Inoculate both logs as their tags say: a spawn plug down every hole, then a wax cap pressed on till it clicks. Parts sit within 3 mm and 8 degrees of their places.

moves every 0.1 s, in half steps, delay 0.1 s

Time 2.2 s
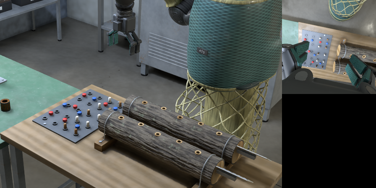C529 R491697695500600499574500433112e483594806

hold
B500500505
B500500518
R502500496 B500500535
B500500549
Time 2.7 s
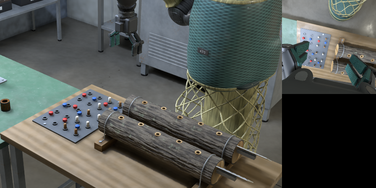C529 R497697689500600499577500437112e482594799

R505500496 B500500559
B500500564
B500500564
B500500558
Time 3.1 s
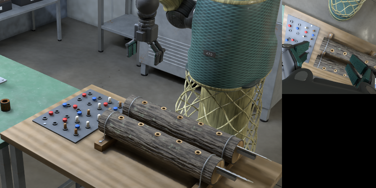C529 R519697668500600499588500452112e484593773

B500500547
R499500502 B500500532
B500500515
R496500503
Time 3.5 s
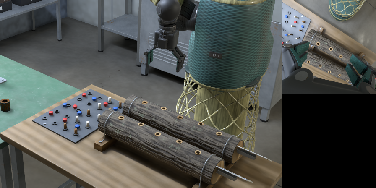C529 R533697658500600500592500462112e487593760

hold
hold
hold
R488506505
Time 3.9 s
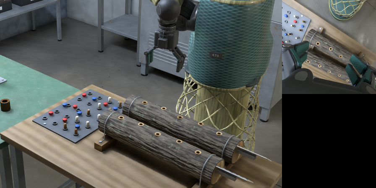C529 R532697658500600499592500462112e487594760

R473514513500500500486
R451526519500504500500
R434536526500506500466e462520529
R425540530500506500500e454524535
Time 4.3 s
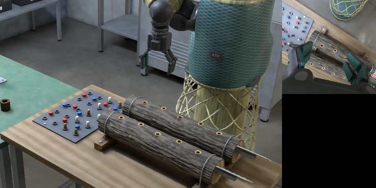C529 R522703662500600499591500459084e481596765

R419542534500508500472e456524535
R419544534500510500500e460524537
R419544532499510502468e462524537
R421544533501508503500e464524533
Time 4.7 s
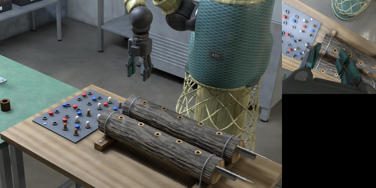C529 R503712669500600499588499453044e471602773

R420546535502508501482e465526531
R427556531502510501500e469526524
R433564528499510502500e472528514
R445574523499510502500e474528502
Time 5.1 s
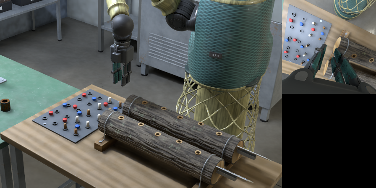C529 R487725676500600500585499447026e463609778

R454580518502510501500e476528490
R462584516502508501500e479528480
R469578511499506502500e484526480
R479560509499506502500e489520483
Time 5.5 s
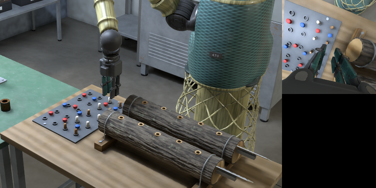C529 R478743679500600500582500442026e458615775

R487538507
R496516503500502500500
R500502500
hold
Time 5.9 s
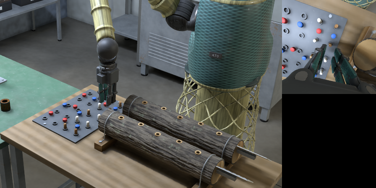C529 R476748680500600500580500440026e457617773

hold
hold
hold
R503498499
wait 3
R503516499
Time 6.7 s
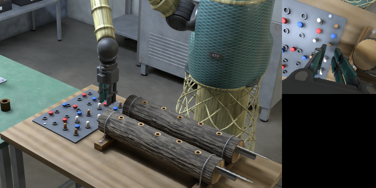C529 R476748680500600500580500440026e457617773

R503534499
R502542501
R502540501e493514478
R502532501e494514481
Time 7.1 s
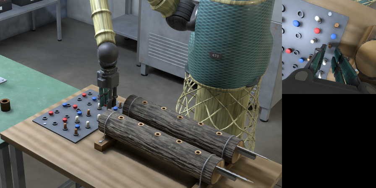C529 R476755680500600500580500440026e457619768

R500526500500500500474e497510485
R500514500e498506492
R502506501e499502497
hold
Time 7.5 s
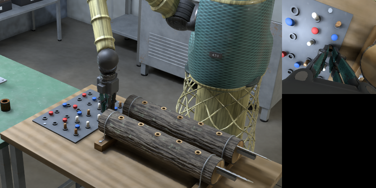C529 R476760680500600500580500440011e456621766

hold
hold
R500486500
R501468498
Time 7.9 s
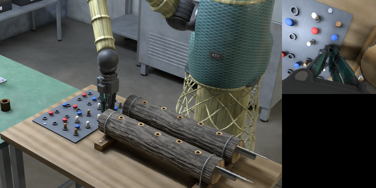C529 R476759680500600500580500440010e457620767

R505442498e506480531
R509420496e511474540
R515408490e516468534
R521406482e521468525
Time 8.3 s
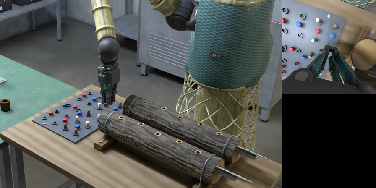C529 R478743679500600500580500440010e459614774

R529410475e525468513
R539416469e527468501
R553434460e531470476
R566458449500500500500e536476454
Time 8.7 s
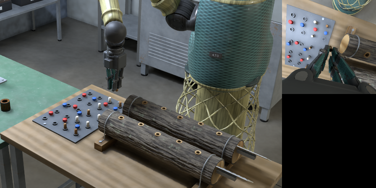C529 R487725672500600500580500440010e465607774

R573484439e539482435
R576500439e538488425
R574508442e537494427
R567510447e536498433
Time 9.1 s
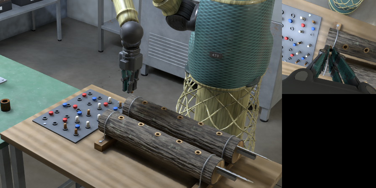C529 R503723660500600501580501440010e475604758

R552510462e526500451
R535506473e515500467
R516502488e506502485
R505500496
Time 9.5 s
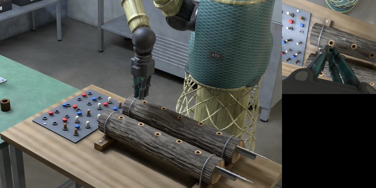C529 R511725653500600500580500440010e479604750

hold
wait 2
R499500502
R498500504
R498500504
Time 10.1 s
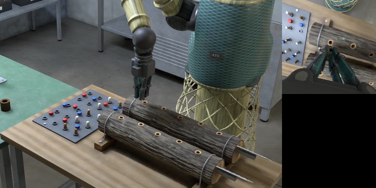C529 R511725654500600500580500440010e479604750

hold
hold
hold
R507506508
R512512516
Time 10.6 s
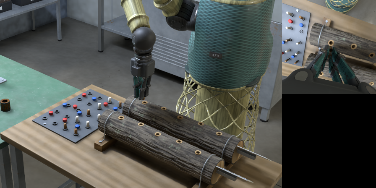C529 R511725654500600500580500440010e479604751

R510514512
R504514505
R501516503
R502518501
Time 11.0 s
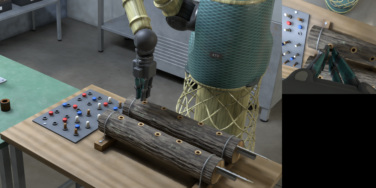C529 R513728656500600500580500440010e480604750

R502524501e496510486
R500530500e495512484
R500522500e499508488
R500508500e500502496
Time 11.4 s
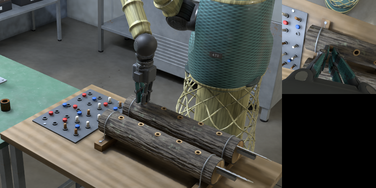C529 R513734656500600500580500440010e479606747

Re501500498
hold
R502498501500500500515
hold
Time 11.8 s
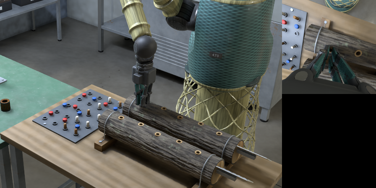C529 R513734656500600500580500440010e479605747

hold
R500500500
hold
hold
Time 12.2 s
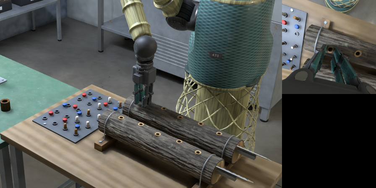C529 R513734656500600500580500441025e479605747

hold
R500484500
R496466507
R480460533e486488552
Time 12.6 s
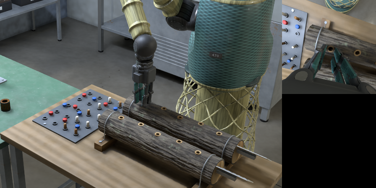C529 R512730657500600500580500440025e479604750

R462466559e470490577
R448478576e464494589
R443492585e463500594
R445510586e464508589
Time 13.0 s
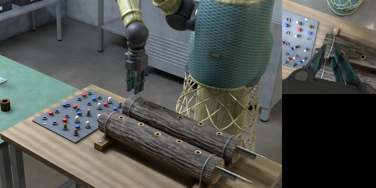C529 R501726672500600499580499440025e471603769

R444524583e465514579
R450548573e468520555
R460572562e471526528
R470584547e477526501
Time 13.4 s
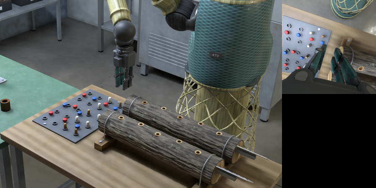C529 R490736688501600499580499441025e463608782

R478584533e481524481
R486566522e487518477
R492544516e492512485
R498520508e498506492
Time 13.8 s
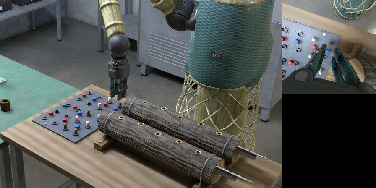C529 R486751694500600500580500441025e460612778

Re500502496
hold
hold
hold
hold
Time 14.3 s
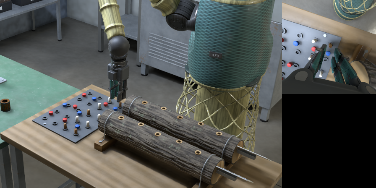C529 R486751694500600500580500441025e460612778

R501498498
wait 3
R502520501
R503538504e497512471
R501540503e496514473
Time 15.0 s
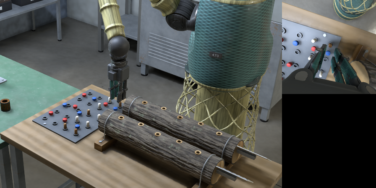C529 R487754694500600500580500440025e460613775

R502530501500500500474e498510478
R502516501e498506487
Re498502495
hold
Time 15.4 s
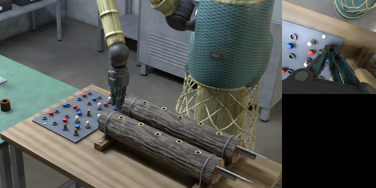C529 R487760694500600500580500440010e459615772

hold
R500486500
R501468498e503490524
R505440496e507482538
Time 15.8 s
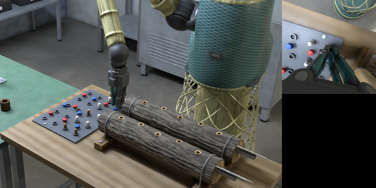C529 R486758694500600500580500440010e460613774

R508420493e511476547
R514408487e518472543
R518406478e521472532
R523408469e523472517
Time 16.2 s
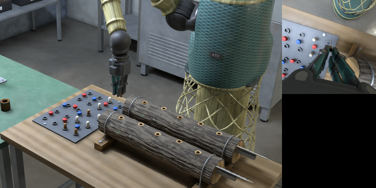C529 R489740692500600500580500440010e463607784

R531414462e524474502
R543432448e529474475
R553452435e534478445
R560478426e536484424
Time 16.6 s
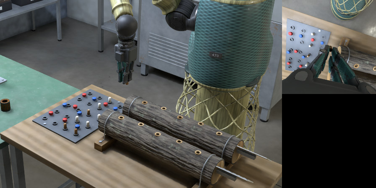C529 R497723683500600500580500440010e470602779

R564496423e536490412
R564504423e536496411
R565506421e538498412
R567510422e540504413
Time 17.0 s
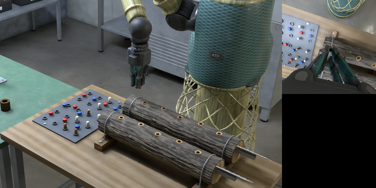C529 R511721666500600501580501440010e479600759

R564510423e541506415
R562508427e541508420
R556508433e538510429
R543506448e528510447
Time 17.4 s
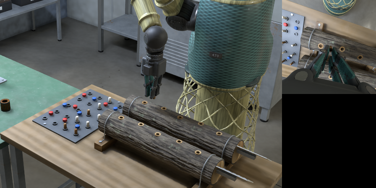C529 R525723650500600501580501440010e489601741

R528504465e517508468
R511502483e508504486
Re502502496
hold
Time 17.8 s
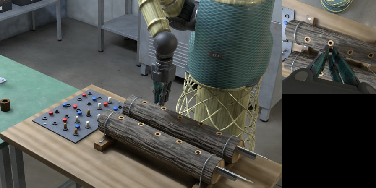C529 R530724643500600500580500440010e492602737

hold
R499498502
hold
hold
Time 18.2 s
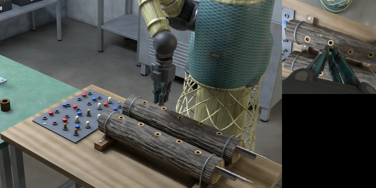C529 R530724644500600500580500440010e491602737

hold
R507508508
R510514515
R507516513
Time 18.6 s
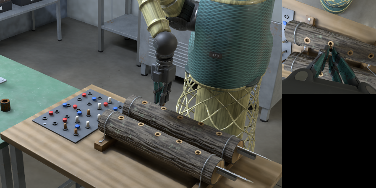C529 R531725645500600500580500440010e492602737

R503518506
R502520501e498508490
R502520501e498508490
R502524501e500508487
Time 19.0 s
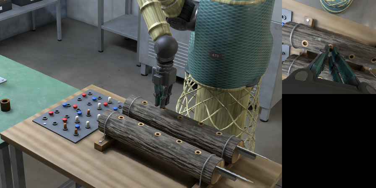C529 R532730646500600500580500440010e492603736

R500528500e501510485
R500520500e501508489
Re500502496
R501500503499500502500
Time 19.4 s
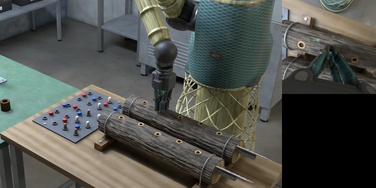C529 R532734646500600500580500440010e492604733

hold
R500500500502500501516
hold
hold
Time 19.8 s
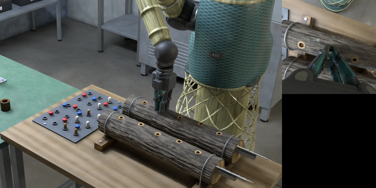C529 R531734646500600500580500440026e493604733

R502500501
hold
hold
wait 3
R503502499
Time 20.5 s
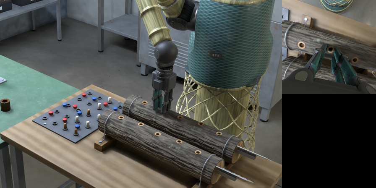C529 R532734646500600500580500440026e493604733

hold
hold
hold
R500486500
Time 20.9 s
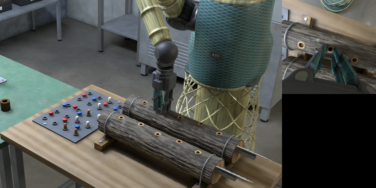C529 R532734646500600500580500440026e493604733

R495470502
R468460513e474492540
R439464524e455498558
R414478533e448504563
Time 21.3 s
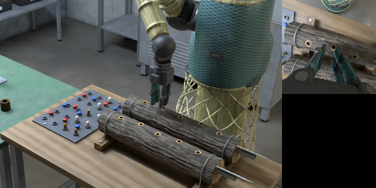C529 R525727648500600500580500440026e488602741

R406492536e447508560
R407498534e448510559
R406500536e450514559
R404498539e452516560
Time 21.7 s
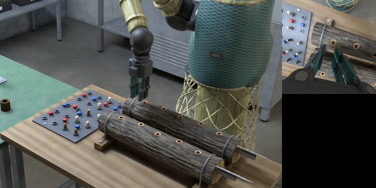C529 R504726656500600500580500440026e475605754

R404498539e454516561
R405506538e456520556
R406518536e460524549
R410532533e463528539
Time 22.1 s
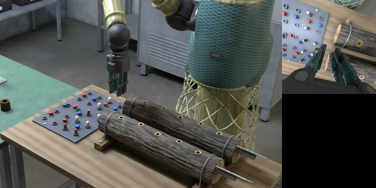C529 R482727664500600500580500440026e465610767

R415544532e463532530
R425558530e465534520
R431566527e467536512
R435568524
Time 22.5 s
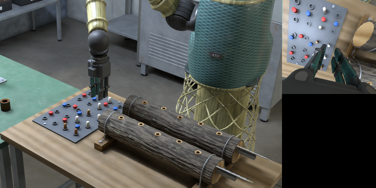C529 R464740671500600500580500440026e456618772

R440564523
R457548518
R473532513
R487514507
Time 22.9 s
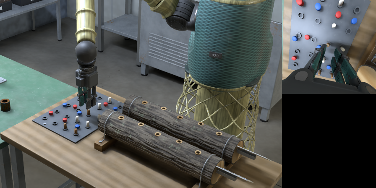C529 R454751674500600500580500440026e452624772

hold
hold
hold
hold
hold
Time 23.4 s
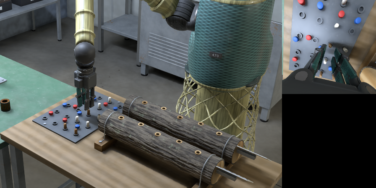C529 R453751675500600500580501440026e452624772

R501498498
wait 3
R504518502e492514498
R503538504e489520492
R501540503e493516487
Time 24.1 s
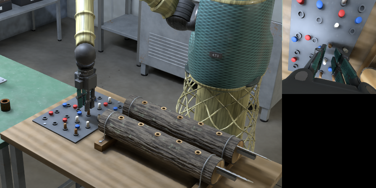C529 R454755675499600500580501440026e451627771

R502528501498500499474e497510489
R502516501e497506494
Re499502497
hold
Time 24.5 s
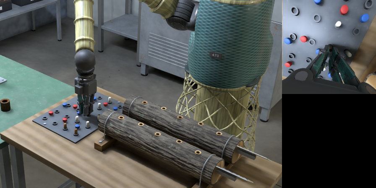C529 R454760675500600500580500440010e450628770

hold
hold
R502484501
R503464499
R513434493e512476520
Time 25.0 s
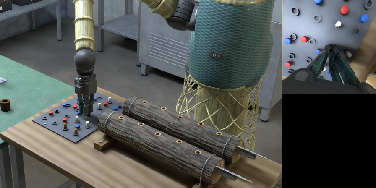C529 R454757675500600500580500440010e451626771

R524416488e516468520
R541412479e525460509
R555416470e531458494
R564420466e534460487
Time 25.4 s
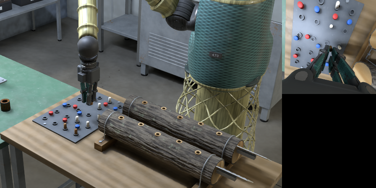C529 R460740672500600499580500440010e456618774

R566424465e534462482
R573432462e536466474
R580446457e539468464
R586466453e540474451
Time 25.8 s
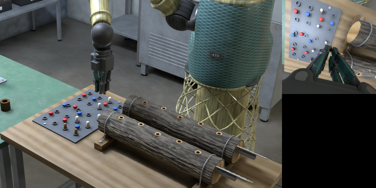C529 R476724664500600500580500440010e465610768

R592482452e542478443
R594496451e543484437
R594504451e543488432
R593506450e545492433
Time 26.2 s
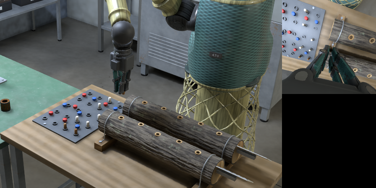C529 R496721653499600500580500440010e475605754

R594506451e547494432
R594506451e549496433
R593506450e551496434
R592506452e553500435
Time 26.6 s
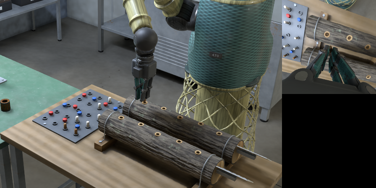C529 R517722643500600500580500440010e487604739

R593506452e555502436
R592506452e555504439
R585506455e553508444
R564504466e540506460
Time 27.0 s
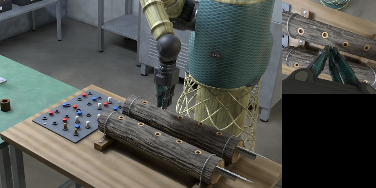C529 R538723632500600500580500440010e500604726

R541502479e525504475
R519500490e511502488
Re504502497
R502498501
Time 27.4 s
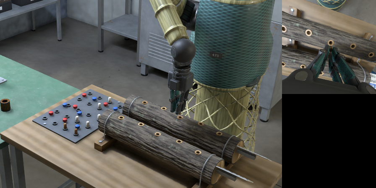C529 R546724628500600500580500440010e504605723

hold
hold
R497500501
hold
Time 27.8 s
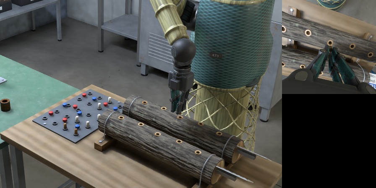C529 R546724628500600500580500440010e504605723

R496500503
hold
hold
R500500500
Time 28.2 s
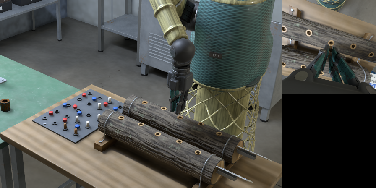C529 R545724629500600500580500440010e503605723

hold
R503504504
R509510509
R510516512
R507516508
R504518502
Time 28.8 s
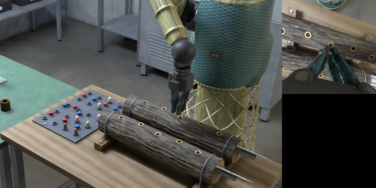C529 R546726631500600500580500440010e504605723

R502518501
R500522500e497512489
R500528500e497514485
R500528500e499512486
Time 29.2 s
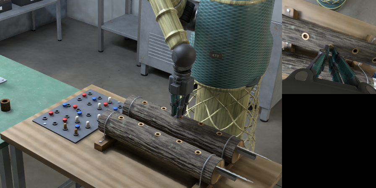C529 R547731631500600500580500440010e504607720

R502516501
hold
hold
R500500500502500501515
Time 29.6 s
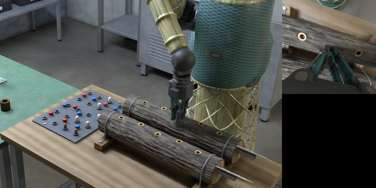C529 R547734631500600499580500440010e504607719

hold
hold
hold
hold
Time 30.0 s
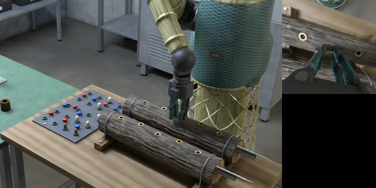C529 R547734631500600500580500440025e504607719

hold
R500484500
R493468501
R466462504
R433466507e455498537
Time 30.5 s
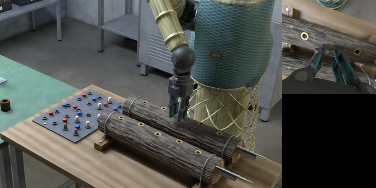C529 R545729631500600500580500440025e503605723

R409480508e443508540
R400494508e443512535
R399498507e445516534
R399498507e448516533
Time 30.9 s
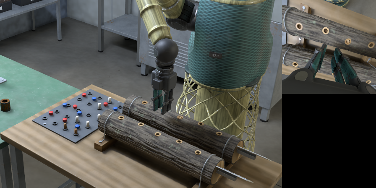C529 R525726632500600500580500440025e490608731

R395500510e450516534
R395498510e453518534
R398498509e456520531
R400498508e457520529
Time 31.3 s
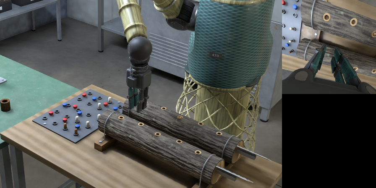C529 R502726634500600500580500440025e478612738

R399498507e458520527
R396500508e461522527
R398500509e464524526
R400502510e465526522
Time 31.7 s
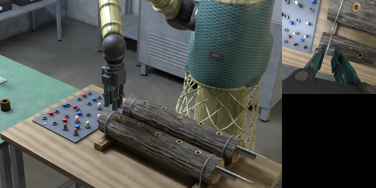C529 R479725635500600500580500440025e469618744

R400514508e466530518
R406530506
R418552506
R433570507
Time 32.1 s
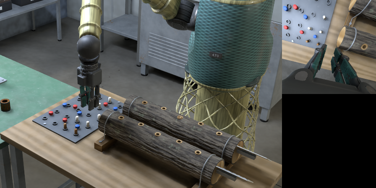C529 R457730637500600500580500440025e462625746

R447580506e474548489
R460580503e475548487
R474564502
R484542500
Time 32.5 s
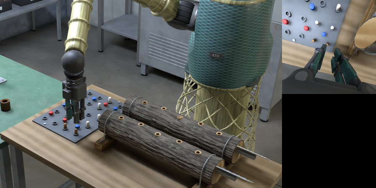C529 R446747638500600501580500440025e457635743

R495518502
hold
hold
hold
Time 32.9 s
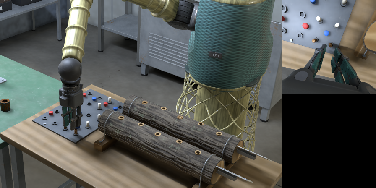C529 R444751638500600500580500440025e457636742

hold
hold
R503498499
R505498498
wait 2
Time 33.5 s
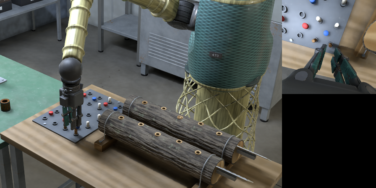C529 R445751637500600500580500440025e457636742

hold
R501520503
R503538504
R503540504
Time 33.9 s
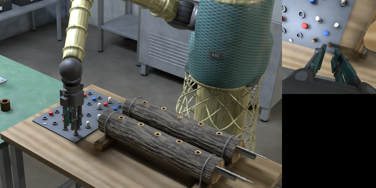C529 R445754638500600500580501440025e457638741

R502528501500498500474
R502514501
R501504498
hold
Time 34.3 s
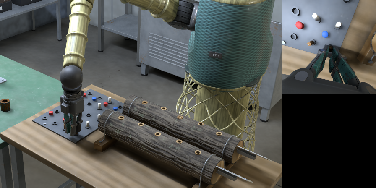C529 R445759638500600500581501441010e456639740

hold
R502484501e496498512
R502462501
R507430499
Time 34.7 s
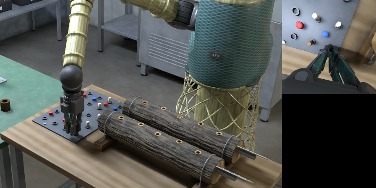C529 R445757638500600500581500441010e456638742

R515408497
R527398496e516452525
R539400496e517454523
R550406495e525452518
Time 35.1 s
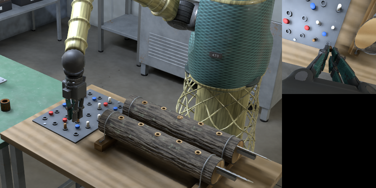C529 R449737638499600500581500441010e460628747

R566416492e531454510
R585438489e535458498
R599462489e535462489
R604486488e535468480
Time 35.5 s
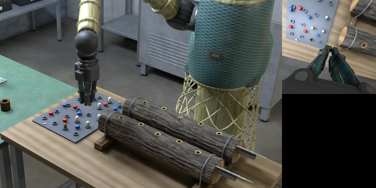C529 R465721636499600500581501441010e467618747

R607500487e536474474
R609506488e540478472
R609504488e540478472
R609502488e541480470
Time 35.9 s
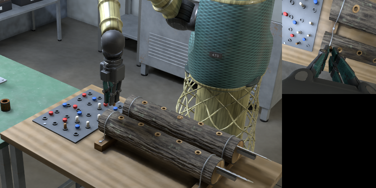C529 R489721634499600500581501441010e476612741

R609504488e545480467
R609506488e547482466
R609504488e548484465
R609504488e551486464
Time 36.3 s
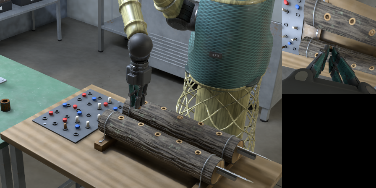C529 R513722632499600500581501441010e488608733

R606506489e554486463
R603506489e553488465
R597504488e549492467
R574502492
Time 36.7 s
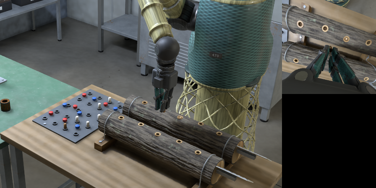C529 R536723629499600500581501441010e500605725

R550502495
R523500499
R507500499
hold
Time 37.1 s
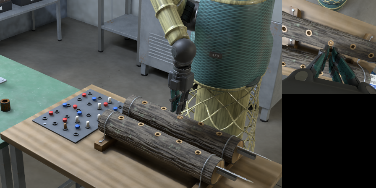C529 R546724629499600500581501441010e504605723

hold
hold
hold
R497500501
hold
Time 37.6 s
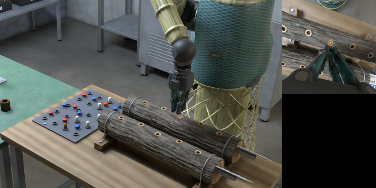C529 R546724629500600500581500441010e504605723

hold
hold
R504506509
R509514516
R510516512
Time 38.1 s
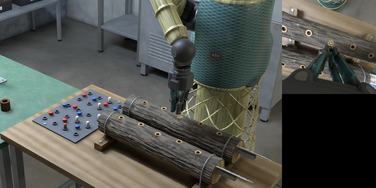C529 R546725630500600500581500441010e505604723

R504516505500502500500
R502520501
R500522500e493510492
R500522500
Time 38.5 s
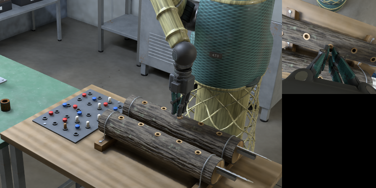C529 R547729631500600500580500440010e505605721

R500526500
R500528500
R499528502
R499522502
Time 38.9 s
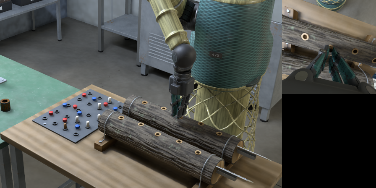C529 R547730631500600500580500440011e504606721

R502518501
R499514502
R500500500
R503482499
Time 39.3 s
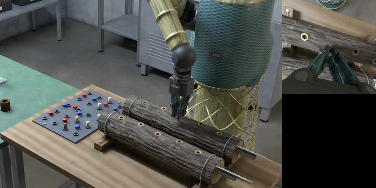C529 R547731631500600500580500440010e505606721

R519460485
R540448472e522492493
R560470455e537506470
R569498446e548516453
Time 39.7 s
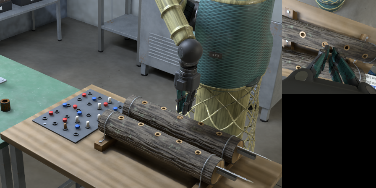C529 R555722625500600500580500440010e510605718

R558508456
R539506473
R517500489
R505500496
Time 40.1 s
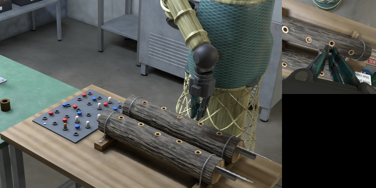C529 R564724619499600500580501440010e517608712

R501500498
hold
R499500502
R489500508
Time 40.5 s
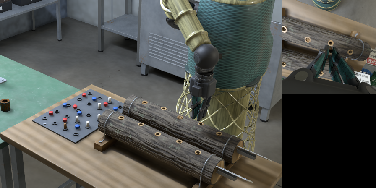C529 R564724619500600500580500440010e517608712

R475502516
R459502530e465492527
R445504543e453490536
R441506548e453488541
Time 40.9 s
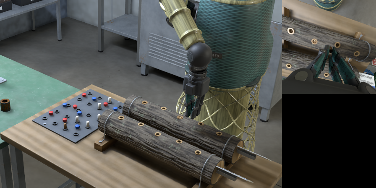C529 R556725625500600500580500440010e510606717

R445508543e460492537
R464516529
R484520512
R496518503
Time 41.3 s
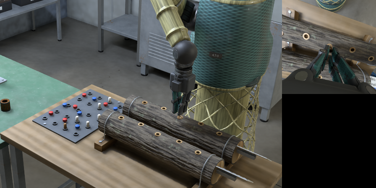C529 R547728631500600500580500440010e504605722

R500514500
R499512502
R499510502
hold
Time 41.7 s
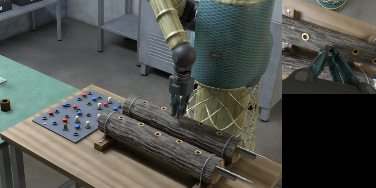C529 R547730631500600500580500440010e505606721

hold
R502502501
hold
R500502500500500500515
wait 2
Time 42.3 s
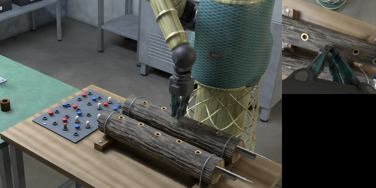C529 R547731631500600500580500440025e505606721

hold
R503496499
R501482498
R498470499
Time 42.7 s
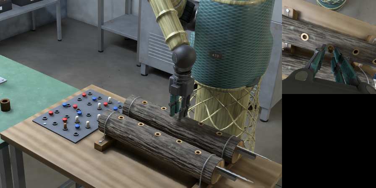C529 R547729631500600500580500440026e505605721

R500476500
hold
hold
hold
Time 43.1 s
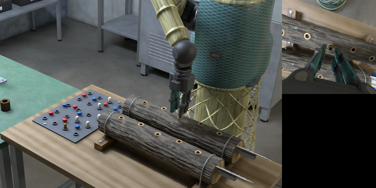C529 R547726631500600500580500440026e505604723

R500498500500500500474
hold
R500500500
hold
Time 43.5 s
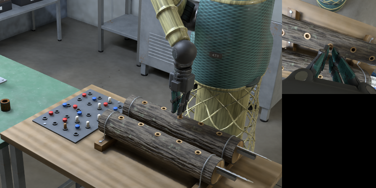C529 R547726631500600500580500440000e505604723

hold
R500504500
R500510500
R502516501
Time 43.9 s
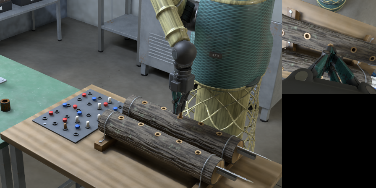C529 R547727631500600500580500440000e505605722

R502518501
R502520501e493510492
R502528501
R500534500
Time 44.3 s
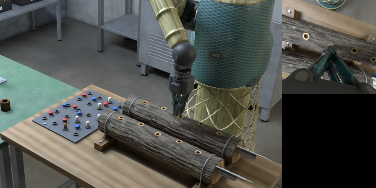C529 R547729631500600500580500440000e504606721

R500536500
hold
hold
R502514501
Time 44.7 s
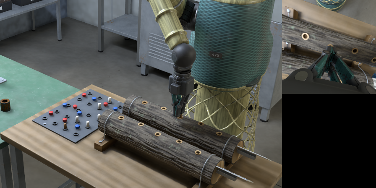C529 R547729631501600500580500440000e504606721

R502500501
R502494501
R499490502500498500520
hold
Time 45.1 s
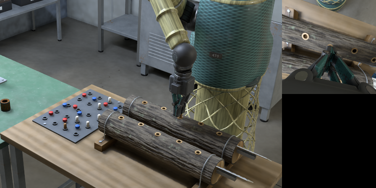C529 R547728631500600500581500441000e504605722

hold
hold
hold
R500510500
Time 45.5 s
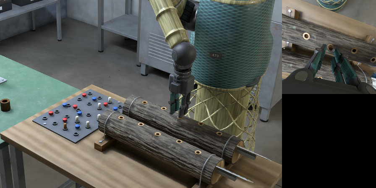C529 R547728631500600500581500441026e504605722

R500518500500502500474
R500516500
R502508501
hold
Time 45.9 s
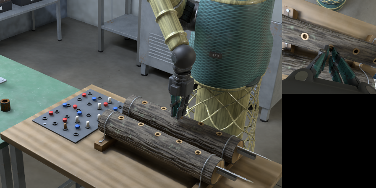C529 R547731631500600500580500440010e505606721

hold
R502488501
R505472498e497494510
R525460484e509494500
R545462467e529496484
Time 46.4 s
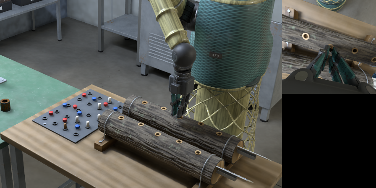C529 R548727630500600500580500440010e505605722

R561480453e544506465
R568500450e550516454
R556508459e541516461
R536504474e525510475
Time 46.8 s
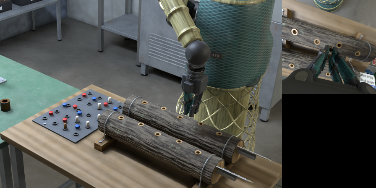C529 R561723621500600501580501440010e516607713

R516500488
hold
R500500500
R502500501
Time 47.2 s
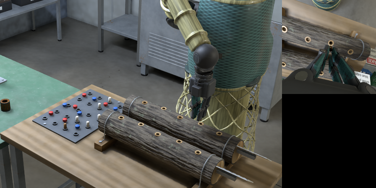C529 R564724618500600500580500440010e517608712

hold
R505508507
R506514514
R507516513
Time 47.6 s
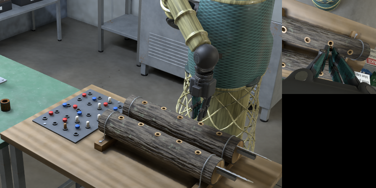C529 R565725619500600500580500440010e517607712

R503516506
R502518501
R500520500
R500528500
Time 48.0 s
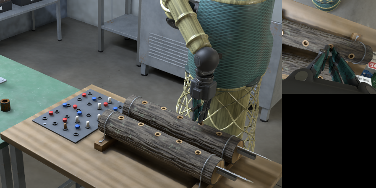C529 R566729621500600500580500440010e518608711

R500532500e499514488
R500522500499498502500e499510493
hold
R501500503
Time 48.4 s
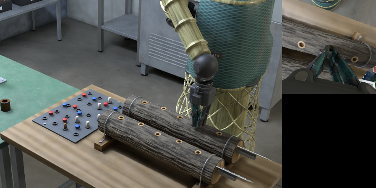C529 R566734620500600500581500441010e518610709

R501500503500500500500
R501500503500500500515
hold
hold
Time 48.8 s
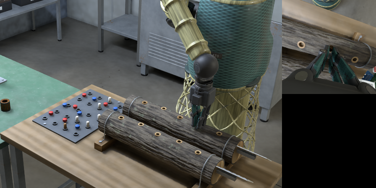C529 R566734621500600499580500441015e518610709

hold
hold
hold
R500484500
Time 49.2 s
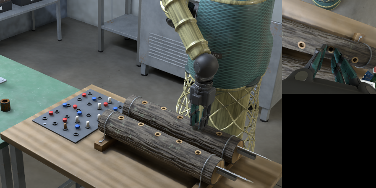C529 R565734621500600500580500441026e518610709

R493466501
R464460508
R428466516e448488538
R405482522e433496541
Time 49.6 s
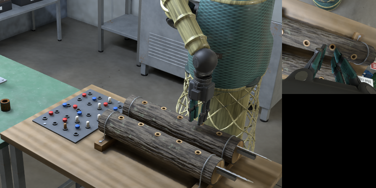C529 R560727622500600499581500441026e512607715

R397494522e435502540
R398498520e438504539
R398498520e440506540
R393500522e440508540
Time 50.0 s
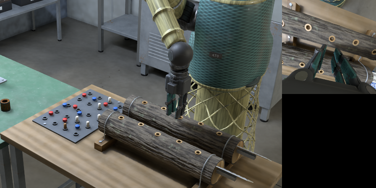C529 R538725626500600499581500441026e498608724

R392500524e442510541
R395498523e445510543
R399498523e449512541
R397498522e449514541
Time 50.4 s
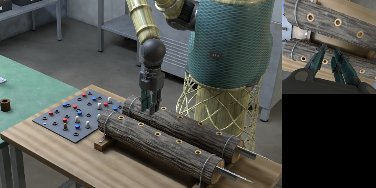C529 R514725631500600499581500441026e484610734

R396498521e451516540
R396500521e454516539
R397498522e457518538
R397498522e457520538
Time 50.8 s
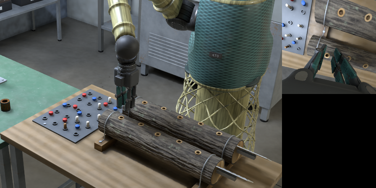C529 R490725635500600500580499441026e473614743

R396500521e459522535
R396506521e461524531
R400516521e464528526
R405530522e465532520
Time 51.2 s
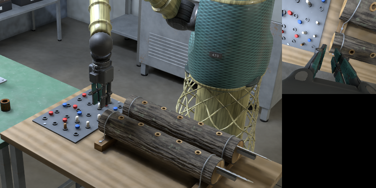C529 R467726640500600499580499441026e464620750

R408546519e466538513
R415560518e468542505
R421566517e470544502
R428568516e471546498
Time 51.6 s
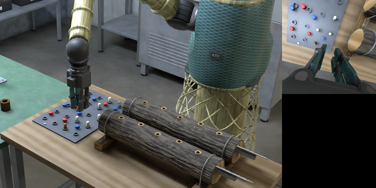C529 R447738644500600500581500441026e456629752

R433564514e474544498
R449548511e480534499
R468532508
R486514504
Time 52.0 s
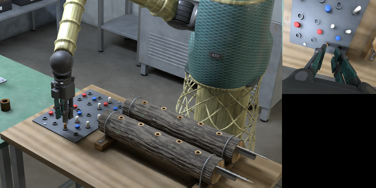C529 R433750646500600500580500441026e452637751

R497502501
hold
hold
hold
hold
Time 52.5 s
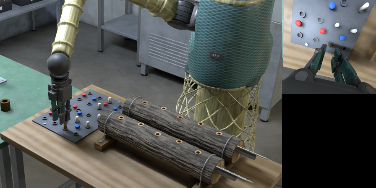C529 R432751647500600500580500441026e451638751

R503498499
R504498497
hold
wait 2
R503518504
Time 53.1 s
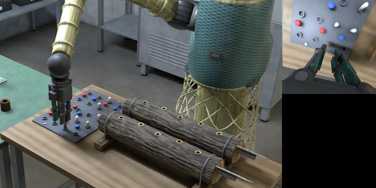C529 R433751646500600500580500441026e452638751

R503538504
R503540504
R502530501500500500474
R502514501
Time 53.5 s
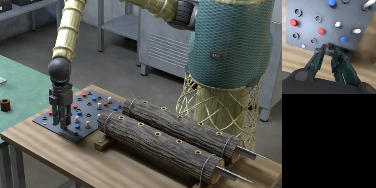C529 R433758647500600500580500441026e451640749

R503504499
hold
hold
hold
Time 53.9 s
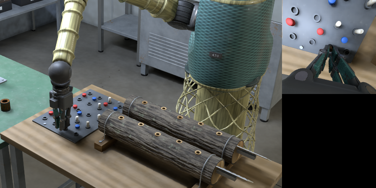C529 R433760647500600500580500441010e451640749

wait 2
R500482500
R503460499e500488513
R514434496e506474519
R527416492e515460515
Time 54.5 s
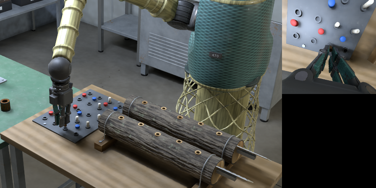C529 R434752647500600499580500441010e452637751

R547410484e523452508
R565416480e530452500
R573422478e532454495
R574424476e533458493
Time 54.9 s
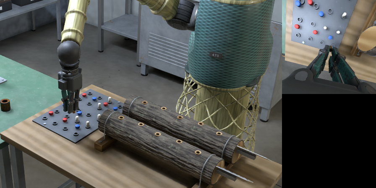C529 R447733643499600499580500441010e458627752

R579434474501500498500e534460487
R588448472e536464479
R596464470e539468473
R600482470e540476467
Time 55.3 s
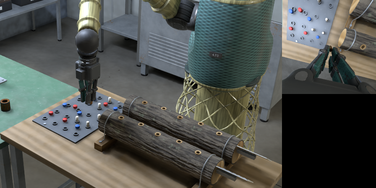C529 R466721637500600500580500441010e466618748

R603494469e540480460
R602500466e541484456
R602504466e542486455
R604504467e544488456
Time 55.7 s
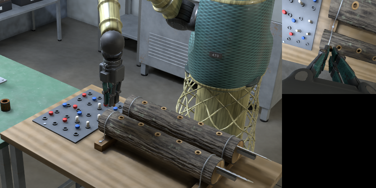C529 R489721630500600500580500441010e476614739

R603502469e547488455
R603502469e549490456
R603502469e550492454
R603502469e552494453
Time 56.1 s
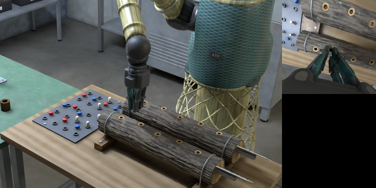C529 R511722624500600500580500441010e488611729

R602502466e555496452
R604504467e557498453
R603504469e559500454
R601502468e559502454
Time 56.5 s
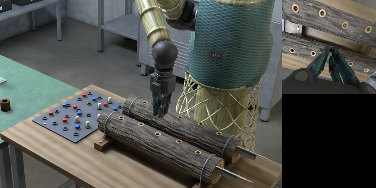C529 R534722617500600500580500441010e501611718

R602502466e560504455
R601504468e562506456
R603504469e564508457
R603502469e566510458
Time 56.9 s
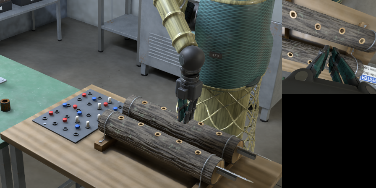C529 R557723610500600500580500441010e515612709

R598502469e564512461
R592502472e560514464
R573502478e546512473
R546502486e530510482
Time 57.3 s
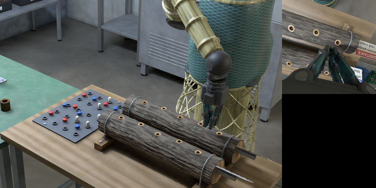C529 R577724604500600500580500441010e529615701

R522500493
hold
R500498500
R500500500
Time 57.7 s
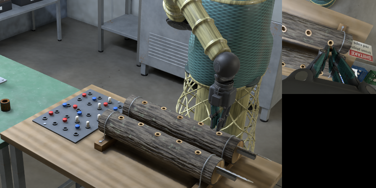C529 R580724603500600500580500441010e530615700

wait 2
R499500502
R496500503
hold
R500500500
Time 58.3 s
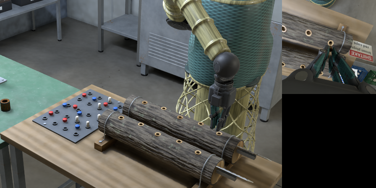C529 R579724603500600500580500441010e530615700

hold
hold
R507506508
R510514515
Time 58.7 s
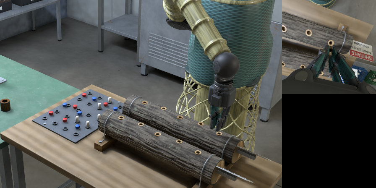C529 R580724603500600500580500441010e530615700

R510518512
R504518505
R502520501
R500520500
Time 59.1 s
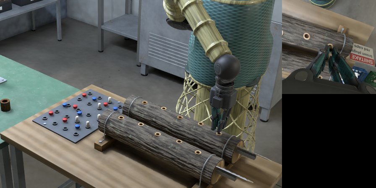C529 R581728605500600500580500441010e531616700

R500524500
R500528500
R500520500
hold
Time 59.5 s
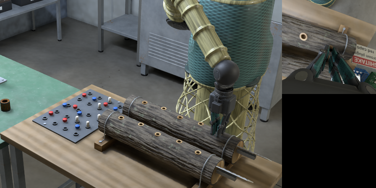C529 R581734605500600500580500441010e532618698

hold
hold
R502500501500500500515
hold
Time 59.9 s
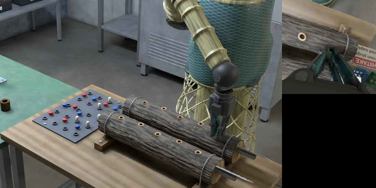C529 R581734605500600500580500441011e532618698

hold
hold
hold
hold
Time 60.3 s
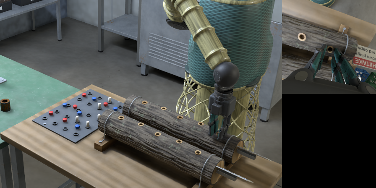C529 R581734605500600500580500441025e532618698

hold
R497482501e493496505
R491466504e488486514
R465460520e471476528
R435466536e451470542
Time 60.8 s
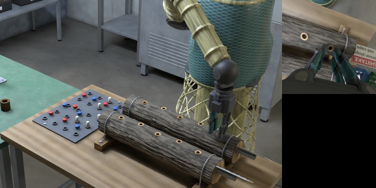C529 R580729606500600500580500441025e528614701

R416480546e438472548
R410494549e435476549
R409500551502500501500e433482548
R406498552e434484551
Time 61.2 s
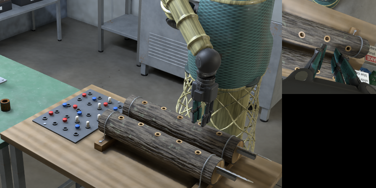C529 R561726616500600499580499441025e514609712

R404498553e435486554
R404498553e437488555
R407498550e440490557
R407498550e442494557
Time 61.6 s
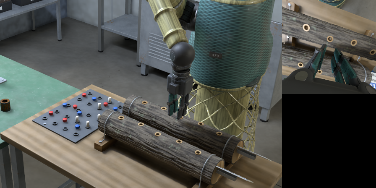C529 R540725627500600500580500441025e499606725

R405498551e441496559
R405498551e443498560
R406500552e445500561
R407498550e446502562
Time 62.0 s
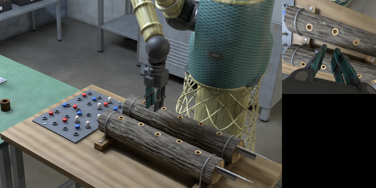C529 R518725638500600500580500441025e486606738

R406498552e448504563
R406500552e450508564
R407498550e452510565
R407500550e454512564
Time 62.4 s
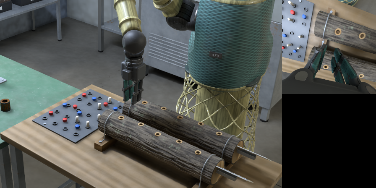C529 R497725649500600500580500441025e473608753

R407508550e457516559
R413522549e459522551
R424546541e461528534
R436568534
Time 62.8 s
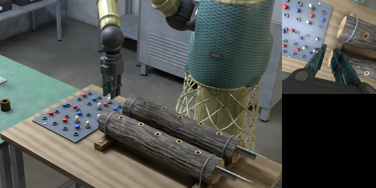C529 R477729660500600500580500441025e463613764

R452584526
R467586519e475536487
R477568513
R485546510
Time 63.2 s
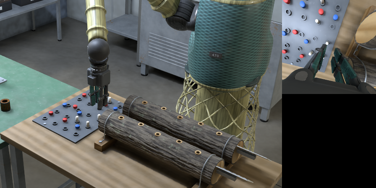C529 R467747665500600500580500441025e458620762

R495520504
hold
hold
hold
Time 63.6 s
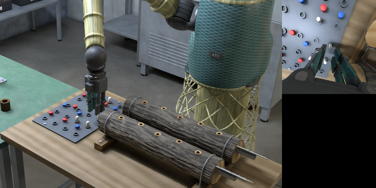C529 R465751666500600500580500441025e458621761

hold
hold
R503520499
R504538502
R501540503
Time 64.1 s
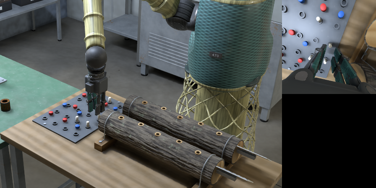C529 R466754666500600500580500441025e458623759

R499530502500500500474e493516492
R501516503
R502506501
hold
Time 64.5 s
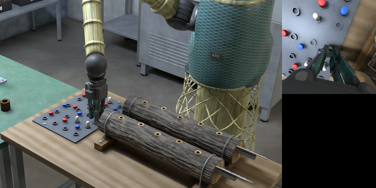C529 R465760666500600500580500441011e457625758

hold
hold
hold
R500484500
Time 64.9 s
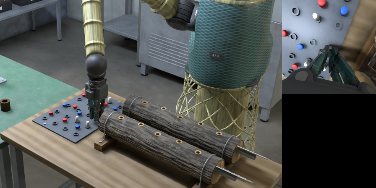C529 R466760666500600500580500441010e457625758

R501464498
R505436496
R507414490e508470532
R511404479e513470527
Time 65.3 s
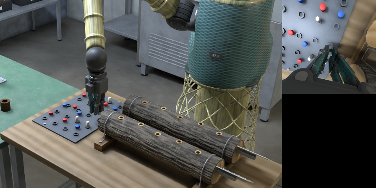C529 R466747665500600500580500441010e458620763

R516404470e520470513
R522410459e524472497
R527416449
R536438433
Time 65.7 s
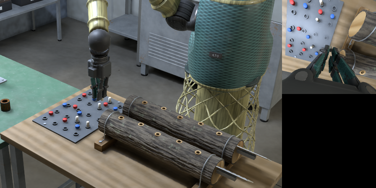C529 R471727657500600500580500441010e464613763

R543462419
R546488409e533506422
R547502407e530516419
R544510413e532516419
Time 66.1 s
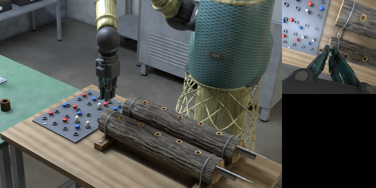C529 R481722638500600501580501441010e472613746

R543510419e532516427
R535508439
R523504460
R510502481
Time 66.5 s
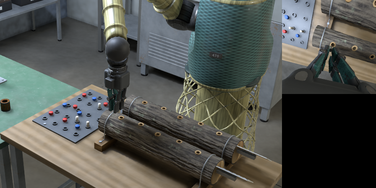C529 R489724624500600501580501441010e479616733

hold
hold
hold
hold
R499498502
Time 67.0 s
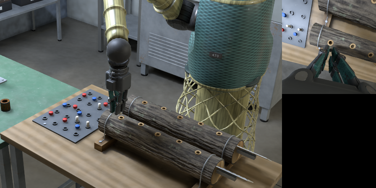C529 R489724624500600500580500441010e479617732

hold
R499498502
hold
hold
R505508507
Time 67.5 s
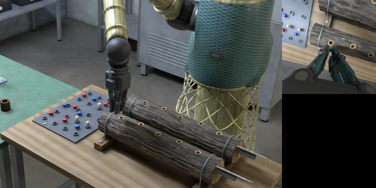C529 R489724624500600500580500441010e479616733

R508516515
R507518513
R504518505
R504520502
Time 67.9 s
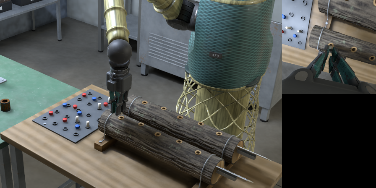C529 R490727626500600500580500441010e478616733

R502520501
R502524501e491512495
R500528500
R500522500
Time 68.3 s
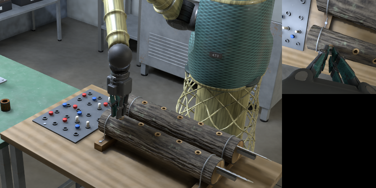C529 R490732626500600500580500441010e477619731

hold
hold
hold
R499498502500500500515
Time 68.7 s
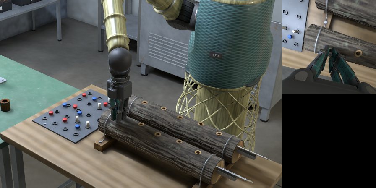C529 R490734626500600500580500441010e477619731

hold
hold
hold
hold
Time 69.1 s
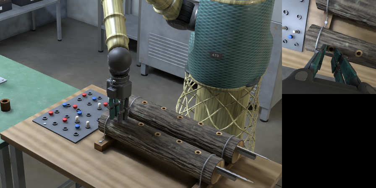C529 R490734626500600500580500440026e477619731

R503498499
hold
hold
R500500500
hold
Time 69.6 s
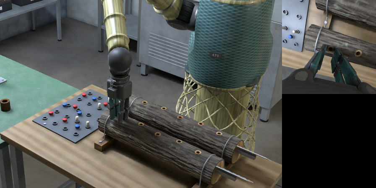C529 R490734626500600500580500440026e477619731

hold
R501500498
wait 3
R502484501
R495468504
R473460522
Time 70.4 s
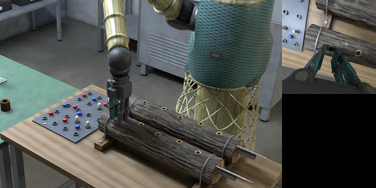C529 R490732626500600500580500441026e478618732

R447464540e471490555
R428478554e459498564
R421496560e457502563
R423510559e457508559
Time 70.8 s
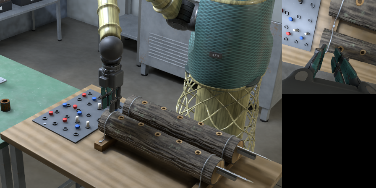C529 R477726635500600500580500440026e470616745

R426526558e459516551
R433550553e462524537
R445570543e466530521
R462582529e473534504
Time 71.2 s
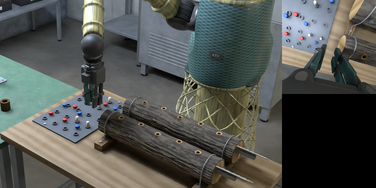C529 R461734647500600500580500440026e461622754

R471580521e479534493
R481564515
R488540510
R497518505
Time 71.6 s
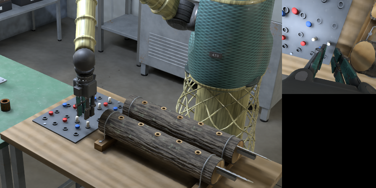C529 R455750651500600500580500441026e457628752

hold
R502498501
hold
R500502500
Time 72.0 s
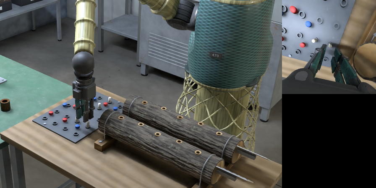C529 R455751652500600500580500440026e457628752

R503518499
R504536500
R504538502
R501530503500500500474e491516495
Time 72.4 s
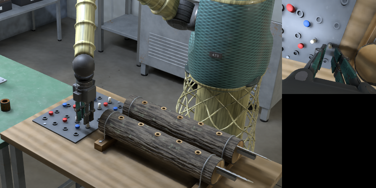C529 R455756652500600500580500440026e457630749

R501514503e493512501
R501506503e497504501
hold
hold
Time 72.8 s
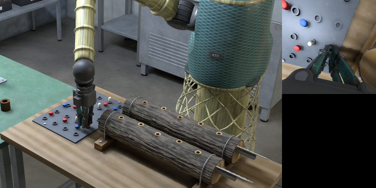C529 R455759652500600500580500440010e456631749

hold
hold
hold
R500484500
R503460499
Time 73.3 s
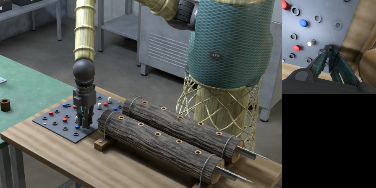C529 R455758652500600500580500440010e456631750

R506430497
R512408490e513464527
R519398485e517462523
R527398478e525460513
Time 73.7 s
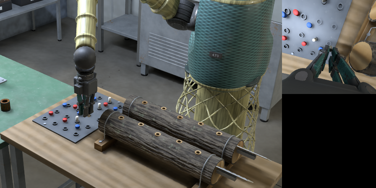C529 R458740651500600500580500440010e459623755

R539404469e530462498
R554416459e534466482
R569444448e539474462
R580472439e544484444
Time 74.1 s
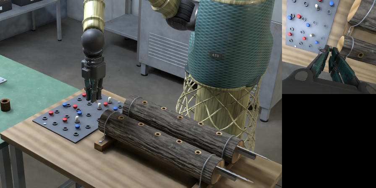C529 R469722642500600500580500441010e467615751

R585494434e545492433
R588504434e544498431
R588508434e546502431
R585508434e547506432
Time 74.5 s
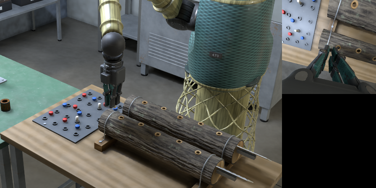C529 R488722628500600501580501440010e478615736

R584506436e548508435
R580506439e546508439
R564504453e536508454
R540504472
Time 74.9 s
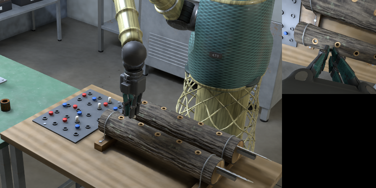C529 R505723615500600501580501440010e488616723

R518502487
hold
hold
hold
hold
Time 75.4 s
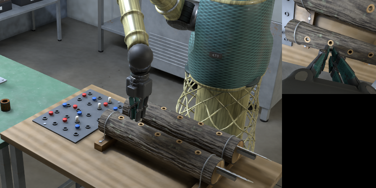C529 R508724613500600500580500440010e489617721

R497498501
R496498503
hold
hold
hold
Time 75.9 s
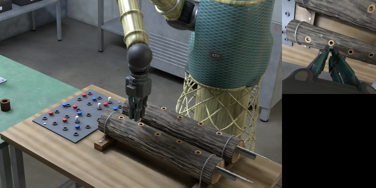C529 R507724614500600500580500440010e489617722

R507506508
R510514515
R508518511
R504518505
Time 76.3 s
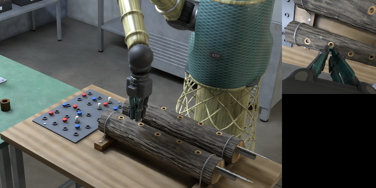C529 R508726616500600500580500440010e489616722

R502520501
R501520498
R500524500
R499530502
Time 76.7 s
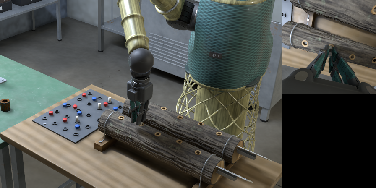C529 R509730616500600500580500440010e489618720

R500522500
hold
hold
hold
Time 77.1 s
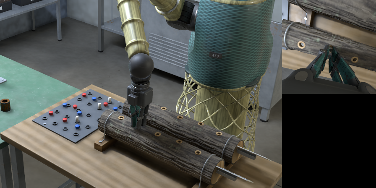C529 R509734616500600500580500440010e489619719

R499500502500500500515
hold
hold
hold
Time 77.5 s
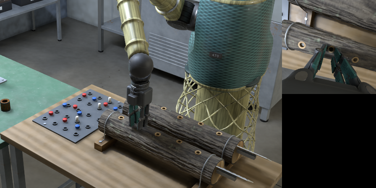C529 R509734616500600500580500440026e489619719

hold
R503498499
hold
hold
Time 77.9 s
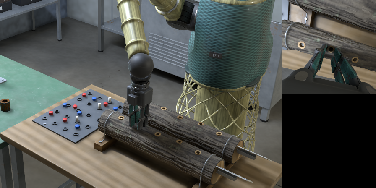C529 R509734616500600500580500440026e489619719

hold
R499486502e494498508
R494470503e492492516
R474462520e483484532
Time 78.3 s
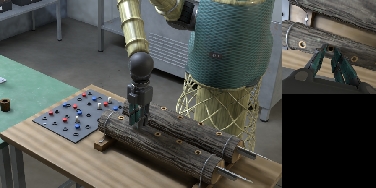C529 R508731616500600500580500440026e488618721

R451464537e470482547
R431476549e458488557
R422492556e455494560
R420498557e455498560
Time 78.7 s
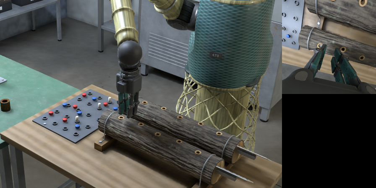C529 R494725626500600500580500440026e480615733

R420498557e455500560
R417498558e455502562
R416500559e458504561
R419508559e459510560
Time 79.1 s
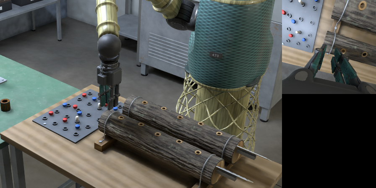C529 R476725639500600500580499440026e469616747

R422516556e460514553
R426532553e462520545
R430546551e464524537
R437558546e466530529
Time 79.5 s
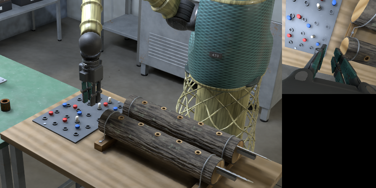C529 R459732650501600500580499440026e460620757

R442566541e468532521
R445568539e471534516
R452562535e474532515
R464546526
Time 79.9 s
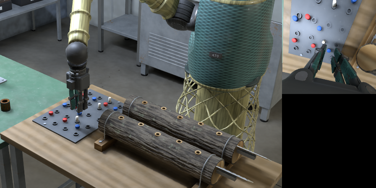C529 R446747659501600500580500440026e453628761

R477528517
R491512509
R499502502
hold
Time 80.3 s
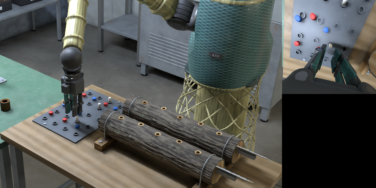C529 R443751661500600500580500440026e452630762

hold
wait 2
R503498499
R504498497
hold
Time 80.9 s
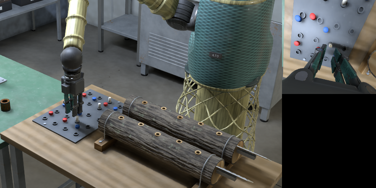C529 R443751661500600500580500440026e452629762

hold
hold
R504520502
R505538503
R504540502
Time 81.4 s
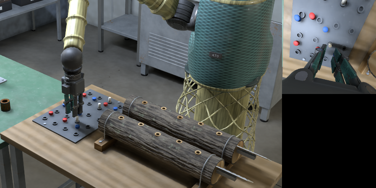C529 R443754661500600500580500440026e452631760

R502530501500500500474e492516494
R502516501
R500504500
hold
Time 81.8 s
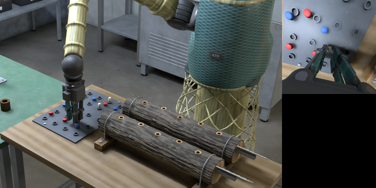C529 R443759661500600500580500440011e451633759

hold
hold
hold
R502484501
R503462499
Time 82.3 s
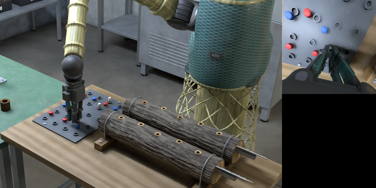C529 R443758661500600500580500440010e451632760

R510436494
R519418485e515466515
R536412471e521464502
R548416462e529464488
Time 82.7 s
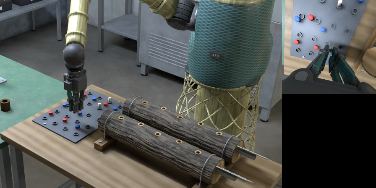C529 R448742658500600500580500440010e455625762

R554420454e534464479
R557426453e536466476
R563434450e538470468
R569446444e538476459
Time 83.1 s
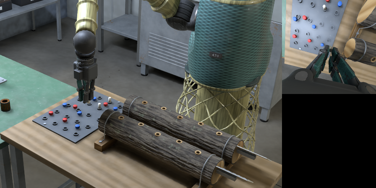C529 R460726648500600500580500440010e463617756

R576466439e539482448
R581482434e541488440
R581496434e541494436
R581502434e542500434
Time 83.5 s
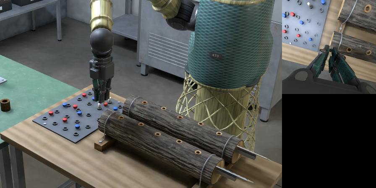C529 R478721634500600501580501440010e472615743

R581506432e544502435
R582506435e547504434
R583504433e548506435
R582506435e548510435
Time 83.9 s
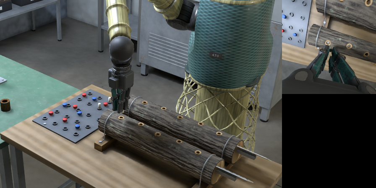C529 R496722620500600501580501440010e483616728

R582504435e549512438
R581506434e551516439
R578504435e552518441
R572506441e549518447
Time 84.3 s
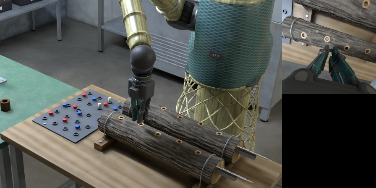C529 R514723606500600501580500440010e495619714

R556502455e537514461
R537502472
R518500487
R506500497
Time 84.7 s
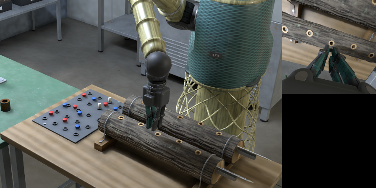C529 R523724599500600500580500440010e502621708

hold
hold
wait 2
R497500501
hold
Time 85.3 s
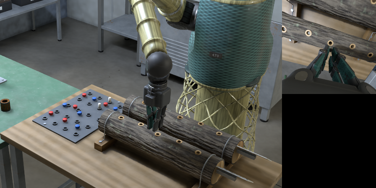C529 R523724599500600500580500440010e502621708

hold
hold
R507506508
R513514514
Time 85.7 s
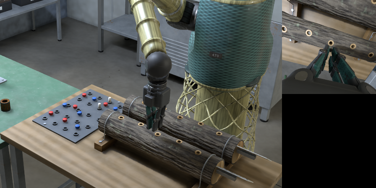C529 R523724599500600500580500440010e501621708

R510518512
R504518505
R500518500
R500520500
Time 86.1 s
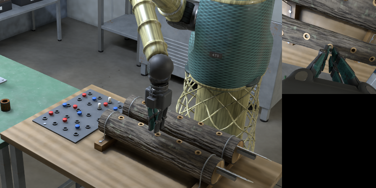C529 R525728601500600500580500440010e502622708

R502526501
R502530501
R500520500
hold
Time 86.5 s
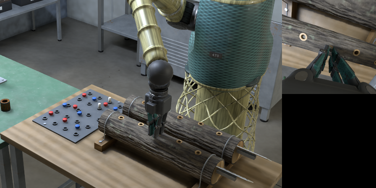C529 R525734601500600500580500440010e502624706

hold
hold
hold
R500500500500500500515
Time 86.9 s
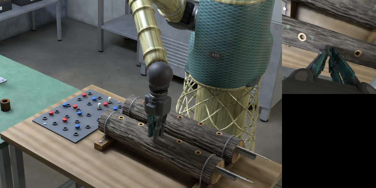C529 R525734601500600500580500440010e502624706

hold
hold
hold
hold
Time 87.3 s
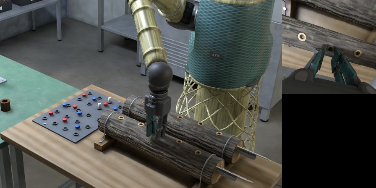C529 R525734601500600500580500440026e502624706

hold
R502484501e494496506
R496468507e492488516
R479460530e481474535
R463466557e468462555
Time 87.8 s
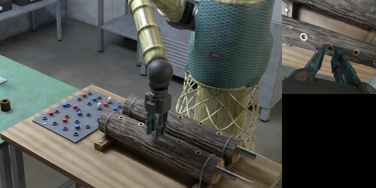C529 R524729602500600500580500440026e499621710

R451478576e457462568
R447492583e451468571
R445498586e452474572
R443498585e453476575
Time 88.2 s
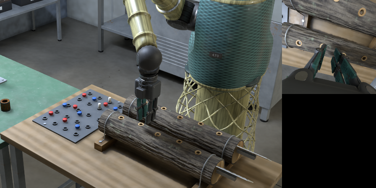C529 R512726619500600500580500440026e489613726

R442498587e452480577
R439498588e454482577
R442500587e458484579
R445498586e459488580
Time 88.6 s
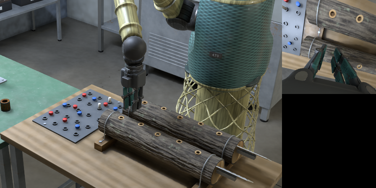C529 R499725638500600499580499440026e478609743

R442498587e463490582
R442500587e465494583
R443506585e464500580
R444514583e464504576
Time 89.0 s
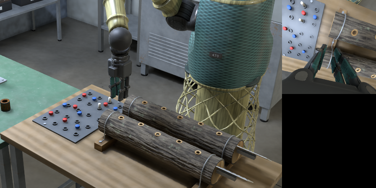C529 R486726657500600499580499440026e469608762

R446530580e466510568
R451546576e467516557
R454558569e469522545
R457566563e472524535
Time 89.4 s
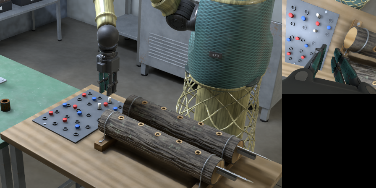C529 R474734674501600500580499440026e461611775

R461568561e473524529
R465562556e475522525
R473546542e482518520
R483530527
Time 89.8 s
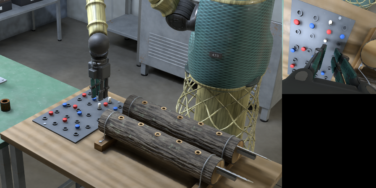C529 R465748687501600500580499440026e456617781

R493514512
hold
hold
hold
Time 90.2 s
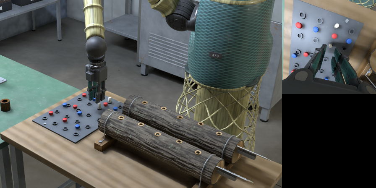C529 R464751689500600500580500440026e455617782

hold
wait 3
R503520499
R504540502
R502542501e491516479
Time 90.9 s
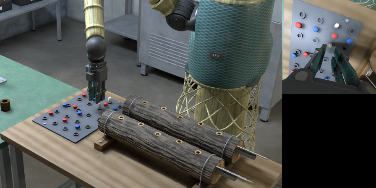C529 R464754689500600500580500440026e455618778

R500528500500500500474
R501516503
hold
R503500499
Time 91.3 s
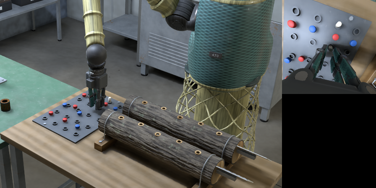C529 R464760689500600500580500440011e454620776

hold
hold
hold
hold
R500484500
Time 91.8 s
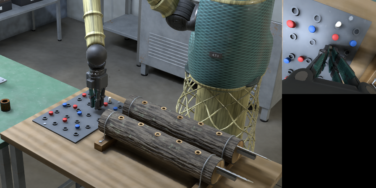C529 R464760689500600500580500440010e454620776

R501462498
R507434490e512478529
R518416480e518472526
R530412461e525468504
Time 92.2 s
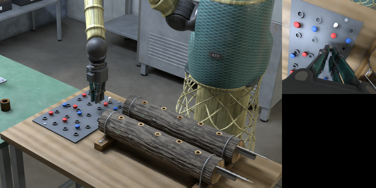C529 R466747687500600500580500440010e457616781

R539418448500500500500e527468483
R545424440e530470473
R546426439e531472467
R549436433e532476458
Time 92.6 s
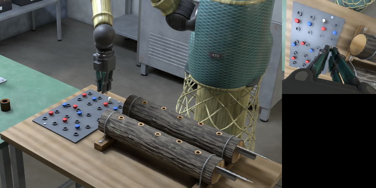C529 R475729675500600500580500440010e464608776

R553448426e534480445
R559466420e536486433
R562480418e537492422
R563494416e536498415
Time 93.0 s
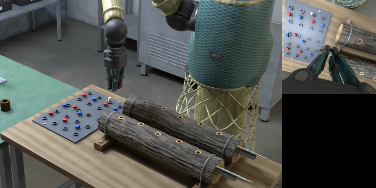C529 R488721658500600500580500440010e472605761

R564502414e536504415
R564504414e539508414
R563504416e542510418
R563504416e543514419
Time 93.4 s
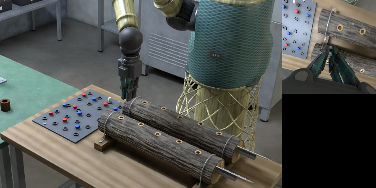C529 R503721639500600501580500440010e482606742

R564504414e544518422
R562504413e546520423
R561504415e548522423
R563504416e549526426
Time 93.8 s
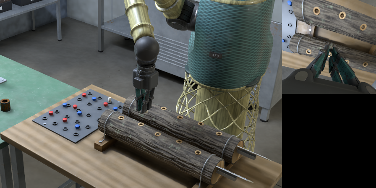C529 R517722621500600501580500440010e493611725

R564504414e550530427
R561506415e554532429
R561504415e553536431
R560504417e554538433
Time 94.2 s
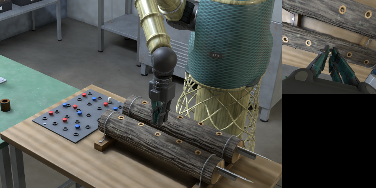C529 R531723602500600501580500440010e505618709

R557504424e553538440
R545504442e541530456
R527502462e529520472
R511498483e513508489
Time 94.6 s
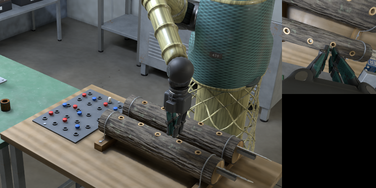C529 R541724589500600500580500440010e515625698

R505500496e502504496
hold
hold
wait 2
R499498502
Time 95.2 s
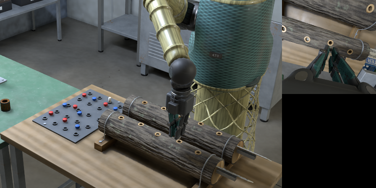C529 R542724588500600500580500440010e515626698

hold
R499500502
hold
hold
hold
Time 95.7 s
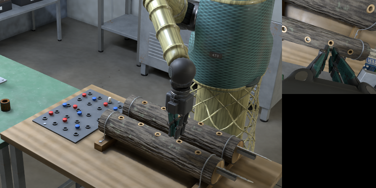C529 R542724588500600500580500440010e515625698

R505506507
R510514515
R510520512
R504520505
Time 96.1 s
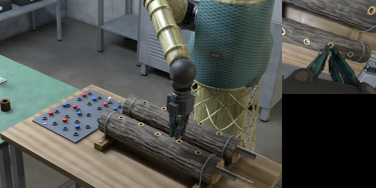C529 R543726590500600500580500440010e515625699

R502520501
R500520500
R500524500
R500528500
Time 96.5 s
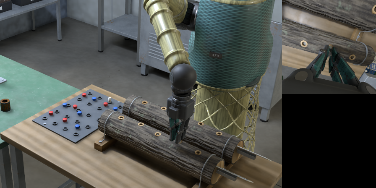C529 R543731591500600500580500440010e515627697

R500518500
hold
hold
hold
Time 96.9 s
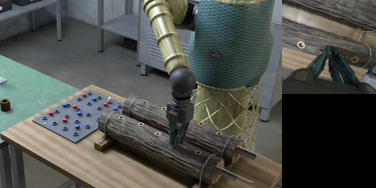C529 R543734590500600500580500440010e515627697

R500500500500500500515
hold
hold
hold
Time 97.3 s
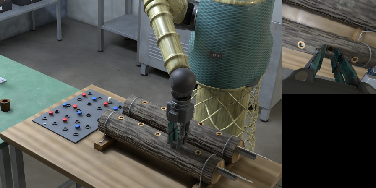C529 R543734590500600500580500440025e515627697

hold
hold
R501484503
R496468507e493486512
R480460533e476470532
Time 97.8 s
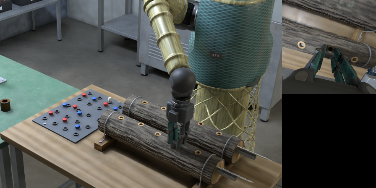C529 R543731591500600500580500440025e514626698

R465464561e463454553
R455478580e453452563
R451492587e449458566
R448500588e451462567
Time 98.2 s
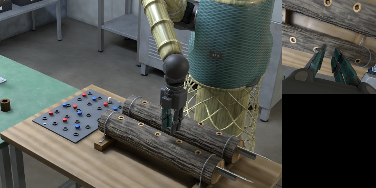C529 R535725604500600499580499440025e504616711

R447500590e452464569
R446498593502500501500e450468573
R446498593e451472574
R445498591e456474574
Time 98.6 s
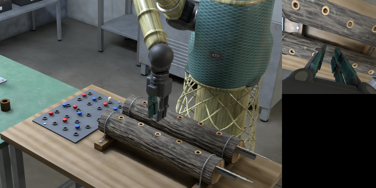C529 R523725624500600499580499440025e493608727

R447498590e458478575
R447498590e459480578
R447498590e459484580
R447498590e461486581
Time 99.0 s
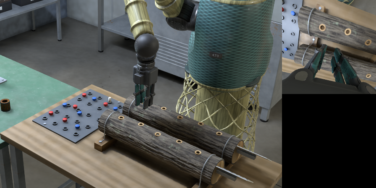C529 R510725644500600499580499440025e483603745

R445498591e462488584
R446498592e464492585
R447500590e465496586
R447506590e468502585
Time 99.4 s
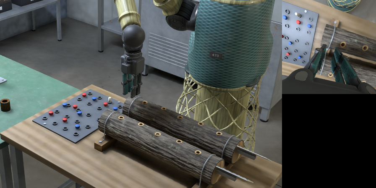C529 R498725664500600499580499441025e474602765

R448516588e468506581
R450530585e469512570
R451544578e472516557
R456558574e474520545
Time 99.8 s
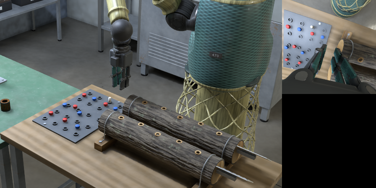C529 R487730683500600499580499441025e466604781

R459566569e474522532
R462568563e475522525
R467562557e480520521
R476548544
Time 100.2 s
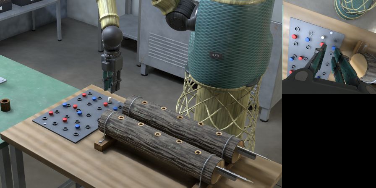C529 R477745698500600499580499440025e460610788

R484530530
R492514514
hold
hold
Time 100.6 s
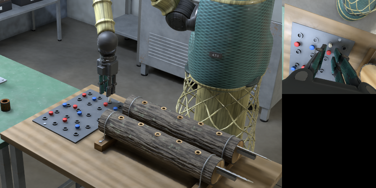C529 R474751703500600499580500440025e459611789

hold
hold
R502520501
R504540502e489514474
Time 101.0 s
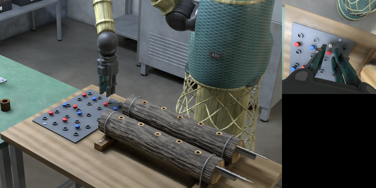C529 R474751703500600500580500440025e459611788

R502540501
R500530500500500500474
R502516501
hold
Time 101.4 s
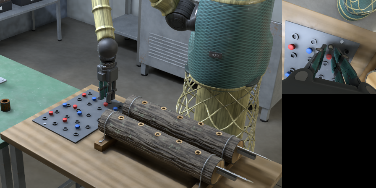C529 R474760703500600500580500440012e458613783

hold
R500484500
R501462498
R508434489e511482538
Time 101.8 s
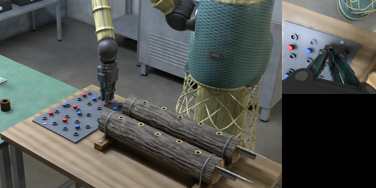C529 R474757703500600500580500440010e459612785

R518414475e518478534
R527412458e524474510
R536418442e525472486
R539422435e527474471
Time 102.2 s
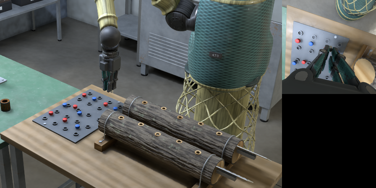C529 R479739697499600500580500440010e464606788

R541426431e527476467
R544436426
R550448420
R553466413e530488427
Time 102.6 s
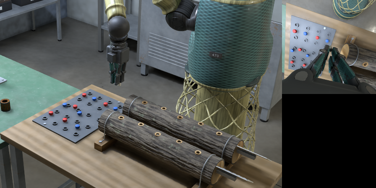C529 R488724681499600500580501440010e472600778

R555482409e528496418
R555496409e532500411
R555502409e535504410
R556504408e535508410
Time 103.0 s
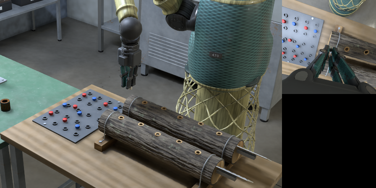C529 R501720662500600501580501440010e480600758

R556504408e536512411
R557504406e540516413
R556504408e541518415
R555504409e543520419
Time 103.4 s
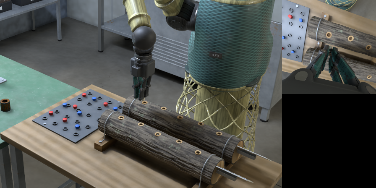C529 R514721641500600501580501440010e489603738

R555506409e542524421
R554506407e544530422
R554504407e548530423
R556504408e549534424
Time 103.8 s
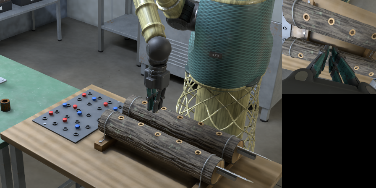C529 R527722621500600501580500440010e500609721

R556504408e550538427
R554504407e552542428
R554504407e554544429
R555504409e557548431
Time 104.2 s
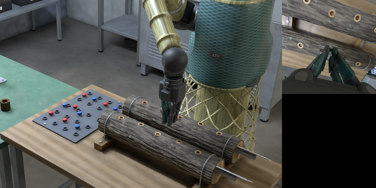C529 R540722601500600501580500440010e512619704

R555504409e559554432
R554504408
R548504415
R537504436
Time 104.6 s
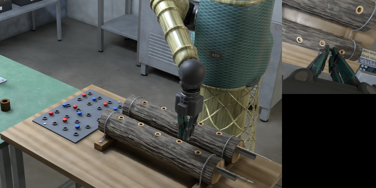C529 R552723581500600501580500440010e526631690

R524502459
R510500481
R503500495
hold
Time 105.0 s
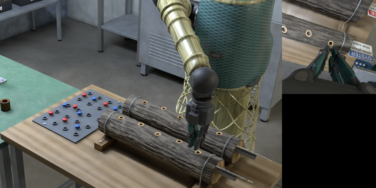C529 R557724573500600500580500440010e531636686

R500500500
R500500500
R502506508
R506514514
R507518513
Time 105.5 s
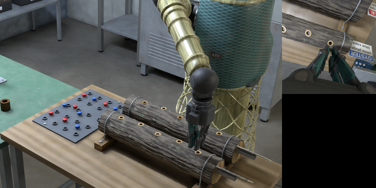C529 R558725574500600500580500440010e530635687

R504520505
R500518500
R500518500e493512496
R502524501
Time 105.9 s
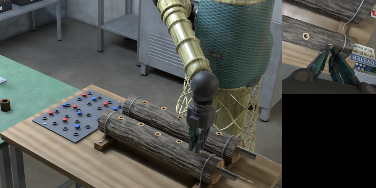C529 R558729575500600500580500440010e530636686

R500530500
R500520500
hold
hold
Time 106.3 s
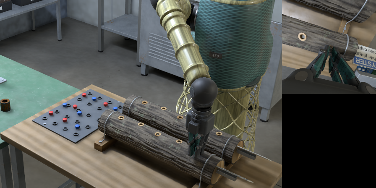C529 R559734575500600500580500440010e530638686

hold
hold
R500500500500500500516
hold
hold
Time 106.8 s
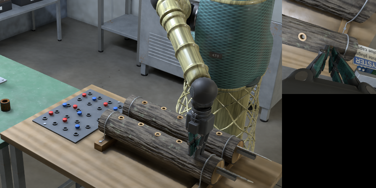C529 R558734575500600500580500440017e529638686

hold
hold
hold
R499482502
R495464509
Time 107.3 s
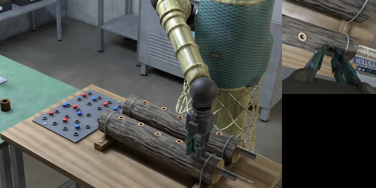C529 R558733575500600500580500440026e529637686

R477458535
R455468562500500500505e449442550
R440480582e434440560
R438492587e434444564
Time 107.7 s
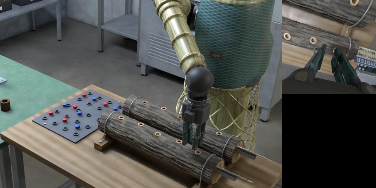C529 R551726585500600499580500440030e520626696

R439498588e438450565
R438498590e439454567
R435498592e440458570
R433500591e442464571
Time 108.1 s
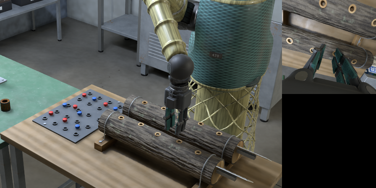C529 R537725604500600499580500440031e506615711

R436498590e444468570
R436498590e447470574
R437498589e449472575
R436498590e451476576
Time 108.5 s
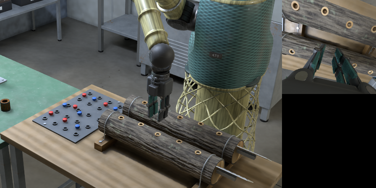C529 R523725624500600499580500440031e494608727

R436498590e451478578
R437498589e453484579
R437498589e457486581
R437500589e457488584
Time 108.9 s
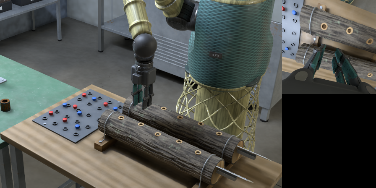C529 R508725644500600499580499440031e483604745

R436498590e458492587
R436498590e460496587
R437504589e461500586
R438514587e464506580
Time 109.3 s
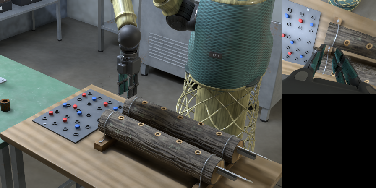C529 R494725663500600499580499440031e473603765

R440532583e465512570
R444548579e467518557
R450564568e470522539
R455574562e472526523
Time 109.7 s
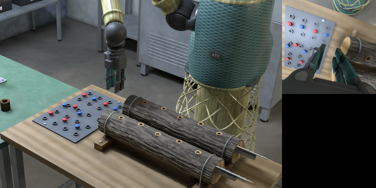C529 R481734681500600499580499441031e465607779

R458578557e472528514
R463574553e474526511
R471556541
R483536527
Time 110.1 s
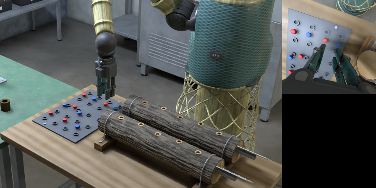C529 R472751693500600500580500440031e459613782

R493516512
R498504504
hold
hold
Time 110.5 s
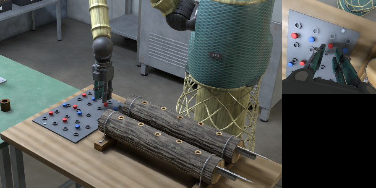C529 R470754696500600500580500440031e458613782

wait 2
R503498499
hold
R501500498
R501500498
hold
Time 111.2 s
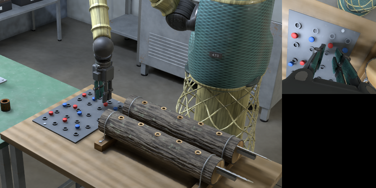C529 R470754695500600500580500440031e459613781

hold
R502520501
R504542502e491518475
R502544501e490520476
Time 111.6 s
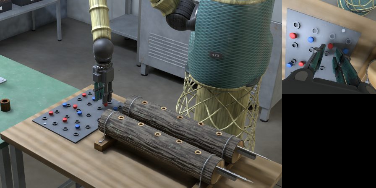C529 R470759695500600500580500440031e458615778

R500530500500500500469e494512481
R502514501e498506487
R504506502e500502496
R502502501e500502500
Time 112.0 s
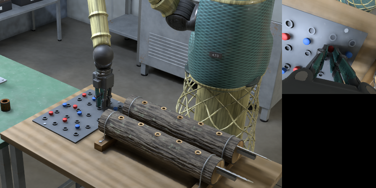C529 R470763696500600500580500440017e457616775

Re498502499
hold
hold
hold
hold
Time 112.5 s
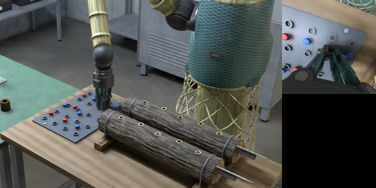C529 R470763696500600500580500440017e457617775

R500484500
R504462497
R513434489
R522414476e519470528
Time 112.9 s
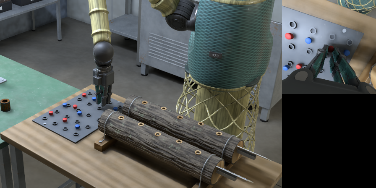C529 R471755695500600500580500440017e459613779

R534408462e523470517
R542414455e528470499
R548418449
R553420444
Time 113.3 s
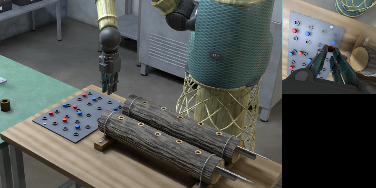C529 R480736685499600500580500440017e466606780

R558432438e532476465
R566452431e530484448
R570476424
R574494421
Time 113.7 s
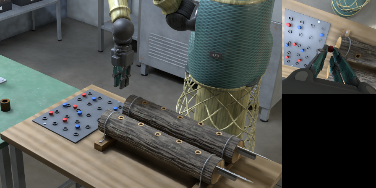C529 R494724671499600500580501440017e474600768

R574506421e537500413
R566510427
R550510445
R534506466
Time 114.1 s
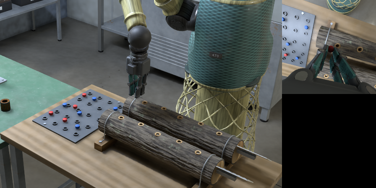C529 R509726656499600501580501440017e483600751

R518502483
hold
hold
hold
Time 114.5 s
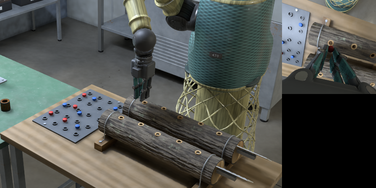C529 R511726653500600500580500440017e485600749

hold
hold
R499500502
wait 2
R500500500
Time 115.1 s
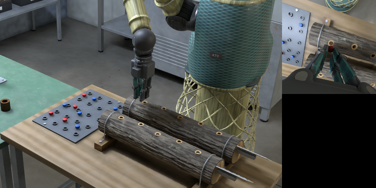C529 R511726654500600500580500440017e485600749

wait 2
R505510507
R511520513
R509524509e495506493
R504522505e493510492
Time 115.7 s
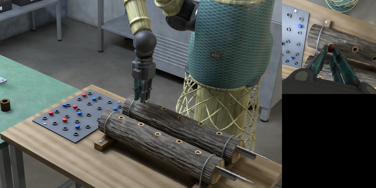C529 R512730655500600500580500440017e484601748

R501520503e498508492
R502518501
R503522499
R500530500
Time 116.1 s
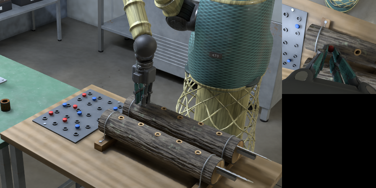C529 R512733656500600500580500440017e484602746

R500530500
hold
hold
R502514501
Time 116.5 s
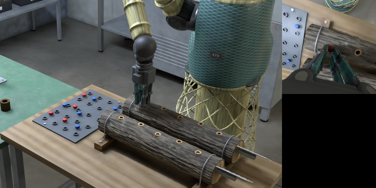C529 R512733656500600501580500441017e484603745

R502498501
R502496501
hold
R500496500
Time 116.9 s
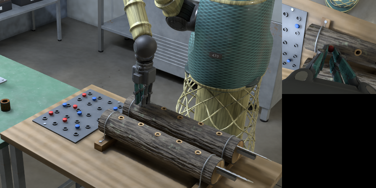C529 R512733656500600500580500440017e485602746

hold
R500496500500500500514
hold
hold
hold
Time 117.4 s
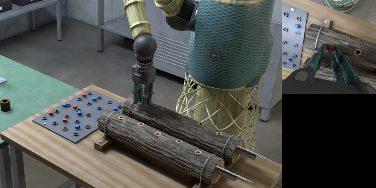C529 R512733656500600500580500440031e485602746

hold
hold
R500484500
R495468502e490496522
R467462503
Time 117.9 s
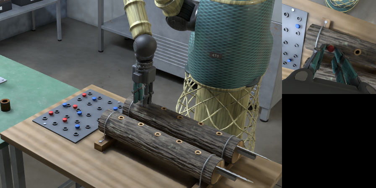C529 R512731656500600500580500440031e484601749

R436466505
R413482506
R404496505e452524535
R401502506e451530533
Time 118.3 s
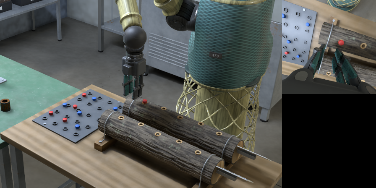C529 R497725657500600500580500440031e475604757

R398504509e456528531
R400512508
R403522507
R406534506e462538511
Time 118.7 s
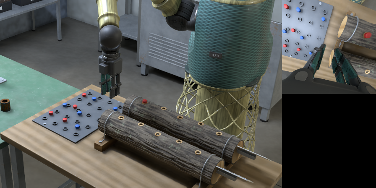C529 R475727658500600500580500440031e466611762

R410542506
R415552507
R418556504
R418558506e465548497
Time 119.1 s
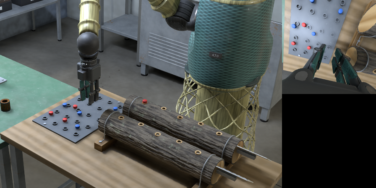C529 R455737659500600500580500440031e458620762

R418556506e464550499
R422554506
R429550505
R448538504
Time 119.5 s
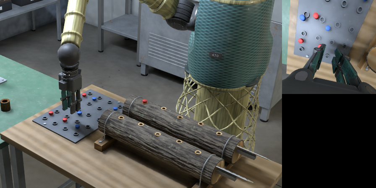C529 R436750660500600500580500440031e452631761

R467522503
R486510501
hold
hold
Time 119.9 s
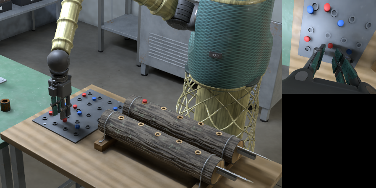C529 R430754660500600500580500440031e450633760

hold
hold
R501498498
hold
hold
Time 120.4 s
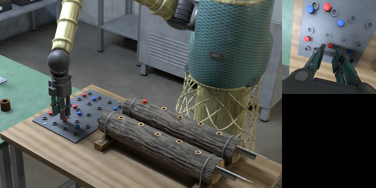C529 R430754660500600500580500440031e450633760

hold
R504520502e494512499
R504538505
R503542504
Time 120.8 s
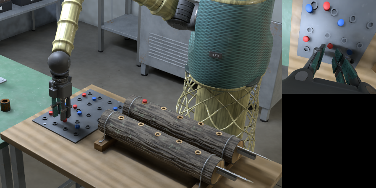C529 R430758661500600500580500440031e449635759

R502530501500500500469
R502514501
R502504501
hold
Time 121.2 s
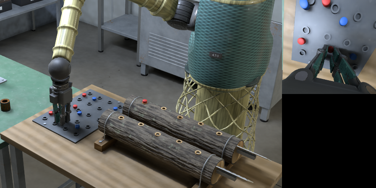C529 R430763661500600500580500440017e449637758

hold
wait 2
R501486498
R503466499
R518440496e508474520
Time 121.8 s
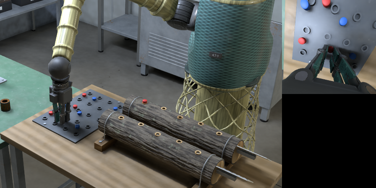C529 R430760661500600500580500440017e450635759

R535424494
R558426490
R574432485
R579436483e530456500
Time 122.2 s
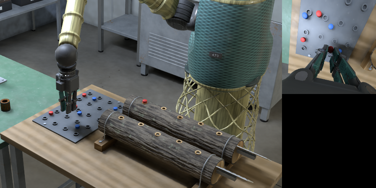C529 R442744659499600500580500440017e455625761

R579436483
R580438486
R584440484
R587448481e533466493
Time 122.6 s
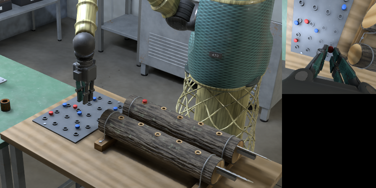C529 R460730656499600500580500440017e463615761

R592458481e531470489
R593474484e535470480
R598484482e537472472
R601496481e539478466
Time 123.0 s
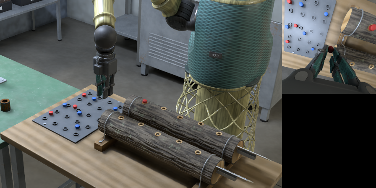C529 R481724652499600500580501440017e471608757

R602502480e540480463
R601506481
R599504480
R601504481e542486459
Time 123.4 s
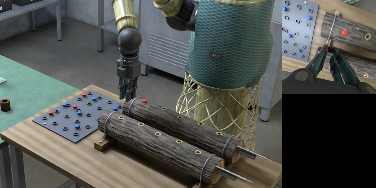C529 R503725648499600500580501440017e482603747

R601504481
R594504482
R588504484
R568502487e530496473
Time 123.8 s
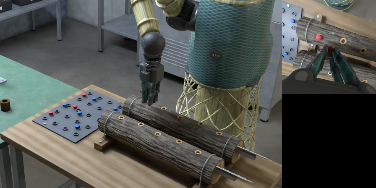C529 R524726645499600500580501440017e494600738

R543502491
R518500496
R505500498
hold
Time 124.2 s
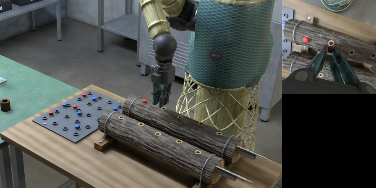C529 R530726643500600500580500440017e496600736

R500500500
hold
hold
R499498502
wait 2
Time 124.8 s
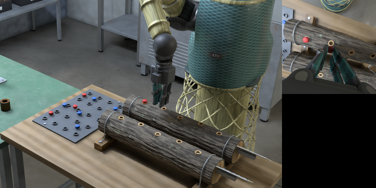C529 R530726644500600500580500441017e496600736

R500500500
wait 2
R507512508
R511522513
R510524512
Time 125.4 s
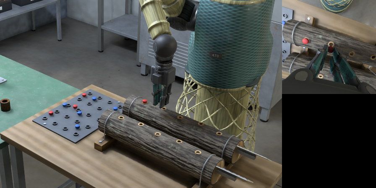C529 R531728645500600500580500441017e497600735

R506522506
R502520501
R500520500
R500526500
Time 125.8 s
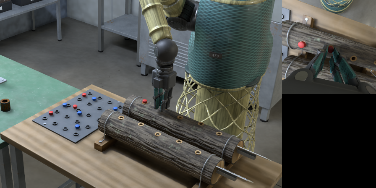C529 R532733646500600500580500441017e497601733

R500530500e494514486
R499530502e495512488
Re501508489
R502530501
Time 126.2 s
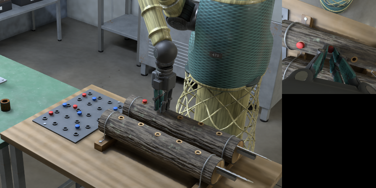C529 R532734646501600501580500440017e496602733

hold
R499528502
R502512501
R502498501
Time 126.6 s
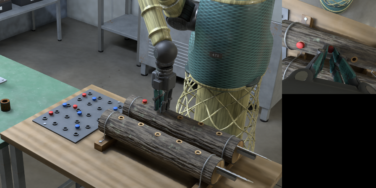C529 R532733646501600501580500440017e496602733

R502496501
R499494502
hold
hold
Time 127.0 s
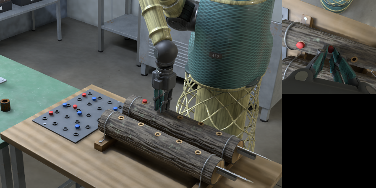C529 R532733646500600500580500441017e497601733

R500494500500500500514
hold
hold
hold
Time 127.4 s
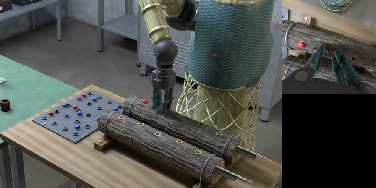C529 R531733646500600500580500440031e496601734

hold
hold
R499482502
R493466505
R466462518e474490540
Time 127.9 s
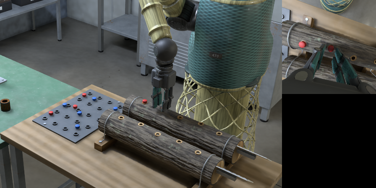C529 R531729646500600500580500441031e496600736

R433470532e454496557
R410484540e445502564
R404496544e445508564
R403498546e448510563
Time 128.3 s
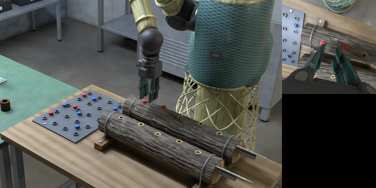C529 R513725654501600499580499440031e485600750

R403500546e448512563
R402502547e450516564
R402504547e453518563
R403510546e455520558
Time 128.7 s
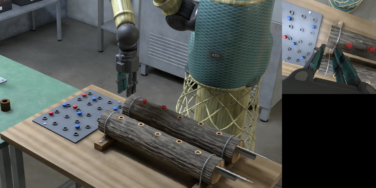C529 R491726664501600500580499441031e472604764

R404518544e458524553
R407534543e459530544
R410544540e461532536
R415550541e462534529
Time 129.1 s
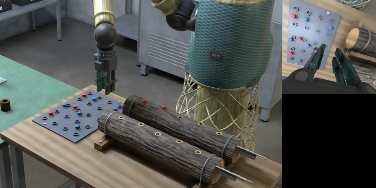C529 R470732673501600500580499440031e462610775

R417554540e463536528
R418556538e464538524
R418558538e467540523
R421556537e469540524
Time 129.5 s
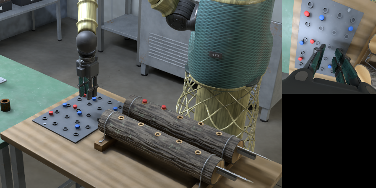C529 R451745682501600500580499441031e454619781

R427550536e470538522
R443536526e478528516
R463526519e486518509
R483512507e496508503
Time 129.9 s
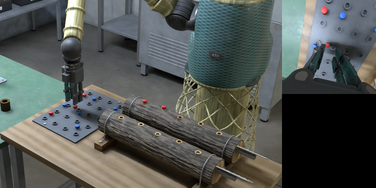C529 R438754688501600500580499440031e448626785

Re500502500
hold
hold
R502498501
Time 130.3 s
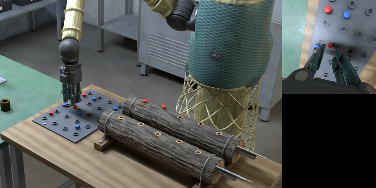C529 R437754688500600500580500440031e448627785

hold
R502510501
R504532502
R503542504
R502536501
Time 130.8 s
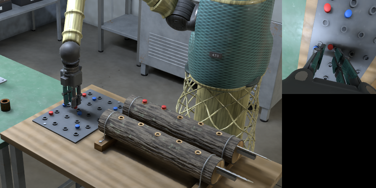C529 R437760688500600500580500440031e448628782

R502522501500500500469
R502508501
R502502501
hold
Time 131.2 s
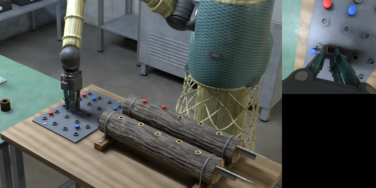C529 R437763688500600500580500441017e447629781

hold
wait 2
R503482499e501496512
R505462498e504488518
R520438488e515474515
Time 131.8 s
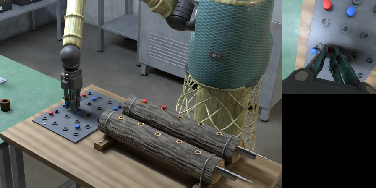C529 R438759688500600500580500441017e448628783

R540424476e525462504
R562426465e530456487
R575434456e533456472
R579442454e536460467
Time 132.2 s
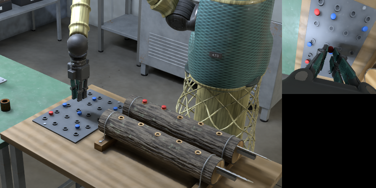C529 R450744681500600500580500440017e454619781

R579442454e535464469
R581440455e535464469
R582442453e536466467
R583450451e539468462
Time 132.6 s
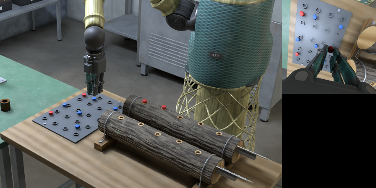C529 R468731672500600500580500440017e463610773

R585458450e540472455
R590470446e542476447
R592482447e543480441
R592494447e543486437
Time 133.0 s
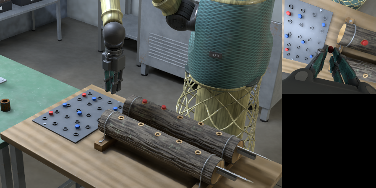C529 R488724661500600500580500441017e473604762

R593502445e543490432
R593504445e547494430
R595504446e548494431
R595504446e550498432
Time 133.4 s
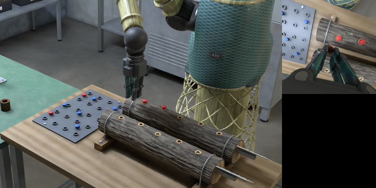C529 R509725649500600501580500441017e484602746

R593504445e551500434
R593504445e553502435
R593504445e556504437
R591504449e555506439
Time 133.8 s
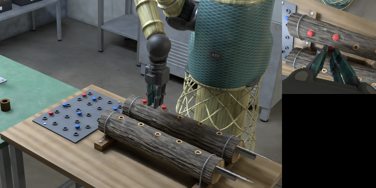C529 R530725637500600500580500441017e497602732

R585502452e552508446
R565502462e541508458
R541502474e526506473
R520500488e511504488
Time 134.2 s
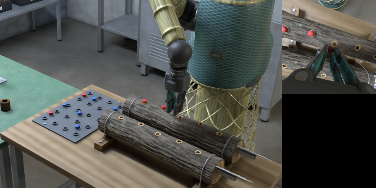C529 R544726629500600500580500440017e507603722

R506500497e502502496
Re497502501
hold
hold
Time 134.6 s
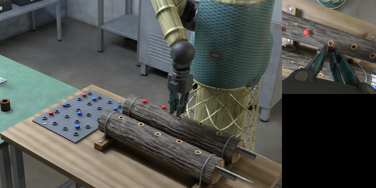C529 R545726628500600500580500441017e507604722

R499500502
R498500504
hold
hold
hold
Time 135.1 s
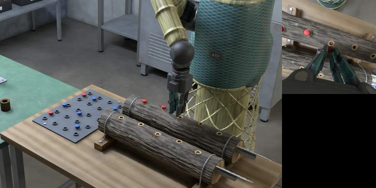C529 R545726629500600500580500441017e507604722

R505512507
R510522515
R510524512
R506522506
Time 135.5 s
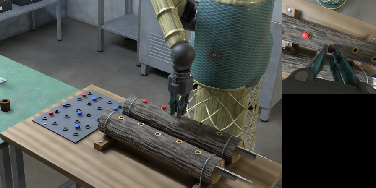C529 R546730631500600500580500441017e508604721

R504520502
R501520498
R500524500
R501532503e500514484
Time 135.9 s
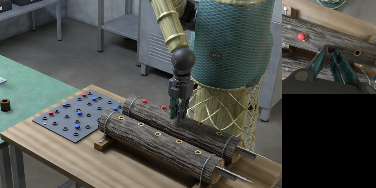C529 R547734631501600500580499440017e508605719

R501530503e500512487
Re504510488
hold
hold
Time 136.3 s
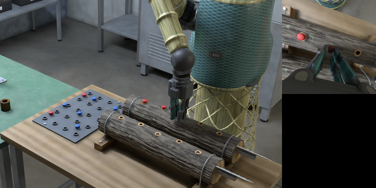C529 R547734631501600500580499440017e507606719

R501514503
R501500503
R501496503
hold
hold
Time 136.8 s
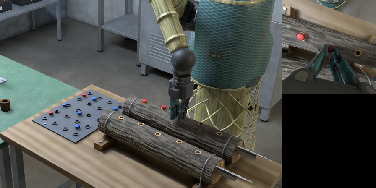C529 R547734631500600500580500440017e508605720

R501496503502500501514
hold
hold
hold
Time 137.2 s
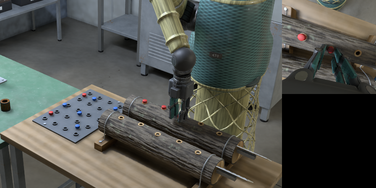C529 R547733631500600500580500440031e509605720

hold
R500500500
hold
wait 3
R501500498
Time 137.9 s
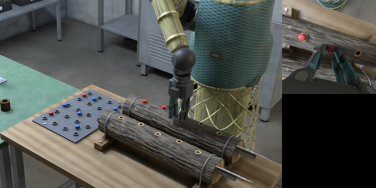C529 R547733631500600500580500440031e509605720

hold
R503500499
hold
hold
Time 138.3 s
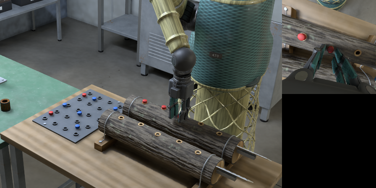C529 R547733631500600500580500440031e509605719

R499484502
R494468506e487490520
R474460523
R448466542
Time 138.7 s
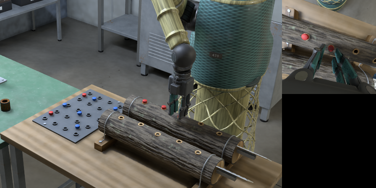C529 R545728633500600500580500440031e506602724

R430480558
R424494566e444488567
R422500565e441494568
R421500567e445494568
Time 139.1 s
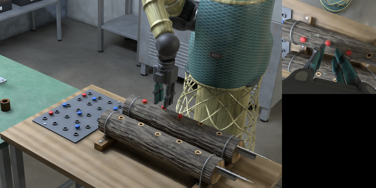C529 R528725646500600500580500440031e494599739

R420498569e450494573
R420498569e451498574
R421500567e454500573
R419500566e455502576
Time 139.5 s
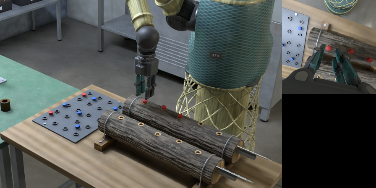C529 R510725661500600500580499440031e483599755

R421500567e457506577
R421502567e459508576
R422508565e460512574
R423516563e462516571
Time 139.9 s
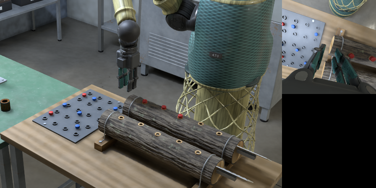C529 R492726675500600500580499440031e472601773

R425526564e463520564
R426532562
R427540561
R430544558e467528548
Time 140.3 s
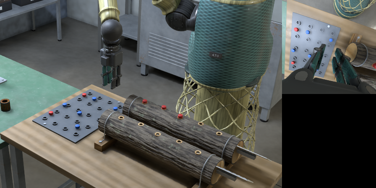C529 R475733689500600500580499440031e464606786

R432548559e466532550
R429548560e469532549
R429546560
R430546558
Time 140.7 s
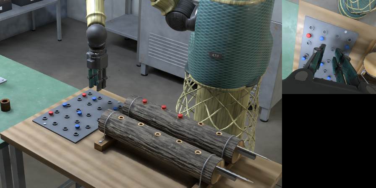C529 R460744702501600500580500440031e456614798

R432544555e476532544
R439540551
R453530541
R468518526
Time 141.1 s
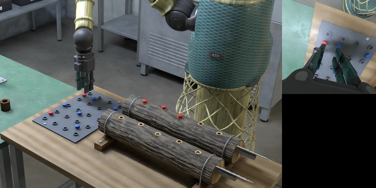C529 R446753713501600500580499440031e452620806

R485508510
hold
hold
R502498501500500500500
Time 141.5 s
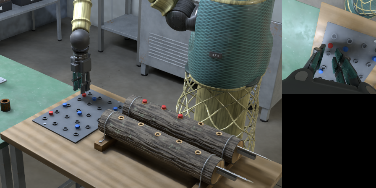C529 R444754714500600500580500440031e452621807

R502498501
R502510501e493510501
R502532501
R502542501
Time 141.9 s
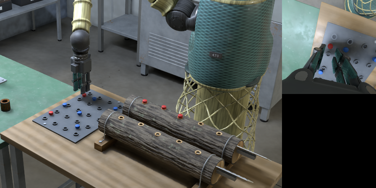C529 R444757714500600500580500440031e450622806

R502536501
R502522501500500500469
R502510501
Re495506504
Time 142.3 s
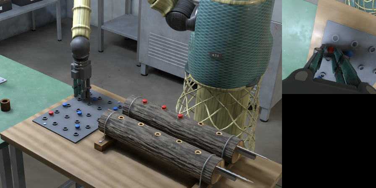C529 R445763715500600501580500440017e449624802

hold
hold
hold
hold
R501484498
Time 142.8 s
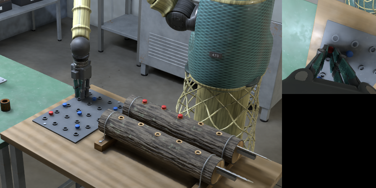C529 R445763715500600500580500440017e449625803

R504464497
R518442487e519474515
R536428471e522468505
R553432456e524464481
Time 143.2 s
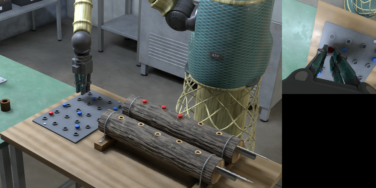C529 R448752712500600500580500440017e452619805

R566444445500500500500e525464461
R571452440e526466455
R571450440e526468455
R572450441e526470455
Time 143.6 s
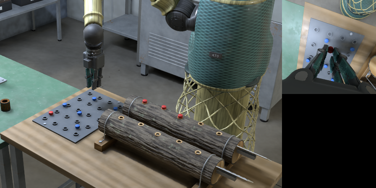C529 R463740699499600500580501441017e459611796

R572450441e527470453
R571450440e530470453
R571452438e534472450
R575460436e535476444
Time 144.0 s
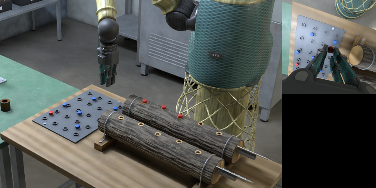C529 R479729686499600500580501440017e467604784

R577466437e535478439
R577478437e535482435
R578486435e536486429
R580496431e539490423
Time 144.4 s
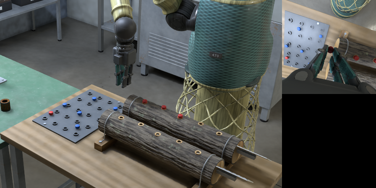C529 R497724673500600500580501440017e476599769

R580502431e541494420
R580504431e542496421
R579504433e543498423
R579504433e547502425
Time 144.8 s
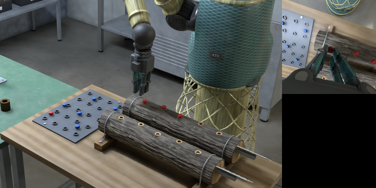C529 R515724658500600501580501441017e486598751

R580504431e548504428
R581502432e549508429
R581502432e551510430
R579504433e552512433
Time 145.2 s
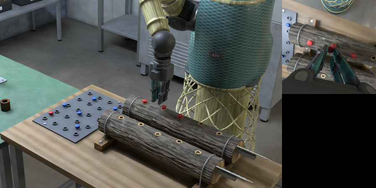C529 R533725643500600501580501441017e498599735

R577504432e552514433
R580504431e554518433
R579502433e554520438
R577504437e554522441
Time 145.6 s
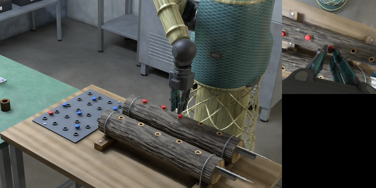C529 R551726629500600501580501440017e511603721

R571502440e551522448
R554502454e540518460
R535502469
R515500485
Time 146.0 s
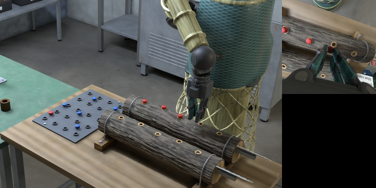C529 R564726619500600500580500440017e520607712

R505500496
R500498500
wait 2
R499500502
R502506505
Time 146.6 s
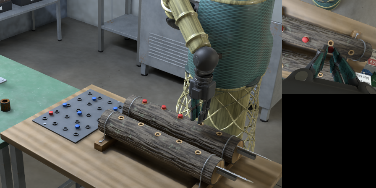C529 R564726618500600500580500440017e520607711

R509516514
R510522515
R507522508
R503520504
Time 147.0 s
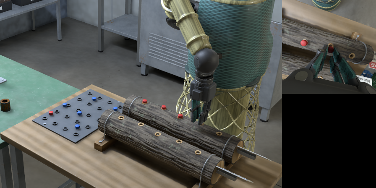C529 R566730620500600500580500440017e522607711

R502518501
R502522501
R502530501e499514486
R500528500e496514486
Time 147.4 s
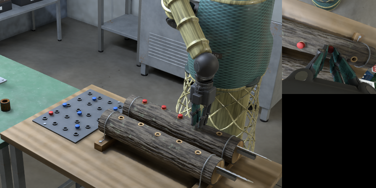C529 R566734620500600500580500440017e522609709

R501530503
hold
R502530501
hold
R502520501
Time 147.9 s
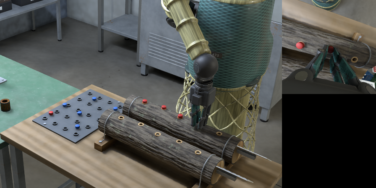C529 R566734620501600500580500440017e521609708

R502504501
R502496501
hold
hold
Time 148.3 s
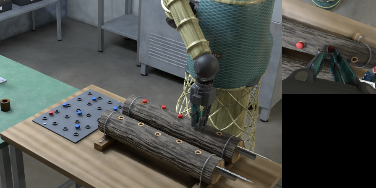C529 R566734620500600500580500441017e522608709

R502496501500500500514
hold
hold
hold
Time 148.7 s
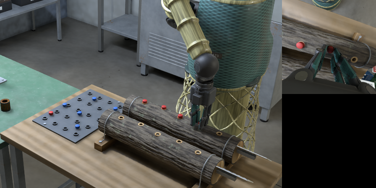C529 R566733621500600500580500441031e522608709

hold
hold
hold
R499482502
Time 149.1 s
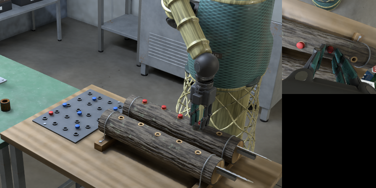C529 R566733621500600500580500441031e522608709

R492466502
R463462514e468486530
R432468525e447486544
R410482533e439488547
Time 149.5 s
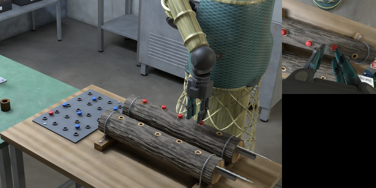C529 R558726623500600500580500441031e516605716

R404494535e437492546
R402498534e437496546
R401500536e439500547
R398500538e440500549
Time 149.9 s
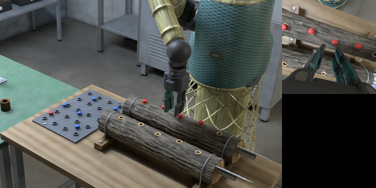C529 R536725631500600500580500441031e501604726

R399500537e441502550
R401498536e444504549
R401500536e446506550
R401500536e448508551
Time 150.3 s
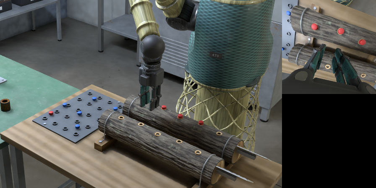C529 R514725638500600500580500441031e487605738

R401500538e449510552
R399498537e450512551
R401498536e453514550
R401500536e456516549
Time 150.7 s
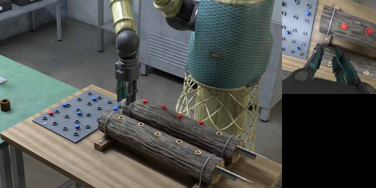C529 R491725646500600500580500441031e476608749

R401504536e457518547
R402508534e459520544
R402516534e460524540
R407526534e461528536
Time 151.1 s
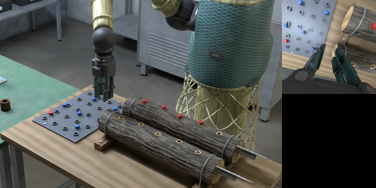C529 R469727654500600500580500441031e465613759

R407534534e462532529
R410542533e464536526
R411546532e464538524
R412546532e465538522
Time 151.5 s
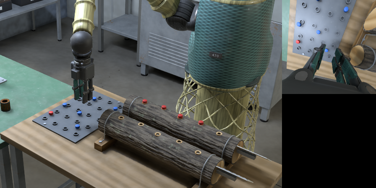C529 R448736661500600500580500441031e457621766

R412546532e466538521
R412546532e467540519
R412546532e470542518
R415546532e471542516
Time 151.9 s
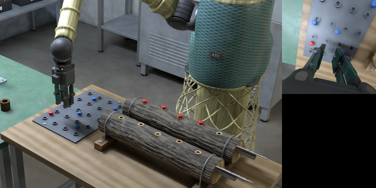C529 R428747668500600500580500440031e449630770

R420542530
R440530523
R461518513
R484508505
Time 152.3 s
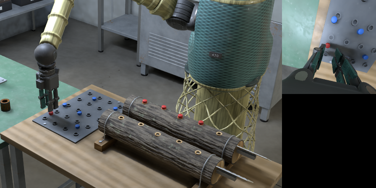C529 R414754673500600500580500441031e445637772

hold
hold
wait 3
R503496499
hold
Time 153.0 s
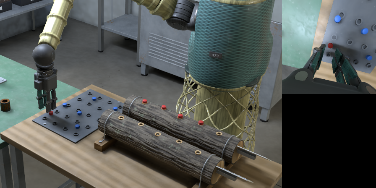C529 R413754673500600500580500440031e445637772

hold
hold
R502520501
R504538502e492520494
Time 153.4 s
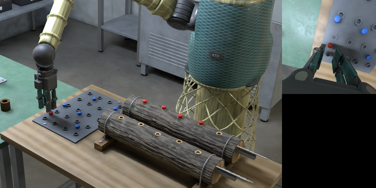C529 R414754673500600500580500440031e445637771

R503538504
R501530503500500500469
R502514501
R503504499
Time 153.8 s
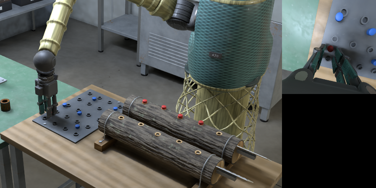C529 R414762673500600500580500440019e444640770

hold
hold
hold
R500484500
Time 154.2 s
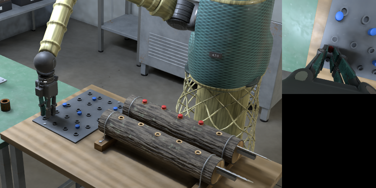C529 R414763673500600500580500440017e444640770

R505464498
R524440490
R544426481e519462508
R566432470
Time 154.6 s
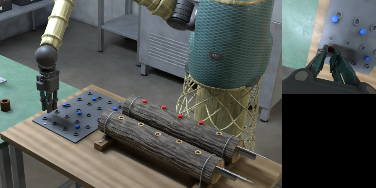C529 R418751671500600500580500440017e446634772

R581444464
R587450460e530460478
R589450461
R588450463
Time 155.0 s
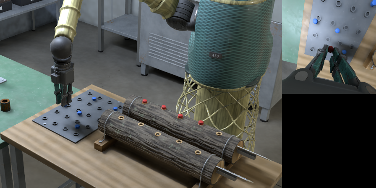C529 R437740663499600500580501441017e453624767

R586452462e531464476
R586452462e531468476
R587452460e535468473
R590458460
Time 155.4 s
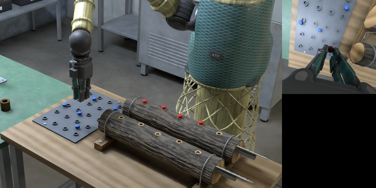C529 R456729655499600500580501441017e462616762

R592466459
R594476460e538476459
R595484458e536482458
R595494458e540486451
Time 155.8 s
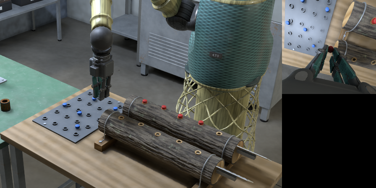C529 R477723646499600500580501440017e471610752

R596502456e543488448
R599502455e545490445
R598500457e547490446
R597502459e546492448
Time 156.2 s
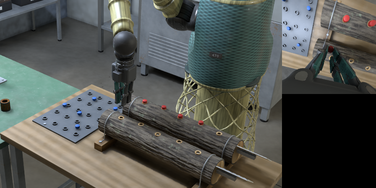C529 R499723637499600500580501441017e482607740

R595504458e549496447
R596502456e553498447
R598502457e553498447
R597502459e555500448
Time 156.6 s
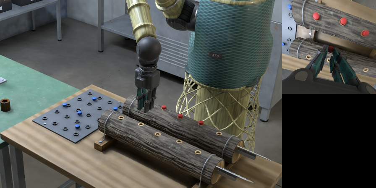C529 R521724628499600500580501441017e494607728

R596502456e556502451
R598502457e556506451
R597502459e558508451
R597502459e559510452
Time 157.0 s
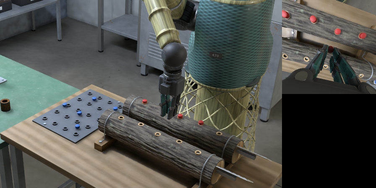C529 R542725619500600501580501441017e508608717

R596502456e561512453
R598504457e564514453
R595504458e565516455
R592502459e563518459
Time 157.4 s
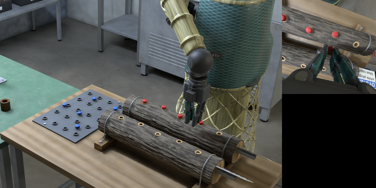C529 R564725610500600501580501441017e522611706

R586502462e557520462
R568502471
R544500481
R521500491
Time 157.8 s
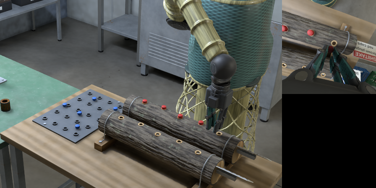C529 R579726603499600500580501441017e533615700

hold
R500500500
hold
hold
R499500502
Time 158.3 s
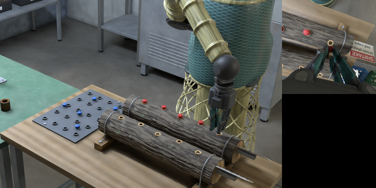C529 R580726603500600500580500441017e534615700

R502506505
R507516513
R509522514
R507522508
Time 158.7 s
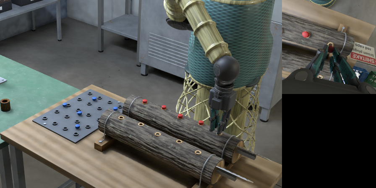C529 R581729605500600500580500441017e534615700

R503520504
R500518500
R500522500
R500530500
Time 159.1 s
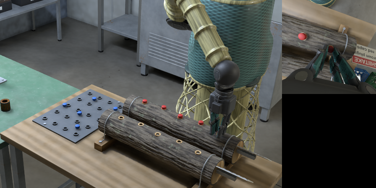C529 R581733605500600500580500441017e535616698

R502530501e496514491
hold
R503530499
hold
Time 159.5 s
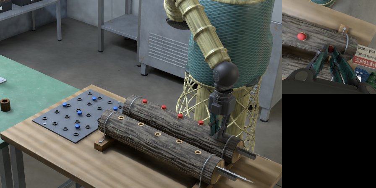C529 R581733605501600501580500441017e534617698

hold
R504512500
R504498500
R504494500
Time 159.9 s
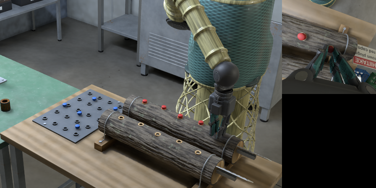C529 R581733605500600501580501441017e534617698

hold
hold
R503494499501500498514
R502494501
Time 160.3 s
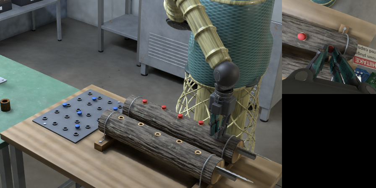C529 R581733605500600500581500441020e534616698

hold
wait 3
R500500500
hold
hold
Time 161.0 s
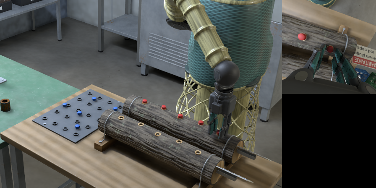C529 R581733605500600501580500441031e534616698

hold
hold
R499500502
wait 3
R499484502
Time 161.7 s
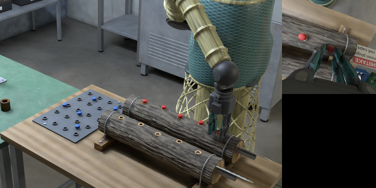C529 R581733605500600501581500441031e534616699

R494466506
R470462527
R442468549e451462549
R426482562e437464555
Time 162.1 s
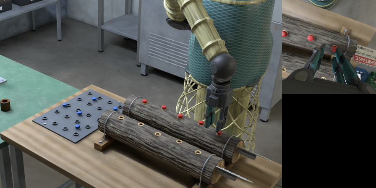C529 R574725611500600500580500441031e528610706

R421494567500500500500e436468556
R420500569e439470558
R419500570e440474561
R417500571e439476563
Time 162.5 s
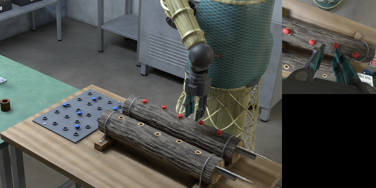C529 R556725626500600500581499441031e514603718

R417498571e441480564
R418498569e443482565
R418500569e445486566
R418500569e445488568
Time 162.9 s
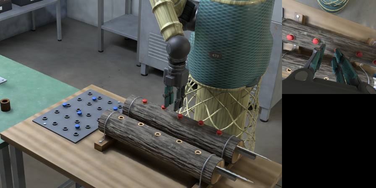C529 R537725641500600499581499441031e501599733

R418500569e445490568
R418498569e448492572
R419500570e450496573
R419500570e451498576
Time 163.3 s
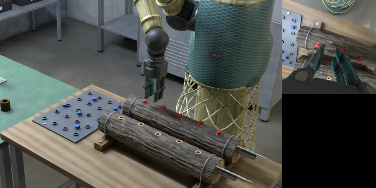C529 R519725657501600500581499441031e488598749

R419498568e452500577
R418500569e454504577
R419504568e458508579
R419516566e460514571
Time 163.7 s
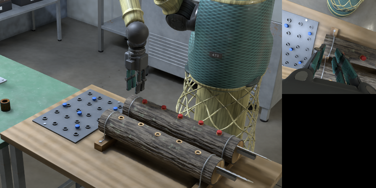C529 R500726671501600499581499441031e477599767

R425532564e461518556
R438558553e464522529
R451580540e471526498
R464590529e478528477
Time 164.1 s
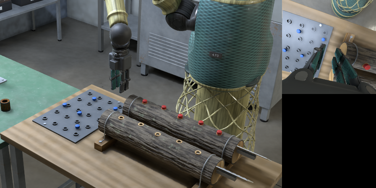C529 R486738683501600500581499441031e468604774

R474590520e481530467
R483570516e487522470
R490546510e492514480
R497520505e498506490
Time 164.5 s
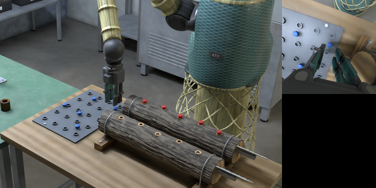C529 R481754687500600500581500441031e465610769

Re502500496
hold
R501498498
hold
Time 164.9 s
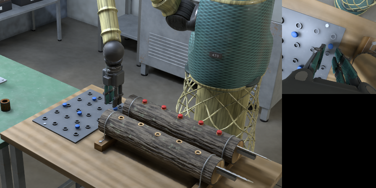C529 R481754687500600500581500441031e465610768

hold
R503522499
R502542501
R502542501
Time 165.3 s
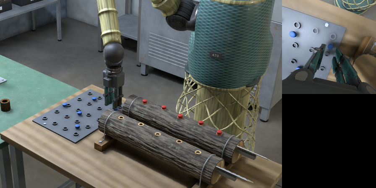C529 R482759687500600500581500441031e465611764

R502528501500500500469
R502514501e496508491
R501506498e494506499
hold
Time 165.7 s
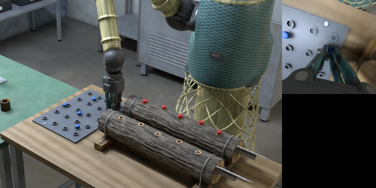C529 R482763687500600500581500441017e465613761

hold
hold
hold
R500486500
R501464498
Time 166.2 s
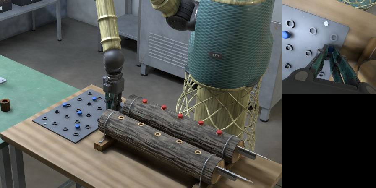C529 R482762687500600500581500441017e465612762

R502434492e505478541
R503412481e506474548
R504404471e511474540
R506404460e515476526
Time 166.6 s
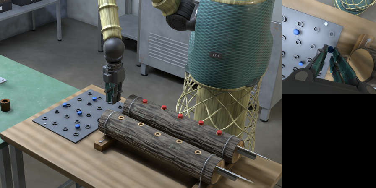C529 R482744683500600500581500441017e466607771

R505408448e517482511
R505416439e517486493
R507436422e517492464
R510460405e518502437
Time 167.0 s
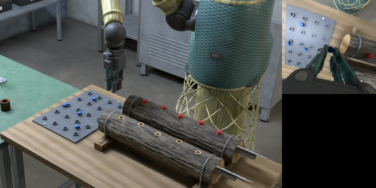C529 R484726670500600500581500441017e470604769

R510484396e518512419
R509500394e519520410
R509506394e520524408
R510508392e520528411
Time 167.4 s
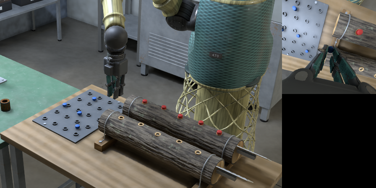C529 R486724647500600501580500441017e475608750

R511508395e521532414
R511508404497500501500e522532421
R507506427
R505504453
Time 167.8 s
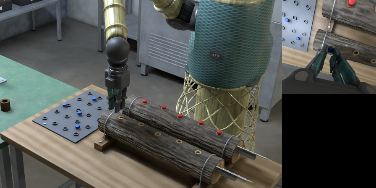C529 R488726627500600501580500441017e480614733

R503502477
hold
hold
hold
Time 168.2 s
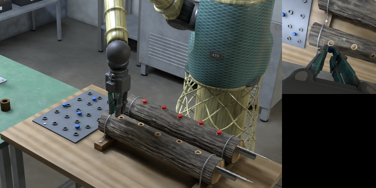C529 R489726624500600500580500441017e481615731

R500500500
R497500501
R502506505
R510516512
R511522513
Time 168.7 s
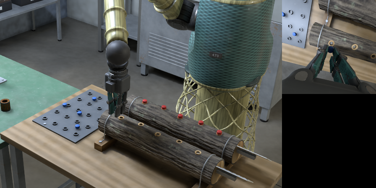C529 R489727625500600500580500441017e481615731

R507522508
R503520504
R502518501
R502520501e494512494
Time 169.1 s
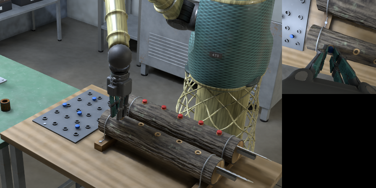C529 R490732626500600500580500441017e481616730

R502528501
R500530500
hold
R499530502
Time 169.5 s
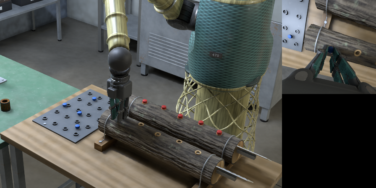C529 R490733626500600500580500441017e480617729

hold
R502530501
R502520501
R499504502
R500496500
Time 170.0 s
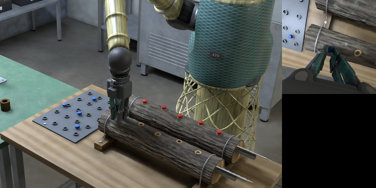C529 R490733626500600500580500441017e481617730

hold
R499496502
hold
hold
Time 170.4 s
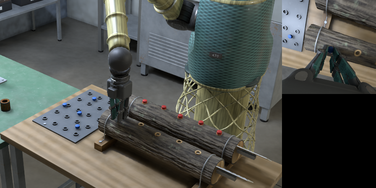C529 R490733626500600500580500441017e481616730

R500496500500500500514
hold
hold
hold
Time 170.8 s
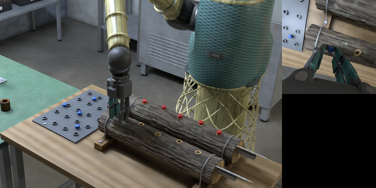C529 R490733626500600500580500441031e481616730

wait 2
R502484501
R496470503
R475462514e485492528
R446466528e469496545
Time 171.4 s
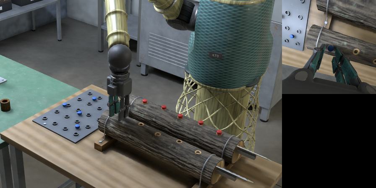C529 R489729627500600500580500441031e480615734

R425480539e462500550
R417494544e460506549
R417508544e459512546
R417518544e460518540
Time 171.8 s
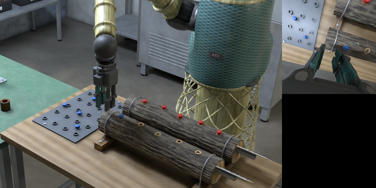C529 R472725635500600500580500441031e471616744

R420534543e461524534
R427550538e463530523
R440568531e468534510
R453578525e470536500
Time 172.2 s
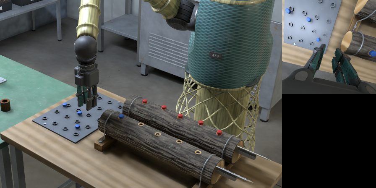C529 R455734644500600500580499441031e462622750

R458580523e474538498
R462572520e478536495
R474554515e483528498
R484534509
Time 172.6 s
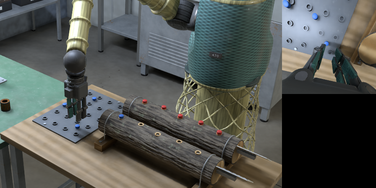C529 R446751648500600500580500441031e457630749

R494514503
hold
hold
hold
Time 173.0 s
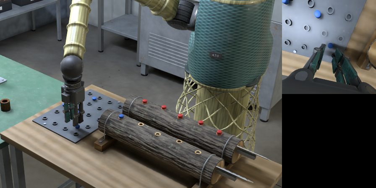C529 R444754649500600500580500441031e456631749

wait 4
R502518501
R504538502
R503542504
R502528501500500500469
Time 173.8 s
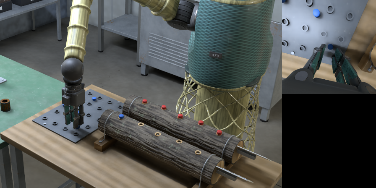C529 R445760649500600500580500441031e456633747

R502514501
R502506501
hold
hold
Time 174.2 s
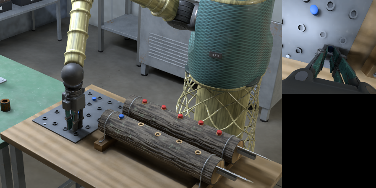C529 R445762649500600500580500441017e456634746

R502488501
R503468499e500488513
R509438496e506476519
R519418490e515464519
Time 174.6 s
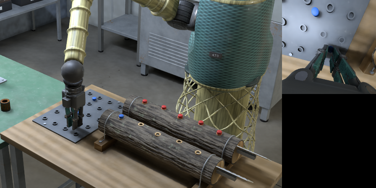C529 R445756649500600500580500440017e456631748

R530408482e523458512
R538408475e527458505
R545412472e530460500
R550418470e531462494
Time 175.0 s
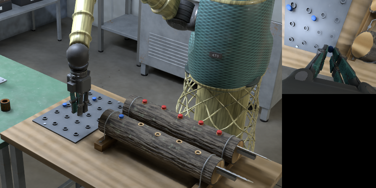C529 R453736644500600500580500441017e462622750

R563430463e534466482
R573448457e538474471
R581470450e541482458
R585490448e541488449
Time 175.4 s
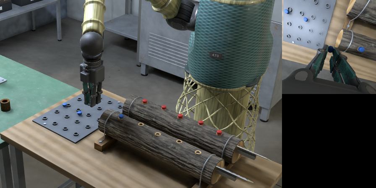C529 R469724635500600500580500441017e471616744

R587500447e543492446
R589506448e543498446
R589506448e543500446
R586506449e545502445
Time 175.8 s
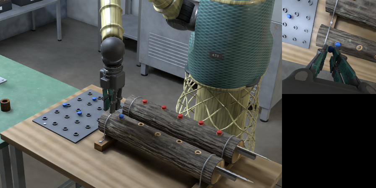C529 R489725624500600500580500440017e481615732

R583506451e544504447
R576506455e542504452
R562502465e533504463
R539502478e521504477
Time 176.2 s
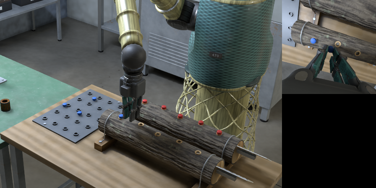C529 R505726615500600500580500440017e491615721

R519500490e509502491
hold
hold
hold
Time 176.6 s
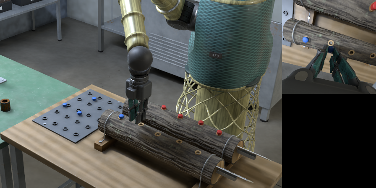C529 R508726613500600500580500441017e492616720

R500500500
R497500501
R496500503
hold
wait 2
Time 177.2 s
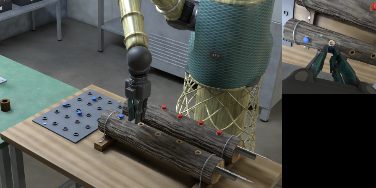C529 R507726614500600500580500441017e491616720

R507510508
R510520515
R510522510
R506520506
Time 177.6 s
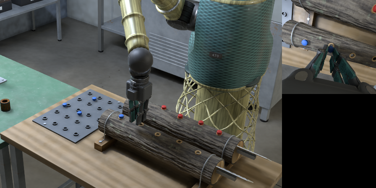C529 R509729616500600500580500441017e492616720

R502520501
R500518500
R500524500
R499532502
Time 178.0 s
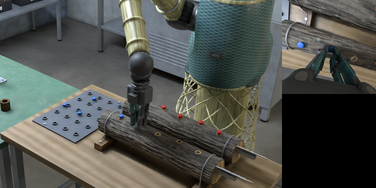C529 R509733616500600500580500441017e492617719

R499530502e493514492
hold
hold
R499514502
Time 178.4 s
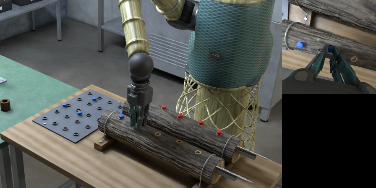C529 R509733616501600500580499440017e491618719

R499500502
R499496502
hold
hold
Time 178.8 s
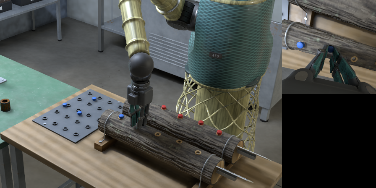C529 R509733616500600500580500440017e492617719

R499496502500500500514
hold
hold
R500500500
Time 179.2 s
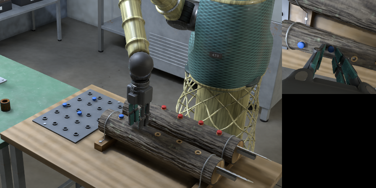C529 R509733616500600500580500440031e491617719

hold
R503500499
hold
hold
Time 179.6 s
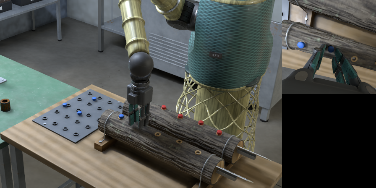C529 R509733616500600500580500440031e492617719

R500500500
R499490502
R496474503
R483464516
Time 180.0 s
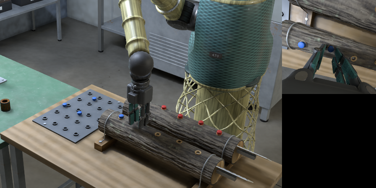C529 R509730616500600500580500440031e492616720

R459464539e472480548
R436474561e457482563
R427488570e452488569
R425498573e450492568
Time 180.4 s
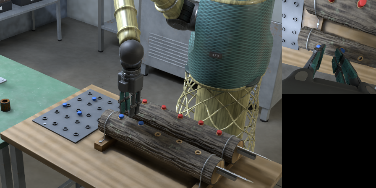C529 R496725627500600499580499440031e483612733

R422502574502500501500e452494569
R422500574e453498570
R421502576e454502573
R422510574e458504570
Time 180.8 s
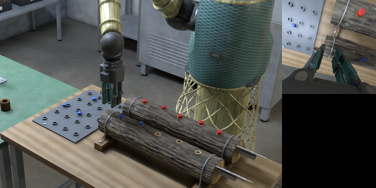C529 R478725644500600499580499440031e472611749

R424522570e460510562
R428536566e462516554
R432550563e462522545
R438560560e464528537
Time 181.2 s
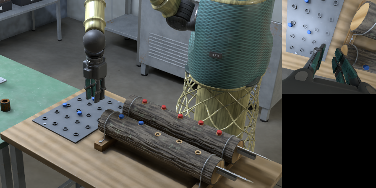C529 R462733658500600500580499441031e463615762

R440566557e464530533
R444568554e467532528
R445568552e468532526
R453556545e474528523
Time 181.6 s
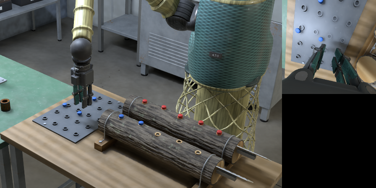C529 R448748670500600500580500441031e455622769

R467540532
R483522518
hold
hold
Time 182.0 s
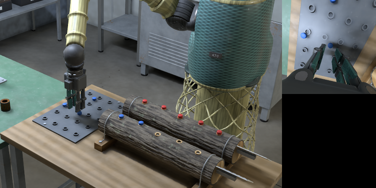C529 R443754675500600500580500441031e452625771

hold
R500500500
R502510501
R504530502
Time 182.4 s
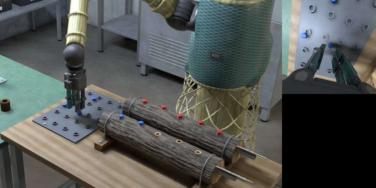C529 R443755675500600500580500440031e452625771

R504540502
R502536501e491516491
R502522501500500500469
R502510501
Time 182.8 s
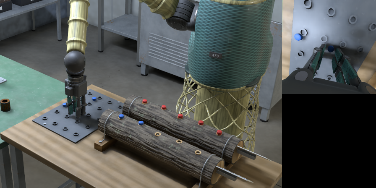C529 R444763675500600500580500440025e451628768

hold
hold
hold
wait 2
R500484500
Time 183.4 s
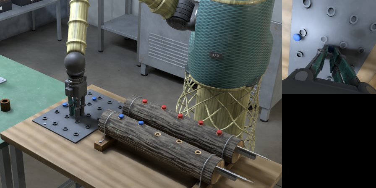C529 R444763675500600500580500440017e451628767

R504462497
R515434485
R529418470e521466507
R544416456e527466492
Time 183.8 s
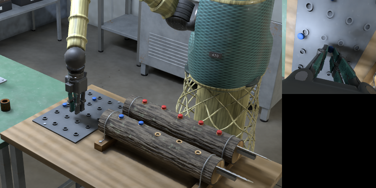C529 R446753673500600500580500440017e454623770

R553422447e531466476
R558426443e535466469
R560428439e536468467
R563434436e537472461
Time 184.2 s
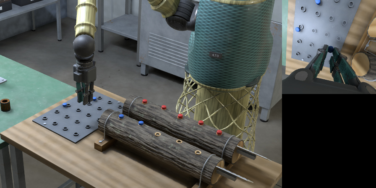C529 R458735662500600500580500440017e462615763

R565444433e538476455
R570460429e539484444
R574476426e541490436
R577490423e543496428
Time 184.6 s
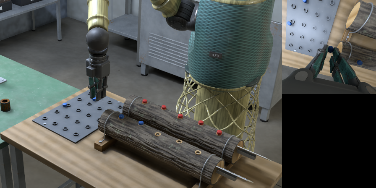C529 R473724647500600501580501440017e471611751

R578500422e542502425
R578504422e542508425
R576504421e546510427
R575504422e548512428
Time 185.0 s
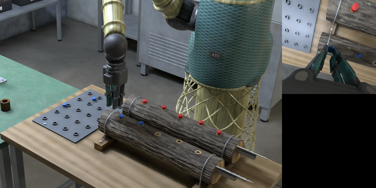C529 R490724630500600501580501440017e482612734

R578504422e549516429
R577504423e551518430
R577506423e553520431
R575504424e551524434
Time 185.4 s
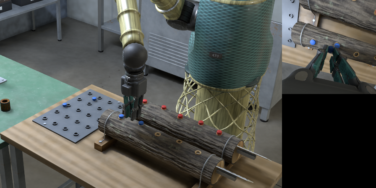C529 R507725613500600501580501440017e494616718

R570504429e550526441
R553504447e540520455
R535502464e524514472
R516498483
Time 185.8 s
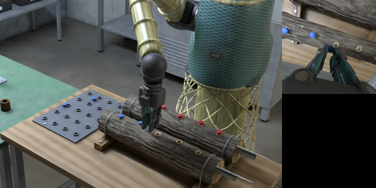C529 R521726600500600501580501440017e503621707

R505498496
R502500501
hold
R502502501
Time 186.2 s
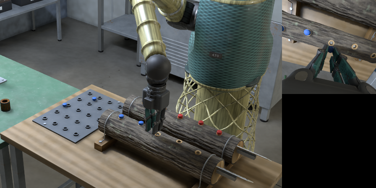C529 R523726598500600500580500440017e503621707

R505510507
R510520515
R510522512
R505522507
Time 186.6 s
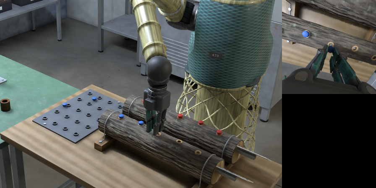C529 R524729600500600500580500440017e504621707

R501520503
R500520500
R500526500
R502530501
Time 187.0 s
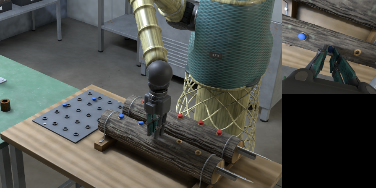C529 R524733601500600500580500440017e504623706

R501532503
hold
hold
R502514501
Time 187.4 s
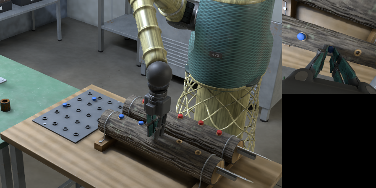C529 R524733600501600500580500440017e503623705

R502500501e498498504
R499498502
R499496502
hold
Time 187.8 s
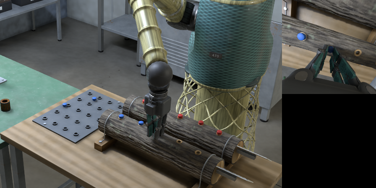C529 R524733601500600500580500440017e503623706

hold
R502496501500500500514
hold
hold
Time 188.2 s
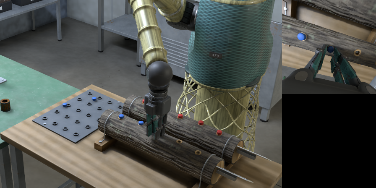C529 R524733601500600500580500440031e503622706

R500502500
hold
hold
hold
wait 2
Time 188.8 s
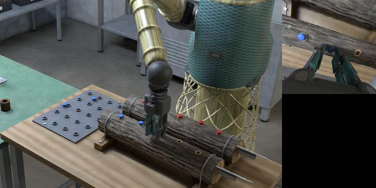C529 R524733601500600500580500440031e503622706

R503498499
hold
hold
hold
R499484502
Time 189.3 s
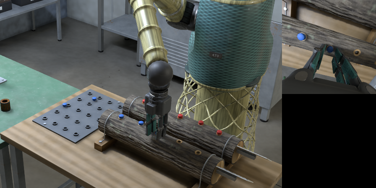C529 R525733600500600500580500440031e503622706

R496466507
R479460534
R462468563
R448480584e452462572
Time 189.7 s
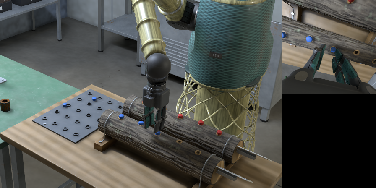C529 R520726608500600500580500440031e500616714

R447492590e447468574
R445500591e451472576
R445500591e452474577
R441498593e453478579
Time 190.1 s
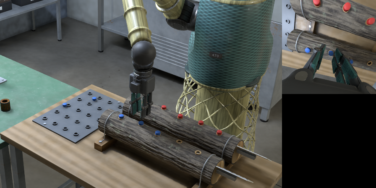C529 R507725627500600499580499440031e488609731

R441498593e457480581
R443500594e458484582
R445500591e460486583
R445500591e462490584
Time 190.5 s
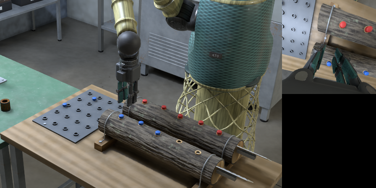C529 R494725648500600499580499440031e478605749

R444502592e464492585
R442508591e465496583
R443516590e467504580
R447530587e467510571
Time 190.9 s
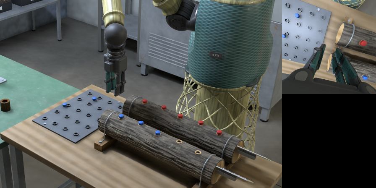C529 R481727668500600499580499440031e470605768

R448540584e468514564
R450550580e470518556
R451556578e471520550
R452558577e473522547
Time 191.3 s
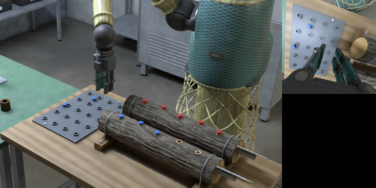C529 R470738686501600500580499440031e462609782

R453556575e475522548
R456556574e475524546
R459552569e480522542
R469540554e486516531
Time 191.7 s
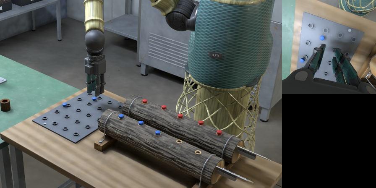C529 R459751702501600500580499440031e456614793

R479524534e491510520
R492510516
R500502504
hold
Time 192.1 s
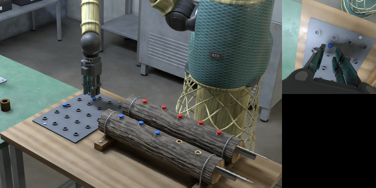C529 R457754706500600500580500440031e455616796

hold
hold
R502520501
R504540502
R502542501e488516476
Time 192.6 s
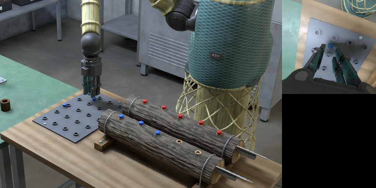C529 R457757707500600500580500440031e454617792

R500532500500500500469e491514484
R502516501e496508491
R502506501e499502497
Re498500499
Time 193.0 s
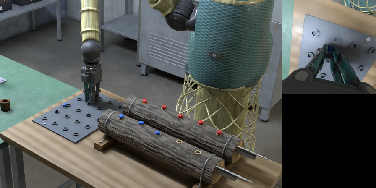C529 R457763707500600500580500440017e453619790

R501500498
R500500500
hold
R502498501
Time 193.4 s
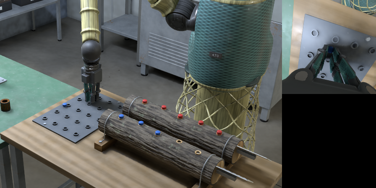C529 R457763707500600500580500440017e453619790

R502482501
R502462496
R514440482e516478517
R527424462e521472507
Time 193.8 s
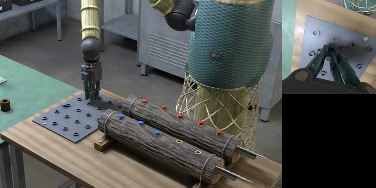C529 R457758706500600500580500440017e455616793

R539424444e526470482
R547434432e525472461
R551440425e527474453
R551440425e527476453
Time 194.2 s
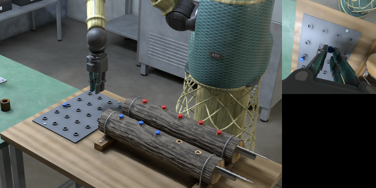C529 R466742693500600500580501440017e462609786

R550438427e528478456
R551440425e528478452
R553452422e530482444
R556462417e533486434
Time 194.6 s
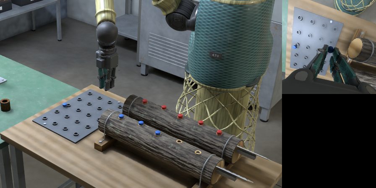C529 R478728677500600500580500440017e469604774

R560474414e533492425
R561484412e533496420
R561496412e534502416
R561502412e536508415
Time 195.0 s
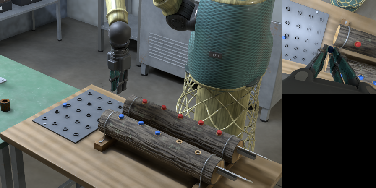C529 R491723658500600501580501440017e477603756

R562504410e539510414
R562504410e540514417
R561504412e541516420
R561504412e542520421
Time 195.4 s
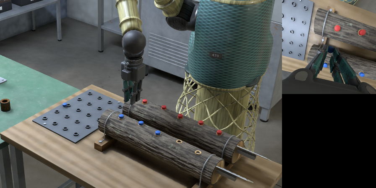C529 R506724639500600501580500440017e487606737

R559504411e544522422
R560504409e546526423
R560504409e549528426
R561504412e550532427
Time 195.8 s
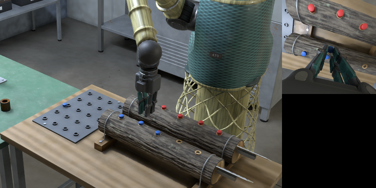C529 R519725619500600501580500440017e498611720

R561504412e551536430
R561504412e553538431
R558504413e554540433
R554502420e551542439
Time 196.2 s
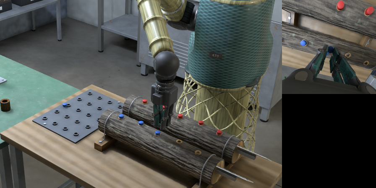C529 R533726600500600501580500440017e510620704

R542502439e540534455
R526502460e527524471
R512500482e511510488
R503500495e502502496
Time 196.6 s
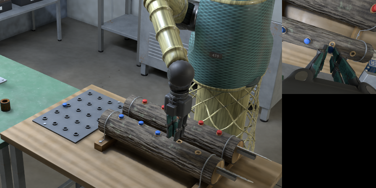C529 R542726588500600501580500440017e517626697

R500498500e500498500
hold
hold
R497500501
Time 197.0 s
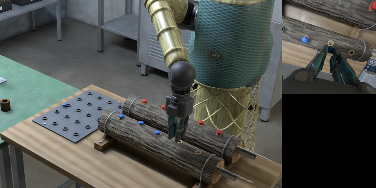C529 R542726588500600500580500440017e517626697

hold
R497500501
R497498501
hold
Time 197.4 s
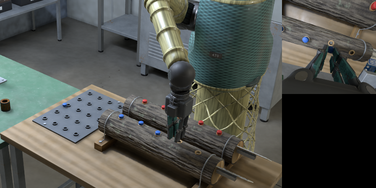C529 R541726588500600500580500440017e516626697

hold
hold
R507512508
R512522516
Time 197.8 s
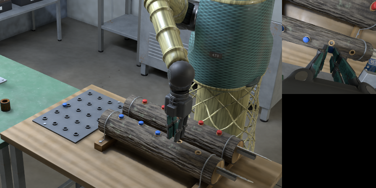C529 R542727589500600500580500440017e516625697

R511524513
R506520506
R501520503
R500520500
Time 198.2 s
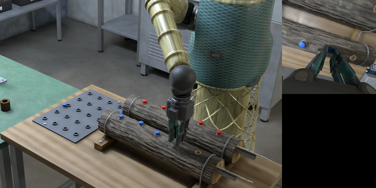C529 R543732590500600500580500440017e516626697

R500524500
R499532502e496516491
R499530502e497514494
Re500510496
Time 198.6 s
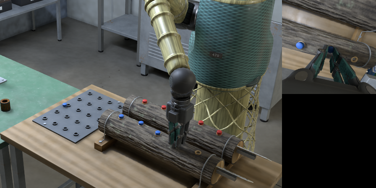C529 R543733590501600500580499440017e516627696

hold
hold
R497514501
R497500501
R499498502
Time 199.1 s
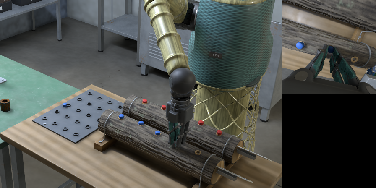C529 R543733590501600500580499440017e516627697

hold
hold
R497498501501500503514
hold
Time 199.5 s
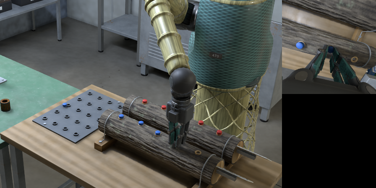C529 R543733590500600500580500440017e517627697

R499498502500500500500
R500498500
hold
R503500499
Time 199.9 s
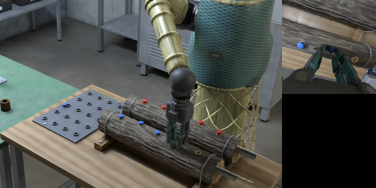C529 R543733590500600500580500440031e516626697

hold
hold
hold
R499480502
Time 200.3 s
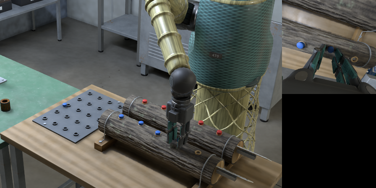C529 R543733590500600500580500440031e517627697

R492464507
R469460529e471472532
R442470553e449466550
R422482565e438464560
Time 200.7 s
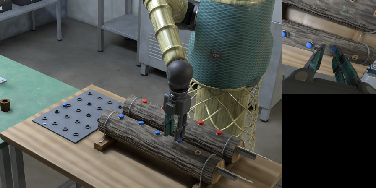C529 R536726596500600500580500440031e511620704

R419494570e440470561
R421498571e442474562
R420498573e441476564
R415498575e440480565
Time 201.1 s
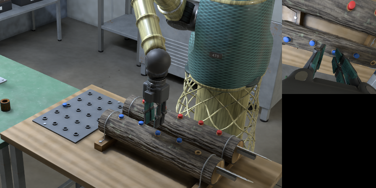C529 R518725612500600500580500440031e497614718

R416500573e444484567
R417500574e446486567
R418498572e448488567
R418498572e450492568
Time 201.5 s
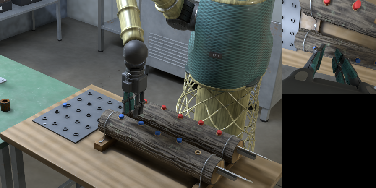C529 R499725628500600499580499440031e484611733

R418500572e452496569
R418500572e454496573
R417500574e455500571
R418502572e457504572
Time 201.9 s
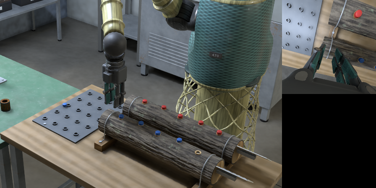C529 R480725644500600499580499440031e473610749

R420510573e459508569
R421522571e459514564
R423530568e460518558
R424540566e461524552
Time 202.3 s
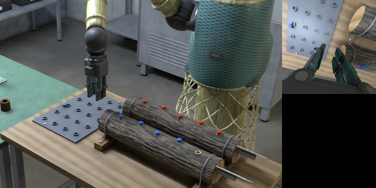C529 R462730659500600500580499440031e463613764

R427546565e464526551
R427548565e465528549
R428548563e466530547
R429548564e467532548
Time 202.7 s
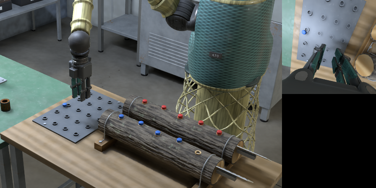C529 R445740673500600500580499440031e454620775

R429548564e470532547
R430546563e471532546
R435544558e473532542
R450534546
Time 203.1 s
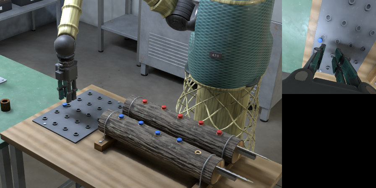C529 R430751687500600500580500440031e447628786

R468522530
R486508513
hold
R501498498
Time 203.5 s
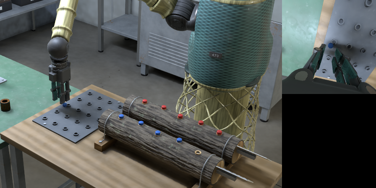C529 R425754691500600500580500440031e446630788

hold
hold
hold
R503496499
R505496498
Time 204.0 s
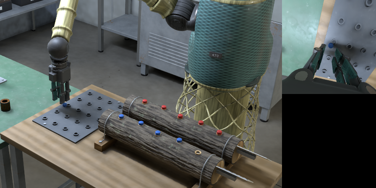C529 R425754691500600500580500440031e446630788

R506498497
hold
R500498500
R499498502
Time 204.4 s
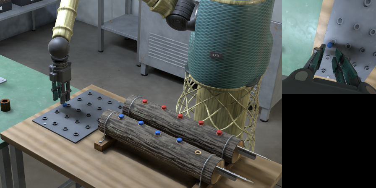C529 R425754690500600500580500440031e446629788

R501506503
R504524502
R503538504e491518491
R501538503e490518493
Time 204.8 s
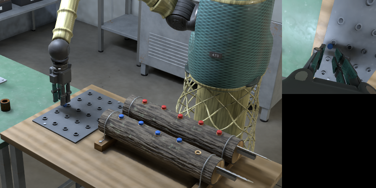C529 R426759691500600500580500440031e445631786

R502528501500500500469
R503512499
hold
R502500501
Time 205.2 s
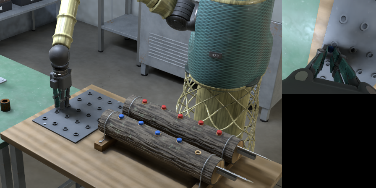C529 R426763691500600500580500440017e445633785

hold
hold
hold
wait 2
R502482501
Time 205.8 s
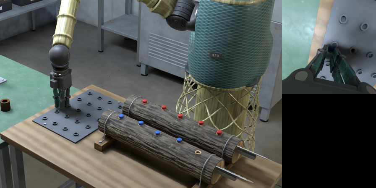C529 R426763691500600500580500440017e445633785

R505460496
R521436482e514474508
R539426464e521466495
R558432447e527462471
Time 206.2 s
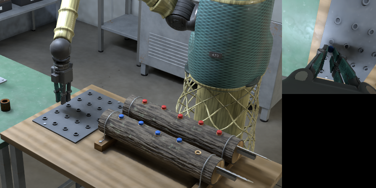C529 R430751687500600500580500440017e448627786

R568444437e531462455
R572450434e532466449
R573448432e533468452
R573448432e533470452
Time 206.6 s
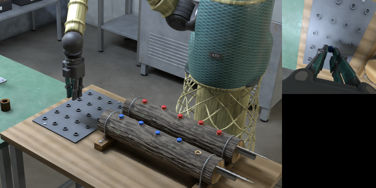C529 R446739673500600501580501440017e455619775

R573448432e534472450
R574450433e536472449
R575454431e537476447
R576460430e540480442
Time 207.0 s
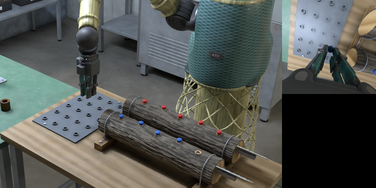C529 R462728658500600500580501440017e464613763

R577470428e540484438
R580482427e540490433
R578492426e542494430
R581498425e543500428
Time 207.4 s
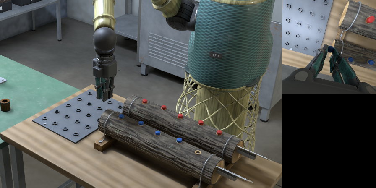C529 R480723643500600501580501440017e474610748

R582502424e544504426
R581504425e546506427
R581502425e548508428
R581502425e549512429
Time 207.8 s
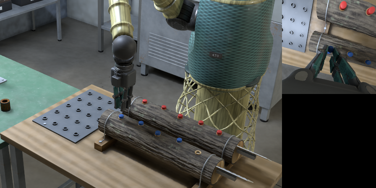C529 R498724626500600501580501440017e485611732

R581504425e551516430
R581504425e554518433
R581502425e555520434
R581502425e555524434
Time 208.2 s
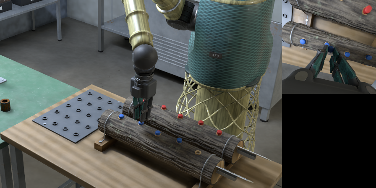C529 R516724610500600501580501440017e497615716

R581504425e557526435
R581504425e561530437
R581502425e563534438
R581502425e564540439
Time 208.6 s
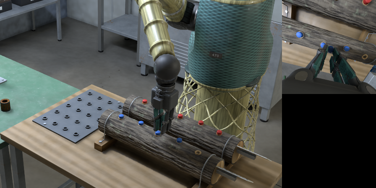C529 R534725593500600501580500440017e511622702

R581504425e566544440
R580504427e566546445
R573502430e564548448
R557502449
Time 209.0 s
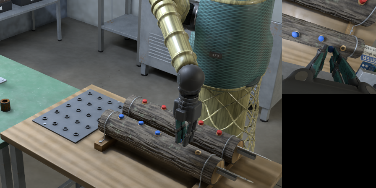C529 R552725577500600501580501440017e526633689

R539502466
R517500484
R506500497
hold
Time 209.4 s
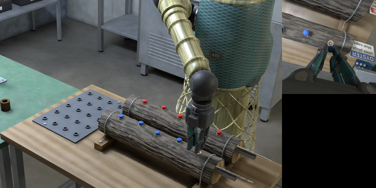C529 R557726573500600500580500440017e532637686

R500498500
R500500500
R502510508
R506520514
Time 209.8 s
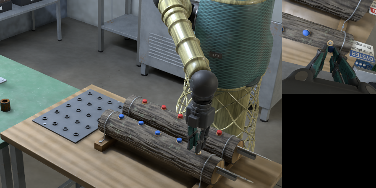C529 R558727574500600500580500440017e531636686

R507522513
R505520507500498500500
R502518501
R500518500
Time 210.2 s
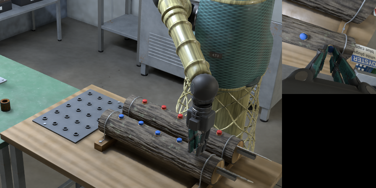C529 R559731575500600500581500441017e531637686

R500526500
R502530501
R502528501
R502528501
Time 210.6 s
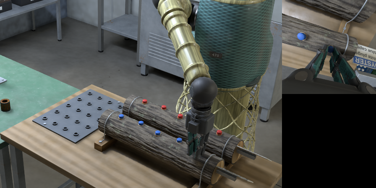C529 R558733575500600500581500441017e531638685

R504528500
hold
R504526500
R504512500e496502500
R504498500e496496503
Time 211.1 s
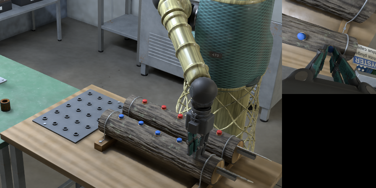C529 R558733575500600500581500441017e531638685

R504496500e498496504
hold
R504496500
hold
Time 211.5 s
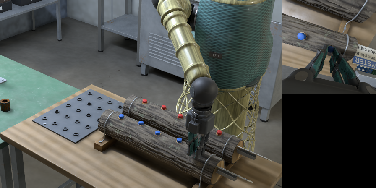C529 R558733575500600500581500441017e531638686

R502496501500502500514
hold
hold
hold
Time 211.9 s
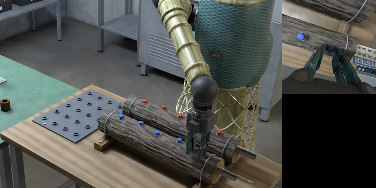C529 R559733575499600500580500440031e531637686

hold
hold
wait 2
R499500502
hold
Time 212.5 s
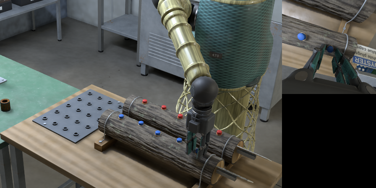C529 R559733575500600500580500440031e531637686

hold
hold
R500486500
R501468503500500500513
R500442509
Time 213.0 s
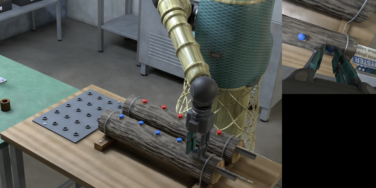C529 R558731575500600500580500440031e531635687

R498424517500500500537
R496416532e485446537
R494420549500500500540
R489426558500500500527
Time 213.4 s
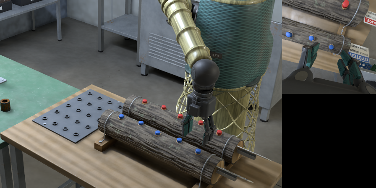C529 R558715581500600500580500440075e528623695

R491436559501500498529
R496456546
R496474529
R498490512
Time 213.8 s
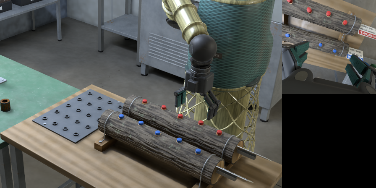C529 R556702592500600499580499440112e524613704

R500496504
hold
hold
hold
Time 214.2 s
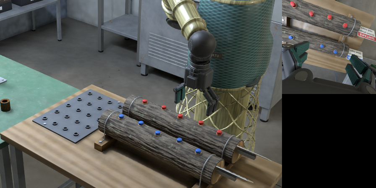C529 R556701593500600500580500440112e524612705

hold
hold
hold
hold
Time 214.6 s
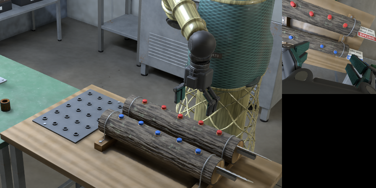C529 R556702593500600500580500440112e524612705

hold
hold
hold
hold
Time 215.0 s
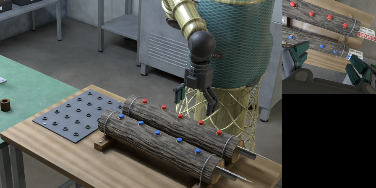C529 R556702593500600500580500440112e524612705

done
